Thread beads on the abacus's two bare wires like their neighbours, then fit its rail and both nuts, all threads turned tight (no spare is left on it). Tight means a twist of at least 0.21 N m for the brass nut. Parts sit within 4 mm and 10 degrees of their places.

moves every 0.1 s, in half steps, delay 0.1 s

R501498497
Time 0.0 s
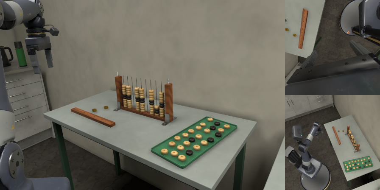C518 R403535465500600499499499400110e410481380

R501496497
R501486497e500486500
R501472497e500472500
R501460497e500462500
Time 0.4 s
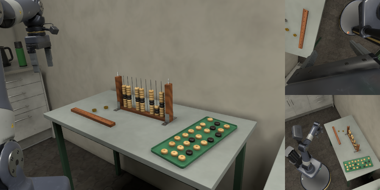C518 R403533465500600499499499400110e410480381

R501452497e501460502
R501448497e501458502
R499452498e501458502
R499456498e501458502
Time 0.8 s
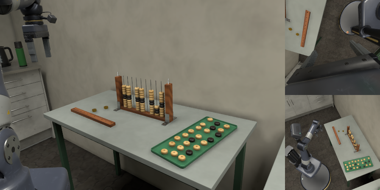C518 R403523465500600499499499400110e410471381

R501458497e501458502
R502460499e500458500
R502456499e500458500
R501456497e500458500
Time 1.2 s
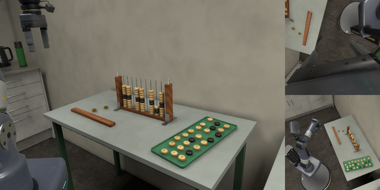C518 R403514465500600499499499400110e410462381

R501456497e500458500
R501458497e500458500
R501460497e500458500
R501460497e500458500
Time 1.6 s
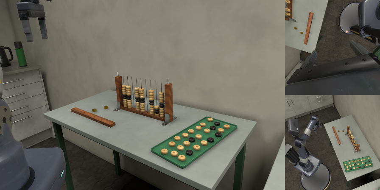C518 R403504465500600499499499400110e410452381

R501464497e500458500
R501474497e500464500
R501486497e500480500
hold
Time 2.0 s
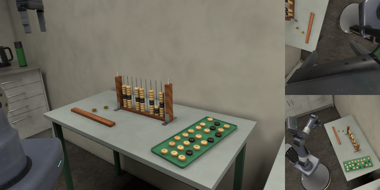C518 R403498465500600499499499400110e410443381

hold
hold
hold
B501501502
B507505509
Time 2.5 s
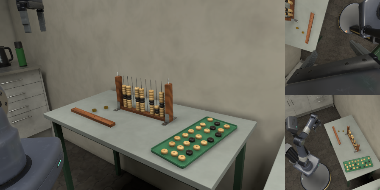C518 R403498465500600499499499400110e410443381

B516513519
B525521531
B532527541
B539533550
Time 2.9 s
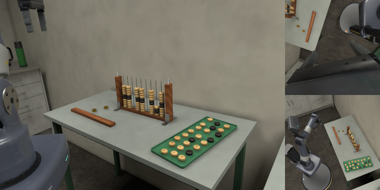C518 R403497470500600499504499400110e415443386

B544538557
B547541562
B548542564
B549543564
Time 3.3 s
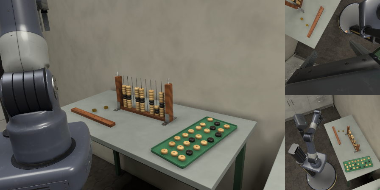C518 R402498486500600499521499402110e427443405

B547541561
B544539558
B539534552
B534528543
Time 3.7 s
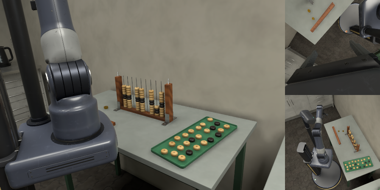C518 R397498503501600499539499408110e437443428

B526521533
B518515523
B509507511
hold
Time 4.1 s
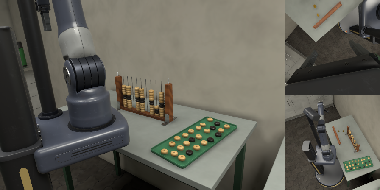C518 R393498512501600499549499413110e441443442

hold
hold
hold
hold
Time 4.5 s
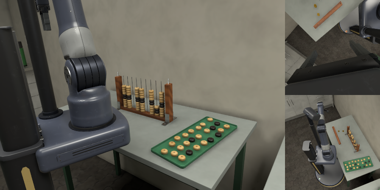C518 R393497512501600500549499413110e442443443

hold
R519506494500498500460
R540514487500494500460
R566522481500492500460
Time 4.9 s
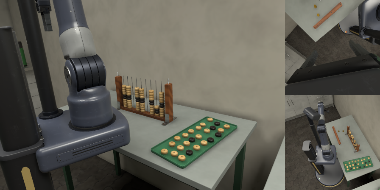C518 R396499512501600499550499413103e442442442

R583530476500492500460
R591536475500490500460
R593536474500490500460
R594536476502490499464
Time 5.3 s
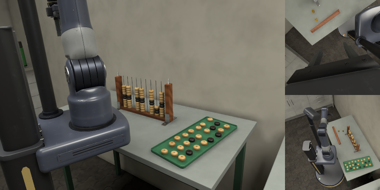C518 R413506507500600499556499417067e450440433

R593534474502490499500
R593534474500490500500
R593534474500490500500
R593536474500490500500
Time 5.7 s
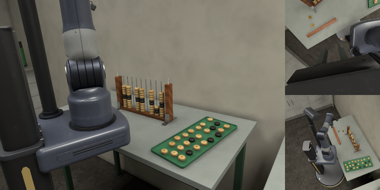C518 R433514501500600500562500422036e456439422

R593536474499490498500
R593534474501490497500
R594534476501490497500
R593534474499490498500
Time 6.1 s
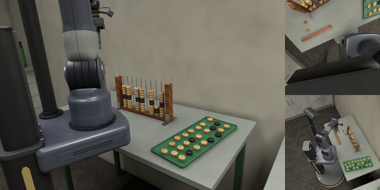C518 R453521496500600500568500427036e457439415

R594536476500490500500
R592534477502490499500
R586532477501490497500
R564524482499490498500
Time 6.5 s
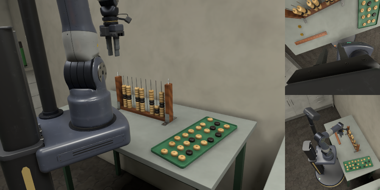C518 R473529490499600500573501432036e455439413

R543516489499492498500
R526508495499494498500
R514504496499496498500
hold
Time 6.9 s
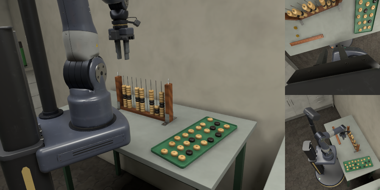C518 R481533488500600500577500436036e455439416

hold
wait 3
R501498497
hold
hold
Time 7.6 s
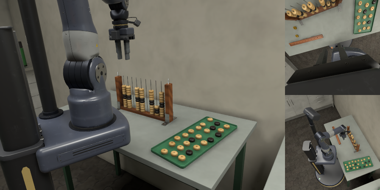C518 R482533488500600500577500437036e455439416

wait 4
R522500495
R544502490
R569514484500502500500
R587528481
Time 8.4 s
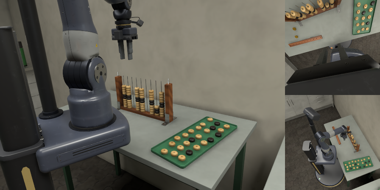C518 R486533487500600500577500437036e455439417

R595542478502502499500
R595550478502502499500
R589558480499502498500
R585564481499502498500
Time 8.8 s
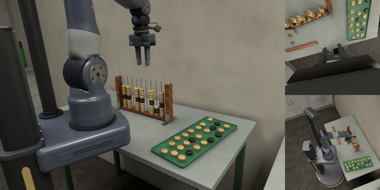C518 R505541483499600501576501435036e460439426

R583568480499502498500
R581570481499502498500
R577574483499502498500
R573576482
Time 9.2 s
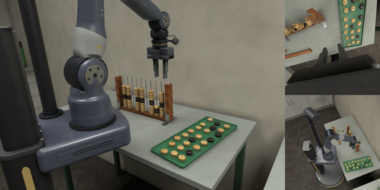C518 R523556479499600500575501434036e475442437

R569580484501502497500
R567584485501504497500
R563586484
R559588486500502500500
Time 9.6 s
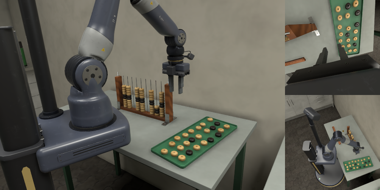C518 R539573476500600500574500433036e493450445

R554590488500502500500
R546592490
R537594489501502497500
R527588493501504497500
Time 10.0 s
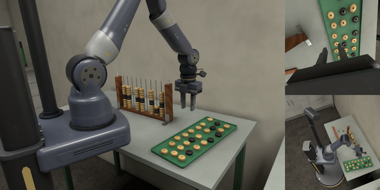C518 R550593473499600500573501432036e511463451

R516570496
R507546497500502500500
R501524497
R499510498
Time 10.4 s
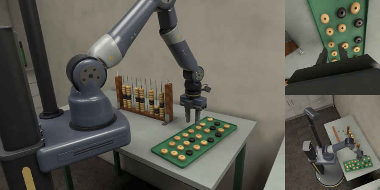C518 R555609472499600500572501430036e521474454

hold
hold
R497500499
hold
hold
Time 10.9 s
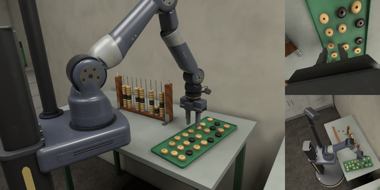C518 R554611472499600500571501430036e522476455

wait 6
R497498499
hold
hold
hold
R494514502
R489528505
R491534504
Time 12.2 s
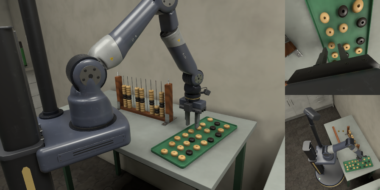C518 R554613473499600500571501430036e522476455

R496532502499502498500
R499526498
R499516498
R499506498
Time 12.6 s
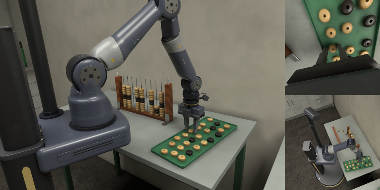C518 R553619473500600500571500429036e525481458

hold
hold
R499498498500500500464
hold
hold
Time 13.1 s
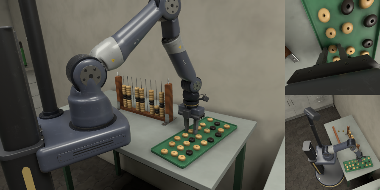C518 R553620473500600500571500429031e525482458

hold
R498488501
R497468503
R489442509
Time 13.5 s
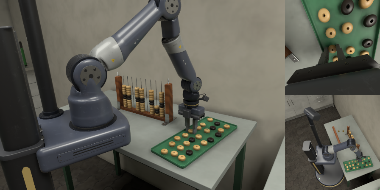C518 R553619473500600500571500429026e525481458

R475420517
R464410524
R458408524501498502500
R455412528
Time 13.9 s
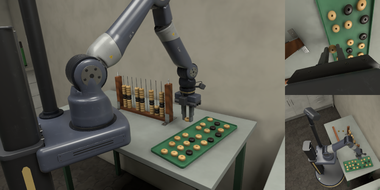C518 R549603477501600500571500429026e515469457

R452414531500498500500
R449418532500498500500
R446418536
R447424540501498502500
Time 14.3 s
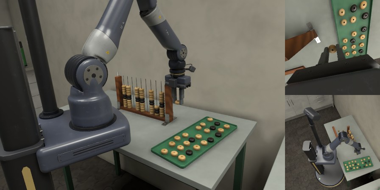C518 R538584484501600500572500431026e499456454

R443428546
R441434551501498502500
R439440556500496500500
R438448563
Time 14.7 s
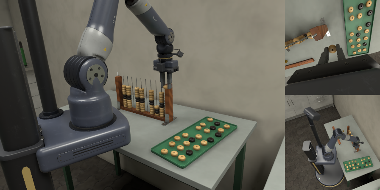C518 R526569494500600500573500431026e485449451

R437458568501498502500
R437470572501498502500
R439480576
R440492579501498502500
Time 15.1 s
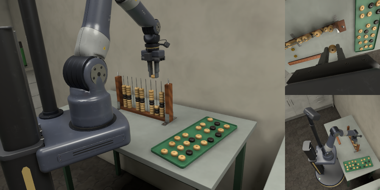C518 R513559509500600500574500433026e477447453

R441502581
R442510583503498501500
R443516580502496499500
R444520578
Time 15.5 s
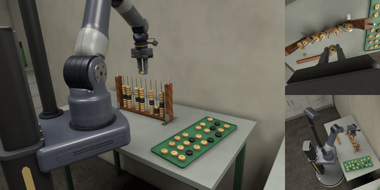C518 R500559527500600500575500434026e474451463

R447522574
R455516562503498501500
R464510543
R478504525501498502500
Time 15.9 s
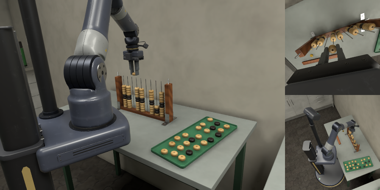C518 R488564543500600500576500435026e470458475

R489500511
R497498503
hold
hold
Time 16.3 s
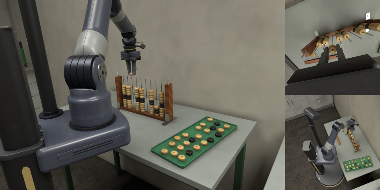C518 R485565547500600500577500436026e469459478

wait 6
R501498497
hold
hold
hold
R497504499
R496510500
R497514497
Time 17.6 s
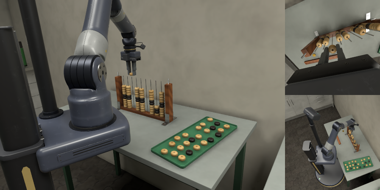C518 R485565547500600500577500436026e469460478

R498518496
R501522497
R501524497
R501522497
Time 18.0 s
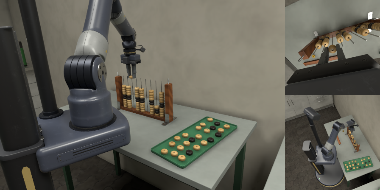C518 R485570547500600500577500436026e470461480

R501516497
hold
hold
hold
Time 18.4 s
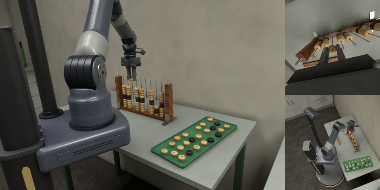C518 R485573547500600500577500436026e470462481

R501498497499500498510
hold
hold
hold
R494498490
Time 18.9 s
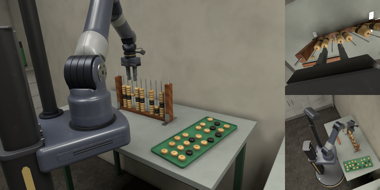C518 R485573547500600500577499436036e470463481

R483496475
R492498451
R521510426500498500500
R548520413
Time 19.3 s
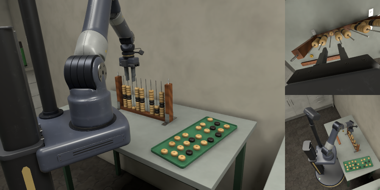C518 R483573542501600500577499436036e469460478

R558524411500498500500
R561524414500498500500
R563526417500498500500
R565528418500498500500
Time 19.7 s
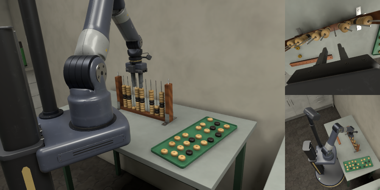C518 R494578523500600500578500437036e475455470

R567528418500496500500
R566528420
R566528420499498498500
R568530419499498498500
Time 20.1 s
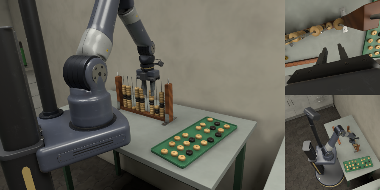C518 R509584506499600501579501439036e484455465

R566532420499498498500
R568534419499498498500
R567536422
R566538425499498498500
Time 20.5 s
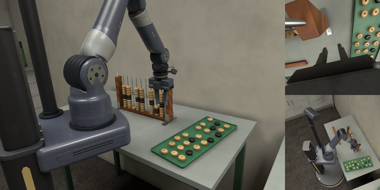C518 R523591489500600501580500440036e496457460

R566540425
R563544428500498500500
R559550434500498500500
R547548448499498498500
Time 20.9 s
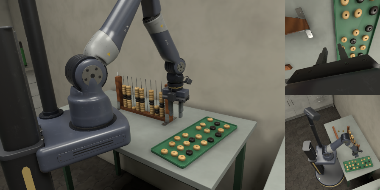C518 R537600473500600501581501442036e510464455

R529540466499498498500
R513528484499498498500
R504516494
hold
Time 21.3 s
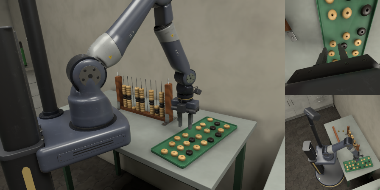C518 R545609465500600501582500443036e519471452

R499500498
hold
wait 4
R498498501
hold
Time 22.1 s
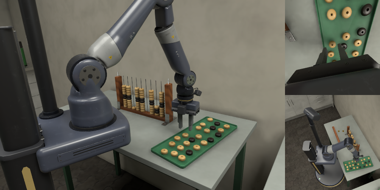C518 R545610465500600500582500443036e519471452

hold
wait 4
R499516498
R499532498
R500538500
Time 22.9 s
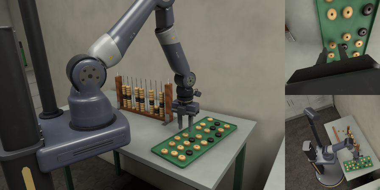C518 R545613465500600500582500443036e520472453

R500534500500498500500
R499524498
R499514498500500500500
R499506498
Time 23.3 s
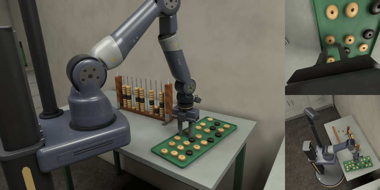C518 R545619465500600500583500444036e524478455

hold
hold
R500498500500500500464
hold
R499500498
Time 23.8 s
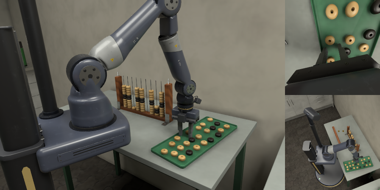C518 R545620465500600500582500443034e525479455

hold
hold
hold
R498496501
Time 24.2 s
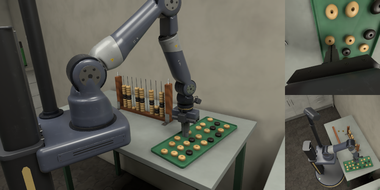C518 R545620465500600500582500443000e525479455

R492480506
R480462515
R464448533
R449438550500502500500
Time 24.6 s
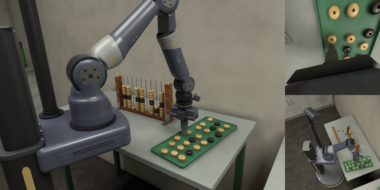C518 R543616466500600500582500443000e522476455

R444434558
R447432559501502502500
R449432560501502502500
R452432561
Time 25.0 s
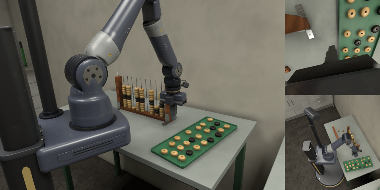C518 R532602479500600500582500442000e507464460

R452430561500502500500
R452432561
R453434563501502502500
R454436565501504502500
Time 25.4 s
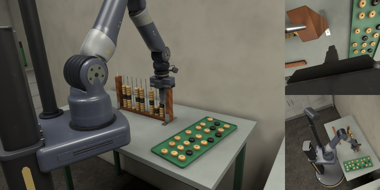C518 R522587492501600500581499441000e492456460

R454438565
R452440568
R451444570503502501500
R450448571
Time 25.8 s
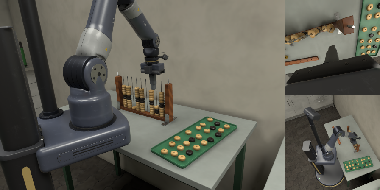C518 R512573507500600500580499440000e481451460

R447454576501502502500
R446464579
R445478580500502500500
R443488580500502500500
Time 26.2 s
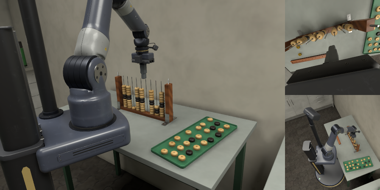C518 R500564524500600500579500438000e475451464

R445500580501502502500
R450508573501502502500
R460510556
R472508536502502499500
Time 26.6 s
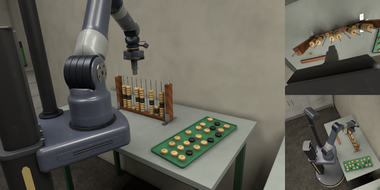C518 R489563542500600499578500437000e471457474

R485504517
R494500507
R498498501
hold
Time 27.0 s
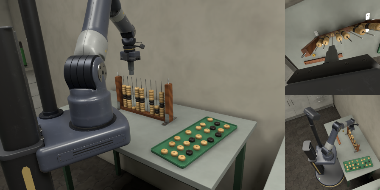C518 R485565547501600500577500436000e469459478

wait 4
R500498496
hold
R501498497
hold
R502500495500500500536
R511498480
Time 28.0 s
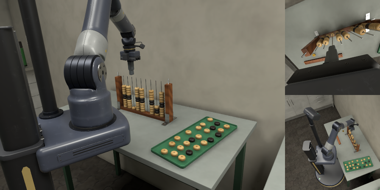C518 R485565547500600500577500436000e469459478

R522494460
R538494434
R546498413
R550506403
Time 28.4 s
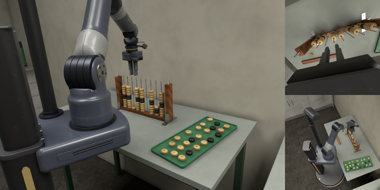C518 R489564539500600500577500436025e471456472

R551514405
R555522408
R557530409
R559536412
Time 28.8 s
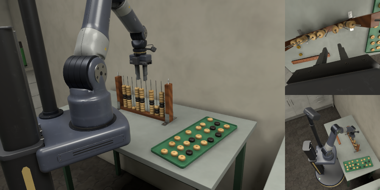C518 R501567519500600500577500436036e475450462

R558542415
R560548421
R561552424
R563554428
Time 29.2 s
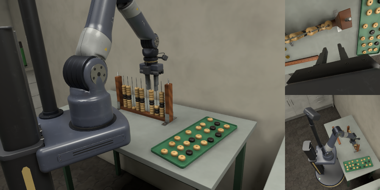C518 R513576501500600500577500436036e483451458

R563556432
R566560435
R568560439
R571562442
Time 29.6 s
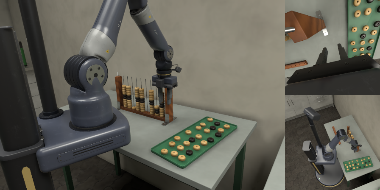C518 R527589486499600500577501436036e496456458

R572562444
R572558448
R568550456
R551540468
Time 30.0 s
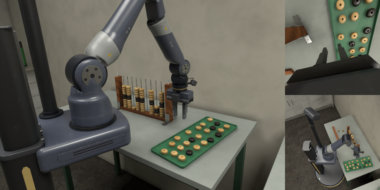C518 R542602474499600501577501436036e513467456

R531530481
R516518491
R504510498
hold
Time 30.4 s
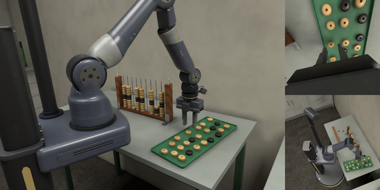C518 R551610469499600500577501436036e520473454

hold
R499498498
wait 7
R497498499
hold
R497500499
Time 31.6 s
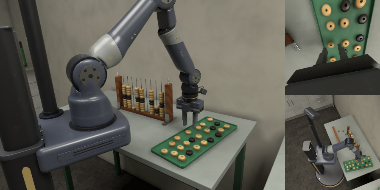C518 R550610470500600500577500436036e521474454

hold
hold
R496506502500504500500
R495516504500508500500
R495526504500510500500
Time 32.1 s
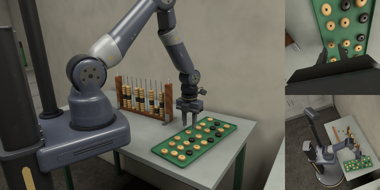C518 R550611470500600500576500435036e521474454

R498530501500512500500
R497528499500510500500
R499522498
R499516498
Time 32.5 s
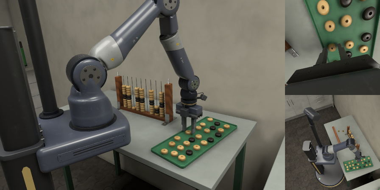C518 R550618471500600500571500429036e523479457

R500510500
hold
R499502498
hold
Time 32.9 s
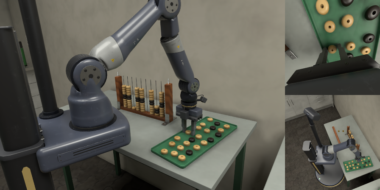C518 R550620471500600500571500430036e525481457

hold
R499498498500500500464
hold
hold
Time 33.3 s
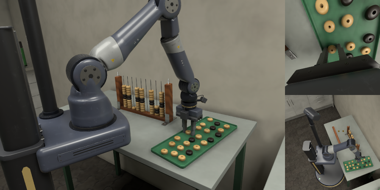C518 R550620470500600500571500430027e525481457

hold
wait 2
R488480503
R473458509
R455436517
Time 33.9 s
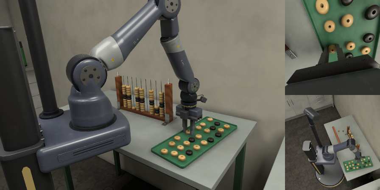C518 R549619471500600500571500430026e524480457

R443422524500498500500
R439414530
R442412533500498500500
R444412537
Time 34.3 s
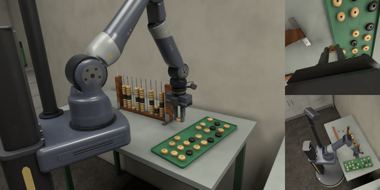C518 R538603476500600500572500430026e510466458

R445414540501498502500
R445416545501496502500
R445418549
R444422554
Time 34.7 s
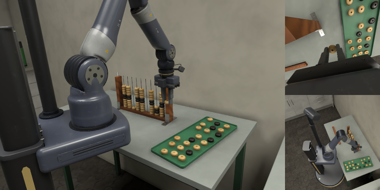C518 R526584485500600500573500432026e493453455

R446426557501498502500
R445432564
R445440571501498502500
R444450578
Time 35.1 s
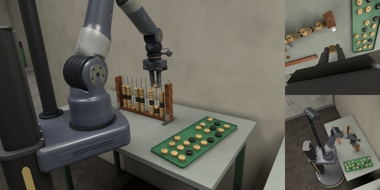C518 R514568498500600500574500433026e479447452

R444460584500498500500
R444476589
R447490592503498501500
R450504593503496501500
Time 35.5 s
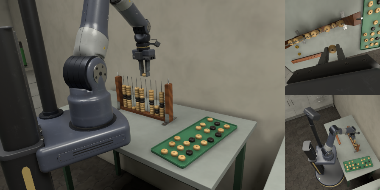C518 R502559517501600499575499433026e473448457

R450516593
R450522588501498502500
R453522578501498502500
R462518559
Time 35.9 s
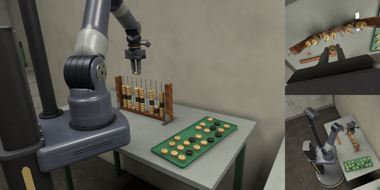C518 R491562537500600499576500435026e471455470

R473510539502498499500
R484502520
R492500508
hold
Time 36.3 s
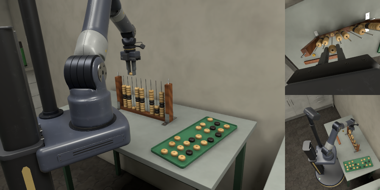C518 R485565547500600500577500436026e469459478

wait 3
R501498497
R503498497
hold
hold
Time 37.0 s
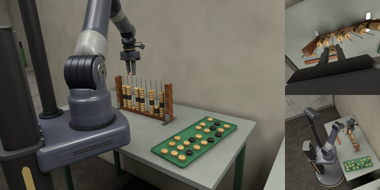C518 R485565547500600500577500436026e469460478

hold
R498502496
R498508496
R498514496
R499518498
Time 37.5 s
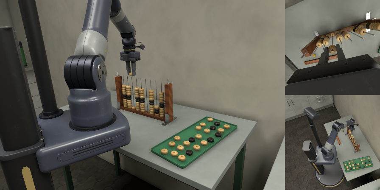C518 R485566547500600500577500436026e469460478

R499522498
R501526497
R501522497
R501514497
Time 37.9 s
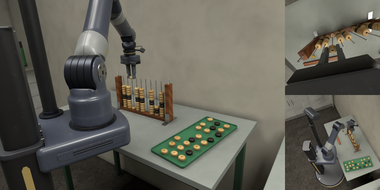C518 R484571547500600500577500436026e470462480

R499506498
hold
hold
hold
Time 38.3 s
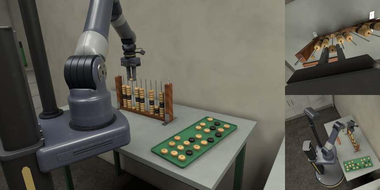C518 R484573547500600500577500436026e470463481

R501498497500498500510
hold
hold
hold
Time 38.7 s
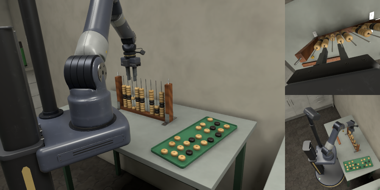C518 R485573547500600500577500437036e470463481

R494496490
R483494475
R490498450500496500500
R513510423500486500500
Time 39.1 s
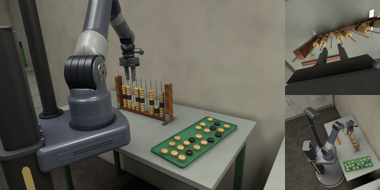C518 R482573544500600500578500437036e469461480

R537520408500478500500
R547524406500476500500
R553524408500476500500
R553526410500476500500
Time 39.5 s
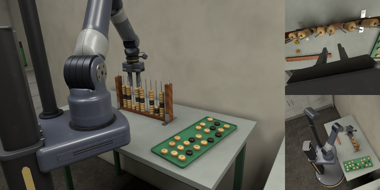C518 R489576527500600500585500448036e472455471

R556526411500476500500
R557528413499476498500
R557528413499474498500
R557530413499474498500
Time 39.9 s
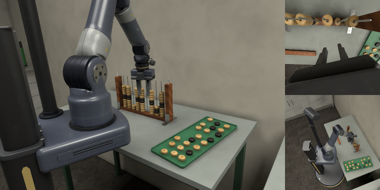C518 R502583505500600500594500467036e479453465

R557530413499476498500
R559532412497476499500
R558534417498476501500
R558536417500476500500
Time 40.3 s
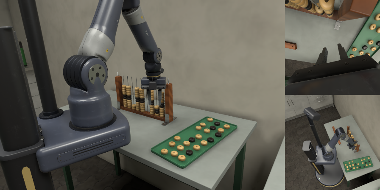C518 R515590487500600500599500485036e489454460

R557538418499474498500
R557542418499474498500
R554546423499476498500
R550550429499476498500
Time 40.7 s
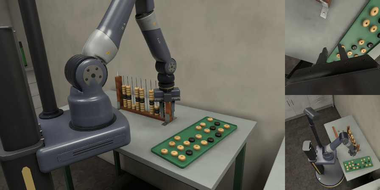C518 R527599469499600500600501504036e503459455

R541548442499474498500
R526540463499474498500
R512528482499480498500
R504514494497488499500
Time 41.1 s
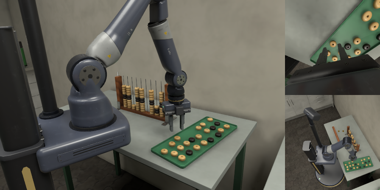C518 R534609459500600500597500522036e516467450

R501506497500492500500
hold
R500500500500500500500
hold
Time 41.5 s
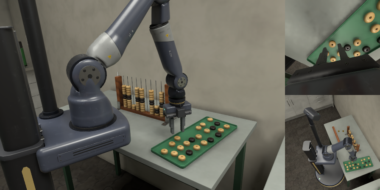C518 R535610459500600500596500527036e518469450

hold
R499498498
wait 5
R498500501
hold
hold
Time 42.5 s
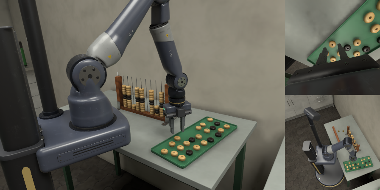C518 R535610459500600500596500527036e518469451

hold
R498516501
R496532502
R496538502
R500532500
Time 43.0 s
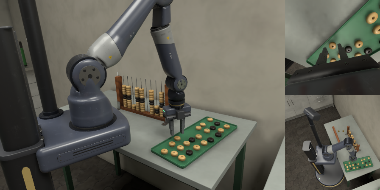C518 R534614459500600500596500527036e520472452

R499524498
R499514498
R499506498
hold
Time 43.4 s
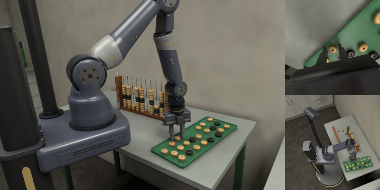C518 R534619459500600500596500527036e523477454

hold
R499500498500500500464
hold
hold
hold
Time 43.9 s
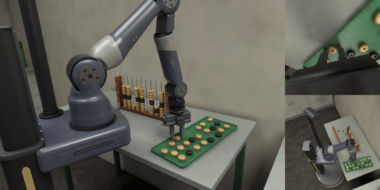C518 R534620459500600500596500527027e524477454

hold
hold
R494480507500502500500
R486460519500504500500
R475446539500512500500
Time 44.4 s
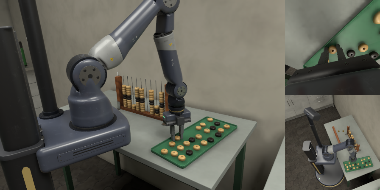C518 R534618460500600500597500526027e522476454

R464438559500522500500
R459434567500526500500
R459434567502526499500
R460434565503526501500
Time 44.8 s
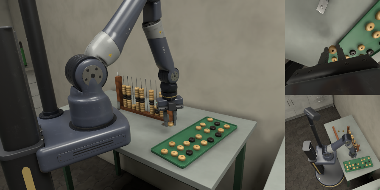C518 R528605471500600499599500513027e509465459

R458434565501526502500
R460434569501526502500
R461436568501526502500
R459436567501526502500
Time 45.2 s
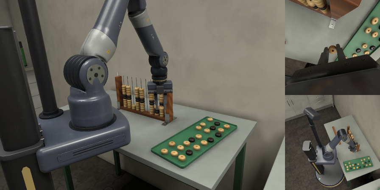C518 R519591486500600500600500493027e493456460

R459438567500526500500
R460442569502526499500
R459442573503526501500
R457446572501526502500
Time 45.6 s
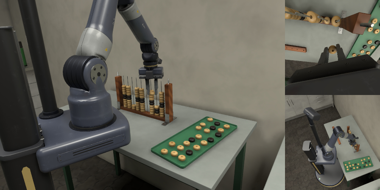C518 R510578502501600500596499473027e482451459

R456450575501526502500
R453456578501526502500
R453464580501526502500
R454474582500526500500
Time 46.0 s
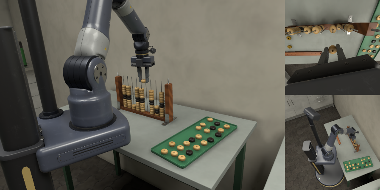C518 R500567519500600500589500455027e475451462

R452482583502526499500
R452494583503522501500
R456502575501516502500
R466506558
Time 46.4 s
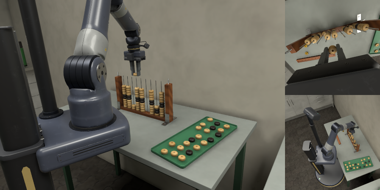C518 R490563537500600500579500439027e471455471

R477504538
R489502520
R495500509
hold
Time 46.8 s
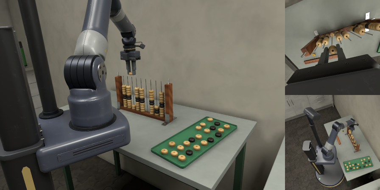C518 R485564547500600499577500436027e469459478

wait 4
R500498496
hold
R501498497
hold
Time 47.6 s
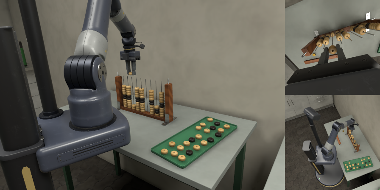C518 R484564547500600500577500436027e469459478

hold
R501504497
R499508498
R499514498
R499518498
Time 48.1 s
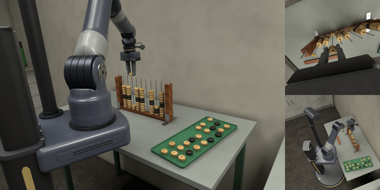C518 R485566547500600499577500436027e469460478

R502524499
R501526497
R499522498
R499514498
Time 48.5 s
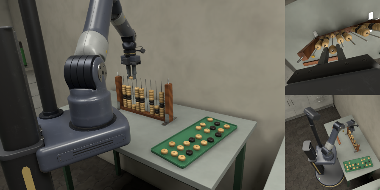C518 R485571547500600500577500436027e470462480

hold
hold
hold
R499498498502500499510
R499498498502500499509
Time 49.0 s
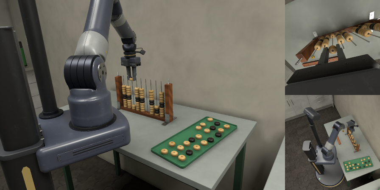C518 R485573547500600500577500436027e470463481

hold
hold
R495498489
R485494474
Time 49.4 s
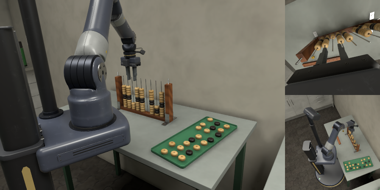C518 R484573547500600500577500436036e470462481

R489494448
R511500422500496500500
R534508405500490500500
R545512405498488501500
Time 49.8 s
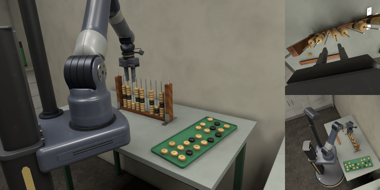C518 R484572537500600500578500437036e469457475

R552518407498486501500
R556522411500486500500
R559524414499486498500
R563526417499484498500
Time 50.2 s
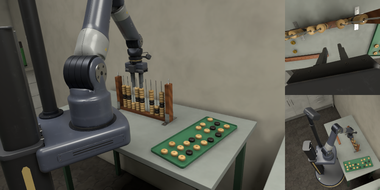C518 R494576517499600500584501446036e474453466

R567528422500484500500
R573530426500486500500
R575534431499486498500
R578536437499486498500
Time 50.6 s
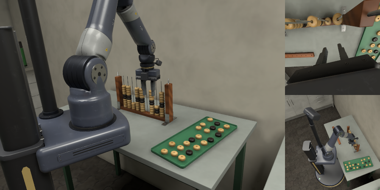C518 R509582500499600500590501456036e484453461

R582536442499486498500
R584538447499486498500
R586538453499484498500
R589538458499484498500
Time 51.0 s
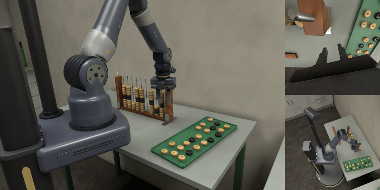C518 R526591488500600500594501465036e497458460

R592540466499486498500
R593540474499486498500
R593542483500486500500
R588542493500488500500
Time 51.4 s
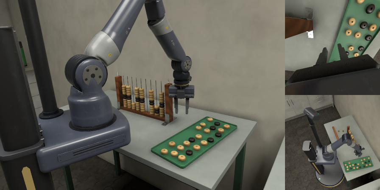C518 R546600481500600500597500476036e512467458

R571538498499492498500
R548532501499496498500
R525522503
R510512502
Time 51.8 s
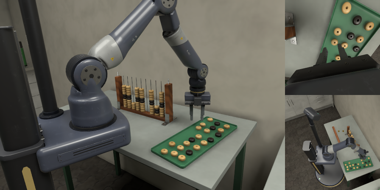C518 R562608480499600500599501483036e522478458

R502504499
hold
hold
hold
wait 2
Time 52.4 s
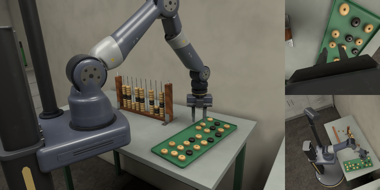C518 R563610480500600500599500483036e523480458

R496498502
hold
hold
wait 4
R498516496
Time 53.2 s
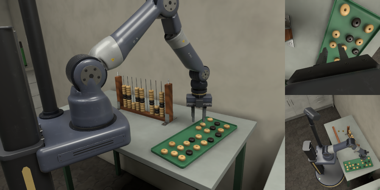C518 R563610481500600500599500483036e523480458

R500532496
R500538496
R501534497
R499524498
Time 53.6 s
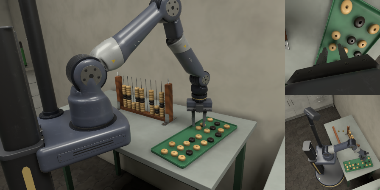C518 R563617480500600500599500483036e526484459

R497514499
R497506499
hold
hold
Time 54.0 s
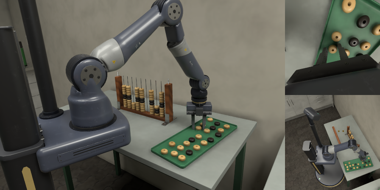C518 R563620480500600500599500483036e527487460

R499498498502500499464
hold
hold
hold
hold
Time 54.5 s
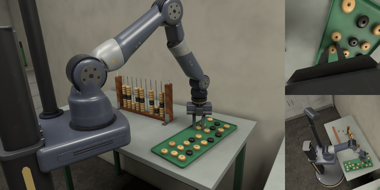C518 R563620480500600501599500483027e527487460

hold
R492478501
R481456506
R465432510500506500500
R452418514500510500500
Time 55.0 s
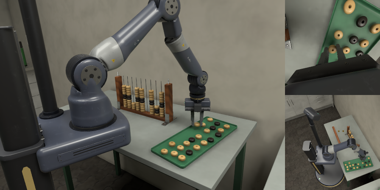C518 R560614481500600501598500482026e525483460

R444410512500512500500
R443408513500512500500
R445408514501512502500
R446412516499512503500
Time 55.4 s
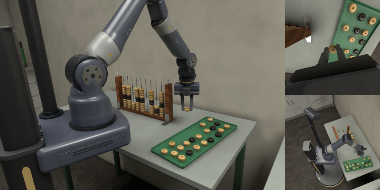C518 R549594484501600500596499474026e511467458

R444414521499512503500
R440414527500512500500
R440420532500512500500
R438424539501512502500
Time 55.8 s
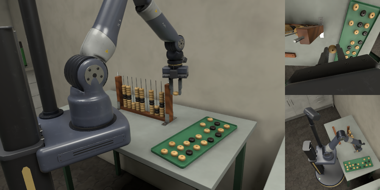C518 R538578489501600500594499466026e496454454

R435434547501510502500
R433442556501510502500
R433454563501512502500
R432464570501512502500
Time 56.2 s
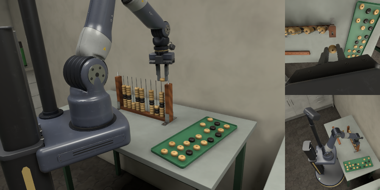C518 R523562501500600500590500457026e483448451

R432480576500512500500
R434492580500512500500
R436502581503512501500
R436510581503512501500
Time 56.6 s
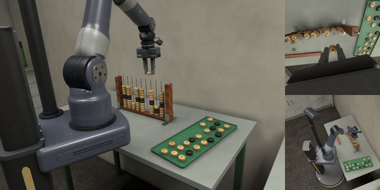C518 R508558518501600499586499449026e476448457

R436516581501512502500
R438520580501512502500
R439520576503512501500
R441518566502510499500
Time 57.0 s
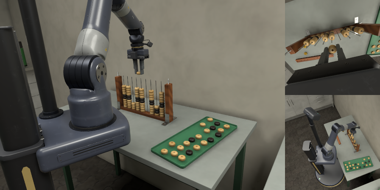C518 R494562537500600500581500441026e473454469

R454512550500508500500
R466506534501506502500
R481502517
R491500504
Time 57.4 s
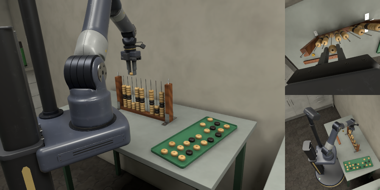C518 R485564547500600500577500436026e469459477

hold
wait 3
R501498497
R503498497
hold
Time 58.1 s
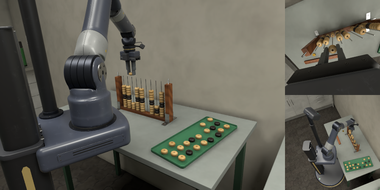C518 R484565547500600500577500436026e469459478

hold
hold
R499504498
R500510500
R499514498
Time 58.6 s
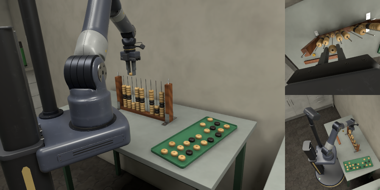C518 R485565547500600500577500436026e469459478

R499518498
R501522497
R501524497
R501522497
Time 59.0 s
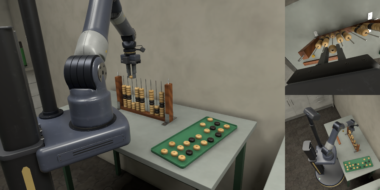C518 R485570547500600500577500436026e470461480

R501516497
hold
R499500498
hold
hold
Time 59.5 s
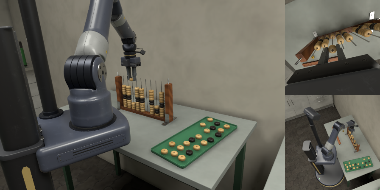C518 R485573547500600500577500436026e470463481

R501498497500502500510
hold
hold
hold
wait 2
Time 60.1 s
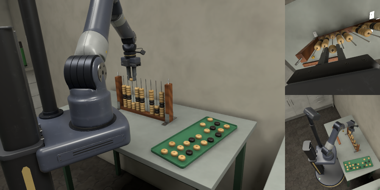C518 R485573547500600500577500436026e470463481

hold
hold
R494498490
R483494475
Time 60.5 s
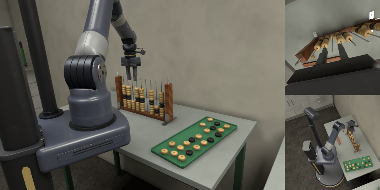C518 R485573547500600500577500436036e470463481

R492498451
R518508425
R543516412
R558520411
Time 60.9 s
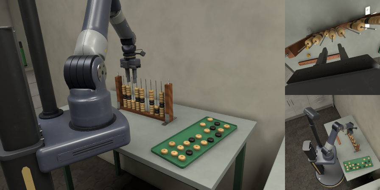C518 R486574535500600500577500436036e470458476

R561524414
R562524415
R564524415
R565524416499500498500
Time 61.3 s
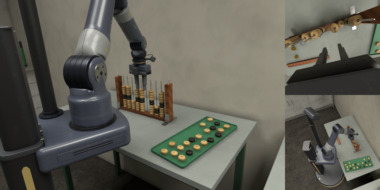C518 R499579516499600500577501436036e476454468

R563524417
R565526416
R565526418
R565528418
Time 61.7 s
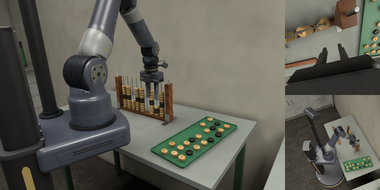C518 R513585499500600500577500436036e485454463

R564530419
R564530421
R566530420
R564532421
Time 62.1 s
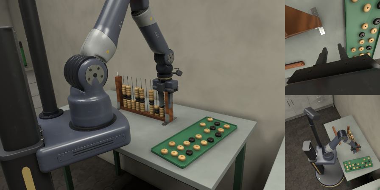C518 R527591481500600500577501436036e497456457

R566536420499500498500
R563538424
R562542426
R558548432
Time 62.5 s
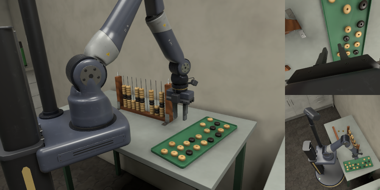C518 R541600465500600500577501436036e510462450

R545546446
R528538464
R515526483
R506516493
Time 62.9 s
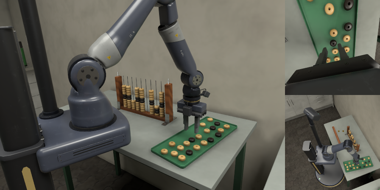C518 R550609455500600500577501436036e521470445

hold
R497500499
hold
hold
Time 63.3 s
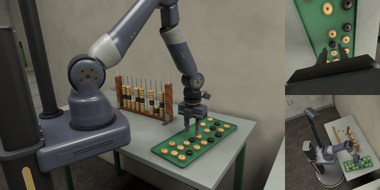C518 R550610454500600500577500436036e523472445

hold
hold
hold
R498500501
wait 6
R499514498
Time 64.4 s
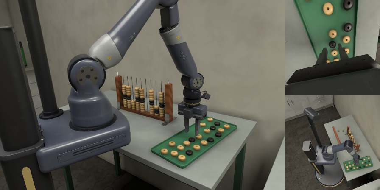C518 R550610455500600500577500436036e523472445

R500530500
R500536500
R497534499
R499524498
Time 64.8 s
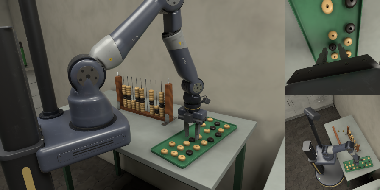C518 R550617455500600500577500436036e526476446

R500514500
R500506500
R499502498
hold
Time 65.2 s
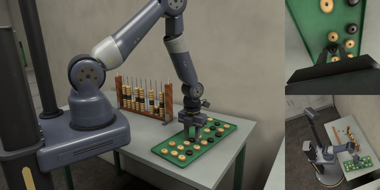C518 R550620455500600500577500436036e528479447

hold
R497498499500500500463
hold
hold
hold
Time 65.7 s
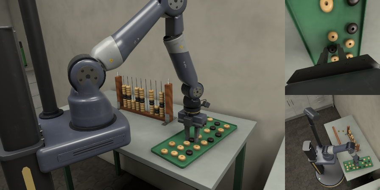C518 R550620455500600500577500436027e528479447

hold
hold
R490482508
R477464523
R460448543
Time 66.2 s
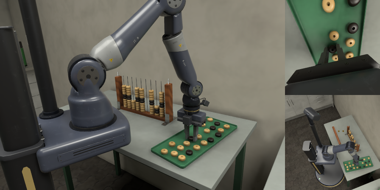C518 R549617456500600500577500436027e527478447

R445440560
R442434568
R442430570
R445428571
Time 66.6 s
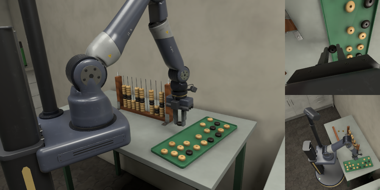C518 R538604469501600500577499436027e514467454

R446430568
R449430569
R450430571
R450432571
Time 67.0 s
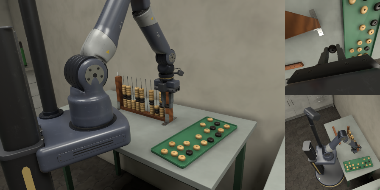C518 R526589485501600500577499436027e497457457

R448432572
R446436573
R447438576
R446444579
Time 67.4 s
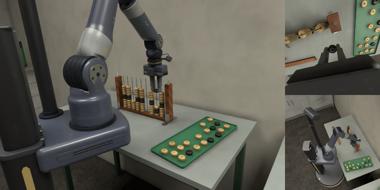C518 R515574501501600499577499436027e484451457

R445448580
R443456582
R443464587
R440478590
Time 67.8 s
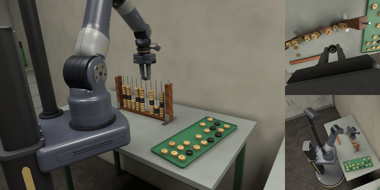C518 R503564519501600499577499436027e476450460

R439490588
R442502585
R446510579
R458512561
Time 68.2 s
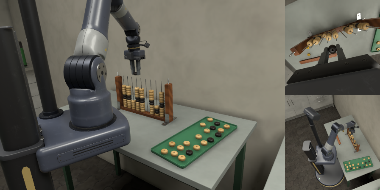C518 R490563539501600499577499436027e471455471

R471508540503498501500
R485504521
R494500507
hold
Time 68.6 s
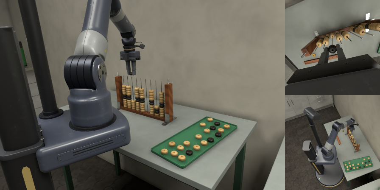C518 R485565547500600500577500436027e469459477

R499498498
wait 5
R503498497
hold
hold
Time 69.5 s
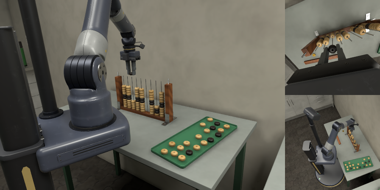C518 R485565547500600500577500437027e469459478

hold
R498504496
R498510496
R499514498
R499518498
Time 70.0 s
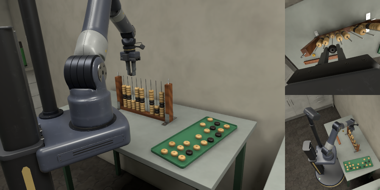C518 R485566547500600500577500437027e469460478

R499524498
R499526498
R501522497
R501514497
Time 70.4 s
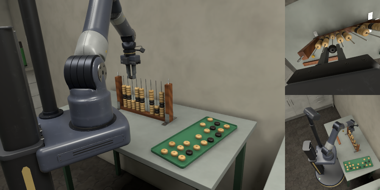C518 R484571547500600500577500437027e470462480

R499506498
R499500498500502500500
hold
hold
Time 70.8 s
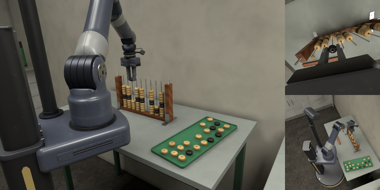C518 R484573547500600500577500436027e470462481

R501498497500500500510
R501498497500500500509
hold
hold
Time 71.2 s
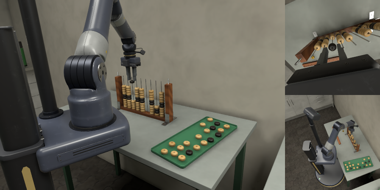C518 R485573547500600500577500436036e470462481

R499496498
R499478498
R505460496
R534454483
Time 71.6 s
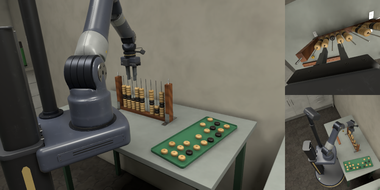C518 R485571547500600500577500436036e470462480

R566460470
R587476459
R596494455
R597508453
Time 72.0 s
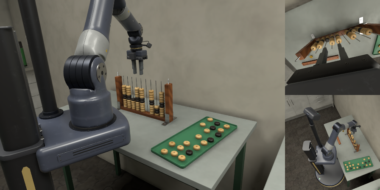C518 R497563542500600500577500436036e474458474

R595516452
R592524451
R591528449
R589532449
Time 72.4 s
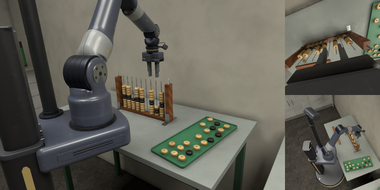C518 R517567532500600500577500436036e484459471

R587536448
R586540447
R583542445
R582544448
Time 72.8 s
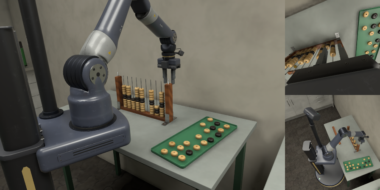C518 R537575521499600500577500436036e495463469

R582548446
R580548447
R580550447
R580550447
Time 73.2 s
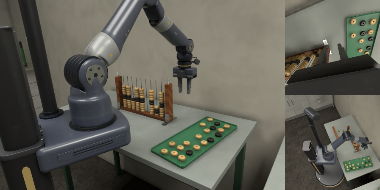C518 R555585510499600500577501436036e508470467

R578552448
R576550449
R576550449
R577548450
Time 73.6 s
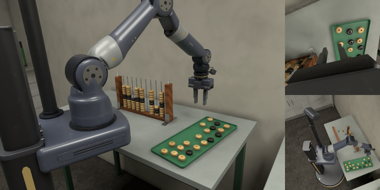C518 R572597499499600500577501436036e520481464

R570546455
R550540468
R529532481
R513518490
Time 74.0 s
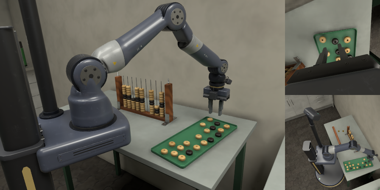C518 R587608490499600500577501436036e530493460

R505508496
hold
hold
R497498499
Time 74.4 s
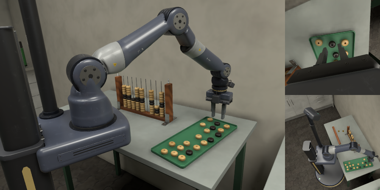C518 R589610488500600500577500436036e532495460

hold
hold
hold
R497498499
hold
R498498501
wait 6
R497514499
R497530499
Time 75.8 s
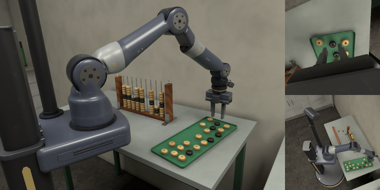C518 R588610489500600500577500436036e532495460

R499538498
R499534498
R498524496
R499514498
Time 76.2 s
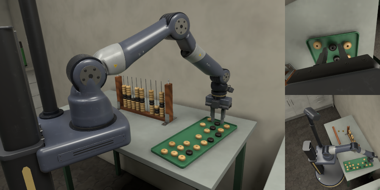C518 R588618489500600500577500436036e533500461

hold
hold
hold
R497498499499498498464
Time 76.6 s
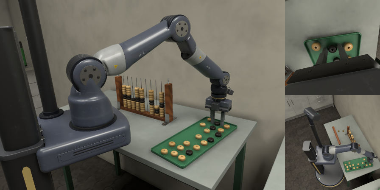C518 R588620489500600500577500436036e534502461

hold
R499500498500500500500
R499500498
hold
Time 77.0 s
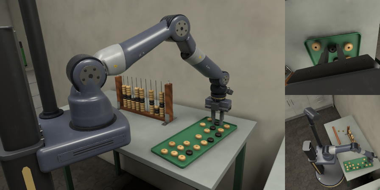C518 R588620489500600500577500436026e534502461

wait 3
R490482506
R477462516
R457444533
R441434544
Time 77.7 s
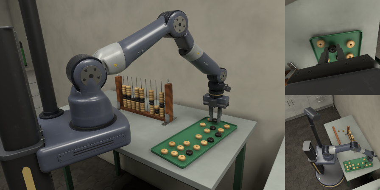C518 R585615491500600500577500436026e532498462

R431426548
R432426544
R433426541
R433426541
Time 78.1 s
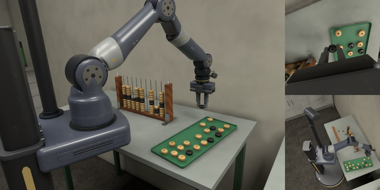C518 R571599502501600500577499436026e521483466

R430426540
R428426541
R427430539
R425432538
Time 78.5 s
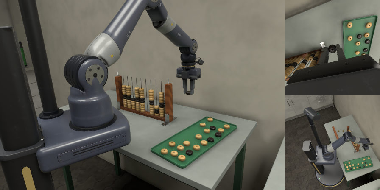C518 R556583511501600500577499436026e509471467

R421434540
R421440540
R417446541
R414452543
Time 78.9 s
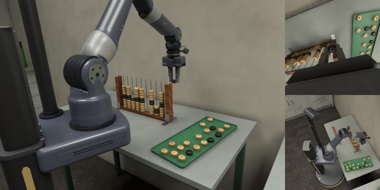C518 R539570520501600500577499436026e496462467

R409458542
R408468543
R404478545
R404488545
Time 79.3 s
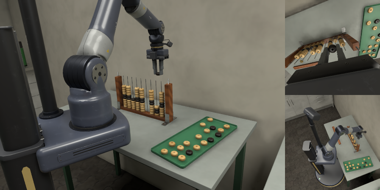C518 R519562530501600499577499436026e484457468

R403496543
R406504544
R409512542
R415516540
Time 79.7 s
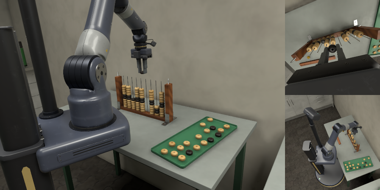C518 R498562541501600499577499436026e475457472

R434512530
R457508520
R476502510
R489500505
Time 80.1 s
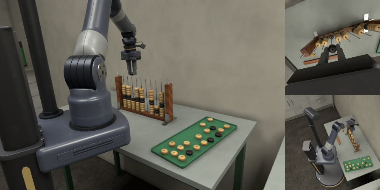C518 R485565547501600499577499436026e469459477

R496498500501500502500
R499500498
hold
hold
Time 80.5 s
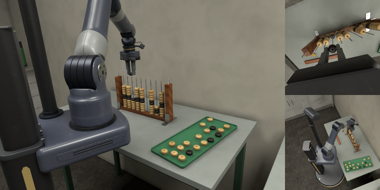C518 R484565547500600500577500436026e469460478

hold
hold
R501498497
R503498497
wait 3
R499504498
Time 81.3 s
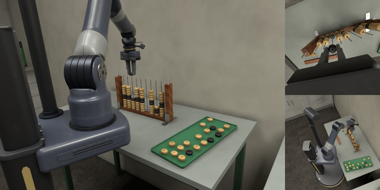C518 R485565547500600500577500436026e469460478

R499508498
R499514498
R499518498502500499500
R501522497
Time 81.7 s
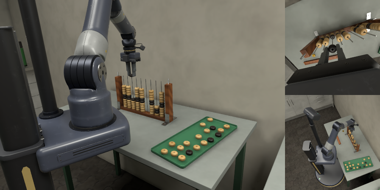C518 R485567547500600500577500436026e469460479

R501524497
R501522497
R501516497
hold
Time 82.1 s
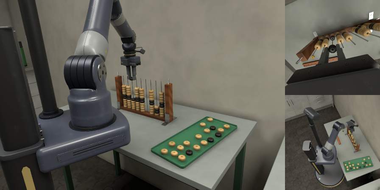C518 R485572547500600500577500436026e470462481

R499500498
hold
hold
R501498497500500500510
hold
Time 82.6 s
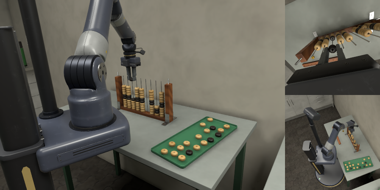C518 R485573547500600500577500436026e470462481

hold
hold
R499488498
R499470498
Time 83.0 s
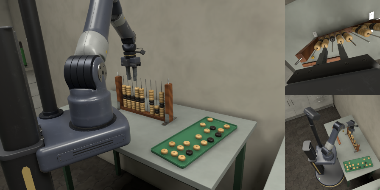C518 R485573547500600500577500436036e470462481

R516456491
R545454479
R573462467500502500500
R588476461
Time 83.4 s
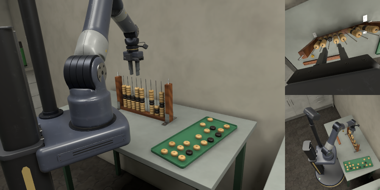C518 R491564545500600500577500436036e471459477

R593490459500502500500
R592500457
R592508455500502500500
R591514453499502498500
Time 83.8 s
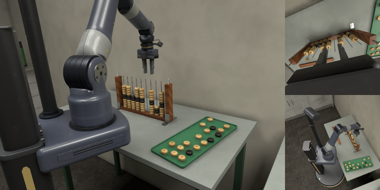C518 R511562536500600500576500435036e479457472

R589522454499502498500
R587528455
R585534455500502500500
R585538454
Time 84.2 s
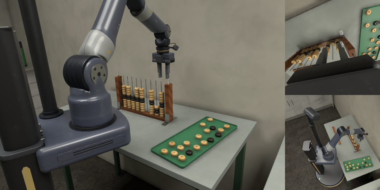C518 R530568526500600500575500434036e489460470

R583544454499502498500
R578548454499504498500
R575550457
R574552458
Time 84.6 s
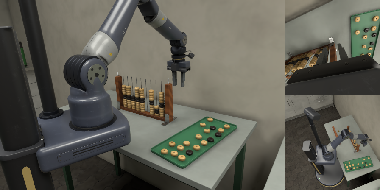C518 R548578517500600500574500432036e501466469

R574556458502502499500
R572560459
R571562462499502498500
R571562464499502498500
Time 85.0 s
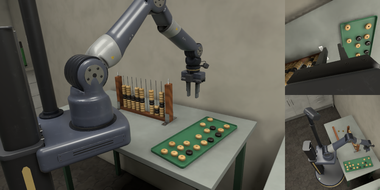C518 R564591508499600500573501432036e513475468

R570560466
R567560468500502500500
R553552476
R533540486501502497500
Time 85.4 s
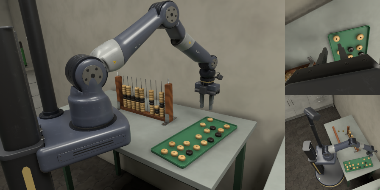C518 R579605501499600500572500431036e525489467

R518526492501502497500
R507514495
R501504497
hold
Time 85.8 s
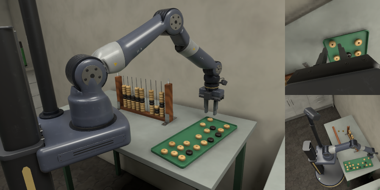C518 R583610500500600500571500430036e528496466

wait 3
R498500501
hold
R497498499
hold
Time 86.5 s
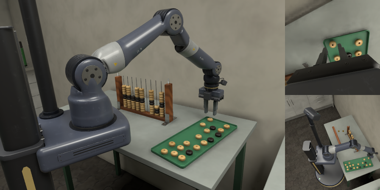C518 R583610500500600500571500430036e528496466

hold
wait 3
R499516498
R499532498
R499536498
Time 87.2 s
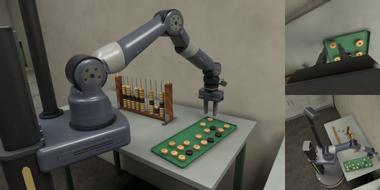C518 R583613500500600500571500430036e529497467

R501532497
R499524498
R499514498
R499506498
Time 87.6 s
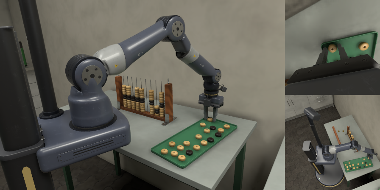C518 R583619500500600500571500430036e530502467

hold
hold
R499498498500502500464
hold
R497498499500500500500
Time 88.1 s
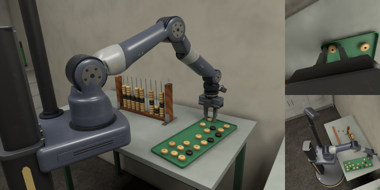C518 R583620500500600500571500430036e530503468

hold
hold
hold
R494478500
R484456503
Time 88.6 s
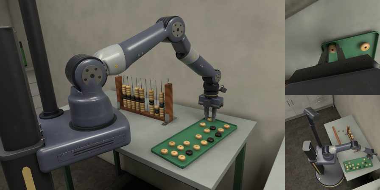C518 R583620500500600500571500430026e530503468

R463436511
R448424520500498500500
R439418526
R440420527501498502500
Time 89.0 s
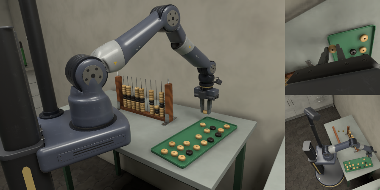C518 R576607503501600500571500430026e524490468

R439422530501496502500
R437424531
R435426532
R433428532498498501500
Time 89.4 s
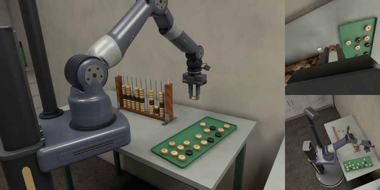C518 R563590510500600500573500431026e513476468

R430430536
R427432537500498500500
R426440535
R424444536501498502500
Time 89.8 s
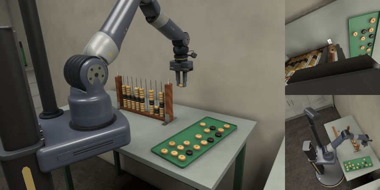C518 R548575518501600500574499432026e501465468

R420450538501496502500
R417456539
R413464541
R409472541501498502500
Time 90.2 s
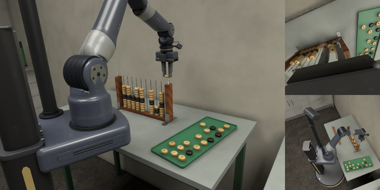C518 R530564527501600500575500434026e489459468

R408482539
R406492539500498500500
R406502539500498500500
R406508539501498502500
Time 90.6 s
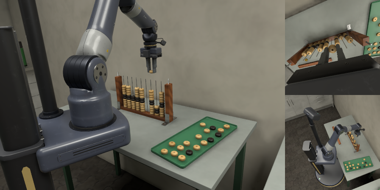C518 R510560536501600500576499435026e480457471

R411514537501498502500
R418518532
R435514525
R457506516
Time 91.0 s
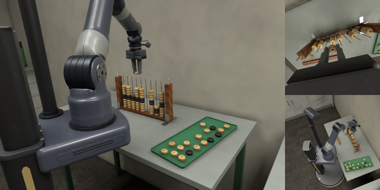C518 R491564545500600499577499436026e472459476

R477502507
R490502502
hold
hold
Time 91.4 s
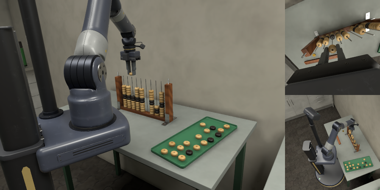C518 R485565547500600500577500436026e469460478

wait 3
R501498497
hold
R501498497
hold
hold
R501504497
R501508497
R499514498
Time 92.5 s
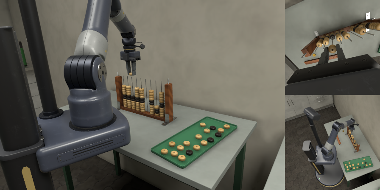C518 R485565547500600500577500436026e469460478

R499518498
R499524498
R501526497
R501522497
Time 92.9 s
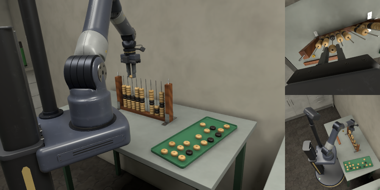C518 R485569547500600500577500436026e470461480

R501514497
R501506497
hold
hold
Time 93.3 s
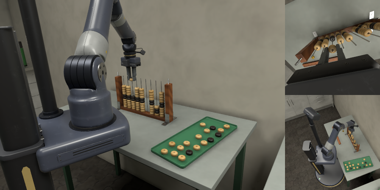C518 R485573547500600500577500436026e470463481

R501498497502498499510
hold
R501498497500500500500
hold
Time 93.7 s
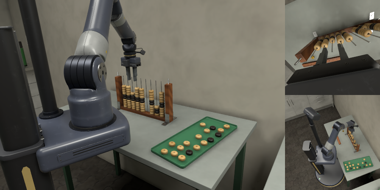C518 R485573547500600500577500436036e470462481

R498498496
R488496481
R482496462
R500504433500496500500
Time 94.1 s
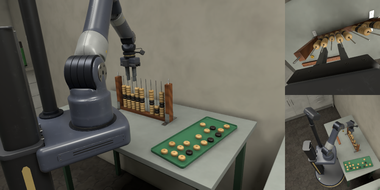C518 R483573545500600500577500436036e469462480

R523512410500490500500
R538518399500488500500
R544522399500488500500
R549524399500488500500
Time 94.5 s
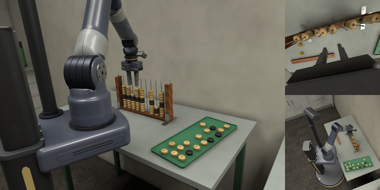C518 R488576526500600500581500442036e471455471

R549522404499488498500
R549522404499488498500
R550524403500488500500
R553526404500488500500
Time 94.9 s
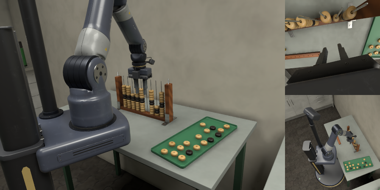C518 R499581505500600501586500450036e477452464

R553528404497488499500
R552528407497488499500
R551528405499488498500
R553530404499488498500
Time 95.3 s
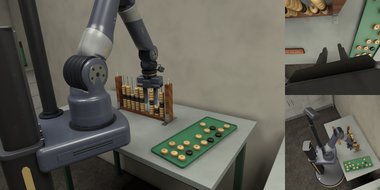C518 R510587484500600500591501458036e486451458

R554530406499488498500
R555532408499488498500
R553534408499488498500
R553538408497488499500
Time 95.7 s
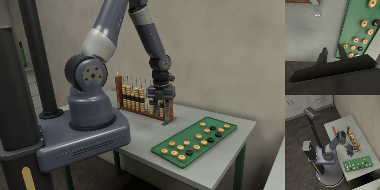C518 R521594464500600501594500466036e498454450

R553540410497488499500
R551546416499486498500
R544548425500488500500
R531544446498488501500
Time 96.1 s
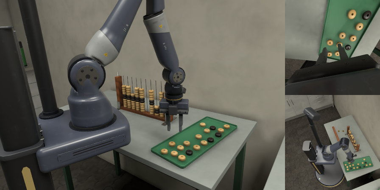C518 R532603446500600501597500476036e513461441

R519534468497488499500
R510522487499492498500
R502510495499496498500
R500504500
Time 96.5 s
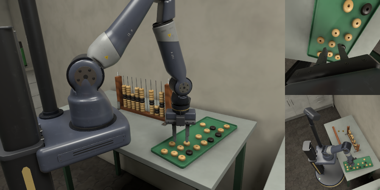C518 R536610439500600500598500482036e521468436

R498500501500498500500
hold
hold
hold
hold
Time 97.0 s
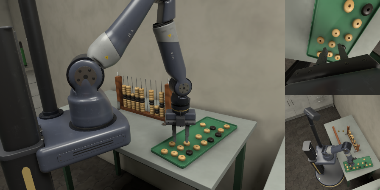C518 R535610440500600500599500483036e522468436

R500500500
R498500501
R498500501
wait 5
R498516501
R498532501
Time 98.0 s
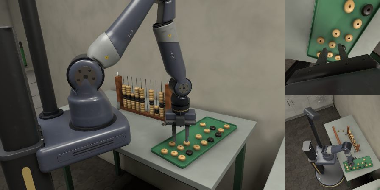C518 R535611440500600500599500483036e522468437

R498536501
R500532500
R500524500
R497514499
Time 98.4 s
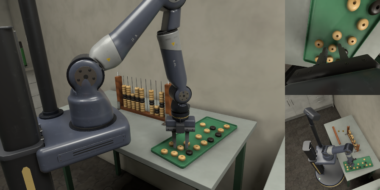C518 R535618440500600500599500483036e527475438

R497506499
hold
R500500500
hold
R500500500500500500464
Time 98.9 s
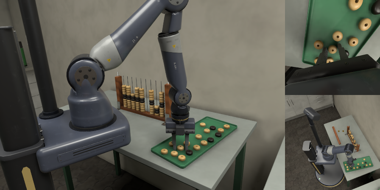C518 R535620440500600500599500483036e529477439

hold
R499498498
hold
hold
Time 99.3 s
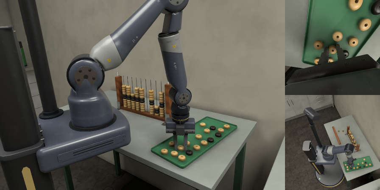C518 R535620440500600500599500484026e529477439

hold
R495480509500502500500
R487462521
R476448545500506500500
R465442567500510500500
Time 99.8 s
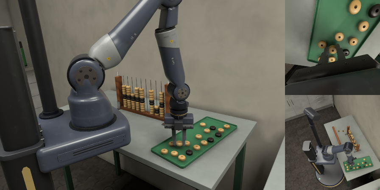C518 R533614443500600500598500482026e525473440

R460438580500512500500
R462440579503512501500
R463440576503512501500
R463438578503512501500
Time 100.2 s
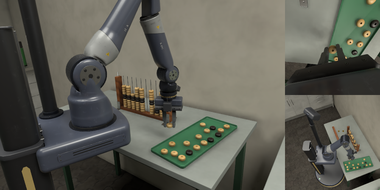C518 R526601460500600500596500473026e510462450

R462438579501514502500
R463440578501514502500
R463440578500512500500
R463440578502512499500
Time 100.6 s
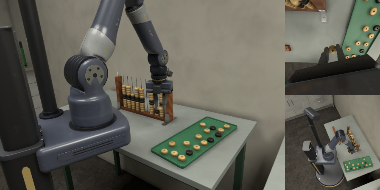C518 R518588477500600500593499464026e493453453

R462440579503512501500
R463442578501512502500
R462446581501512502500
R461448583501512502500
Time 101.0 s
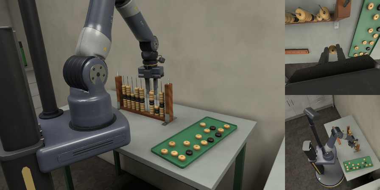C518 R511577493501600500590499456026e481449454

R459452584501512502500
R459456584501512502500
R458464587503514501500
R457472588502514499500
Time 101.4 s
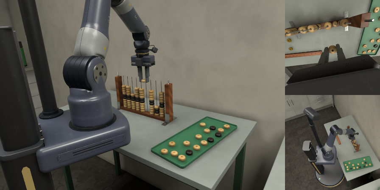C518 R501565514500600500585500447026e475448458

R454482591500512500500
R454490591501512502500
R457502588503512501500
R458510581502510499500
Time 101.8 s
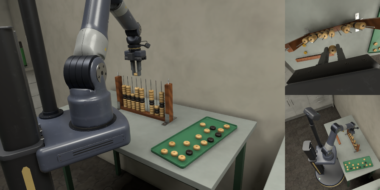C518 R492562532500600499580499440026e471453467

R469510561
R480506541
R489502520
R495500509
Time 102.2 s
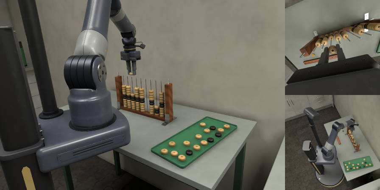C518 R485565547501600500577499436026e469459477

R498500501501500502500
hold
hold
hold
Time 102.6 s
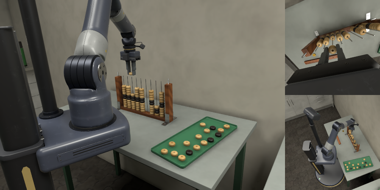C518 R485565547500600500577500436026e469460478

hold
hold
R500498496
hold
R501498497
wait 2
R499502498
R499508498
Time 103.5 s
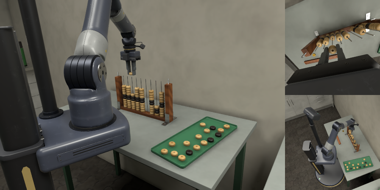C518 R485565547500600500577500436026e469459478

R499514498
R499518498
R499522498
R501526497
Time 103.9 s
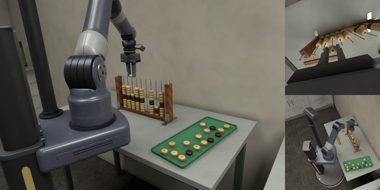C518 R485568547500600500577500436026e469461479

R501522497
R501514497
R499506498
hold
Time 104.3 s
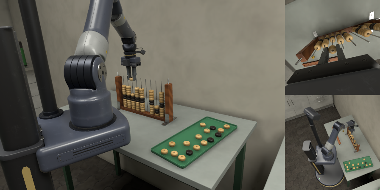C518 R485573547500600500577500436026e470462481

hold
R501498497500500500510
hold
hold
hold
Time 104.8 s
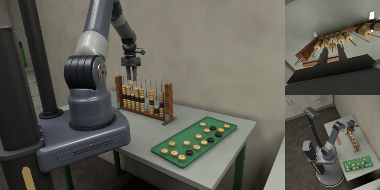C518 R485573547500600500577500436036e470463481

R498498494
R488496481
R481494460
R497504432
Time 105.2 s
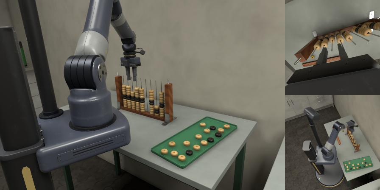C518 R484573546500600500577500436036e469462480

R522516408
R537522398
R542522398
R544524399
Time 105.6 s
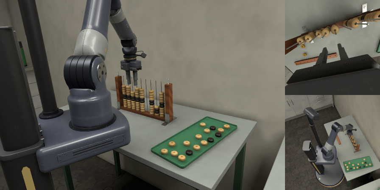C518 R487575528500600500577500436036e471455471

R547526400
R548528402
R550530401499500498500
R550528403
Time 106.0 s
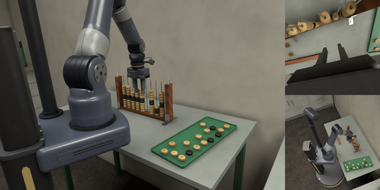C518 R497581507499600500577501436036e477452464

R550530403
R550532403
R549534406
R551534405
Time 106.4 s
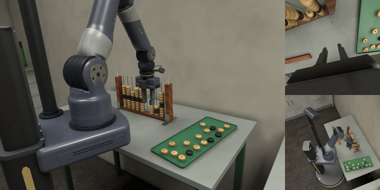C518 R507588486500600500577500436036e486452458

R551536405
R550540407
R550544407
R548548413
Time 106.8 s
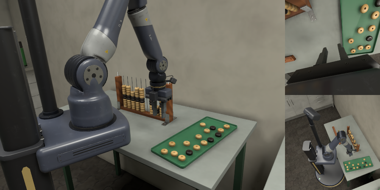C518 R518596466500600501577501436036e500456452

R542550424
R530546448
R518538471
R507524486
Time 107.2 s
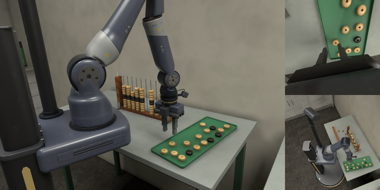C518 R526606450499600501577501436036e515464445

R502512495
hold
hold
hold
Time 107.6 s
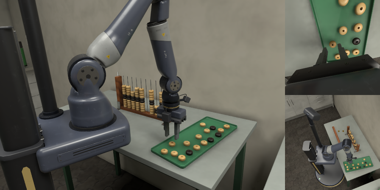C518 R528610448500600500577500436036e519467445

hold
hold
R498500501
hold
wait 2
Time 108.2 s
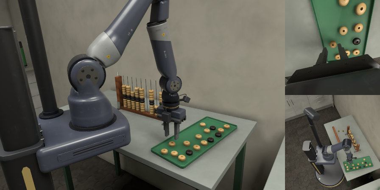C518 R527610448500600500577500436036e519467445

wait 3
R501516497
R503532497
R501536497
R500532500
R499524498
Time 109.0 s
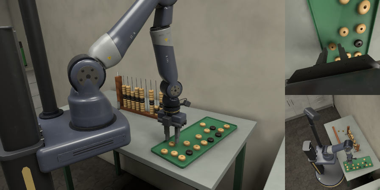C518 R528616448500600500577500436036e523472446

R499516498
hold
hold
hold
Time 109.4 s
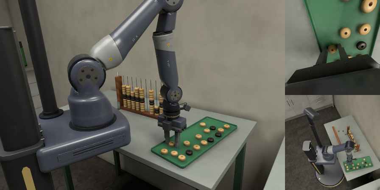C518 R528620448500600500577500436036e526476447

R500500500499500498464
hold
hold
hold
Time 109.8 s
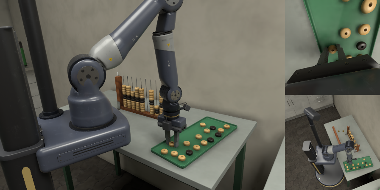C518 R528620448501600500577500436027e525476448

hold
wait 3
R493482509
R486462523
R474448548
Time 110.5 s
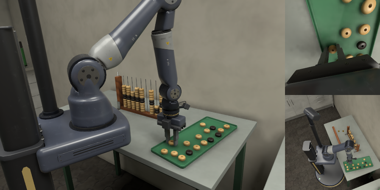C518 R527617450501600500577499436027e524475448

R466442569
R462438581501500502500
R462438581
R467438581
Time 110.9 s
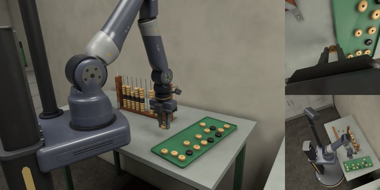C518 R520604465501600500577499436027e509464455

R469436580
R469434580
R468436579
R468438579
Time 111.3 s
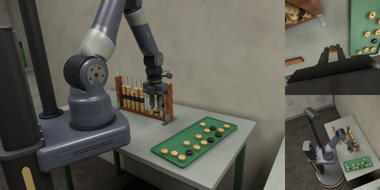C518 R514591482501600499577499436027e492455458

R469436580
R468438579
R467440581
R467444581
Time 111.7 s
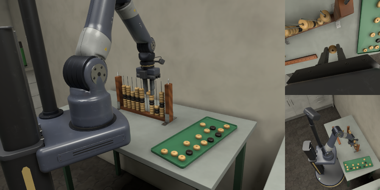C518 R507577500501600499577499436027e481450458

R465446582
R462450585
R460458586
R457470588
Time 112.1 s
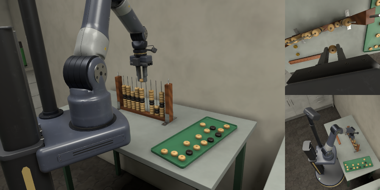C518 R499566519501600499577499436027e474450461

R455480588
R454494587
R456506581
R467508561
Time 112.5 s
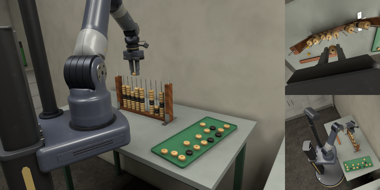C518 R489563539501600499577499436027e471454470

R478506542
R488502522
R495500509
hold
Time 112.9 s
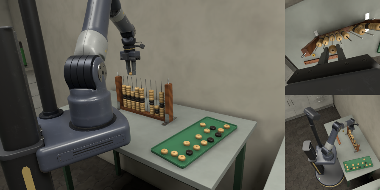C518 R485564547501600499577499436027e469459478

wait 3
R501498497
hold
hold
R501502497
R501508497
R501516497501500502500
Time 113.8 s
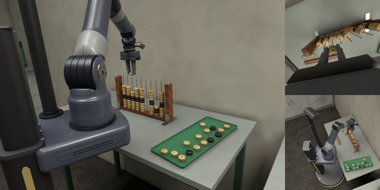C518 R485565547501600500577499436027e469460478

R499520498
R499522498
R499524498
R501522497
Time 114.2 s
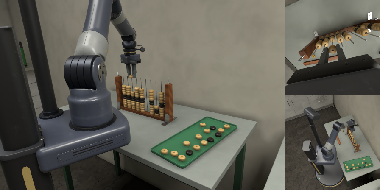C518 R485570547500600500577500436027e470461480

R500516496
hold
hold
hold
R501500497500500500510
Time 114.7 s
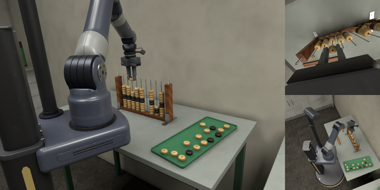C518 R485573547500600500577500436027e470462481

R501500497500500500509
hold
hold
R494496490
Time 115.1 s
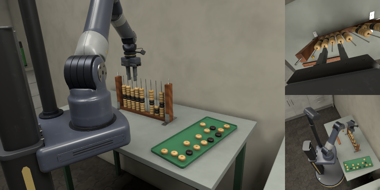C518 R485573547500600500577500436036e470463481

R483494475
R485496450500496500500
R504506422500488500500
R523514404500482500500
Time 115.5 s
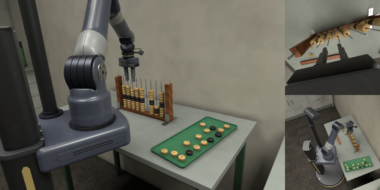C518 R483573540500600500579500438036e469459478

R532518400500480500500
R534520401499480498500
R537520402499480498500
R538520404500480500500
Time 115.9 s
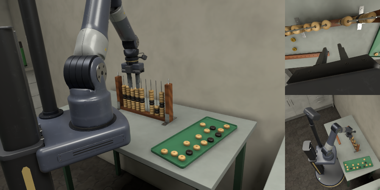C518 R489577518500600500587500451036e472453468

R540522403500480500500
R540524403499480498500
R540522405499478498500
R540524405500478500500
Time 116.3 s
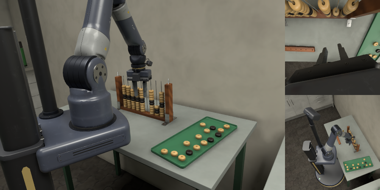C518 R498582498500600501594500465036e477450460

R542524404500480500500
R542526404497480499500
R543526406497480499500
R543528406499480498500
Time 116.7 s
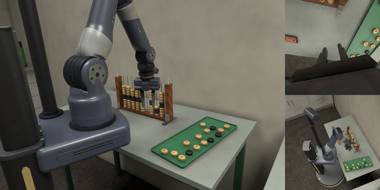C518 R506587477500600500598500480036e484450454

R543528406499478498500
R541530407499478498500
R541532407497480499500
R542534409497480499500
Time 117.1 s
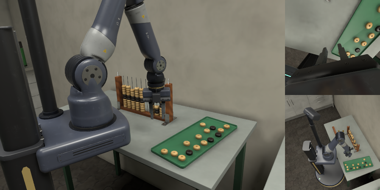C518 R515594457500600501600500495036e497452447

R544538408499480498500
R542540413499480498500
R539544418497478499500
R531544435497478499500
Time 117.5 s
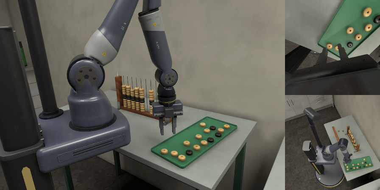C518 R524602438500600501599500511036e511458437

R520538459500480500500
R512528478500484500500
R505516491499488498500
R501506497
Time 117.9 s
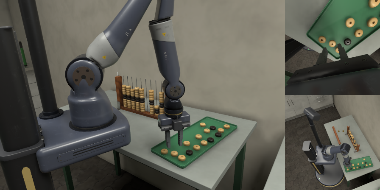C518 R528610430500600501597500524036e521466429

R500502500500498500500
hold
hold
hold
hold
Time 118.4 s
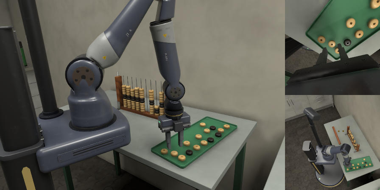C518 R528610430500600500596500526036e522467429

hold
R498500501
hold
R498498501
R498498501
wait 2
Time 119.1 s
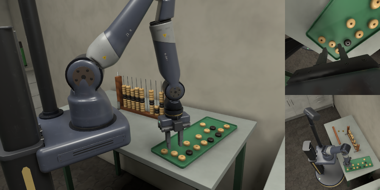C518 R528610430500600500596500526036e522467430

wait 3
R498516501
R497532503
R499538503
R498534501
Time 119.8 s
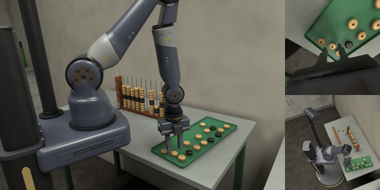C518 R527615431500600500597500526036e525470430

R499524498
R499514498
R500506500
R498502501
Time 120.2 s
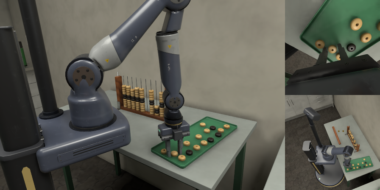C518 R527619431500600500597500526036e529476431

hold
hold
R499500498500500500464
hold
hold
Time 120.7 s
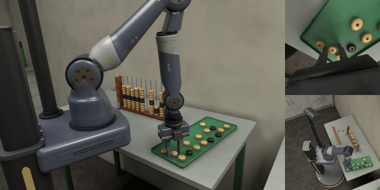C518 R527620431500600500596500526030e530476431

hold
hold
hold
R496480510
R491460525500504500500
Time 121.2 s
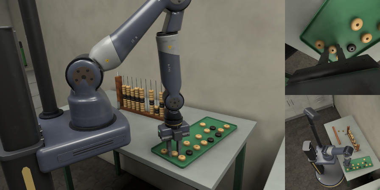C518 R527619431500600500597500526026e530476431

R483448553500512500500
R473444576500518500500
R470442589500522500500
R470442589500522500500
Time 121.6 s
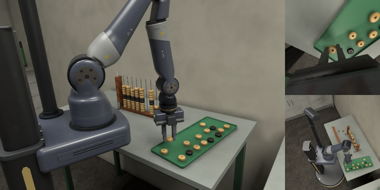C518 R523608444500600500599500517026e519466440

R472440588501522502500
R470440589503522501500
R470440589503524501500
R469440587503524501500
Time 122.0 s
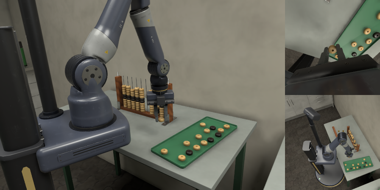C518 R517595463501600499600499500026e501456450

R470440589503522501500
R470442589501522502500
R470442589501522502500
R467444587501522502500
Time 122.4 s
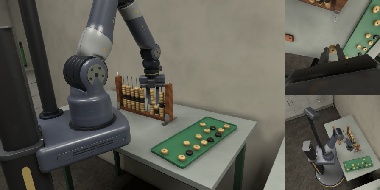C518 R511583482500600499599499483026e486449453

R465446588503522501500
R467448587503522501500
R466450590501522502500
R464456591501522502500
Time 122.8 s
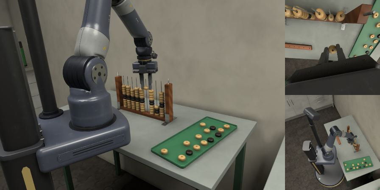C518 R504571502500600500595500467026e477447454

R461460594500522500500
R461466592500522500500
R459478593503522501500
R458488596503522501500
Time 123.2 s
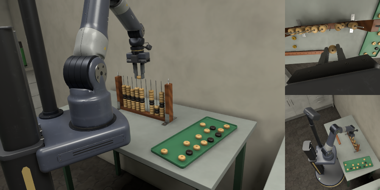C518 R495563523500600499588499452026e472449461

R458500591501522502500
R461510583501520502500
R471510564502516499500
R481506543502510499500
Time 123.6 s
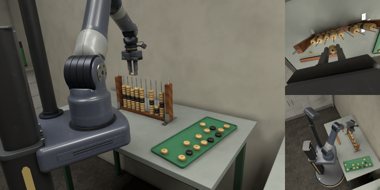C518 R487564542500600499579500439026e470456473

R490502524
R496500510
R498500501
hold
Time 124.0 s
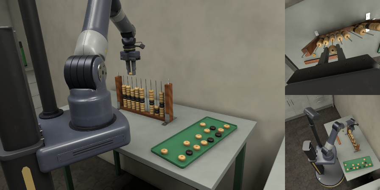C518 R485565547500600500577500436026e469460478

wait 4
R500498496
hold
hold
hold
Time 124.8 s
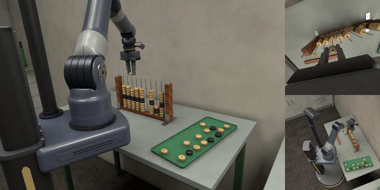C518 R485565547500600500577500436026e469459478

R499502498
R499508498
R499514498
R501518497
R501524497
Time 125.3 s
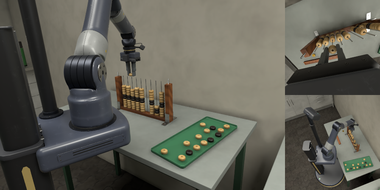C518 R484567547500600500577500436026e469460478

R501526497
R501522497
R498514496
R498506496
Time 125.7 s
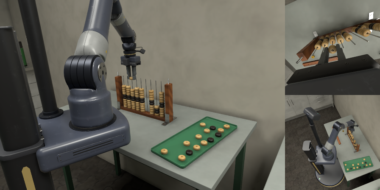C518 R485572547500600500577500436026e470462481

hold
hold
R501498497500502500510
hold
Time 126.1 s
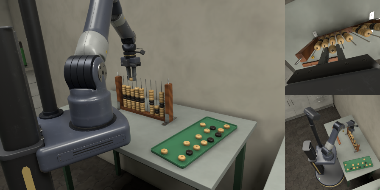C518 R484573547500600500577500436026e470462481

R501498497500500500500
R499498498
R499496498
R499480498
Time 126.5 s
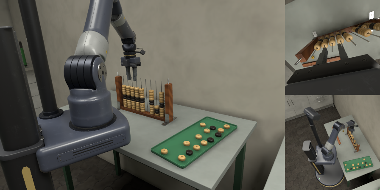C518 R485573547500600500577500436036e470462481

R505460496
R529450481
R557452465
R578464454
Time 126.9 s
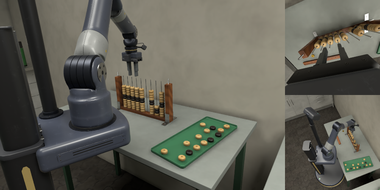C518 R489565545500600500577500436036e470459477

R588476452
R592486451
R589492449
R589498449
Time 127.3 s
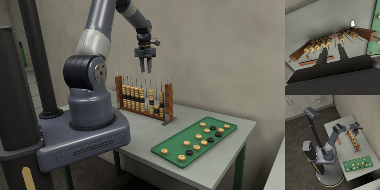C518 R508560535500600500577500436036e477456470

R589504449
R589514448
R586520447
R585528445
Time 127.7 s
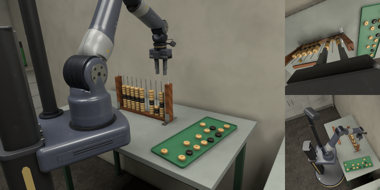C518 R527562524499600500577500436036e486456466

R582536446
R575544447
R573548447
R569554447
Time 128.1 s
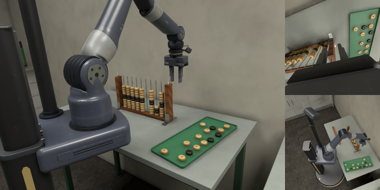C518 R544571512499600500577501436036e496460464

R564560447
R558566447
R554568447
R550572449
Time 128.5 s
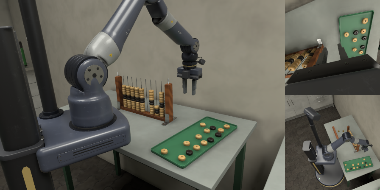C518 R558585501499600500577501436036e508467463

R546574450
R540576455
R533574460
R521560472
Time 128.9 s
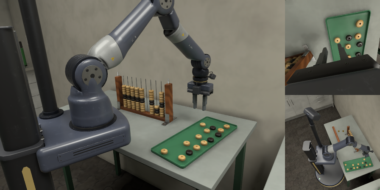C518 R568602491499600500577501436036e520478462

R510542483
R503522492
R501510497
hold
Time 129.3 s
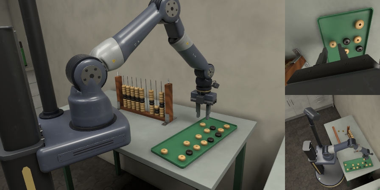C518 R570610488499600500577500436036e525485461

hold
hold
hold
hold
R497498499
hold
R497498499
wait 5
R498514496
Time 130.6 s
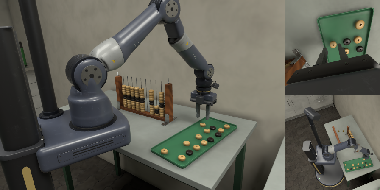C518 R570610488500600500577500436036e525485462

R500530494
R500538494
R498534496
R499526498
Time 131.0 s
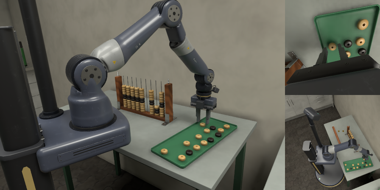C518 R570617488500600500577500436036e527489462

R499514498
R499506498
hold
hold
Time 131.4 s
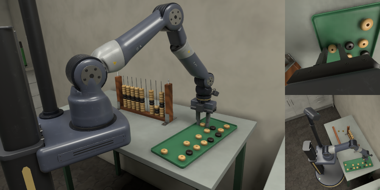C518 R570620488500600500577500436036e528492463

hold
R497498499499500498464
hold
hold
hold
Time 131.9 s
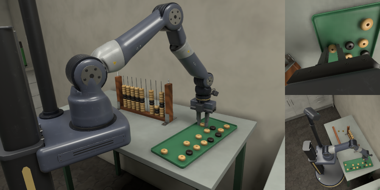C518 R570620488500600500577499436027e528491463

R499498498
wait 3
R494478502
R489456509
R479434522
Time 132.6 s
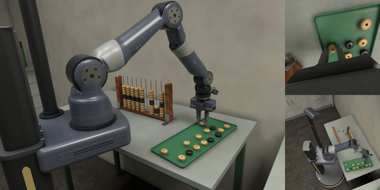C518 R570617488500600500577499436026e527490463

R470420532
R466412538
R463412541
R461416542501500502500
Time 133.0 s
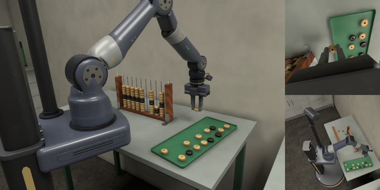C518 R563599496501600500577499436026e519478464

R461418542
R457418542
R452420542
R448424541
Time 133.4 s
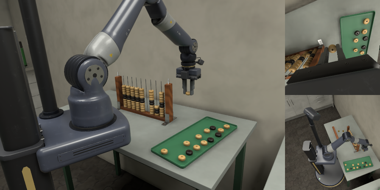C518 R555582505500600500577500436026e508468464

R442428544
R434438543
R424446541
R417458539
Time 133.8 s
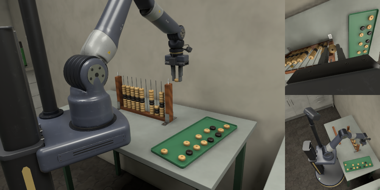C518 R542567515501600500577499436026e496460464

R413472536
R408486534
R407496532
R409504532
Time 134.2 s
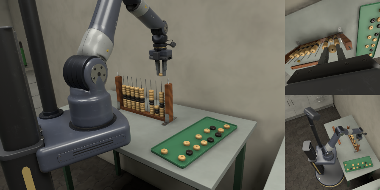C518 R522562524501600500577499436026e486455465

R415510529
R434510523
R457506516
R480502509
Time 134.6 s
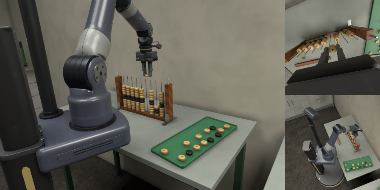C518 R506564530501600499577499436026e478455468

R491500504
hold
hold
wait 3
R502500495
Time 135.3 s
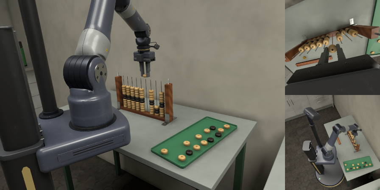C518 R504565531500600500577499436026e477455469

hold
hold
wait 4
R499502498
R499508498
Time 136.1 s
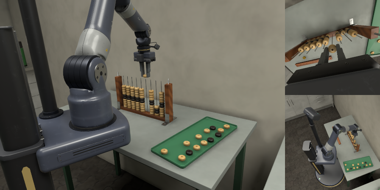C518 R504565531500600500577499436026e477455469

R499514498
R499518498
R498522496
R498526496
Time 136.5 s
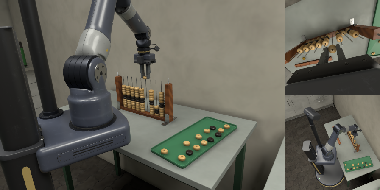C518 R504568531500600500577499436026e478456470

R501522497
R501514497
R501506497
hold
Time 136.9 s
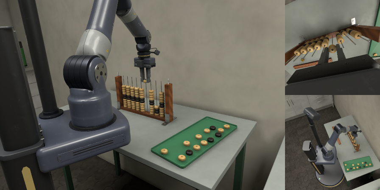C518 R504572531500600500577500436026e479458472

hold
R499498498500500500510
hold
hold
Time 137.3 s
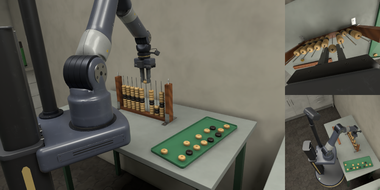C518 R504573531500600500577500436031e479458472

hold
R498498494
R490496482
R485494465
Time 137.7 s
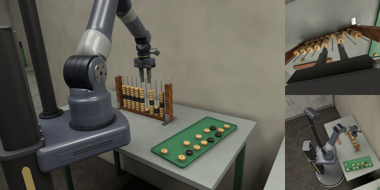C518 R504573531500600500577499436036e478458472

R502498438
R526504417
R545510410
R552514413
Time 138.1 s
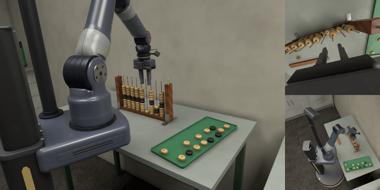C518 R505573519500600500577500436036e478453466

R557520418
R562522420
R566526425
R566530431
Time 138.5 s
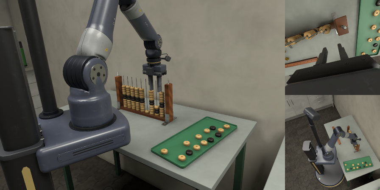C518 R517577501500600500577500436036e485452459

R571536436
R573538441
R575540447
R577542450
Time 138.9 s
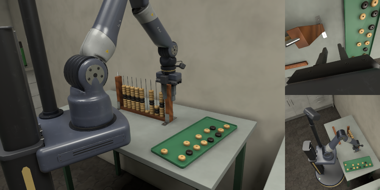C518 R532585487500600500577500436036e497456456

R580544458
R580544464
R582546468
R581548470
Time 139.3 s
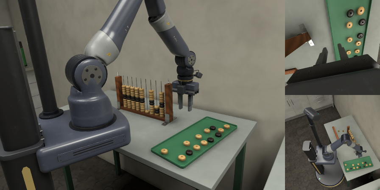C518 R549595478499600500577500436036e511464454

R579548476
R572546481
R553538486
R532530493
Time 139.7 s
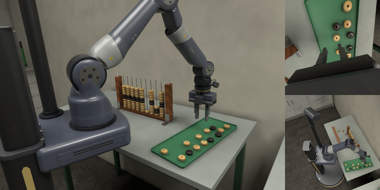C518 R567605473499600500577501436036e524476452

R516518496
R504508498
hold
hold
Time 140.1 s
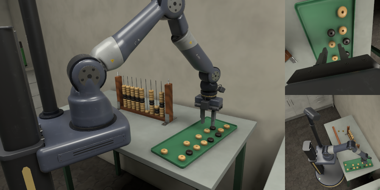C518 R571610472500600500577500436036e527481452

hold
hold
hold
R497498499
hold
hold
R497498499
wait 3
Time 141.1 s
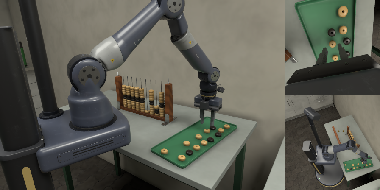C518 R571610472500600500577500436036e527481453

R498516501
R498532501
R500538500
R499534498
R499524498
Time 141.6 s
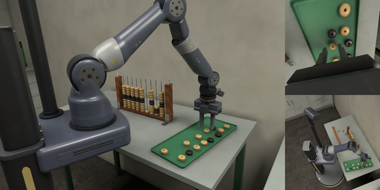C518 R571616472500600500577500436036e529485454

R499514498
hold
hold
hold
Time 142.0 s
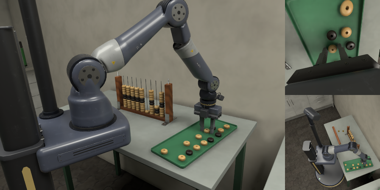C518 R571620472500600500577500436036e531488454

R497500499500500500464
hold
hold
hold
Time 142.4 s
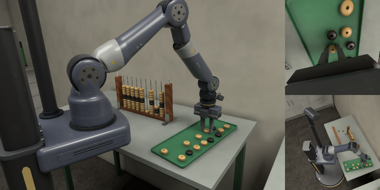C518 R571620472500600500577500436027e531488454

R499498498
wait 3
R493478505
R483458511
R468436522
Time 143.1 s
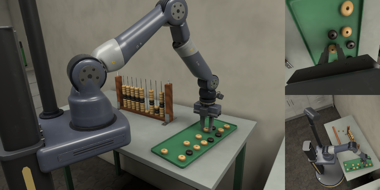C518 R570617473500600500577500436026e530487454

R455422528
R450414530
R451412529
R453410528
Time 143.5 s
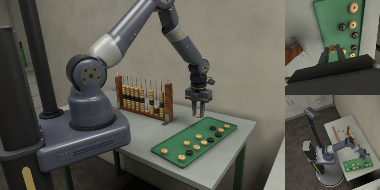C518 R561600479500600500577500436026e520474455

R455410528
R455410528
R451412529
R450416532
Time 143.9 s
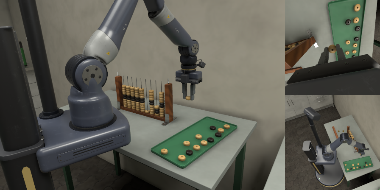C518 R551581486500600500577500436026e506460454

R448420537
R444426543
R438434550
R435446558
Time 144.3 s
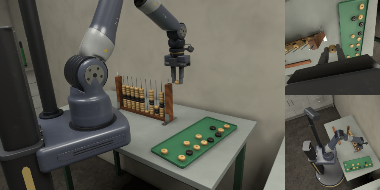C518 R539564494500600500577499436026e492451451

R431460564
R431478568
R430494571
R431510572
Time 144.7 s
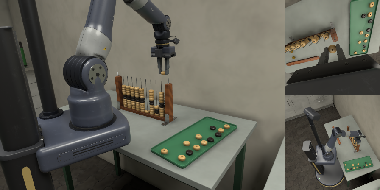C518 R525557509500600499577499436026e483449454

R431520572
R435528568
R441528562
R452522546
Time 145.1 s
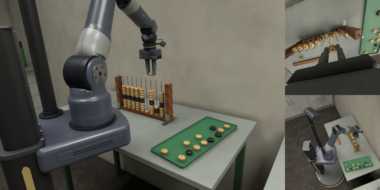C518 R510562525500600499577499436026e479452463

R467512531
R482504514
R493500505
R498498501
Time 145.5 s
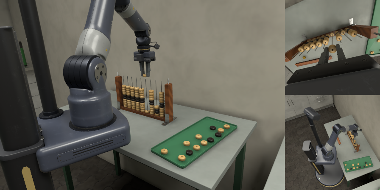C518 R504564531500600499577499436026e477455468

hold
hold
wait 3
R502500495
hold
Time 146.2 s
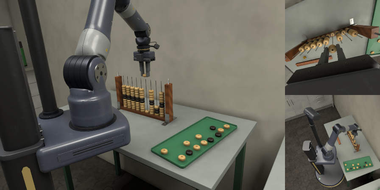C518 R504564531500600500577499436026e477455469

hold
hold
R498502496
R498508496
R498514496
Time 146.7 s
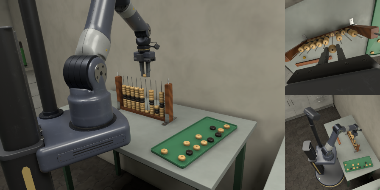C518 R504565531500600499577499436026e477455469

R501518497
R501524497
R501526497
R498522496
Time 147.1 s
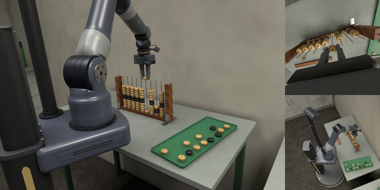C518 R504569531500600500577500436026e478456471

R498514496
R501506497
hold
hold
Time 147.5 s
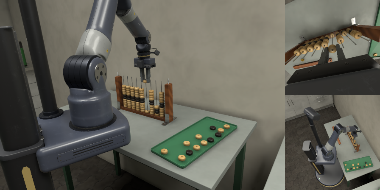C518 R504573531500600500577500436026e479458472

R499498498502500499510
hold
hold
hold
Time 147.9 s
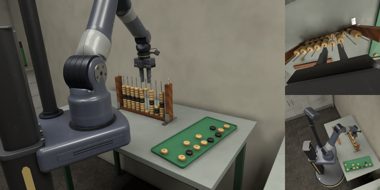C518 R504573531500600500577500436036e478457472

R498498494
R490498480
R486496462
R503506436
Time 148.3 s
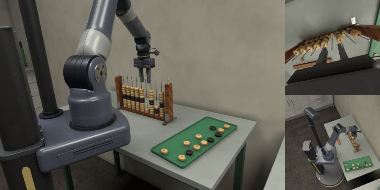C518 R503573529500600500577500436036e478457471

R526518413
R543528406
R548532408
R552536413
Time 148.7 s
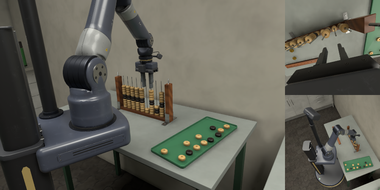C518 R507576513500600501577500436036e480453464

R556538416
R559540419
R565542423
R569542426
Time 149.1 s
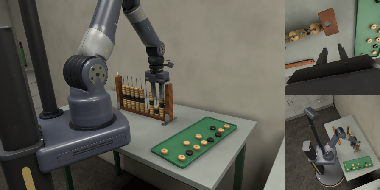C518 R519584495500600501577501436036e490454460

R570544429
R574544432
R575542436
R575542436
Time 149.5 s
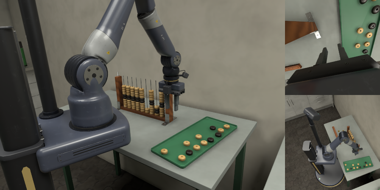C518 R534594480500600501577501436036e503460456

R576542438
R574542439
R567540444497500499500
R548532458
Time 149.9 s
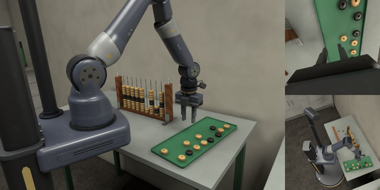C518 R551604466500600501577501436036e518469450

R529526475
R514516488
R505508496
R499502498
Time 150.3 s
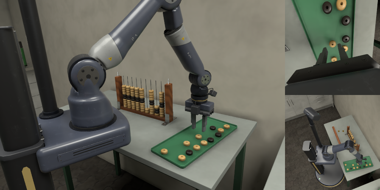C518 R559610460500600500577500436036e524475447

hold
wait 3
R498498501
hold
hold
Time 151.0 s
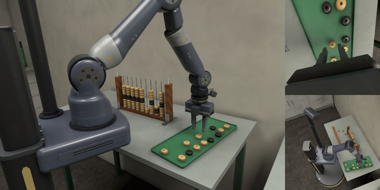C518 R559610460500600500577500436036e525475447

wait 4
R497516499
R498532501
R498536501
R500532500
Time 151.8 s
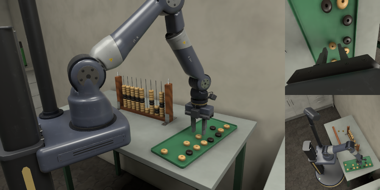C518 R558615460500600500577500436036e526477448

R499526498
R499516498
hold
R499500498
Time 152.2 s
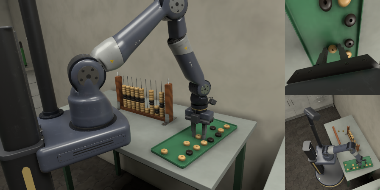C518 R558620460500600500577500436036e529482449

hold
hold
R497498499502500499464
hold
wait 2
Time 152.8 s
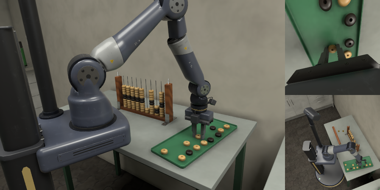C518 R558620460500600501577500436027e529482449

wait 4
R492482506
R481462517
R461446531
R445434545
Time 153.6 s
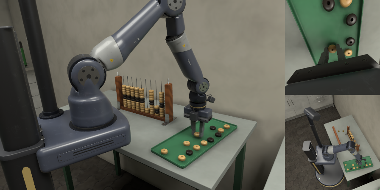C518 R557616462500600501577500436026e527479450

R441428551
R443426550
R445424549
R447424550
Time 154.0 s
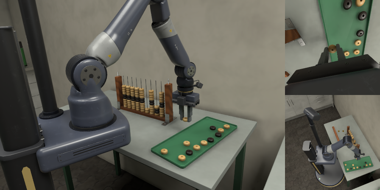C518 R545601472501600500577500436026e513466454

R450424551
R450426551
R449428554
R449430558
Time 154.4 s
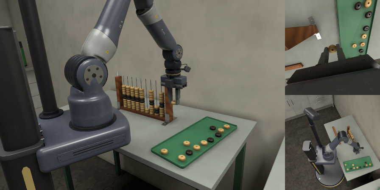C518 R534584484501600500577499436026e497455454

R451434564
R450438567
R450446573
R452454577
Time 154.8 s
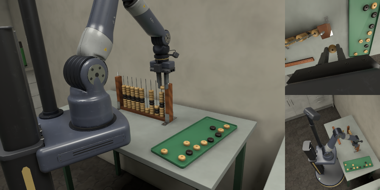C518 R523570498501600500577499436026e484449454

R452468581
R451480586
R453496585501500502500
R455506580
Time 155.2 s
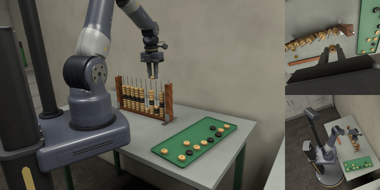C518 R512563516501600500577499436026e479450459

R465508560
R476506541
R487504521
R494500507
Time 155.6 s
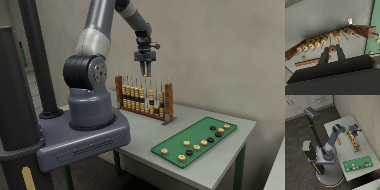C518 R505564530500600500577499436026e477454468

R498498501
hold
hold
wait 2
R502500495
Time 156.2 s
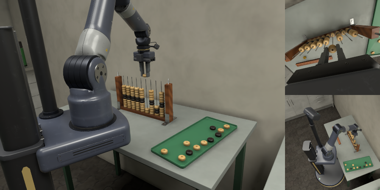C518 R504564531500600500577500436026e477455469

hold
hold
hold
R499502498
R499508498
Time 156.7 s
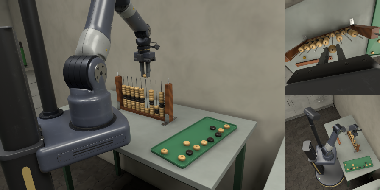C518 R504565531500600500577500436026e477455469

R498514496
R500518496
R501522497
R501526497
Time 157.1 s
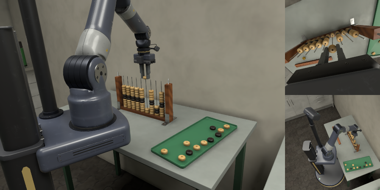C518 R504568531500600500577500436026e478456470

R498522496
R499514498
R501506497
hold
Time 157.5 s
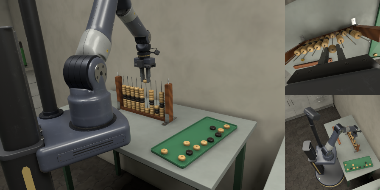C518 R504572531500600500577500436026e479458472

hold
R499498498500500500510
hold
hold
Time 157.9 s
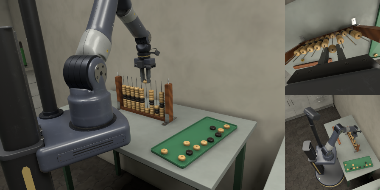C518 R504573531500600500577500436031e479458472

hold
R498498494
R490496480
R484496461
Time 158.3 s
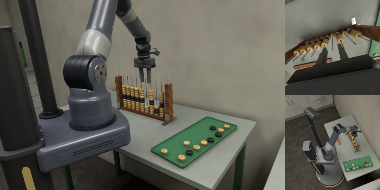C518 R504573530500600500577500436036e478458472

R498506434
R521518411
R539524401
R546528403
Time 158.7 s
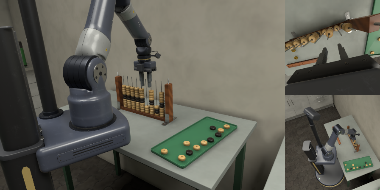C518 R505575515500600500577500436036e478453466

R547530404
R549530406
R552532407
R551534409
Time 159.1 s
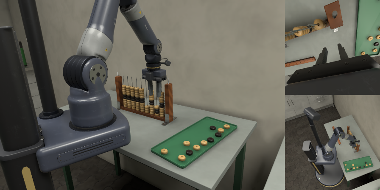C518 R516582495500600501577501436036e485452459

R551534409
R552536407
R551538409
R552540411
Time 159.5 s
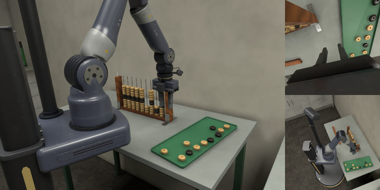C518 R527590475499600501577501436036e496454453

R551544414
R551548416
R549552421
R542554430
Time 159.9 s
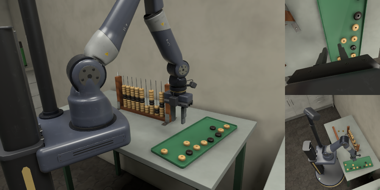C518 R537600457499600501577501436036e510460446

R530548453
R517538473
R506522489
R500510496
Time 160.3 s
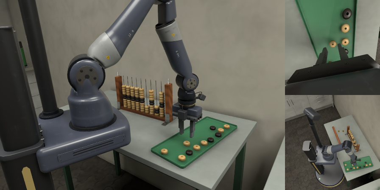C518 R543609448499600501577501436036e521468441

R500504500
hold
hold
hold
hold
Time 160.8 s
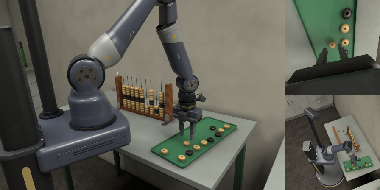C518 R543610448500600501577501436036e522470441

hold
R498498501
hold
hold
R497500499
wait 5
R500516500
R502532499
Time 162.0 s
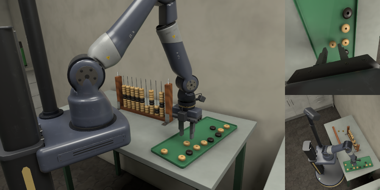C518 R543610448500600501577501436036e522470441

R502536499
R499532498499500498500
R497524499
R500516500
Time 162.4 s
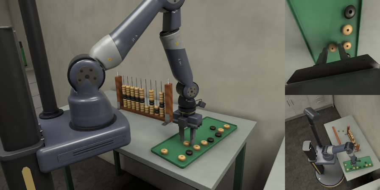C518 R543618448500600500577500436036e527476443

hold
R499500498
hold
hold
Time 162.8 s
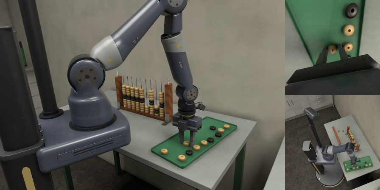C518 R543620448500600500577500436036e528478443

R499500498500500500464
hold
hold
R498498501
hold
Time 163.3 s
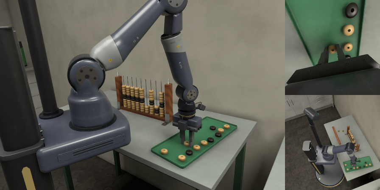C518 R543620448500600500577500436026e528478443

hold
hold
R494480507
R488460518
R476446541
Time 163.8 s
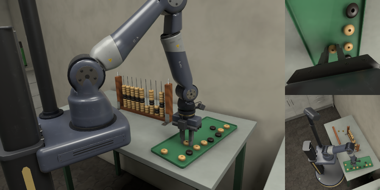C518 R543618449500600500577500436026e527476444

R465438562
R461434573
R464434574
R466432573
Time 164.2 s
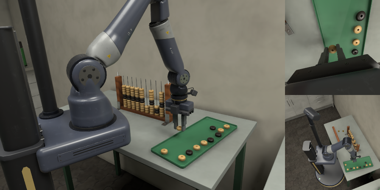C518 R537605460501600500577499436026e514465450

R466432573
R467430572
R467430572
R469432571
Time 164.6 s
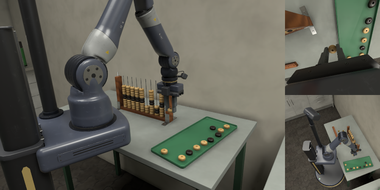C518 R529591477501600499577499436026e499456454

R467434572
R467434572
R466436575
R463440578
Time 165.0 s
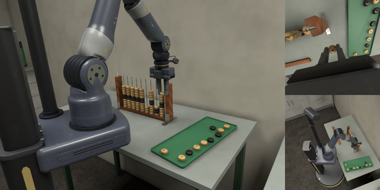C518 R523576493501600499577499436026e487451454

R462448579
R459458584
R456470586503500501500
R455488584
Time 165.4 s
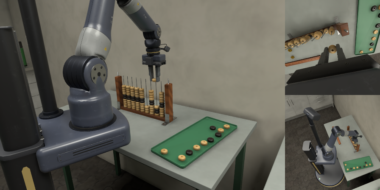C518 R514565511501600499577499436026e480450458

R457502579
R467508561
R478506540
R487502521
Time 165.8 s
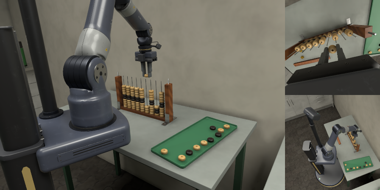C518 R506564528501600500577499436026e477454466

R495500509
hold
hold
hold
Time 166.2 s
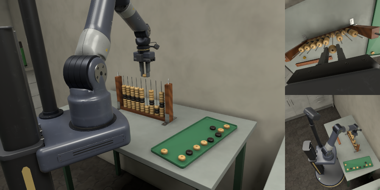C518 R504565531501600500577500436026e477455469

hold
hold
R500498496
R502498495
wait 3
R499504498
R499510498
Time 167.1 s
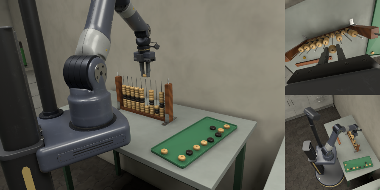C518 R504565531501600500577500436026e477455468

R498514496
R498518496
R499522498
R501526497
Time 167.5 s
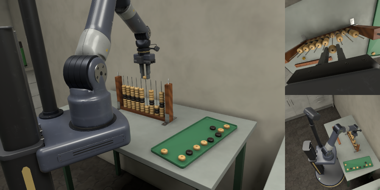C518 R504568531501600500577500436026e477456470

R501522497
R501514497
R499506498
hold
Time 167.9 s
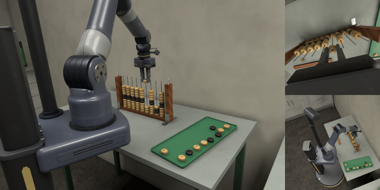C518 R504573531501600500577500436026e479458472

hold
hold
R501498497500498500510
hold
hold
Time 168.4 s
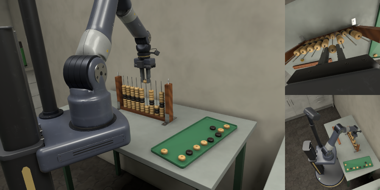C518 R504573531501600500577500437026e479458472

hold
hold
hold
R493498488
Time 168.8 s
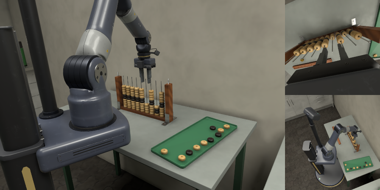C518 R504573531501600500577500437036e479458472

R484494472
R492496451501496502500
R519504427500488500500
R543512412500482500500
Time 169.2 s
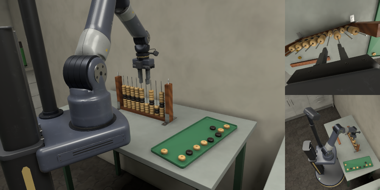C518 R503573523500600500579500439036e478455469

R554516412500478500500
R562518415500478500500
R568522419497478499500
R573526426499478498500
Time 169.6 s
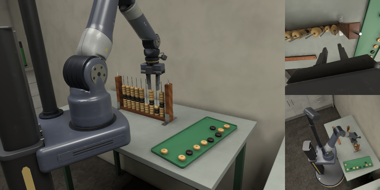C518 R515576505500600500588501452036e483452461

R579528434500478500500
R581530440500478500500
R585532445499478498500
R586534453499478498500
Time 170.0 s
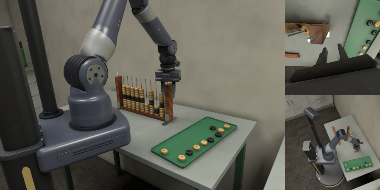C518 R532583491499600501595501467036e494455457

R589536458499478498500
R589540465499478498500
R592542470499478498500
R592544477499478498500
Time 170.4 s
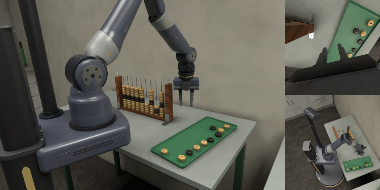C518 R552592483499600500599501484036e508463456

R592546481499478498500
R587548485499480498500
R582550487500486500500
R566546492500494500500
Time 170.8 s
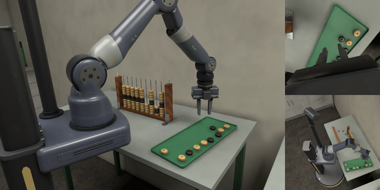C518 R571602479499600500600501499036e522476455

R543538495501498497500
R521524498
R507512497
hold
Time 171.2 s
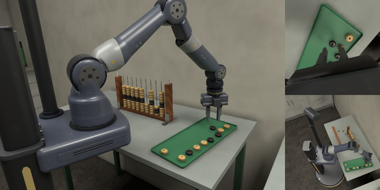C518 R580610478500600500600500501036e529486455

R499500498
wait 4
R498498501
hold
hold
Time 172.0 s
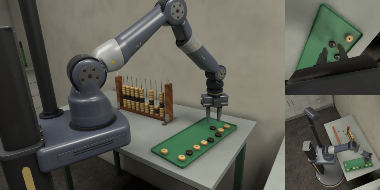C518 R580610478500600500600500501036e530487455

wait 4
R497514499
R495530498
R495538498
R497534499
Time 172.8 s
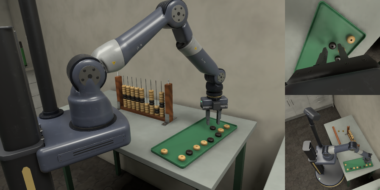C518 R579615478500600500600500501036e531489456

R500524500500500500500
R499514498
hold
hold
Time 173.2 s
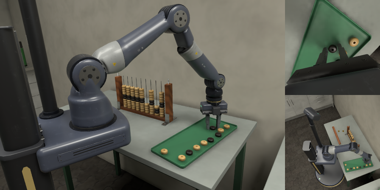C518 R579620478500600500600500501036e532493457

hold
R499500498500500500464
hold
hold
hold
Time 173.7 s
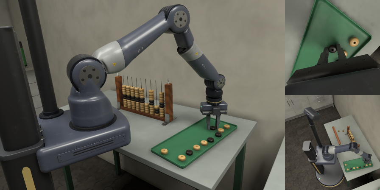C518 R580620478500600500600500501027e533494457

hold
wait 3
R492478506500502500500
R485454515500504500500
R472430531500510500500
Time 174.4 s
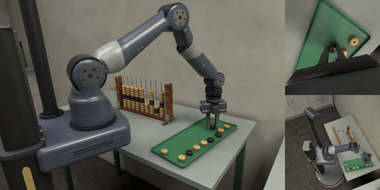C518 R579617479500600500600500500026e532492457

R462418544500516500500
R458412550500520500500
R458412555501520502500
R457414557501520502500
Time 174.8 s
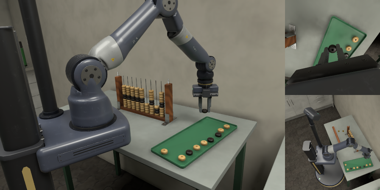C518 R571599489500600500599500487026e522480459

R454418556501520502500
R450420556500520500500
R445420556500520500500
R438426554501520502500
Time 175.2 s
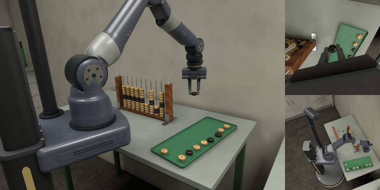C518 R561581502500600500596500472026e511469462

R432434555501520502500
R422442552501522502500
R416450548500520500500
R408460545500520500500
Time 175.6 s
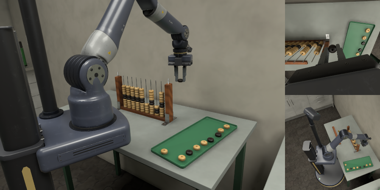C518 R545568514500600500590500457026e499461464

R403472543501520502500
R399484538501520502500
R395492535501520502500
R398502532501520502500
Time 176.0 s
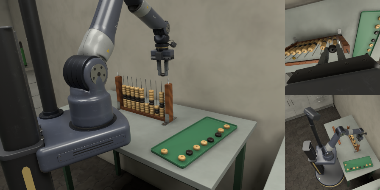C518 R524562524500600499583500444026e487456465

R408508528501516502500
R429508523502510499500
R453506518
R476502510501500502500
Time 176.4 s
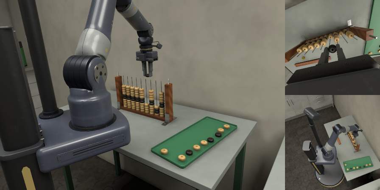C518 R506564530501600500577499436026e478454468

R491500504
hold
R499498498
hold
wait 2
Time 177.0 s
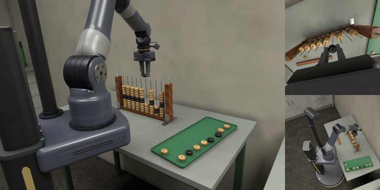C518 R504564531500600500577500436026e477455469

hold
R502498495
hold
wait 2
R499504498
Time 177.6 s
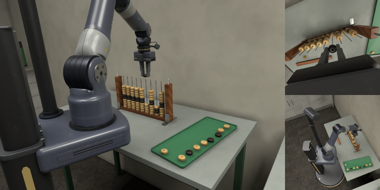C518 R504564531500600500577500436026e477455468

R498510496
R498516496
R499518498
R501522497
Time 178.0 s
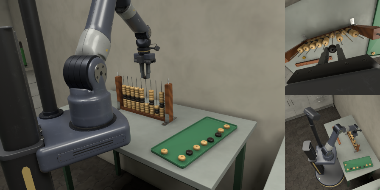C518 R504567531500600500577500436026e477455469

R501526497
R501522497
R498514496
R498506496
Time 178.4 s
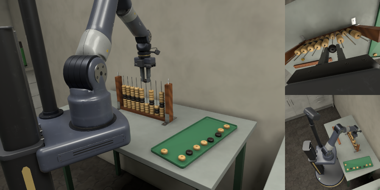C518 R504572531500600500577500436026e479457472

hold
hold
R501498497500500500510
hold
hold
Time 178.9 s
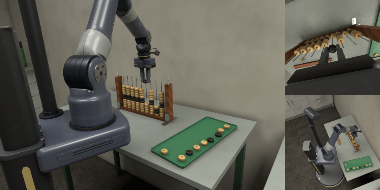C518 R504573531500600500577500436029e479458472

hold
R498498494
R488496481
R482496462
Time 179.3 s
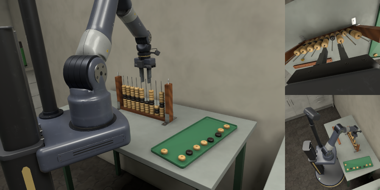C518 R504573531500600500577500436036e479458472

R496504432
R518514408
R533520397
R538524395
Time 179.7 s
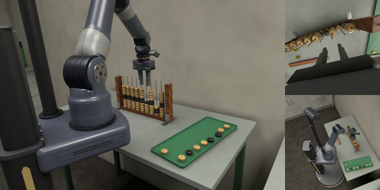C518 R503574517500600500577500436036e478453465

R540526399499500498500
R543528400
R543528402
R543528402
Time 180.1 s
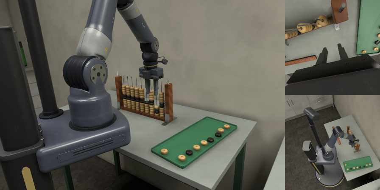C518 R512580495500600500577500436036e484451457

R545528401
R545530401
R546532403
R546534403
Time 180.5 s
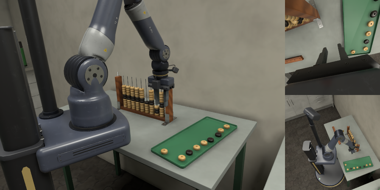C518 R521586474500600501577501436036e493451450

R546536403
R547538404
R546542407
R545544410
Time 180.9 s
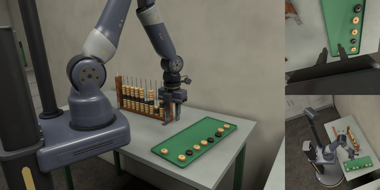C518 R531594453499600501577501436036e505455442

R544548414
R539550423497500499500
R528546447
R515538470
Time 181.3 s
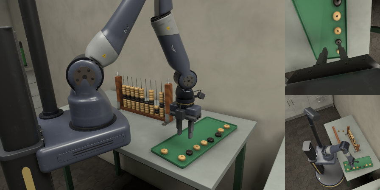C518 R540604435499600501577501436036e518464431

R507524486
R502512495
hold
hold
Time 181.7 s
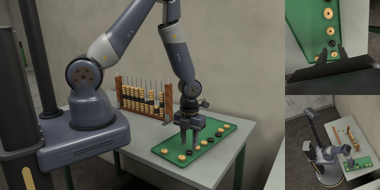C518 R542610431500600500577500436036e524469429

hold
hold
hold
R498500501
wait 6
R501514502
R502530504
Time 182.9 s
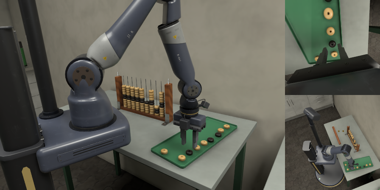C518 R542610431500600500577500436036e524469429

R501538502
R500534500
R499524498
R500514500
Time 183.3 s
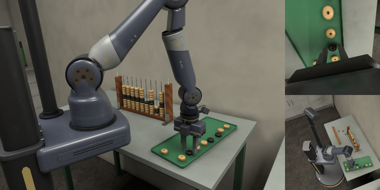C518 R542618432500600500577500436036e529475430

R498506501
hold
R499500498
hold
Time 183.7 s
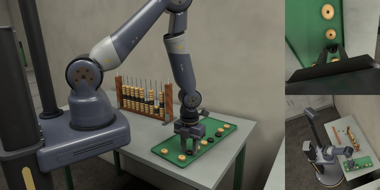C518 R542620432500600500577500436036e530477431

hold
hold
R498498501500500500464
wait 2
R499500498
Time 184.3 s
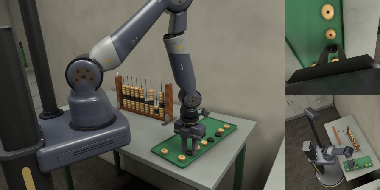C518 R542620432500600500577500436027e530477431

hold
hold
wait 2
R495482509
R488462522
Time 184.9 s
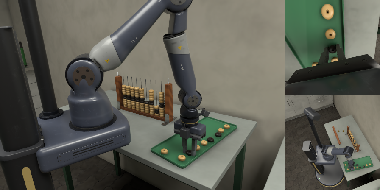C518 R542619432500600500577500436026e530477430

R478446546
R470438569
R468436579
R469436580
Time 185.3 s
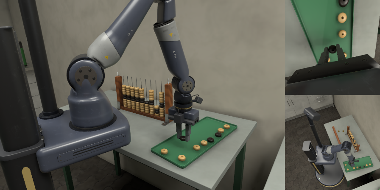C518 R538607443500600499577500436026e521468437

R471436580
R471434580
R470436578503500501500
R471436580
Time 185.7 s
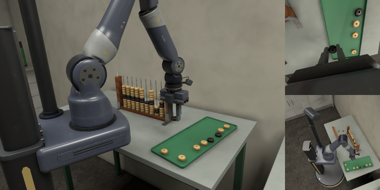C518 R531593461500600499577499436026e505457446

R473436581
R471436580
R471438580
R469440582
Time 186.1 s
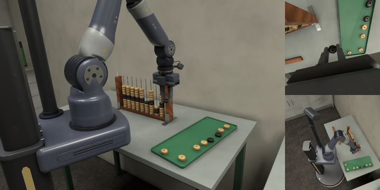C518 R525579478500600500577500436026e491450449

R469446582
R467448586
R465452588
R464460589
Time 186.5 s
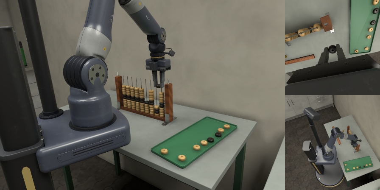C518 R518568497500600500577499436026e482448451

R462472590
R459482593
R460496591
R461508583
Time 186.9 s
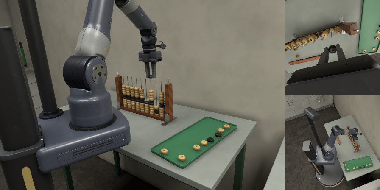C518 R510562518500600499577499436026e478450459

R470510563
R480506541
R490502522
R497502508
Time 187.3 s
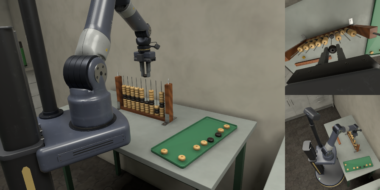C518 R504564530500600500577500436026e477454468

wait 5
R500498496
hold
hold
R501498497
hold
hold
R499502498
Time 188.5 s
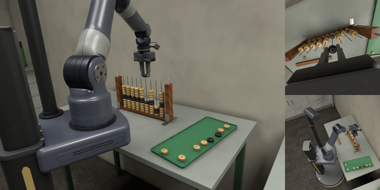C518 R504565531500600500577500436026e477455469

R500508500
R501514497
R501518497
R501524497
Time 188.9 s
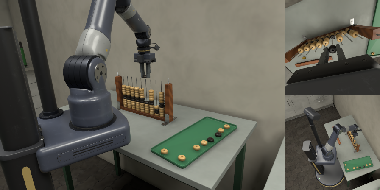C518 R504567531500600500577500436026e478456470

R499526498
R499522498
R498514496
R500506496
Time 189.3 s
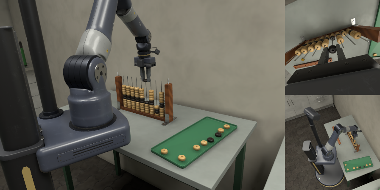C518 R504572531500600500577500436026e479458472

hold
hold
R499498498500500500510
hold
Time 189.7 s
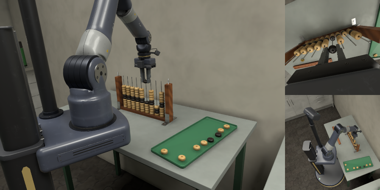C518 R504573531500600500577500436026e479458473

hold
hold
R498498494
R490496480
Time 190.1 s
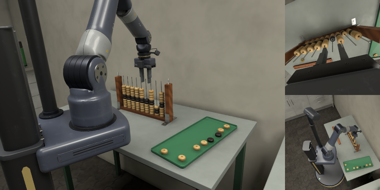C518 R504573531500600500577500436036e479458473

R485496463
R505504439
R532516417
R551522409
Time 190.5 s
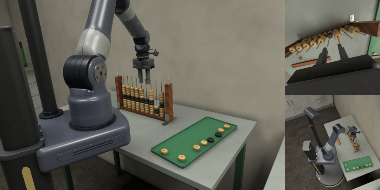C518 R503573524500600500577500436036e478455468

R558524411
R559524414
R562526415
R563528417
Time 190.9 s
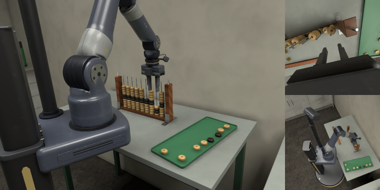C518 R515578505500600500577500436036e485453461

R563530417
R563528417
R565530416
R564532419
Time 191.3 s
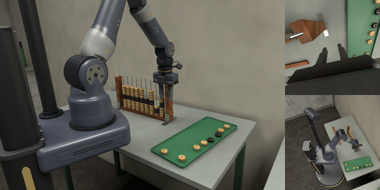C518 R527584489499600500577501436036e495455456

R564532419
R563534422
R563536422
R563540422
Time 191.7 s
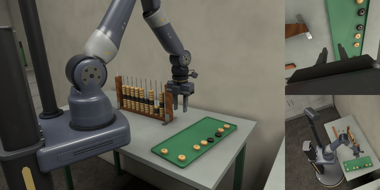C518 R542592470499600501577501436036e507459449

R561542424
R558546432
R551550440
R535546455
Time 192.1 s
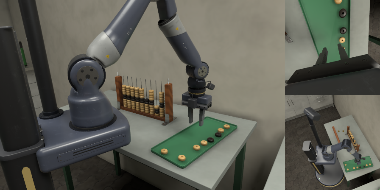C518 R556602454499600501577501436036e520467442

R520534474
R507520491
R501510497
hold
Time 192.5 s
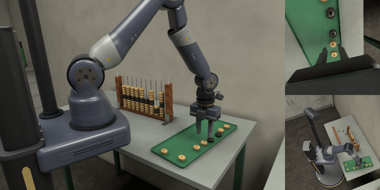C518 R561610447499600501577501436036e527474439

hold
R499498498
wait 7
R496500502
hold
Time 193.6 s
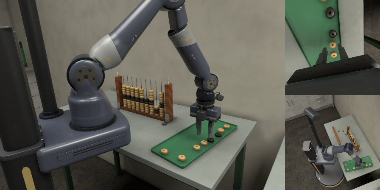C518 R561610447500600500577501436036e527474439

hold
hold
R497516499
R497532499
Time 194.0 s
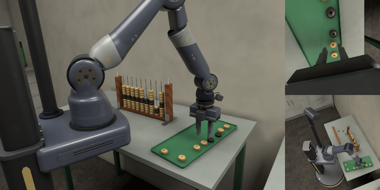C518 R561610447500600500577501436036e527474439

R498536501499500498500
R497534499
R497524499
R499516498
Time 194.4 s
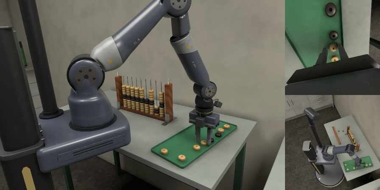C518 R560618447500600500577500436036e530480440

hold
hold
hold
R498498501500500500464
hold
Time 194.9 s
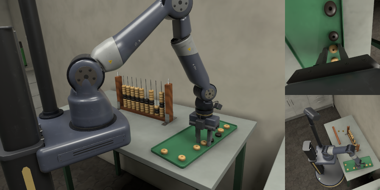C518 R560620447500600500577500436036e532482440

hold
R499500498
hold
hold
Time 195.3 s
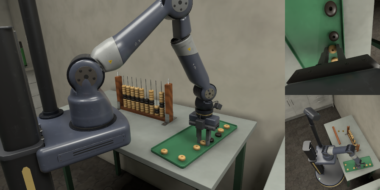C518 R560620448500600500577500436026e532482440

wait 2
R492482506
R484462518
R468448537
R453442554
R448438563
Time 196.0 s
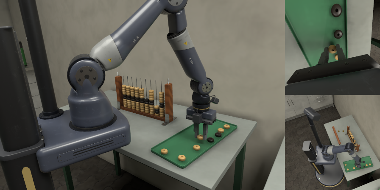C518 R557613452500600500577500436026e527475443

R448436563
R450434562
R450434562
R453434563
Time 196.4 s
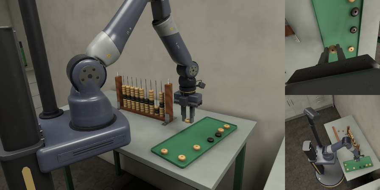C518 R546599466501600499577499436026e513464450

R453434563
R453434563
R455436562
R455438564
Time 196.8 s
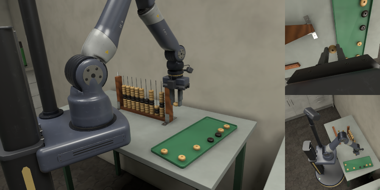C518 R536585480501600499577499436026e498455452

R454440567
R453442570
R454446571
R453452574
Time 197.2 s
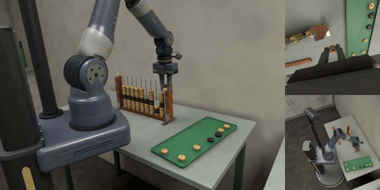C518 R526572495501600499577499436026e487450453

R450460577503500501500
R449470580
R450484582501500502500
R452500581
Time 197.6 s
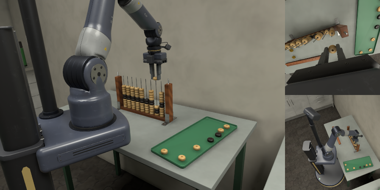C518 R515563512501600500577499436026e480450457

R454510576
R463510557
R474506537
R486502519
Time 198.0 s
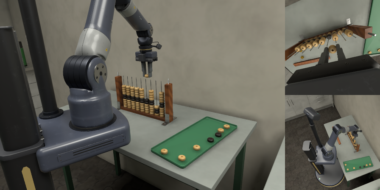C518 R506564528500600499577499436026e478454467

R494500507
hold
hold
hold
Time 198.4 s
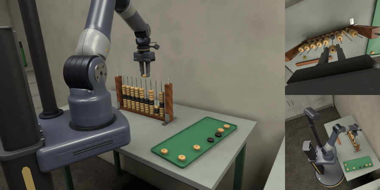C518 R504565531500600500577500436026e477455469

hold
hold
R503498497
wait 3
R499504498
R499510498
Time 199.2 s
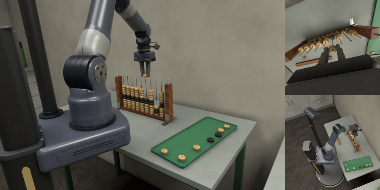C518 R504565531500600500577500436026e477455469

R501514497
R501516497
R501522497
R499526498
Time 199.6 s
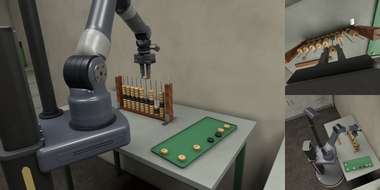C518 R504568531500600500577500436026e478456470

R499522498
R500514496
R500508496
hold
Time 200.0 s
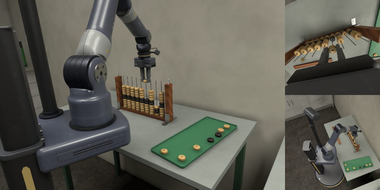C518 R504572531500600500577500436026e479458472

hold
hold
R501498497500500500510
hold
hold
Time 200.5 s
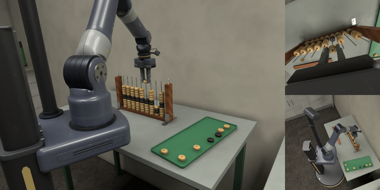C518 R504573531500600500577500436027e479458473

R499498498
R494496490
R483494475
R493492453
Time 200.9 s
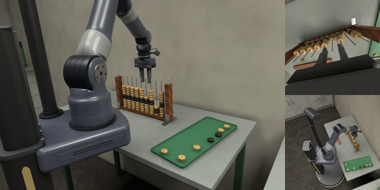C518 R504573530500600500577500436036e479458472

R521492431
R547498415
R558502415
R564506419
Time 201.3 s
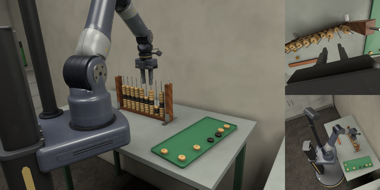C518 R508572517500600500577500436036e479453464

R568512424
R572518429
R576520433
R578524437
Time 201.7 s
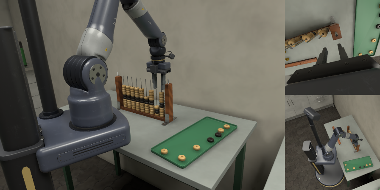C518 R522574501500600500577500436036e487452457

R580528443
R582534446
R584536452
R584540456
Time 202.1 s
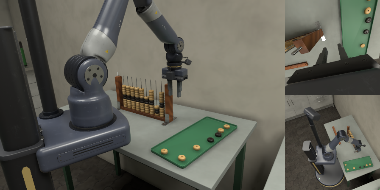C518 R539581488499600500577501436036e498456455

R584542463
R584544467
R585546469
R583548471
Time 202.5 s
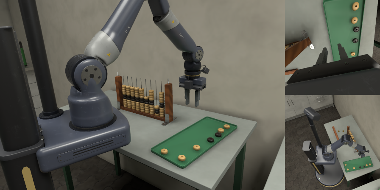C518 R558590480499600500577501436036e512465453

R582550474
R579548477
R578550478
R562544483
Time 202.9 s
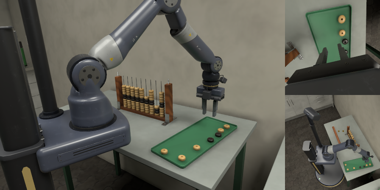C518 R576601474499600500577501436036e526479452

R540534487
R521522493
R509512496
R501504497
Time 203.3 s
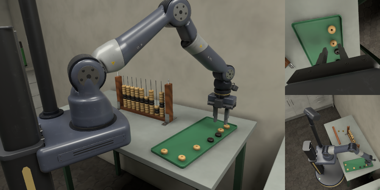C518 R586609472499600500577501436036e532489451

R499500498
hold
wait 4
R496498500
hold
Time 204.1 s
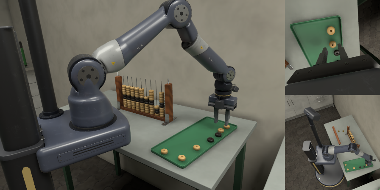C518 R587610472500600500577500436036e533489451

hold
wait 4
R501516497
R501532497
R501536497
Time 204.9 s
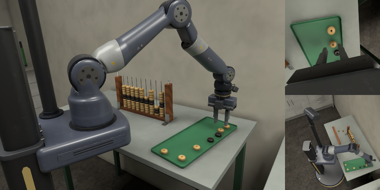C518 R586612472500600500577500436036e533490451

R499532498
R499524498
R499516498
R500506500
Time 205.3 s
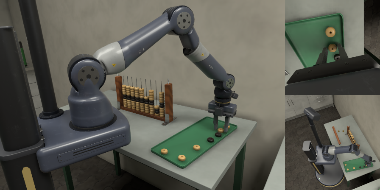C518 R587619471499600500577500436036e535495452

hold
hold
hold
R497498499499500498464
hold
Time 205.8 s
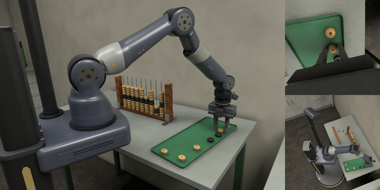C518 R587620472500600500577500436036e536496452

hold
R499500498
hold
hold
R492480506
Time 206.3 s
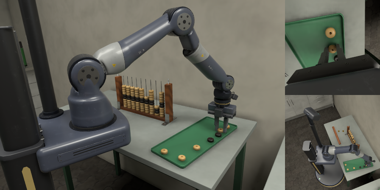C518 R587620472500600500577500436026e536496452

R481460517
R466438534
R453428548
R449420554
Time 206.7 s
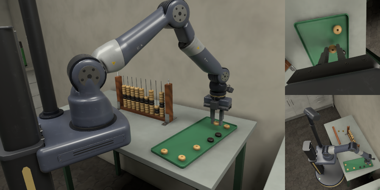C518 R582610477501600500577499436026e532489454

R449420554501500502500
R451420553
R451422553
R446422553
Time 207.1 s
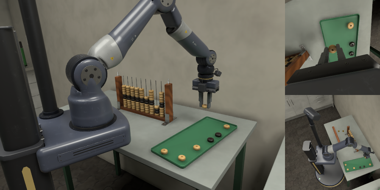C518 R571593489500600500577500436026e520476458

R444424552
R443426550
R438428550
R432432550
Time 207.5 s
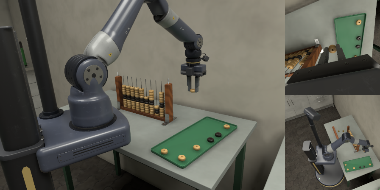C518 R559577501500600500577499436026e508466460

R430438549
R421446550
R416456548
R411468546
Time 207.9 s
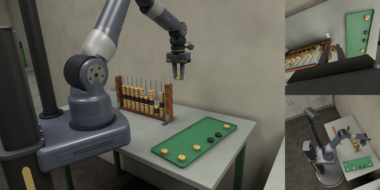C518 R543564512501600500577499436026e496458461

R406480544
R403494543
R403504543
R408512539
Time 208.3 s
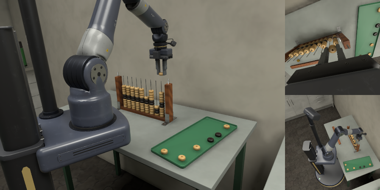C518 R522561522501600499577499436026e485454463

R413514536
R436512529
R458508520
R477504512
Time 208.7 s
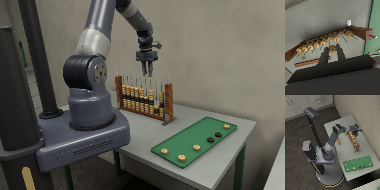C518 R506564530501600499577499436026e478454468

R489500505
hold
hold
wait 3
R503500497
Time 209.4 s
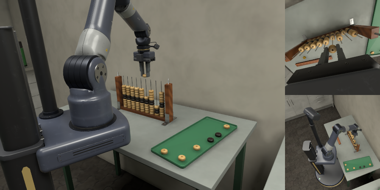C518 R504564531500600500577499436026e477455469

hold
hold
hold
R501502497
R501508497
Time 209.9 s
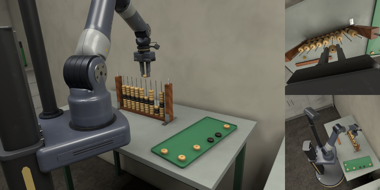C518 R504565531500600500577499436026e477455469

R499514498
R499518498
R500522496
R500526496
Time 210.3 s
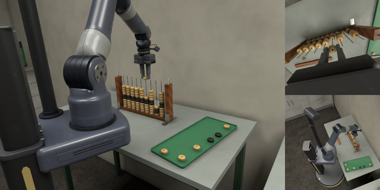C518 R504568531500600500577499436026e478456470

R501522497
R501514497
R501508497
hold
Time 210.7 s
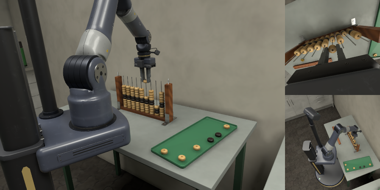C518 R504572531500600500577500436026e479458472

hold
hold
R501498497500500500510
hold
hold
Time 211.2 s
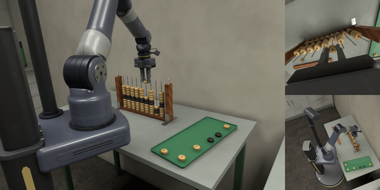C518 R504573531500600500577500436031e479458473

hold
R494498490
R482494473
R489498448
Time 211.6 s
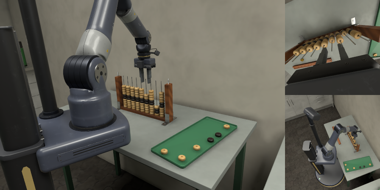C518 R504573530500600500577499436036e479458472

R512510421
R534520405
R544524403
R549524406
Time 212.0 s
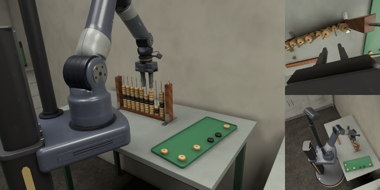C518 R507575513500600500577500436036e479453465

R552526407
R552526407
R553528408
R555530408
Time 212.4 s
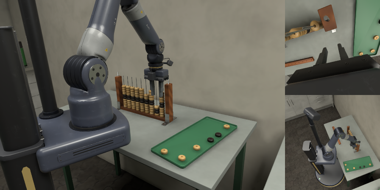C518 R518581493500600500577500436036e486452458

R555530410
R553530410
R553532410
R554534412
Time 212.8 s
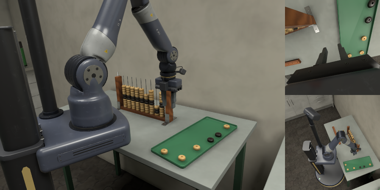C518 R530588473499600500577501436036e497454451

R554536412
R555540414
R553542415
R553546419
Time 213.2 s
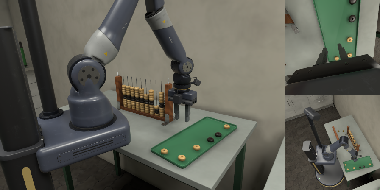C518 R541597455499600501577501436036e509459443

R551550424
R538548441
R521540463
R512530482
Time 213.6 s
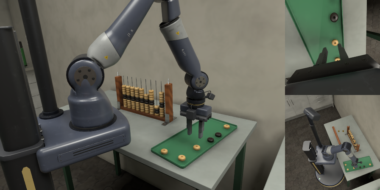C518 R551607440499600501577501436036e522467435

R506516493
R501506497
hold
hold
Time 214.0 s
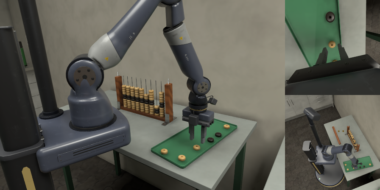C518 R552610439500600500577500436036e525471434

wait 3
R498500501
R496500502
hold
hold
R500498500
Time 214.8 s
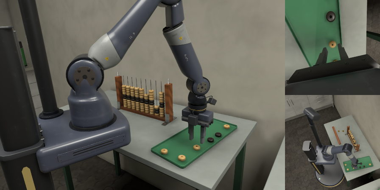C518 R551610439500600500577500436036e525471434

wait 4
R500516500
R500532500
R498538501
R499532498
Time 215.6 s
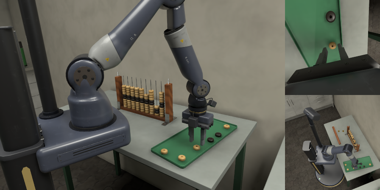C518 R552614439500600500577500436036e527474435

R499524498
R500516500
hold
R497500499
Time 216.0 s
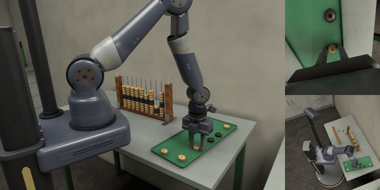C518 R552620439500600500577500436036e531479435

hold
hold
R499500498499500498464
hold
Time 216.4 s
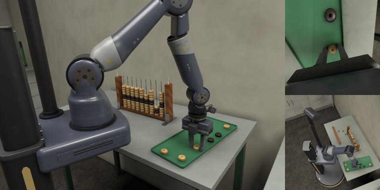C518 R551620439500600500577500436036e531479435

hold
hold
hold
hold
R495480509
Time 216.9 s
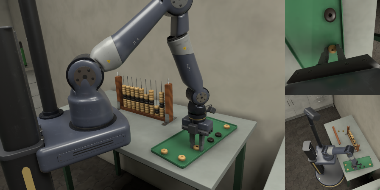C518 R551620439500600500577499436026e531479436

R489460520
R477446542
R465440562
R462438575501500502500
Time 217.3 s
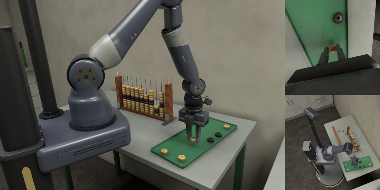C518 R548611446501600500577499436026e526473439

R462438575
R463438572
R463438572
R464438574
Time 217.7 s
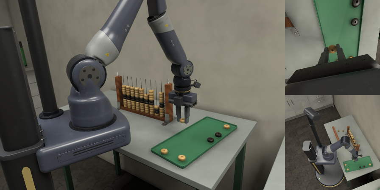C518 R540598462500600499577499436026e512462447

R462438575
R462438575
R462438575
R462440575
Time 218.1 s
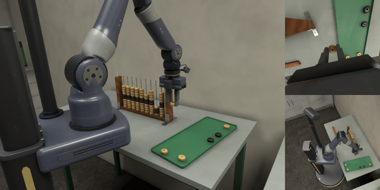C518 R532584479500600499577499436026e498454451

R461444573
R460444575
R458446576
R457452579
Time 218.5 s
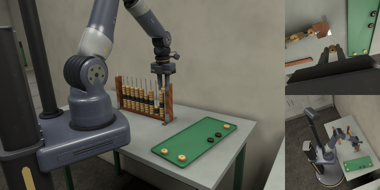C518 R524572495501600499577499436026e487450453

R455458580
R453466585
R451478586
R452494581
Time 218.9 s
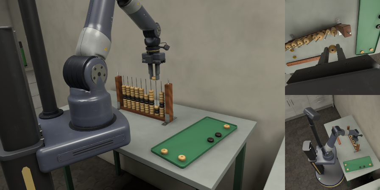C518 R514563514501600499577499436026e480450458

R456504575503500501500
R466508558
R475506539
R487502521
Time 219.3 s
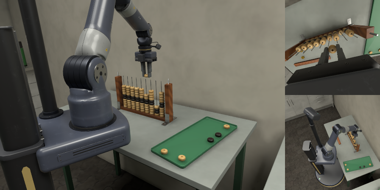C518 R505564529500600500577499436026e477454467

R495500509
hold
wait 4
R502498495
hold
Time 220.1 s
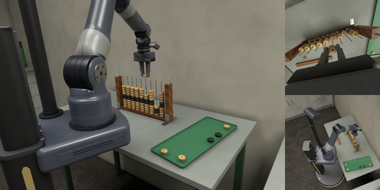C518 R504565531500600500577500436026e477455469

hold
hold
R498502496
R498508496
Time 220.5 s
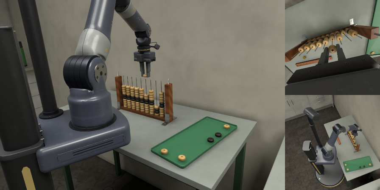C518 R504565531500600500577500436026e477455468

R498514496
R498518496
R499524498
R501526497
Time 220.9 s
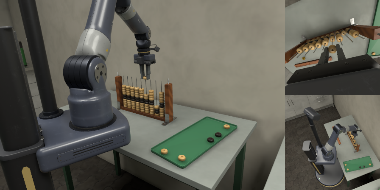C518 R504568531500600500577500436026e478456470

R501522497
R501514497
hold
R500502496
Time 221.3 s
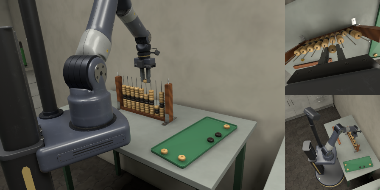C518 R504573531500600500577500436026e479458472

hold
hold
R501498497500500500510
hold
hold
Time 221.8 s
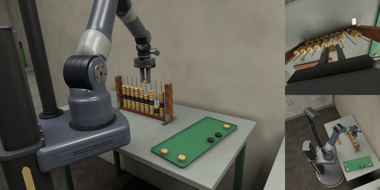C518 R504573531500600500577500436031e479458472

hold
R499496498
R498480496
R505460496
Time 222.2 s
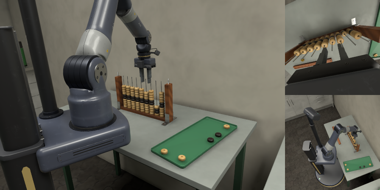C518 R504572531500600500577500436036e479458472

R534454488
R569462478
R591480468500502500500
R597498463
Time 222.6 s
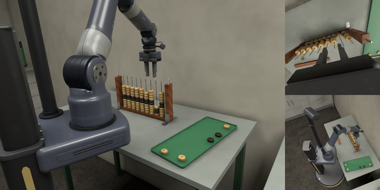C518 R514564528500600501577500436036e480455468

R596516460498502501500
R597524457
R594530456499502498500
R589536454
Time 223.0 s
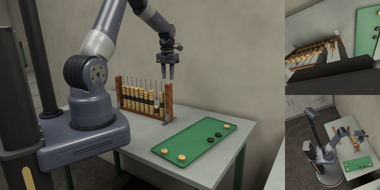C518 R535568519499600500576500435036e491458466

R584542452501502497500
R583546450502504499500
R580550449
R578552448499502498500
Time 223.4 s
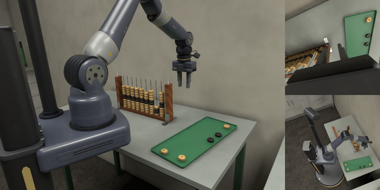C518 R554578509499600500574501433036e503465465

R575552447499502498500
R574552445499502498500
R574554445499502498500
R574552445500502500500
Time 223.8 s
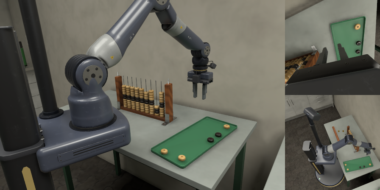C518 R571589498500600500574500432036e516474462

R573552446500502500500
R573552446499502498500
R572550448499502498500
R567546452501504497500
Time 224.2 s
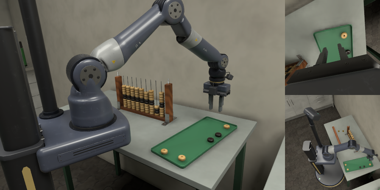C518 R587601486500600499573500431036e528486458

R548538465
R529530477500502500500
R513518490
R503510497
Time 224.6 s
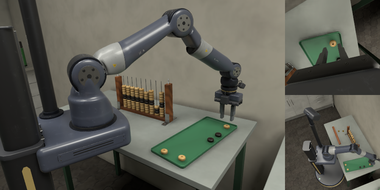C518 R597610480499600500571500430036e535497454

hold
hold
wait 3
R498498501
hold
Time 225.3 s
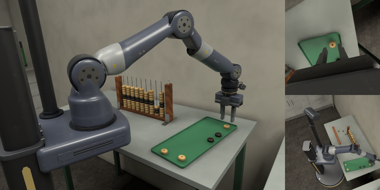C518 R597610480500600500571500430036e536498454

hold
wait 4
R498514496
R498532496
R499538498
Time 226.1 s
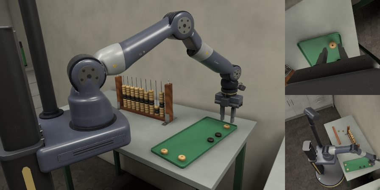C518 R596613479500600500571500430036e536499455

R499532498
R497522499
R497514499
hold
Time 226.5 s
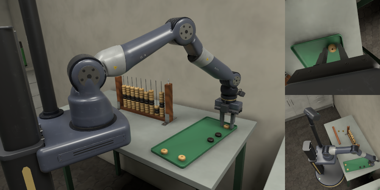C518 R596619479500600500571500430036e537504455

R499502498
hold
hold
R498498501500500500464
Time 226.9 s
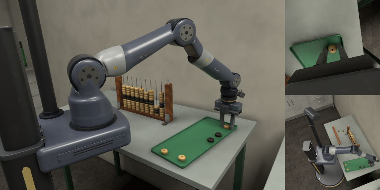C518 R596620479500600500571500430036e538505455

hold
R499498498
hold
R499498498
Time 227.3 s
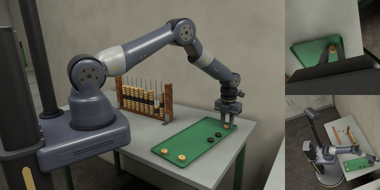C518 R596620479500600500571500430026e538505455

hold
hold
R490480506
R477462516
R457444531
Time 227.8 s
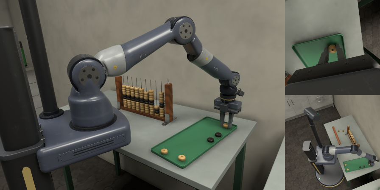C518 R595617481500600500571500430026e537503455

R441434544500498500500
R436426549
R435426547500498500500
R437426546
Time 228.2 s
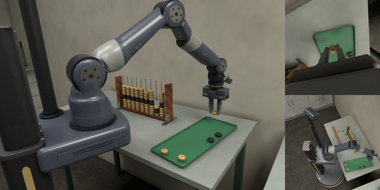C518 R583603490501600500572499430026e529489460

R436426544501496502500
R434426543
R434428543
R432428544500498500500
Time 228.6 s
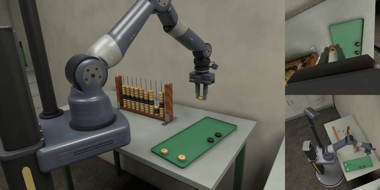C518 R569587500500600500573500432026e517475462

R428432541
R424436541501498502500
R420438542501498502500
R417444541500496500500
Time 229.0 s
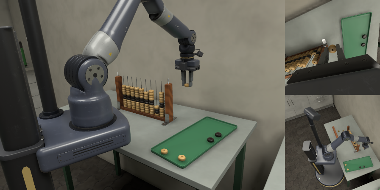C518 R553573510500600500574500433026e504465464

R412452539
R408462539501498502500
R406472539501498502500
R403484537
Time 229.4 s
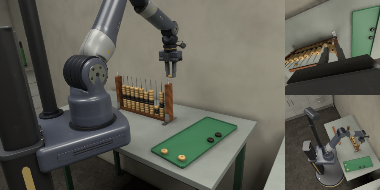C518 R534563519500600500576499434026e492457464

R402494535500498500500
R405506533
R411512531501498502500
R432512524
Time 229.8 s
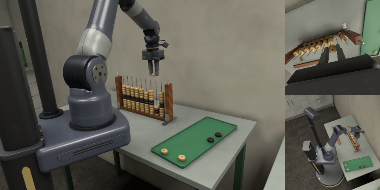C518 R513563527501600499576499435026e481455466

R455508517
R476504510
R489500505
hold
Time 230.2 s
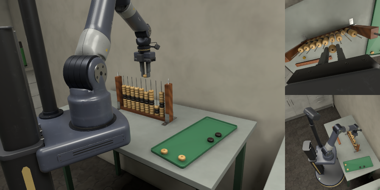C518 R504565531500600499577499436026e477455469

hold
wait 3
R502498495
hold
hold
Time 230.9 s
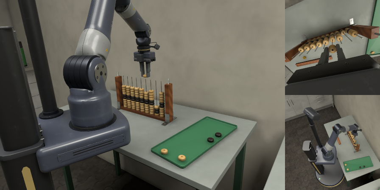C518 R504565531500600500577500436026e477455469

hold
R499504498
R499510498
R499514498
R501518497
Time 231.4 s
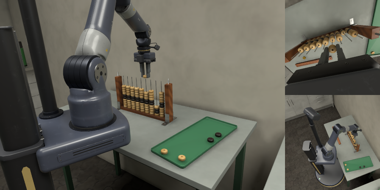C518 R504566531500600500577500436026e477455469

R501522497
R501526497
R501522497
R500514496
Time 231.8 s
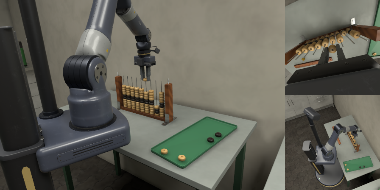C518 R504571531500600500577500436026e478457472

R501508497
hold
hold
hold
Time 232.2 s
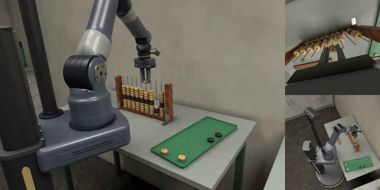C518 R504573531500600500577500436026e479458473

R501498497500500500510
hold
hold
hold
R491498489
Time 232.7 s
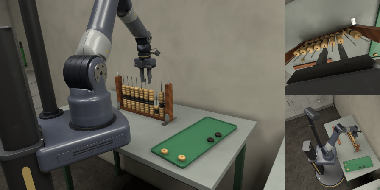C518 R504573531500600500577500436036e479458473

R478494474
R453498472502510499500
R421512481502530499500
R399524492500546500500
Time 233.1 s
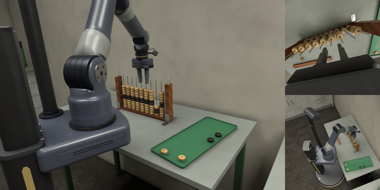C518 R499573527500600500575500434036e476455470

R393528499500552500500
R395530503501552502500
R396532507501552502500
R397534508501550502500
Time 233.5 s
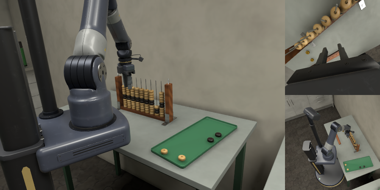C518 R477579527501600500546500411036e466455473

R395536509501552502500
R398536510501552502500
R401538511501552502500
R399542512501552502500
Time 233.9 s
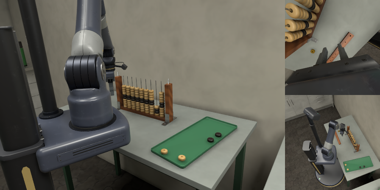C518 R454587529501600500510500400036e455460479

R401544511501552502500
R408548513501552502500
R416554511501552502500
R434552508501552502500
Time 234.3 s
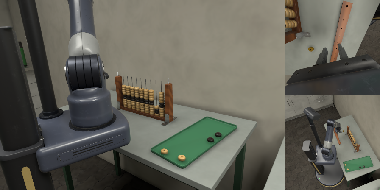C518 R433597532501600500471500404036e443467486

R458542504501550502500
R481528501501542502500
R494516500501530502500
R499506498500516500500
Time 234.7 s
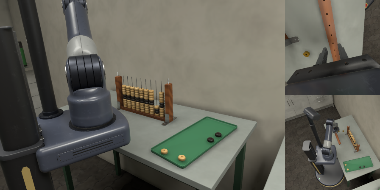C518 R423606534500600500439500421036e435475491

hold
hold
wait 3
R503500501
hold
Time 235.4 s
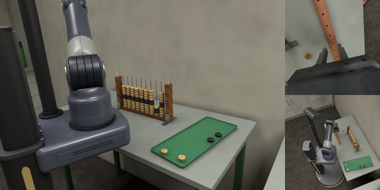C518 R423607534500600500433500425036e435476492

hold
hold
R499498498500500500514
hold
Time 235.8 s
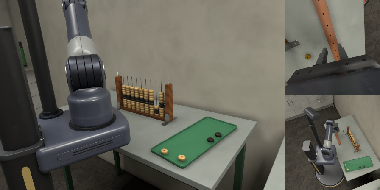C518 R423607534500600500433500425036e435476492

hold
hold
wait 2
R514498488501508502500
R531498476501518502500
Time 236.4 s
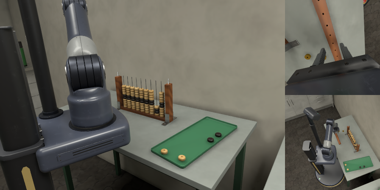C518 R423607534500600499433500425050e435476492

R549500462500526500500
R560500453500530500500
R566500446500532500500
R563498450500532500500
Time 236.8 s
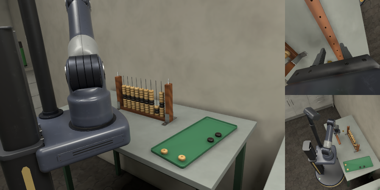C518 R432607527500600500421500438050e441473490

R548498460500532500500
R532498473500530500500
R517500484499522498500
R510500492499514498500
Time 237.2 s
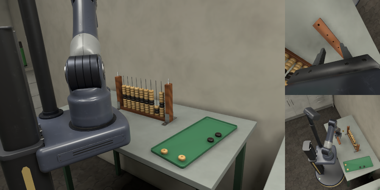C518 R442607518499600500409499459050e447469488

hold
hold
hold
hold
hold
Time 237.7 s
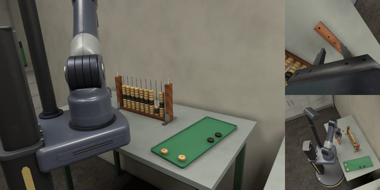C518 R444607517500600500407500464050e447469488

hold
R518500497500506500500
R540500496500514500500
R563498495501520502500
R577498492500524500500
R566498492500526500500
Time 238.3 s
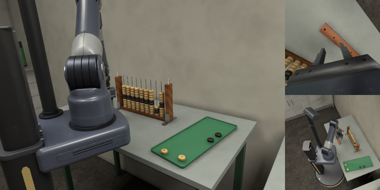C518 R451607517500600500404499473050e453469489

R545500494502524499500
R525500498502518499500
R513498499500510500500
R504498498500504500500
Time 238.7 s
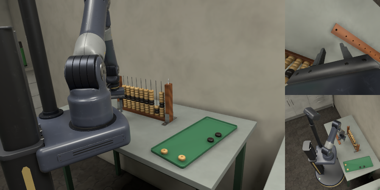C518 R462607516499600500401500490050e460468488

hold
hold
hold
hold
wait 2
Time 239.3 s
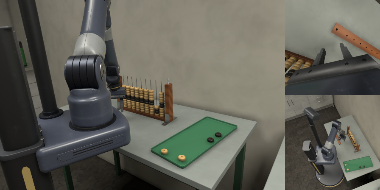C518 R462607516500600500400500492050e461468488

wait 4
R509498496500504500540
R522500491500510500540
R536500487500512500540
R544498486500514500532
R538498488500516500500
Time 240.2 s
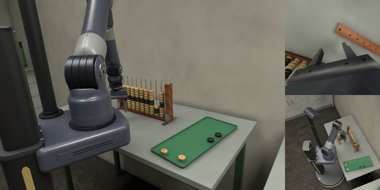C518 R466608515500600500400500497069e464468488

R527500491500514500500
R515500494501510502500
R507498497501506502500
hold
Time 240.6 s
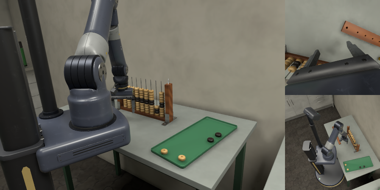C518 R473607513499600500400499507092e469468487

hold
R501500497
hold
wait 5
R481496506499490498460
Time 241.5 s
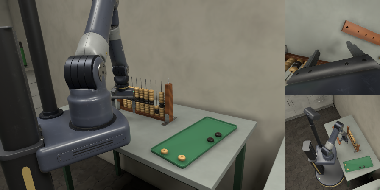C518 R473607513499600500400499508092e469468487

R457492516499480498460
R430490525501470497460
R412490533501462497468
R403492537499458498500
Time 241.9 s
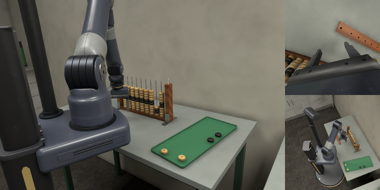C518 R465606516500600500400500495073e462468488

R403494537500458500500
R403496537501460502500
R401498537500458500500
R405502538500458500500
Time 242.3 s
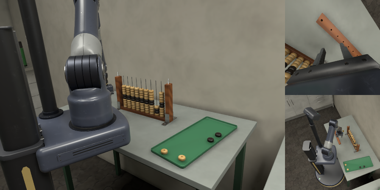C518 R443605525501600500407501464050e447470489

R413502535500460500500
R433506526501458502500
R455506517501460502500
R479506507500472500500
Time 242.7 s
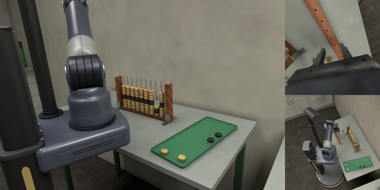C518 R425606533501600500423501436050e436474491

R493504503502482499500
R500502500
hold
hold
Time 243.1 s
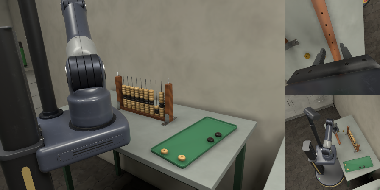C518 R422607534502600501434502425050e434476491

hold
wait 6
R504512498
R506526498499500503500
R506540498
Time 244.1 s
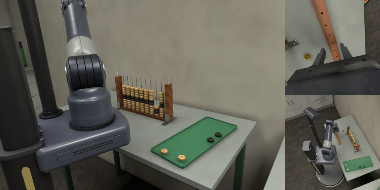C518 R422609534501600501433501425050e434477492

R504544500
R502538499
R500528500499500503500
R499518498
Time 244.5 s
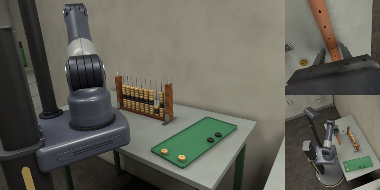C518 R422618534500600500433500425050e434483496

R501510497500500500500
hold
R500500500
hold
R501500497
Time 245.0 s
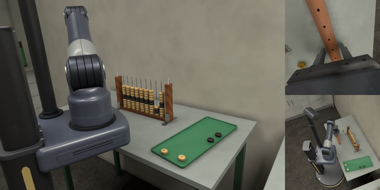C518 R422620534500600500433500425050e433485497

R501500497500500500460
R501498497500500500460
R502498499500500500460
R502498499500500500460
hold
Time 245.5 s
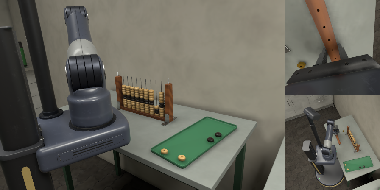C518 R422620534500600500433500425036e433485497

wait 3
R501480497
R503458497
R509434496
R517418493
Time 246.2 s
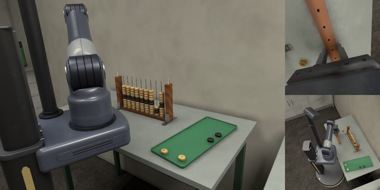C518 R423616534500600500433500425036e434482496

R528404488500498500500
R538400486
R545400483
R551404481
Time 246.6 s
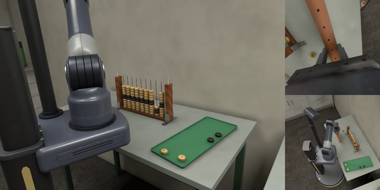C518 R428596532500600500434500425036e440467485

R559408480500498500500
R564412477
R568416476
R573420473
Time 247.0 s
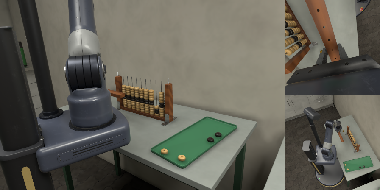C518 R440576528499600500435500424036e449454472

R580424473
R583430471
R585438471499498498500
R589442469
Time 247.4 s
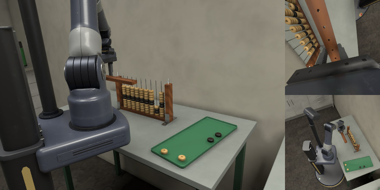C518 R457560522499600500435499424036e457446457

R593450468
R595460467
R587472470
R575482473
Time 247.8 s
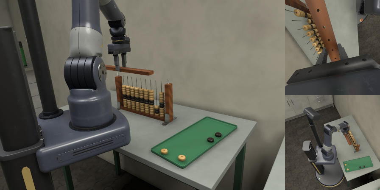C518 R477549515499600500436499424036e462443447

R557492480500498500500
R539496486
R523498493
R511498495
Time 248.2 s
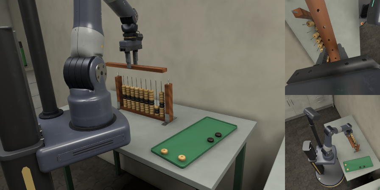C518 R489547511499600500436499423036e465442444

hold
R501498497
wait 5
R499500498
hold
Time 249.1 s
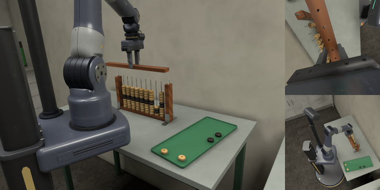C518 R491547511499600500436499423036e466442444

hold
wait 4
R504498514
R509498531
R515502552
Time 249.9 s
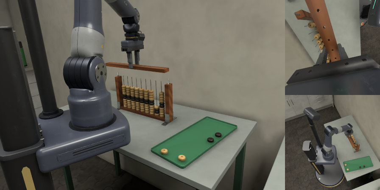C518 R491547512499600500436499423036e466443445

R519506566
R520514574
R520524574
R516538558
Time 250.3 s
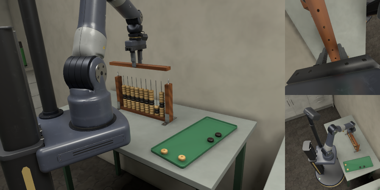C518 R495549526499600499436499423036e470447457

R511546541
R507540521
R503530507
R500516500
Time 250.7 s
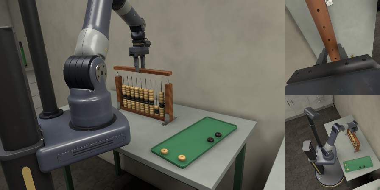C518 R498558536499600499436499423036e474454469

R498508496
hold
hold
hold
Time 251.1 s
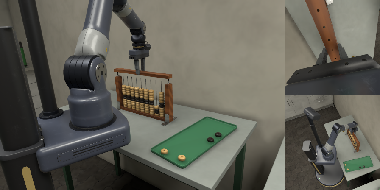C518 R498561536499600500436499423036e474455470

R501500497
R502502499
R499504498
R499504498
R499504498
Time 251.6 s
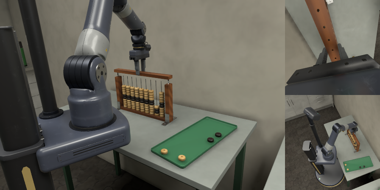C518 R498562536499600500436499423036e474455470

R501504497
hold
hold
R499498498
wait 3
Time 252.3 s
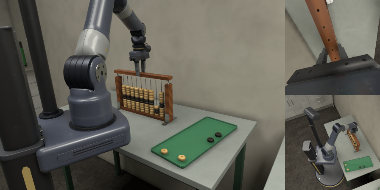C518 R498563536499600500436499423036e474456471

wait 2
R499506498
R499516498
R500520496
R500518496
R501514497
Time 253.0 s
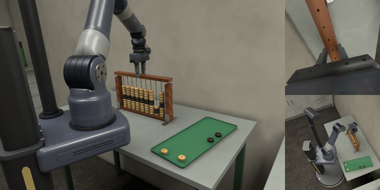C518 R498566536499600500436499423036e475457472

R500508500
R499504498
R499502498
hold
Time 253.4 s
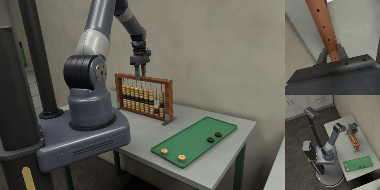C518 R498569536499600500436499423036e475458473

hold
R499502498500500500510
R499502498500500500506
hold
hold
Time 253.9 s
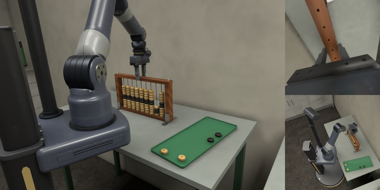C518 R498569536499600500436499423042e475458474

R500490496
R501476497
R487466499500486500500
R465464504502458499500
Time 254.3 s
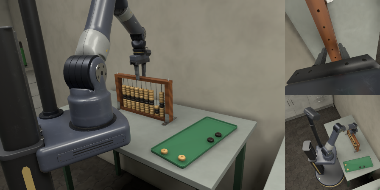C518 R498567536499600499436499423042e475457473

R444472506502434499500
R431486507500420500500
R427498507500414500500
R425504508500412500500
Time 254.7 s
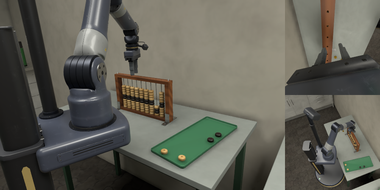C518 R487562538500600500475500403042e469454471

R426508509500412500500
R427512511500410500500
R429516512501410502500
R430518514501412502500
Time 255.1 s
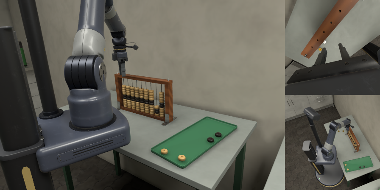C518 R471564541500600499541499409042e463455473

R431520516502412499500
R432522518502410499500
R435526521500410500500
R438530524500410500500
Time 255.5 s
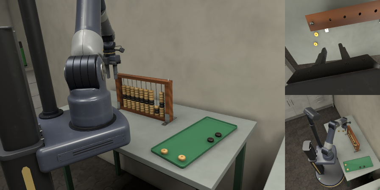C518 R455568544500600500589500454042e456458477

R442534527500412500500
R447540529500412500500
R455546532501412502500
R463550535501410502500
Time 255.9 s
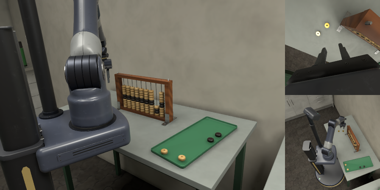C518 R443576551500600499598500520042e450465485

R474556537502412499500
R485560537502414499500
R497562534502434499500
R506564530501468502500
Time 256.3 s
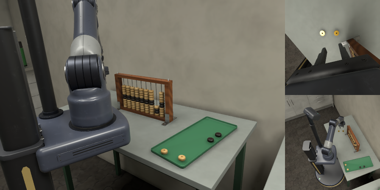C518 R436589559500600499565500576042e446476494

R512566523
R514564518502500499500
R512556512
R507542506
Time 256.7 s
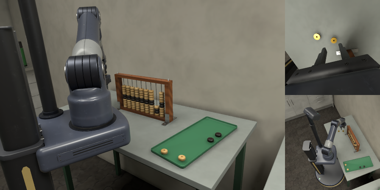C518 R438603564500600500553500585042e446488501

R503524501
R502510499
R499502498
hold
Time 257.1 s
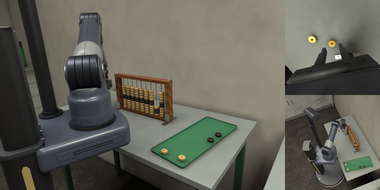C518 R439610566500600500553500585042e446493504

hold
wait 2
R502498499
hold
hold
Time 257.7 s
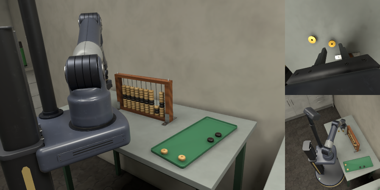C518 R439610566500600500553500585042e446493504

hold
R499508498
R497520497
R497532497
R499536498
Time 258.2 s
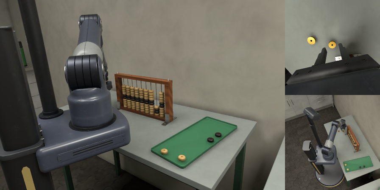C518 R439613565500600500553500585042e446494505

R500532500
R499524498
R499514498
R501508497
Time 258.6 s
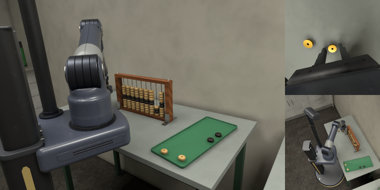C518 R438620565500600500553500585042e446499506

hold
hold
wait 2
R500498500500500500460
R500498500500500500460
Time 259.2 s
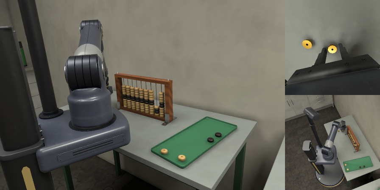C518 R439620565500600500553500585042e446500507

R499500498500500500460
R501500497500500500467
hold
R501498497
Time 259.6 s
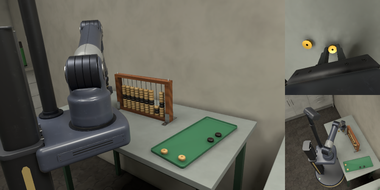C518 R439620566500600500553500585026e446500507

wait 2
R498482496
R495464493
R488444488
R483432479
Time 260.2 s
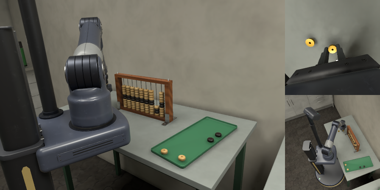C518 R438615565500600500553500585026e446497506

R483426475500498500500
R486426471500490500500
R490426472498460501500
R495426472498428501500
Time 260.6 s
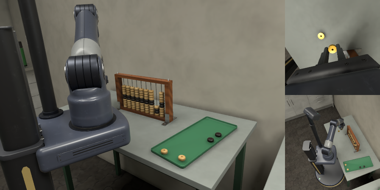C518 R434600560500600500547500588026e444484499

R504424474500412500500
R515426479500410500500
R528428484499412498500
R537432489500412500500
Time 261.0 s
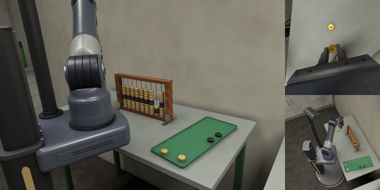C518 R436584555500600500484500599026e446472491

R544434497500410500500
R551438502500410500500
R554444510501412497500
R556446514501414497500
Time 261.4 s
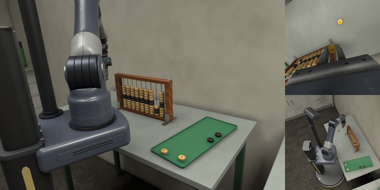C518 R446570555500600500426500568026e451465485

R557450517500428500500
R555458518500448500500
R544474512500474500500
R530488505500492500500
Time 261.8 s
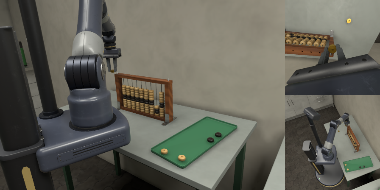C518 R458560559500600500404500527026e457463483

R520496500
hold
hold
R501498497
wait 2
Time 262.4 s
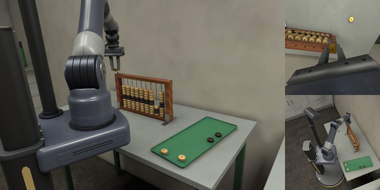C518 R461560559500600500403500525026e459463483

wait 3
R504500509
R506502519
R507504523
R506502519
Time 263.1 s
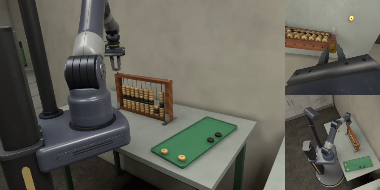C518 R462560562500600500403500526026e459465485

R504504509
R502504504
R500504500
R499504498
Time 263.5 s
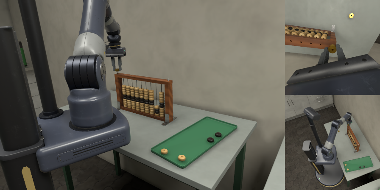C518 R463561565500600500403500526026e459467487

R501506497
R501506497
hold
hold
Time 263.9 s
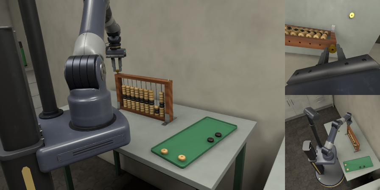C518 R463563565500600500403500526026e459468488

hold
R499502498
R499504498
R501506497
R501504497500504500500
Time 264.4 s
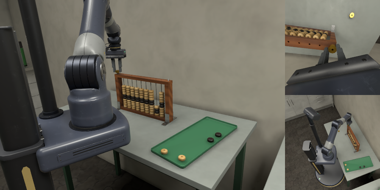C518 R463564565500600500403500526026e459468488

R501502497500530500500
R501502497500562500500
R501502497500592500500
R501502497500610500500
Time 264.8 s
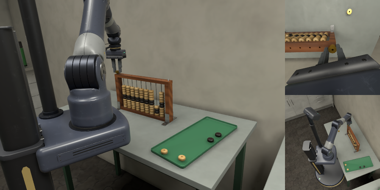C518 R463564565500600500412500547026e460468488

R501502497500616500500
R501502497500620500500
R501502497500620500500
R501502497500620500500
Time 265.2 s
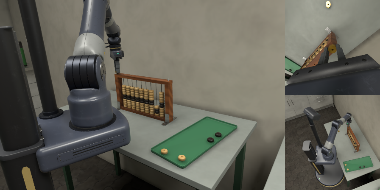C518 R463564565500600500476500597026e459468488

R501502497501620502500
R500502496501620502500
R500502496501620502500
R500500496500620500500
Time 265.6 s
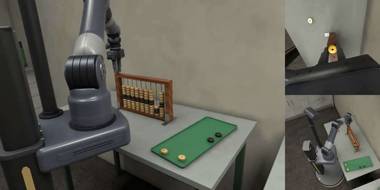C518 R463564565500600500560500580026e459468488

R500500496498618501500
R500500496499620503500
R500500496501620502500
R500500496501618502500
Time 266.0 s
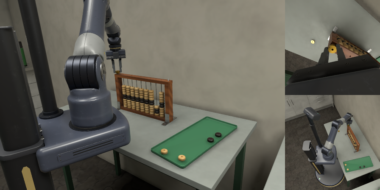C518 R463564565500600500600500502026e459468488

R500500496499620503500
R500500496499618503500
R498500496501618502500
R498500496501618502500
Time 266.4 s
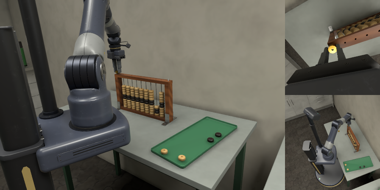C518 R463564565500600500564500423026e459468488

R498500496501618502500
R498500496501618502500
R498500496501618502500
R498500496501618502500
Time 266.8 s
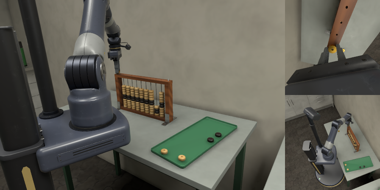C518 R463564565501600500481500402026e459468488

R499500498501618502500
R499500498501616502500
R499500498501600502500
R499500498501578502500
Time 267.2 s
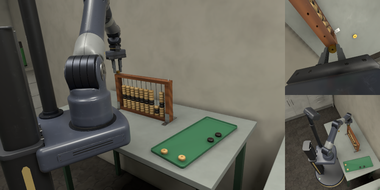C518 R463564565500600500412500453026e459468488

R499500498500546500500
hold
hold
hold
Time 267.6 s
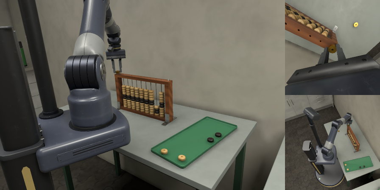C518 R463564565500600500401500488026e459468488

R499500498500470500510
R499500498500440500508
R501498497500414500500
R501498497500398500500
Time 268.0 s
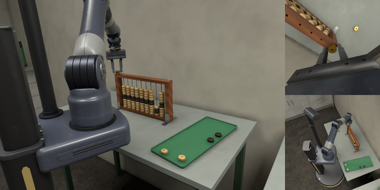C518 R463565565500600500406500466034e459469489

R501498497500392500500
R499498498500390500500
R501498497502388499500
R501498497502388499500
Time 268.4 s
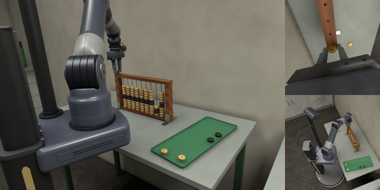C518 R463564565500600500458500409034e459469489

R501498497500390500500
R499498498500390500500
R499498498500388500500
R499498498500390500500
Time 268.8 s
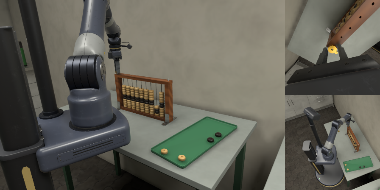C518 R463564565500600500540500408034e459468488

R501498497500390500500
R501498497499390498500
R501498497501390497500
R499498498502390499500
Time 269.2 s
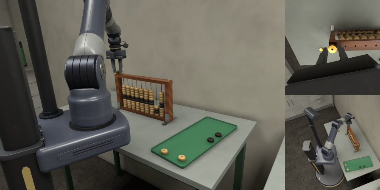C518 R463564565500600500595500468034e459468488

R501498497500388500500
R501498497500390500500
R499498498500390500500
R499498498499388498500
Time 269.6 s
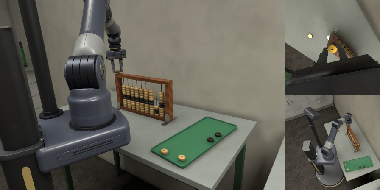C518 R463564565500600500588500548034e460468488

R501500497501390497500
R501498497502390499500
R501498497500390500500
R499498498500390500500
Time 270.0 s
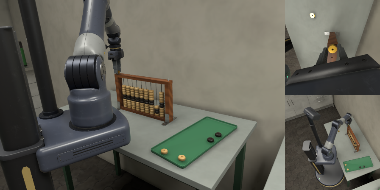C518 R463564565500600500523500597034e459468488

R499498498500388500500
R501498497500390500500
R501498497502390499500
R499498498502392499500
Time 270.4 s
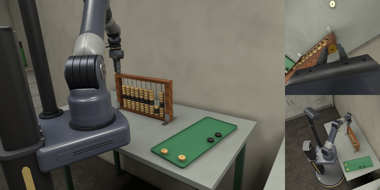C518 R463564565500600500443500582034e460468489

R499498498501406497500
R499498498499426498500
R501498497500458500500
hold
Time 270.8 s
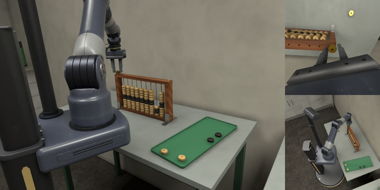C518 R463564565501600500404501527034e459468488

hold
hold
R499498498500530500466
R499498498500562500500
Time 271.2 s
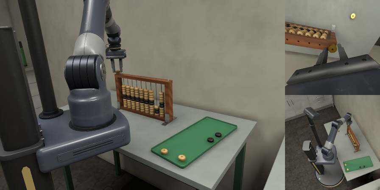C518 R463564565500600500402500521034e459468488

R499500498500586500500
R500500496501602502500
R500500496501608502500
R498500496500610500500
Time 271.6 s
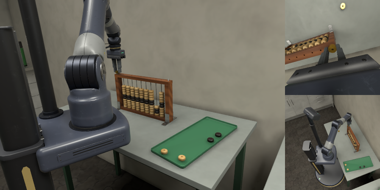C518 R463564565500600500431500572026e459468488

R498500496498612501500
R499500498499612503500
R499500498501612502500
R499500498500612500500
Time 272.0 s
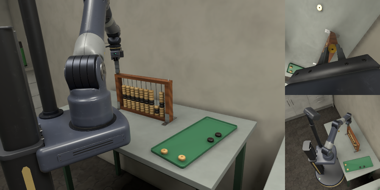C518 R463564565500600500507500600026e459468488

R499500498501610502500
R499500498501610502500
R499500498501612502500
R499500498501610502500
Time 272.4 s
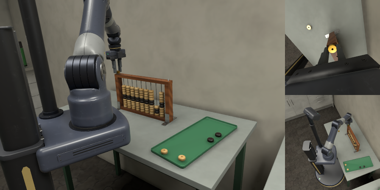C518 R463564565500600500579500561026e459468488

R499500498501612502500
R499500498501610502500
R499500498501610502500
R499500498501610502500
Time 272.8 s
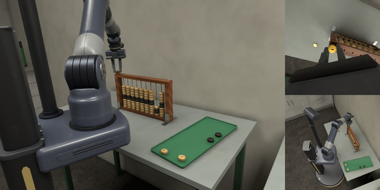C518 R463564565501600500598499483026e459468488

R499500498501610502500
R499500498501610502500
R501500497501612502500
R501500497501612502500
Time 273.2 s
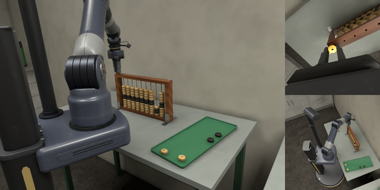C518 R463564565501600499554499416026e459469489

R501500497503612501500
R501500497503610501500
R501500497501612502500
R501500497501612502500
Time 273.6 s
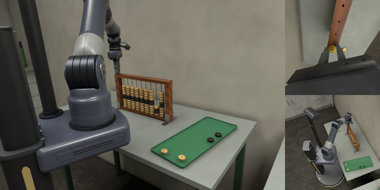C518 R463564565500600500474500403026e459468488

R501500497500610500500
R501500497500608500500
R501500497500594500500
R501500497500574500500
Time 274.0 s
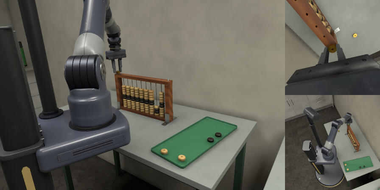C518 R463564565500600500416500446026e459468488

R501500497500542500500
hold
hold
hold
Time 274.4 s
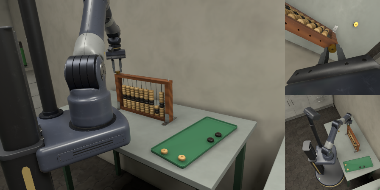C518 R463564565500600500401500488026e459468488

R501500497500472500510
R501500497500440500508
R499500498500414500500
R499498498500398500500
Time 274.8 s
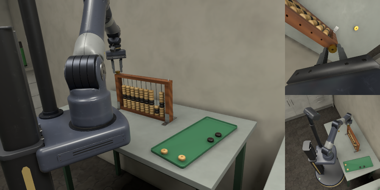C518 R463564565500600500406500466036e459468488

R499498498500390500500
R501498497500388500500
R501498497502388499500
R499498498502388499500
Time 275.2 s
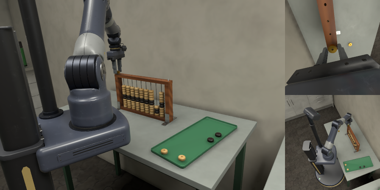C518 R463564565500600500458500409034e460469489

R499498498500390500500
R499498498499390498500
R501498497499390498500
R501498497500390500500
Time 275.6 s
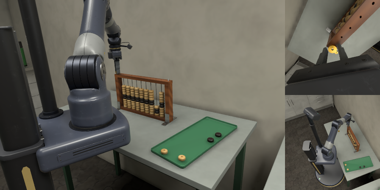C518 R463564565500600500539500408034e459468488

R501498497500388500500
R499498498500388500500
R498498496500388500500
R501500497500390500500
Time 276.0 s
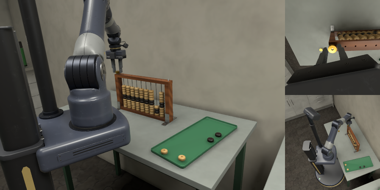C518 R463564565500600500595500467034e459469489

R501498497502390499500
R499498498502388499500
R499498498500388500500
R501500497499390498500
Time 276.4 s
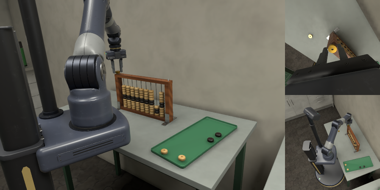C518 R463564565500600500588500548034e460468488

R501498497501390497500
R499498498502388499500
R499498498500388500500
R501500497500390500500
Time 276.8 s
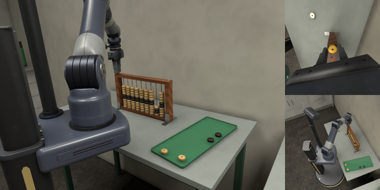C518 R463564565500600500523500597034e459468488

R501498497500390500500
R501498497500390500500
R499498498502388499500
R499498498502392499500
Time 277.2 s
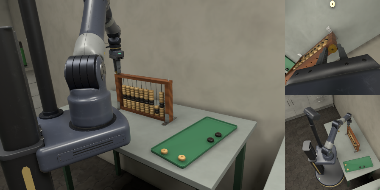C518 R463564565500600499443500582034e460469489

R501498497501406497500
R501498497499426498500
R499498498500458500500
hold
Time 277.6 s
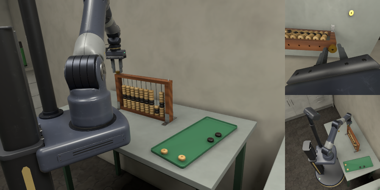C518 R463564565501600500404501527034e459468488

hold
R501498497500500500500
hold
R501500497500504500466
R501500497500530500500
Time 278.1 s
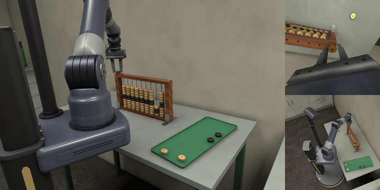C518 R463564565500600500402500521034e459468488

R499498498500558500500
R501498497500584500500
R499498498501602502500
R501498497501610502500
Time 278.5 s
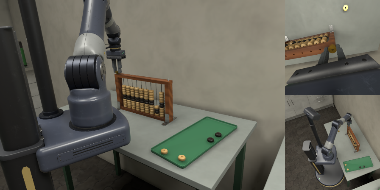C518 R463564565500600500424500565026e459469489

R501498497500612500500
R501498497500612500500
R501498497500612500500
R501498497501612502500
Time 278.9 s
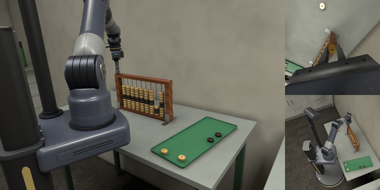C518 R463565565500600500496500600026e459469489

R501498497501612502500
R501498497500610500500
R501498497500610500500
R499498498500610500500
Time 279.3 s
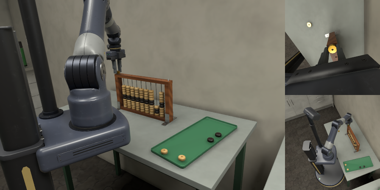C518 R463565565500600500572500570026e459468489

R499498498500610500500
R501498497501612502500
R501498497501612502500
R501498497501612502500
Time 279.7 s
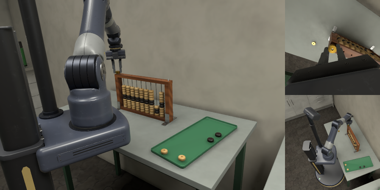C518 R463565565500600500600500493026e459468488

R499498498501610502500
R499498498501610502500
R499498498501612502500
R499498498501612502500
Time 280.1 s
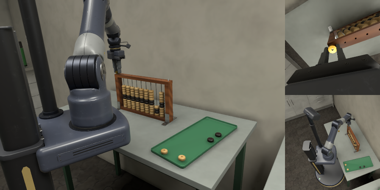C518 R463565565501600500563499422026e459469489

R499498498501610502500
R499498498501610502500
R499498498501612502500
R499498498503612501500
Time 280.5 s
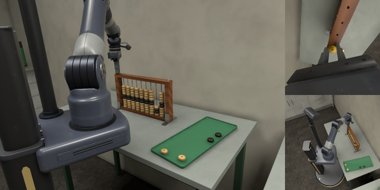C518 R463565565500600499485499401026e459469489

R501498497503612501500
R501498497501610502500
R501498497501608502500
R499498498500594500500
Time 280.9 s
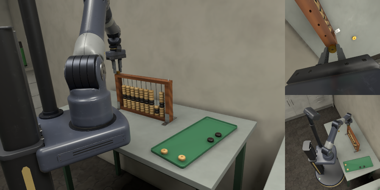C518 R463565565500600500416500445026e460469489

R499498498500572500500
R499498498500542500500
hold
R499498498500502500500
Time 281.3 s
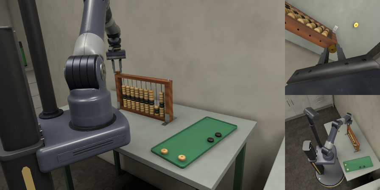C518 R463565565500600500401500487026e459469489

hold
R501498497500496500510
R501498497500472500508
R501498497500442500500
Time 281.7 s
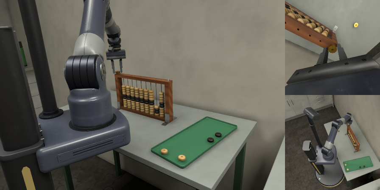C518 R463565565500600500401500483036e459469489

R499498498500416500500
R499498498500398500500
R500500496500390500500
R501500497502390499500
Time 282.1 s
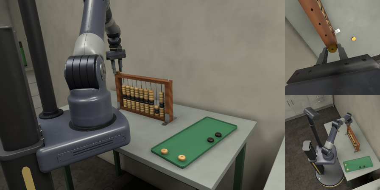C518 R463565565500600500433500426034e459469489

R501498497502390499500
R499498498500390500500
R499498498500390500500
R501498497500388500500
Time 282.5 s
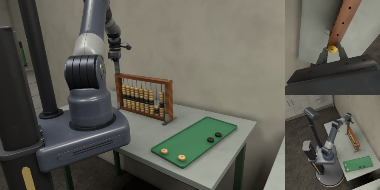C518 R463565565500600500509500400034e459468488

R501498497501390497500
R499498498502390499500
R499498498500388500500
R501498497499390498500
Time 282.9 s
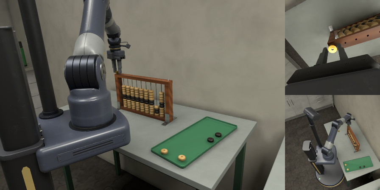C518 R463565565500600500580500440034e459468488

R501500497499390498500
R499500498500390500500
R501498497500390500500
R501498497500390500500
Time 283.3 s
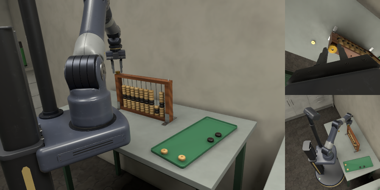C518 R463565565500600500598500519034e459469489

R501498497500390500500
R499498498502390499500
R499498498502388499500
R498498496499388498500
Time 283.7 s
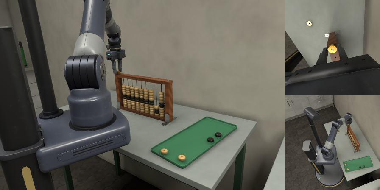C518 R463565565500600500552500586034e460469489

R501498497499390498500
R501498497500390500500
R501500497502390499500
R499500498502390499500
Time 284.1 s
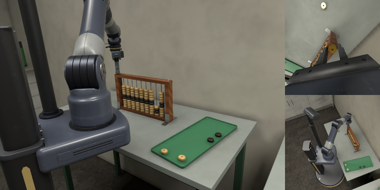C518 R463565565500600500471500596034e459469489

R499498498500390500500
R501498497500392500500
R501498497500406500500
R499498498500426500500
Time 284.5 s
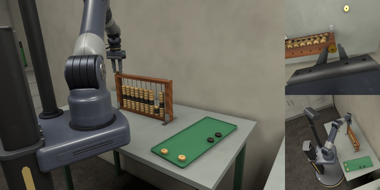C518 R463565565500600500411500546034e459469489

R499498498502458499500
hold
hold
hold
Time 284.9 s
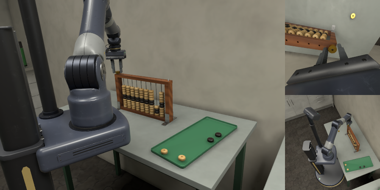C518 R463565565500600500402500521034e459468488

R501498497500530500466
R501498497500560500500
R499498498500586500500
R501498497501602502500
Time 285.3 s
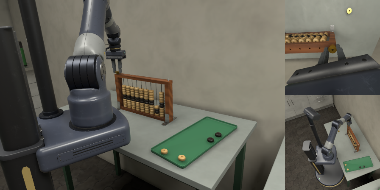C518 R463565565500600500413500549027e459468488

R501498497501610502500
R501498497498610501500
R501498497498610501500
R501498497500612500500
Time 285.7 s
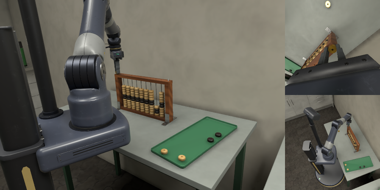C518 R463565565500600500476500597026e459468489

R501498497500612500500
R501500497500610500500
R501500497501610502500
R501500497501612502500
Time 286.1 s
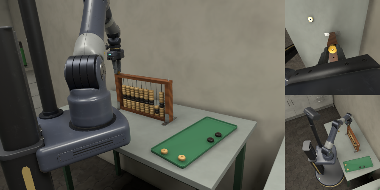C518 R463565565500600500556500583026e459469489

R501500497500612500500
R500500496500610500500
R500500496500612500500
R500500496499610503500
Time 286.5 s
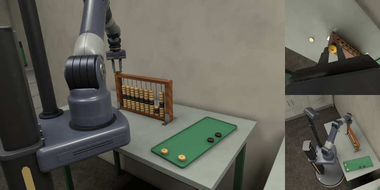C518 R463565565500600500599500514026e459468489

R500500496499610503500
R500500496499612503500
R498500496500612500500
R498500496501610502500
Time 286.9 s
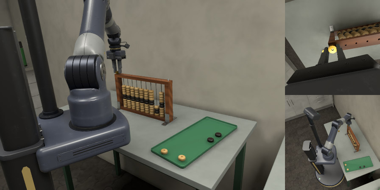C518 R463565565500600500577500436026e460469489

R498500496501612502500
R498500496499610503500
R498500496501610502500
R499500498501612502500
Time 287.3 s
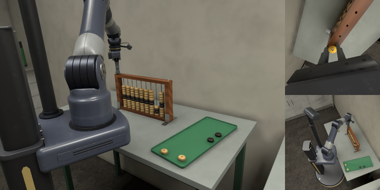C518 R463565565500600500504500400026e459469489

R499500498501610502500
R499500498501610502500
R499500498500610500500
R499500498500606500500
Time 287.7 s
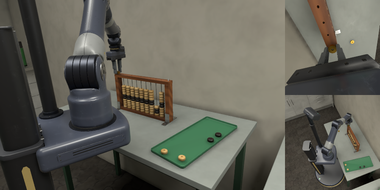C518 R463565565500600500428500430026e460469489

R499500498501592502500
R499500498501574502500
R499500498500542500500
R499500498500516500500
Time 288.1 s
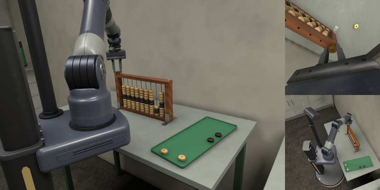C518 R463565565500600500401500485026e459468489

hold
hold
R499500498500470500510
R499500498500438500508
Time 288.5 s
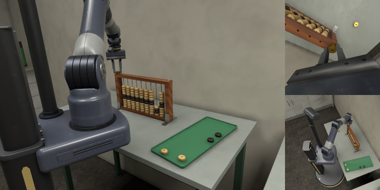C518 R463565565500600500401500486026e459469489

R499498498500412500500
R501496497500398500500
R501498497500392500500
R501498497500392500500
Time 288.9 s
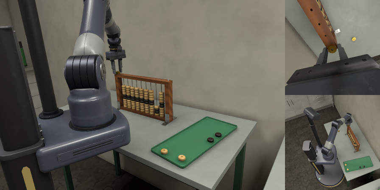C518 R463565565500600500432500427034e459469489

R501498497500388500500
R501498497502388499500
R499498498502390499500
R499498498500390500500
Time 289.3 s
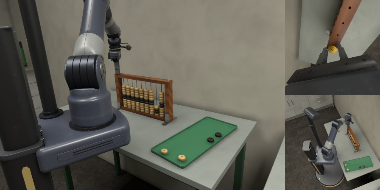C518 R463565565500600500508500400034e459468488

R499498498500390500500
R501500497500390500500
R501498497499390498500
R502498499501390497500
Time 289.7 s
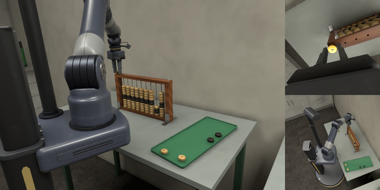C518 R463565565500600500579500439034e460469489

R499498498500388500500
R501498497500392500500
R501500497500408500500
R501500497500426500500
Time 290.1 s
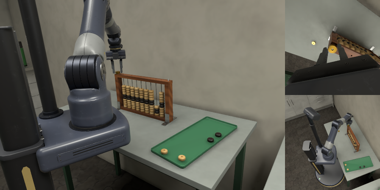C518 R463565565500600500599500515034e460469489

R499498498500458500500
hold
hold
hold
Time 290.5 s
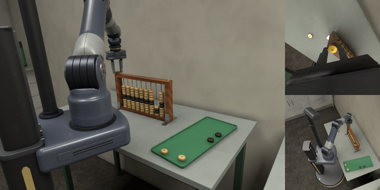C518 R463565565500600500592501540034e460469489

R501500497500528500466
R501500497500560500500
R501498497500586500500
R501498497500600500500
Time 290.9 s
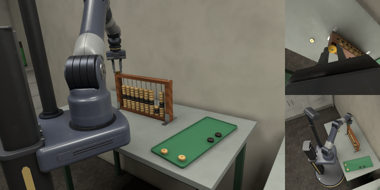C518 R463565565500600500599500512027e460469489

R499498498500608500500
R499498498500608500500
R499498498500608500500
R499498498501610502500
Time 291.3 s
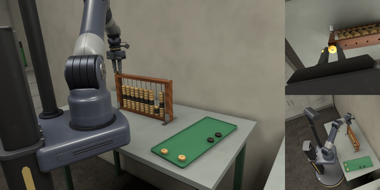C518 R463565565500600500577500437027e459469489

R499498498501612502500
R499498498501610502500
R499498498501610502500
R499498498500608500500
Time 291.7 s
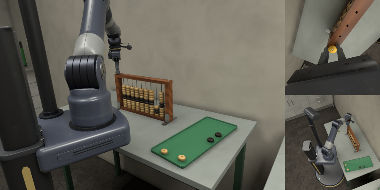C518 R463565565500600500505500400027e459469489

R501498497500608500500
R501498497500606500500
R501498497500594500500
R501498497502576499500
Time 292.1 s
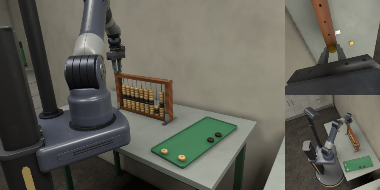C518 R463565565500600499433500425027e459469489

R499498498502544499500
hold
hold
hold
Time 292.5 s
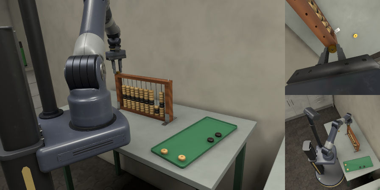C518 R463565565501600500416500446027e459469489

R501498497501544502500
R501498497501580502500
R501498497500562500500
hold
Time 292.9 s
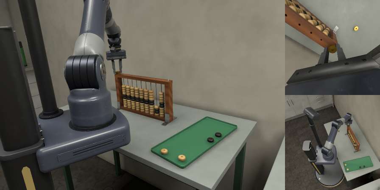C518 R463565565500600500403500478027e460469489

hold
hold
R499498498500502500515
hold
hold
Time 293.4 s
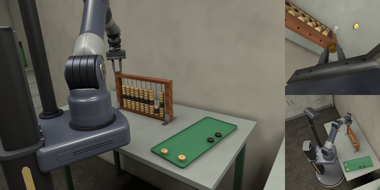C518 R463565565500600500402500482030e459469489

hold
R501492497
R501480497
R489470494
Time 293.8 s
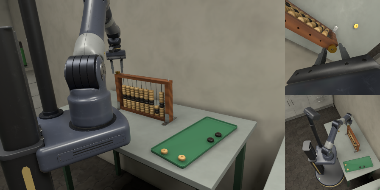C518 R463565565500600500402500482041e459469489

R467470488
R448478485500482500500
R438490482500450500500
R440504482500426500500
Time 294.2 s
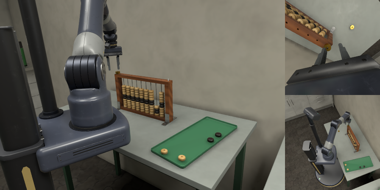C518 R456559563500600500403500477041e456465486

R443520483500416500500
R448534485500412500500
R455544486500410500500
R463550489500412500500
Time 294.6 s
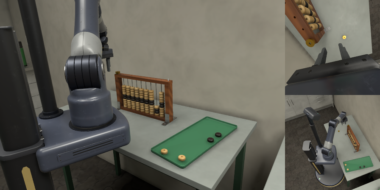C518 R444563560500600500434500425041e451465485

R466554491500412500500
R467554494501410502500
R469556493501410502500
R472556495500412500500
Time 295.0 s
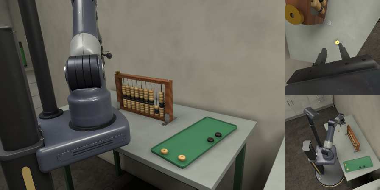C518 R436575559500600500495500400041e446469488

R471558493500410500500
R472558495502410499500
R474558494502410499500
R474558496500410500500
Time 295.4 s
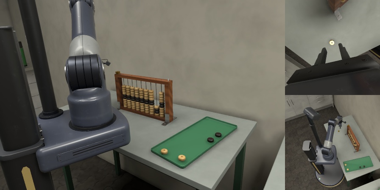C518 R429588558500600500559500419041e442475493

R474558496500410500500
R479558496500424500500
R483556496500448500500
R490550498500470500500
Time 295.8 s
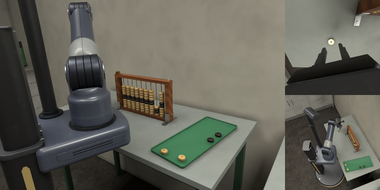C518 R424601557500600500595500470041e438483497

R495536498
R498520496
R499508498
R501504497
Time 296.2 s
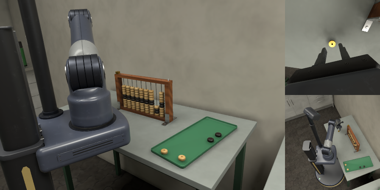C518 R422609557500600499599500483041e436489500

hold
hold
hold
R500498500
hold
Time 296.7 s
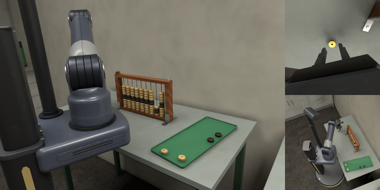C518 R422610556500600500599500483041e436489500

hold
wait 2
R501508497
R498518496
R498530496
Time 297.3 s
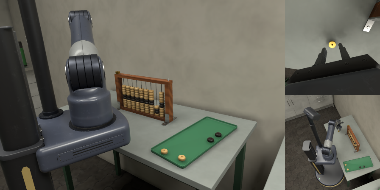C518 R422612556500600499599500483041e436490501

R499536498
R499534498
R499524498503500501500
R501514497
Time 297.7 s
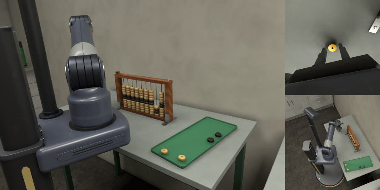C518 R422619556500600500599500483041e436495503

R502508499
hold
hold
hold
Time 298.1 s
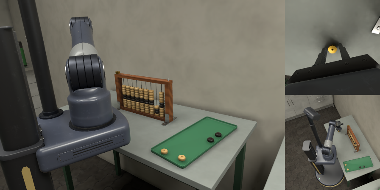C518 R422620556500600500599500483041e435496503

R501498497500500500460
R501498497500500500460
R501498497500500500460
hold
hold
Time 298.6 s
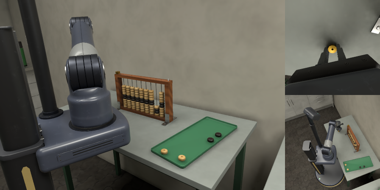C518 R422620556500600500599500483027e435496503

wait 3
R501476497500496500500
R507450495500490500500
R518420490500474500500
R532404484500458500500
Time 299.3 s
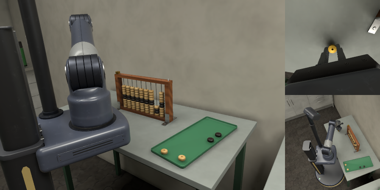C518 R422615556500600500599500486026e436492502

R546402476500452500500
R557408470499450498500
R564416467499450498500
R571420464499450498500
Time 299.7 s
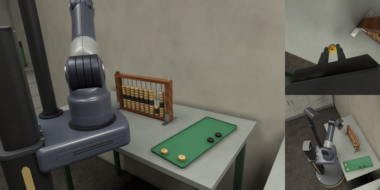C518 R432595551500600500598500520026e443475493

R579428460500450500500
R583434459500448500500
R586442457499450498500
R589448454499450498500
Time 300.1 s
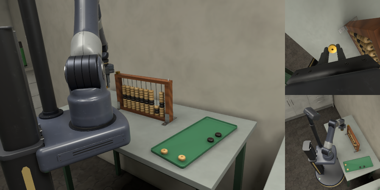C518 R448579543499600501583500556026e453462482

R591454453499450498500
R593456452499450498500
R593462452499448498500
R595466452499448498500
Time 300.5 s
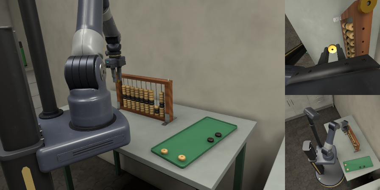C518 R468569533499600500557500582026e462453470

R598470450499450498500
R598476450499450498500
R598480450499448498500
R598482450500450500500
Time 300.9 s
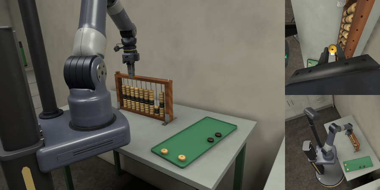C518 R489562523500600500521500598026e469449461

R600486449500450500500
R600490449501448497500
R598494450501448497500
R589498454499450498500
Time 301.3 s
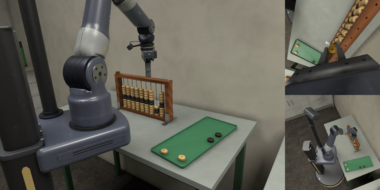C518 R510560512499600500483500599026e477448455

R568500465499450498500
R546500476499452498500
R525500487499464498500
R510500494500478500500
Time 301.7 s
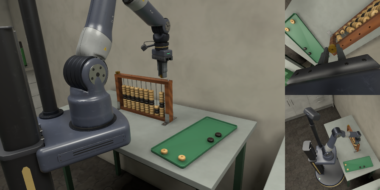C518 R526560505500600500449500586026e483449453

R503500497500490500500
hold
R499498498
hold
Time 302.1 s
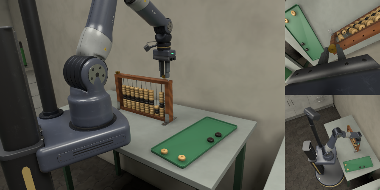C518 R527560504500600500440500580026e484449453

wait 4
R509498505
R518498512
R521502515
R518504512
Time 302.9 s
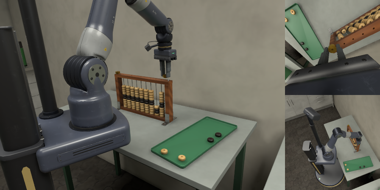C518 R529560506500600499440500580026e485450454

R511504506
R505504502
R500506500
R499506498
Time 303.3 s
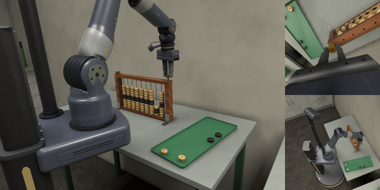C518 R532561508500600499440500580026e487452457

R499506498
R499504498
R499502498
hold
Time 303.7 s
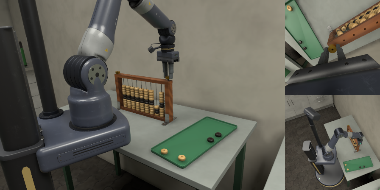C518 R532563508500600499440500580026e488452457

hold
hold
R499502498
R499504498
R499506498
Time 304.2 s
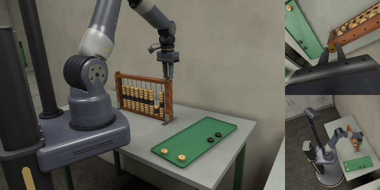C518 R532563508500600500440500580026e488452457

R499504498500504500500
R499502498500530500500
R499502498502562499500
R499502498502590499500
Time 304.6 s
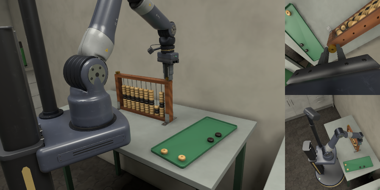C518 R532564508500600500454500589026e488453458

R500502496501608502500
R500502496501618502500
R500502496500620500500
R498502496500620500500
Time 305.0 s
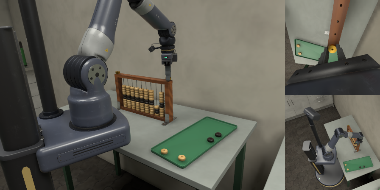C518 R532564508500600500532500595026e488453458

R498502496500618500500
R498502496501618502500
R498502496503620501500
R498502496500620500500
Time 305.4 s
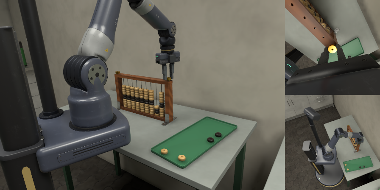C518 R532564508500600500594500535026e488453458

R498502496500618500500
R498502496501620502500
R498500496501620502500
R498500496501618502500
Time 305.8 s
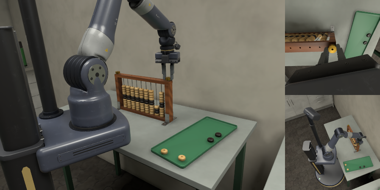C518 R532564508500600500586500449026e488452457

R498500496501618502500
R498500496501620502500
R498500496501618502500
R498500496501618502500
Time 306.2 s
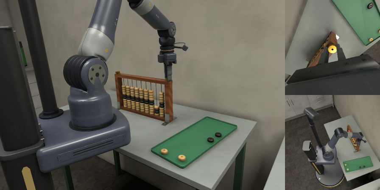C518 R532564508500600500514500401026e488452458

R499500498501620502500
R499500498500620500500
R499500498500618500500
R499500498500618500500
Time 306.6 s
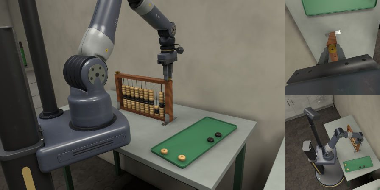C518 R532564508500600500432500427026e488453458

R499500498503618501500
R499500498503618501500
R499500498500616500500
R499500498500600500500
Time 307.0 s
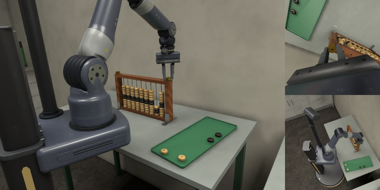C518 R532564508500600500400500507026e488453458

R499500498501578502500
R499500498501544502500
R499500498500514500500
hold
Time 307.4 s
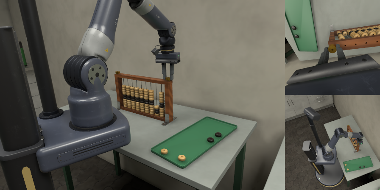C518 R532564508500600500414500551026e488453458

hold
R499500498500472500510
R499500498500440500507
R499500498500414500500
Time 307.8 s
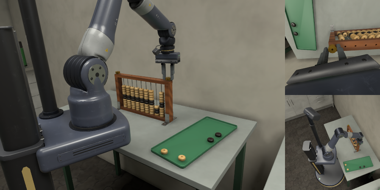C518 R532564508500600500408500538034e488453458

R499498498500398500500
R499498498500390500500
R499498498500390500500
R499498498500390500500
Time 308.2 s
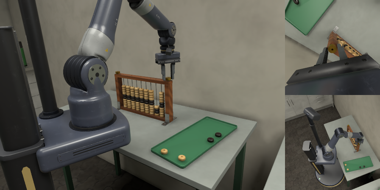C518 R532564508500600500407500464033e488453458

R498498496502388499500
R498498496502388499500
R500498496499390498500
R501498497499390498500
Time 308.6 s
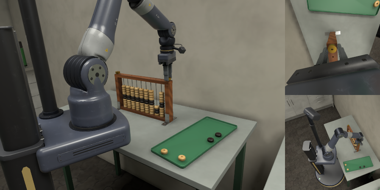C518 R532564508500600500464500407033e488452457

R499498498500390500500
R499498498500390500500
R501500497500388500500
R501500497499388498500
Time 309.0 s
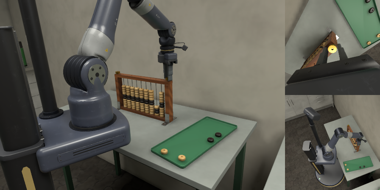C518 R532564508500600500545500411033e488452457

R501498497499390498500
R499498498500388500500
R499498498500390500500
R499498498500390500500
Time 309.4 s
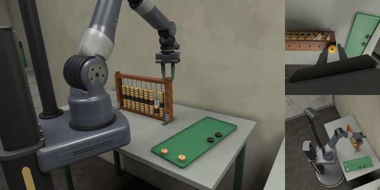C518 R532564508500600500596500473033e488453458

R499498498499390498500
R501500497499388498500
R501500497500388500500
R501498497500390500500
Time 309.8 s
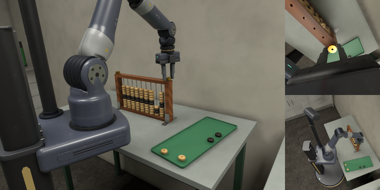C518 R532564508500600500584500554033e488453458

R499498498500390500500
R499498498499388498500
R499498498499390498500
R499498498500390500500
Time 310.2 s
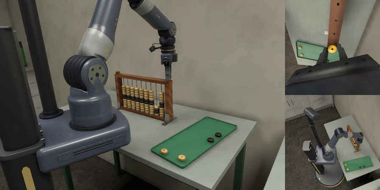C518 R532564508500600499518500598033e488453458

R499498498500392500500
R499500498500408500500
R499498498500428500500
R499498498500458500500
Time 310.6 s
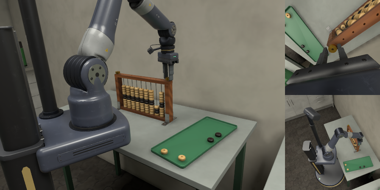C518 R532564508500600499447500585033e488453458

hold
hold
hold
R499500498502528499466
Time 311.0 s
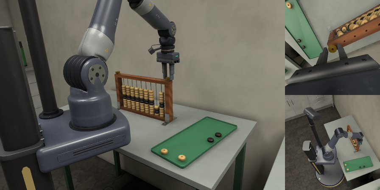C518 R532564508500600499437500577033e488453458

R499500498502560499500
R499498498501586502500
R501498497501602502500
R501498497500610500500
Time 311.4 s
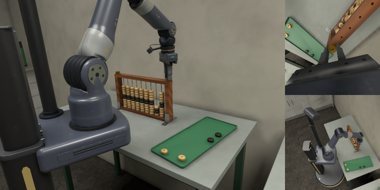C518 R532564508500600500481500598026e488453458

R501498497500610500500
R499498498500612500500
R499498498500612500500
R499498498503612501500
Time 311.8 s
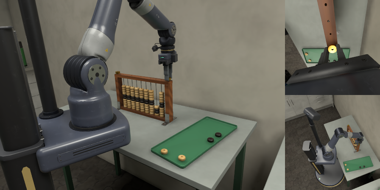C518 R532564508500600499560500580026e488453458

R499498498502610499500
R499498498500610500500
R499498498501610502500
R499498498501610502500
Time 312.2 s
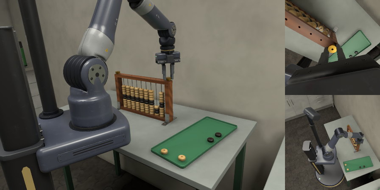C518 R532564508500600500600500510026e488453458

R499498498500612500500
R499498498500612500500
R499498498503612501500
R499498498503610501500
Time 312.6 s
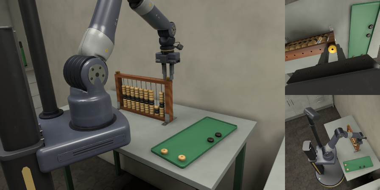C518 R532564508500600499574500433026e488453458

R499498498501610502500
R499498498501610502500
R499498498502612499500
R499498498502612499500
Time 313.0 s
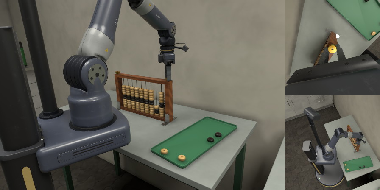C518 R532564508500600500500500400026e488453458

R499498498503610501500
R499498498503610501500
R499498498500610500500
R499498498500610500500
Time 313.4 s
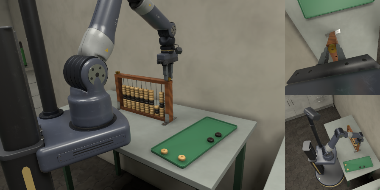C518 R532564508500600500426500433026e488453458

R499498498500612500500
R499498498500610500500
R499498498502608499500
R499498498502594499500
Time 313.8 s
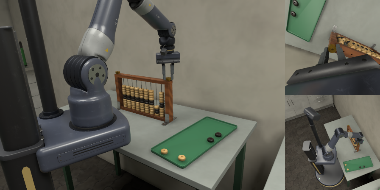C518 R532564508500600500400500509026e488453458

R499498498501574502500
R499498498501542502500
hold
hold
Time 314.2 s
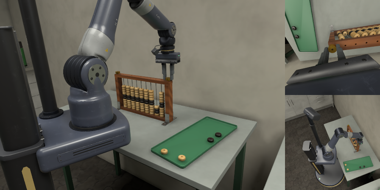C518 R532564508500600500414500552026e488453458

hold
R499498498500472500510
R499498498500440500508
R499500498500414500500
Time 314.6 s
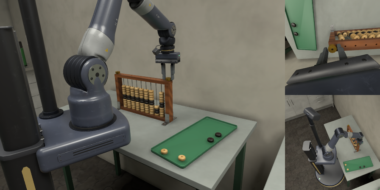C518 R532564508500600499411500545032e488453458

R498500496502396499500
R498498496500390500500
R499498498500390500500
R499500498500390500500
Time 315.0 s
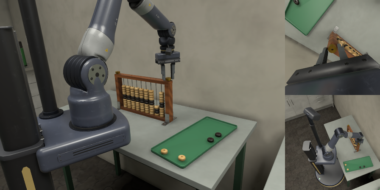C518 R532564508500600500407500464034e488453458

R498500496500390500500
R498498496500388500500
R499498498500388500500
R501498497500390500500
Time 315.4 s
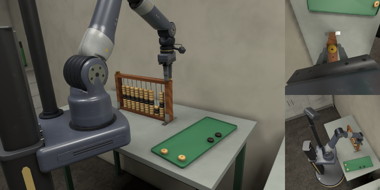C518 R532564508500600500464500407034e488453458

R501498497500390500500
R501498497499390498500
R499500498499390498500
R498500496500388500500
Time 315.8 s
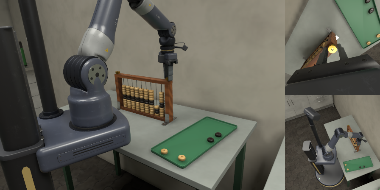C518 R532564508500600500544500410034e488453458

R498498496500388500500
R501498497500390500500
R501498497500390500500
R501500497500388500500
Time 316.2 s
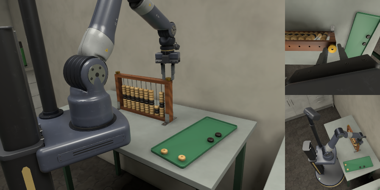C518 R532564508500600500596500472034e488453458

R499498498499388498500
R499498498499390498500
R499498498500390500500
R499500498500390500500
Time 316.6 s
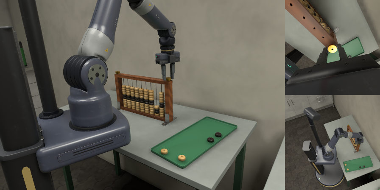C518 R532564508500600500590500544034e488453458

R500500500500390500500
R500498500500390500500
R499498498500388500500
R499498498502388499500
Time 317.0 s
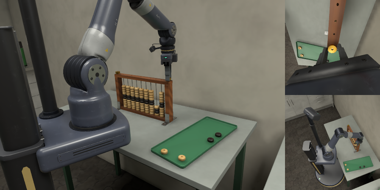C518 R532564508500600500517500598034e489453458

R499500498502394499500
R501500497499406498500
R499498498499428498500
R499498498500458500500
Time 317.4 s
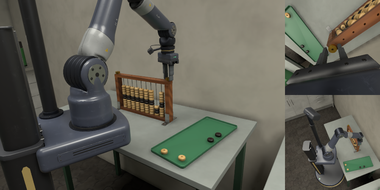C518 R532564508500600500446500584034e488453458

hold
hold
hold
R499498498500528500466
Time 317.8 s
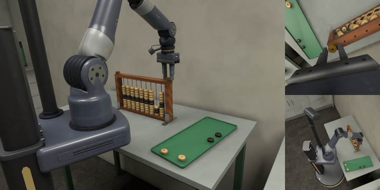C518 R532564508500600500437500577034e488453458

R499498498500560500500
R499498498500586500500
R499500498500602500500
R499500498502610499500
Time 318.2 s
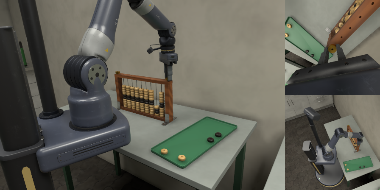C518 R532564508500600500481500598026e488453458

R499500498502612499500
R499500498501610502500
R499500498501612502500
R499500498501612502500
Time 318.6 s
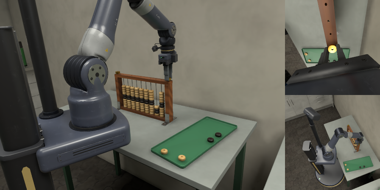C518 R532564508500600500560500580026e488453458

R499500498500610500500
R499500498500610500500
R499500498503612501500
R499500498503612501500
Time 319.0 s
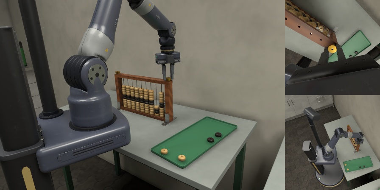C518 R532564508500600499600500510026e488453458

R499500498500610500500
R499500498500610500500
R499500498501612502500
R499500498501610502500
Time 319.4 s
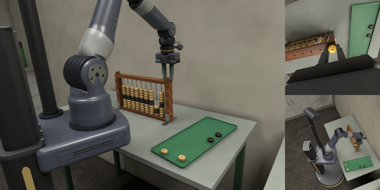C518 R532564508500600500574500433026e488453458

R499500498503612501500
R499500498502612499500
R499500498501612502500
R499500498501612502500
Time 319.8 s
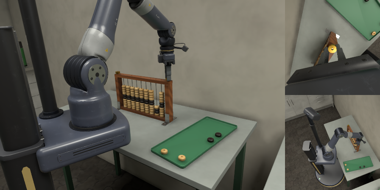C518 R532564508500600500499500400026e488453458

R499500498502610499500
R499500498500612500500
R499500498500610500500
R499500498502612499500
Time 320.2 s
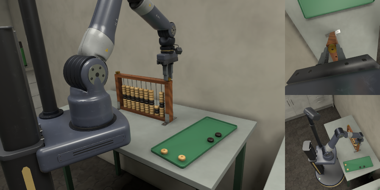C518 R532564508500600500426500433026e488453458

R501500497502612499500
R501500497501612502500
R501500497501608502500
R499500498500594500500
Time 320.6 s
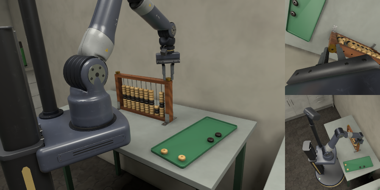C518 R532564508500600500401500510026e488453458

R499500498500572500500
R499500498500542500500
hold
hold
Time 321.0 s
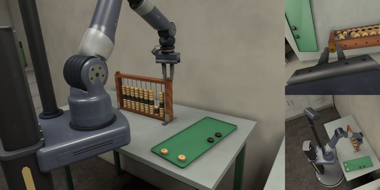C518 R532564508500600500415500552026e488453458

hold
R499500498500472500510
R499500498500440500508
R499500498500412500500
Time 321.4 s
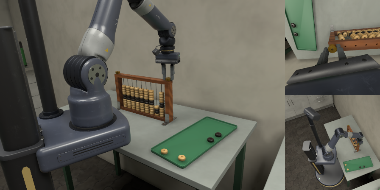C518 R532565508500600500408500540034e488453458

R498498496500396500500
R498498496502392499500
R499498498502390499500
R499498498499390498500
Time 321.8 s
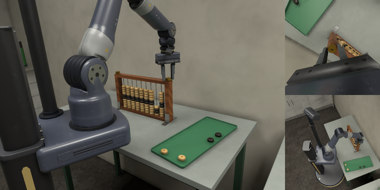C518 R532565508500600500406500465034e488453458

R499498498499388498500
R499498498500388500500
R500500496500390500500
R500500496500390500500
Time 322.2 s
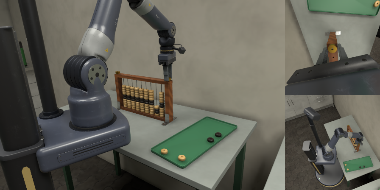C518 R532564508500600500464500407034e488453458

R499498498500388500500
R499498498499388498500
R501500497499388498500
R501498497500390500500
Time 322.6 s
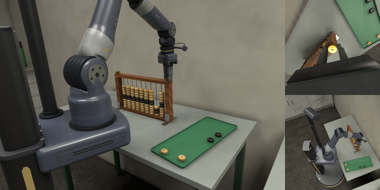C518 R532565508500600500545500410034e488453458

R501498497500390500500
R499498498499390498500
R499500498499388498500
R499500498500388500500
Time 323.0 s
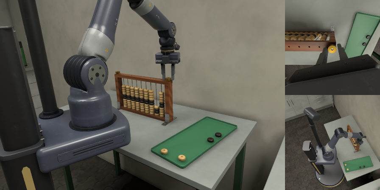C518 R532564508500600500596500473034e488453458

R501498497500390500500
R501498497500390500500
R499498498499388498500
R499500498499390498500
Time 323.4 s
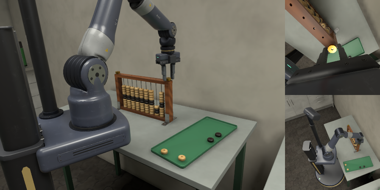C518 R532565508500600500585500553034e489453458

R499498498500390500500
R499498498500390500500
R499498498500388500500
R499500498500388500500
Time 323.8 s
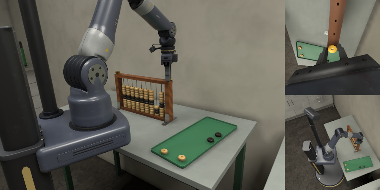C518 R532565508500600500517500599034e489453458

R499500498500392500500
R499498498501408497500
R499498498502428499500
R499498498500458500500
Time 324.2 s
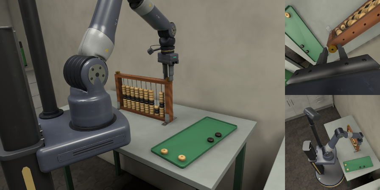C518 R532565508500600500446500584034e488453458

hold
hold
hold
R501500497500530500466
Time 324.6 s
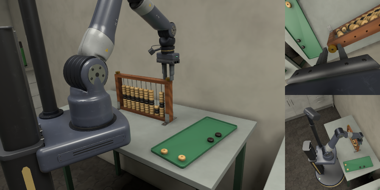C518 R532564508500600500436500577034e488453458

R501500497500562500500
R499498498500586500500
R498498496500602500500
R498498496502608499500
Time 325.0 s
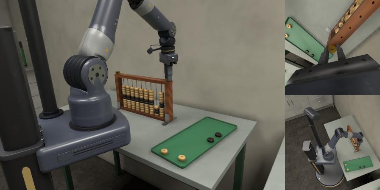C518 R532565508500600500481500598026e489453458

R498498496502610499500
R499498498501612502500
R499498498501612502500
R499498498503612501500
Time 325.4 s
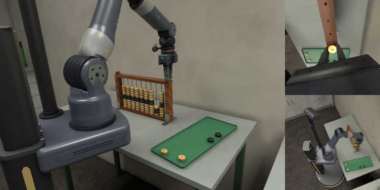C518 R532565508500600499560500580026e489453458

R499498498503612501500
R499498498500610500500
R499498498500610500500
R499498498501612502500
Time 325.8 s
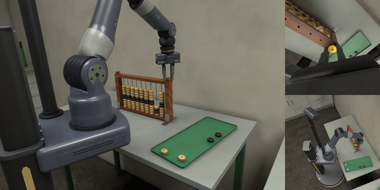C518 R532565508500600499600500510026e488453458

R499498498503612501500
R499498498503610501500
R499498498501612502500
R499498498501612502500
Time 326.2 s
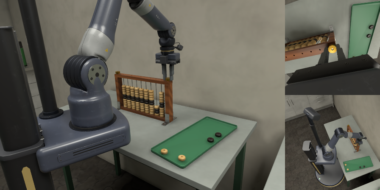C518 R532565508500600500574500433026e488453458

R499498498501610502500
R499498498502612499500
R499498498502612499500
R499498498503612501500
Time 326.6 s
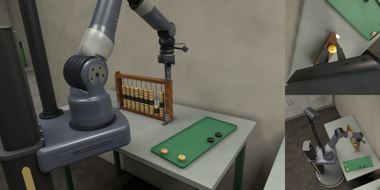C518 R532565508500600500500500400026e488453458

R499498498503612501500
R501498497501610502500
R501498497500610500500
R501498497500612500500
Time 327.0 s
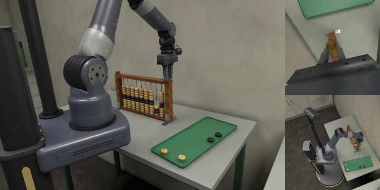C518 R532565508500600500426500433026e489453458

R501498497500610500500
R501498497500610500500
R501498497500608500500
R501498497500594500500
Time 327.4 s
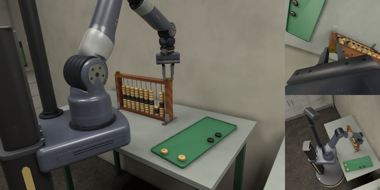C518 R532565508500600500401500510026e489453458

R499498498502574499500
R499498498502542499500
hold
hold
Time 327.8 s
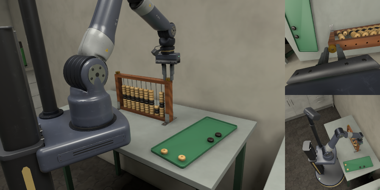C518 R532565508500600500415500552026e488453458

R498498496500472500510
R498498496500440500508
R499500498500414500500
R499500498500398500500
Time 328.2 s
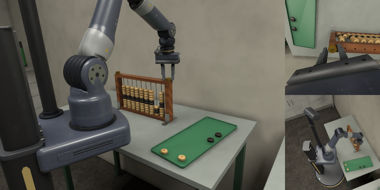C518 R532565508500600500403500525034e488453458

R499498498500392500500
R498498496500390500500
R499498498500388500500
R499500498500388500500
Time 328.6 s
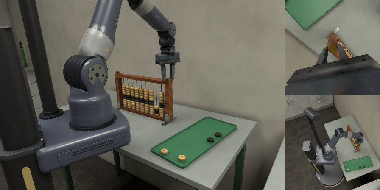C518 R532565508500600500416500446034e488453458

R499500498500390500500
R498498496500390500500
R500498496500390500500
R500498496499390498500
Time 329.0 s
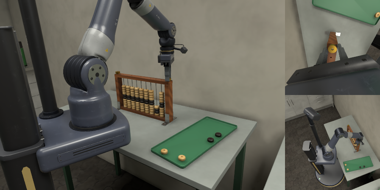C518 R532565508500600500483500402034e489453458

R499500498499390498500
R499498498500390500500
R501498497500392500500
R501498497500392500500
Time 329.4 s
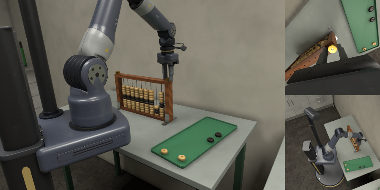C518 R532565508500600500560500420034e488453458

R499500498500406500500
R499500498500426500500
R499498498500458500500
hold
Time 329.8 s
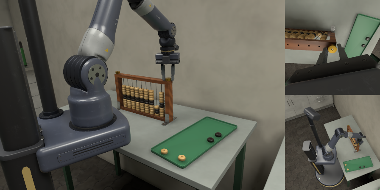C518 R532565508500600500596500472034e489453458

hold
hold
R499500498500530500466
R499500498500560500500
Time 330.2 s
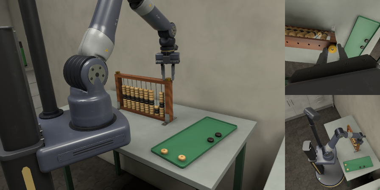C518 R532565508500600500596500471034e489453458

R499498498500584500500
R499498498500600500500
R499498498502608499500
R499498498502608499500
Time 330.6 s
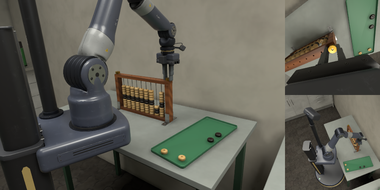C518 R532565508500600500558500418027e489453458

R499498498501610502500
R499498498501610502500
R499498498500610500500
R499498498502610499500
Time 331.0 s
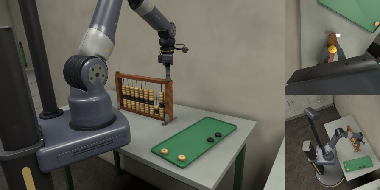C518 R532565508500600500479500402026e489453458

R499498498502610499500
R499498498501608502500
R499498498501610502500
R499498498500608500500
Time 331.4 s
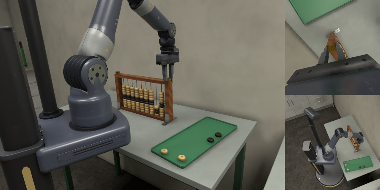C518 R532565508500600500415500448027e489453458

R501498497500594500500
R499498498502574499500
R499498498502542499500
R499498498500516500500
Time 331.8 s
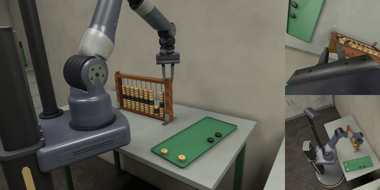C518 R532565508500600500400500507027e489453458

hold
hold
R498498496500530500500
R498498496500554500500
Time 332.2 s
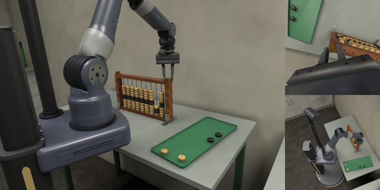C518 R532565508500600500401500513027e489453458

R499498498500542500500
hold
hold
hold
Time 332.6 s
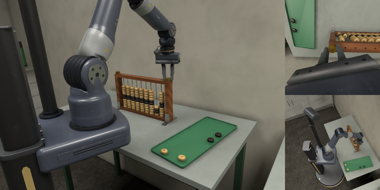C518 R532565508500600500407500536027e489453458

R499498498500500500515
hold
hold
hold
hold
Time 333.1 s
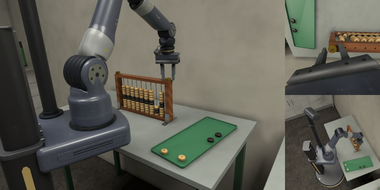C518 R532565508500600499407500536042e489453458

hold
R498490496
R498474496
R494452492
R485432480
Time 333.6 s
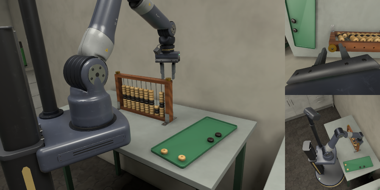C518 R532562508500600499407500536042e488452457

R473428466
R460434452
R449448441
R445458436
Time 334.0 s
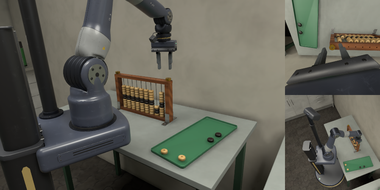C518 R526548502500600500407500536042e479445447

R452468442
R464478455
R474486470
R483492481
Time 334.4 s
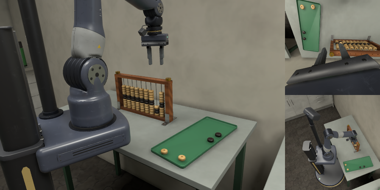C518 R517541491500600500407500536042e468440434

R491496489
hold
hold
R501500497
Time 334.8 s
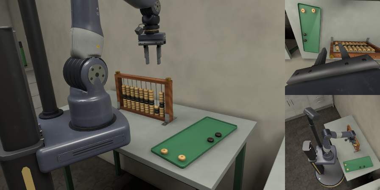C518 R514540487500600500407500536042e465440431

hold
hold
hold
hold
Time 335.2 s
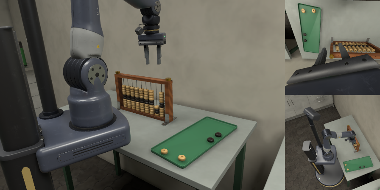C518 R514540487500600500407500536042e465440431

hold
hold
hold
hold
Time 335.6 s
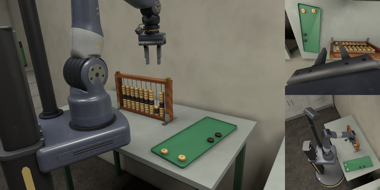C518 R514540487500600500407500536042e465440431

done
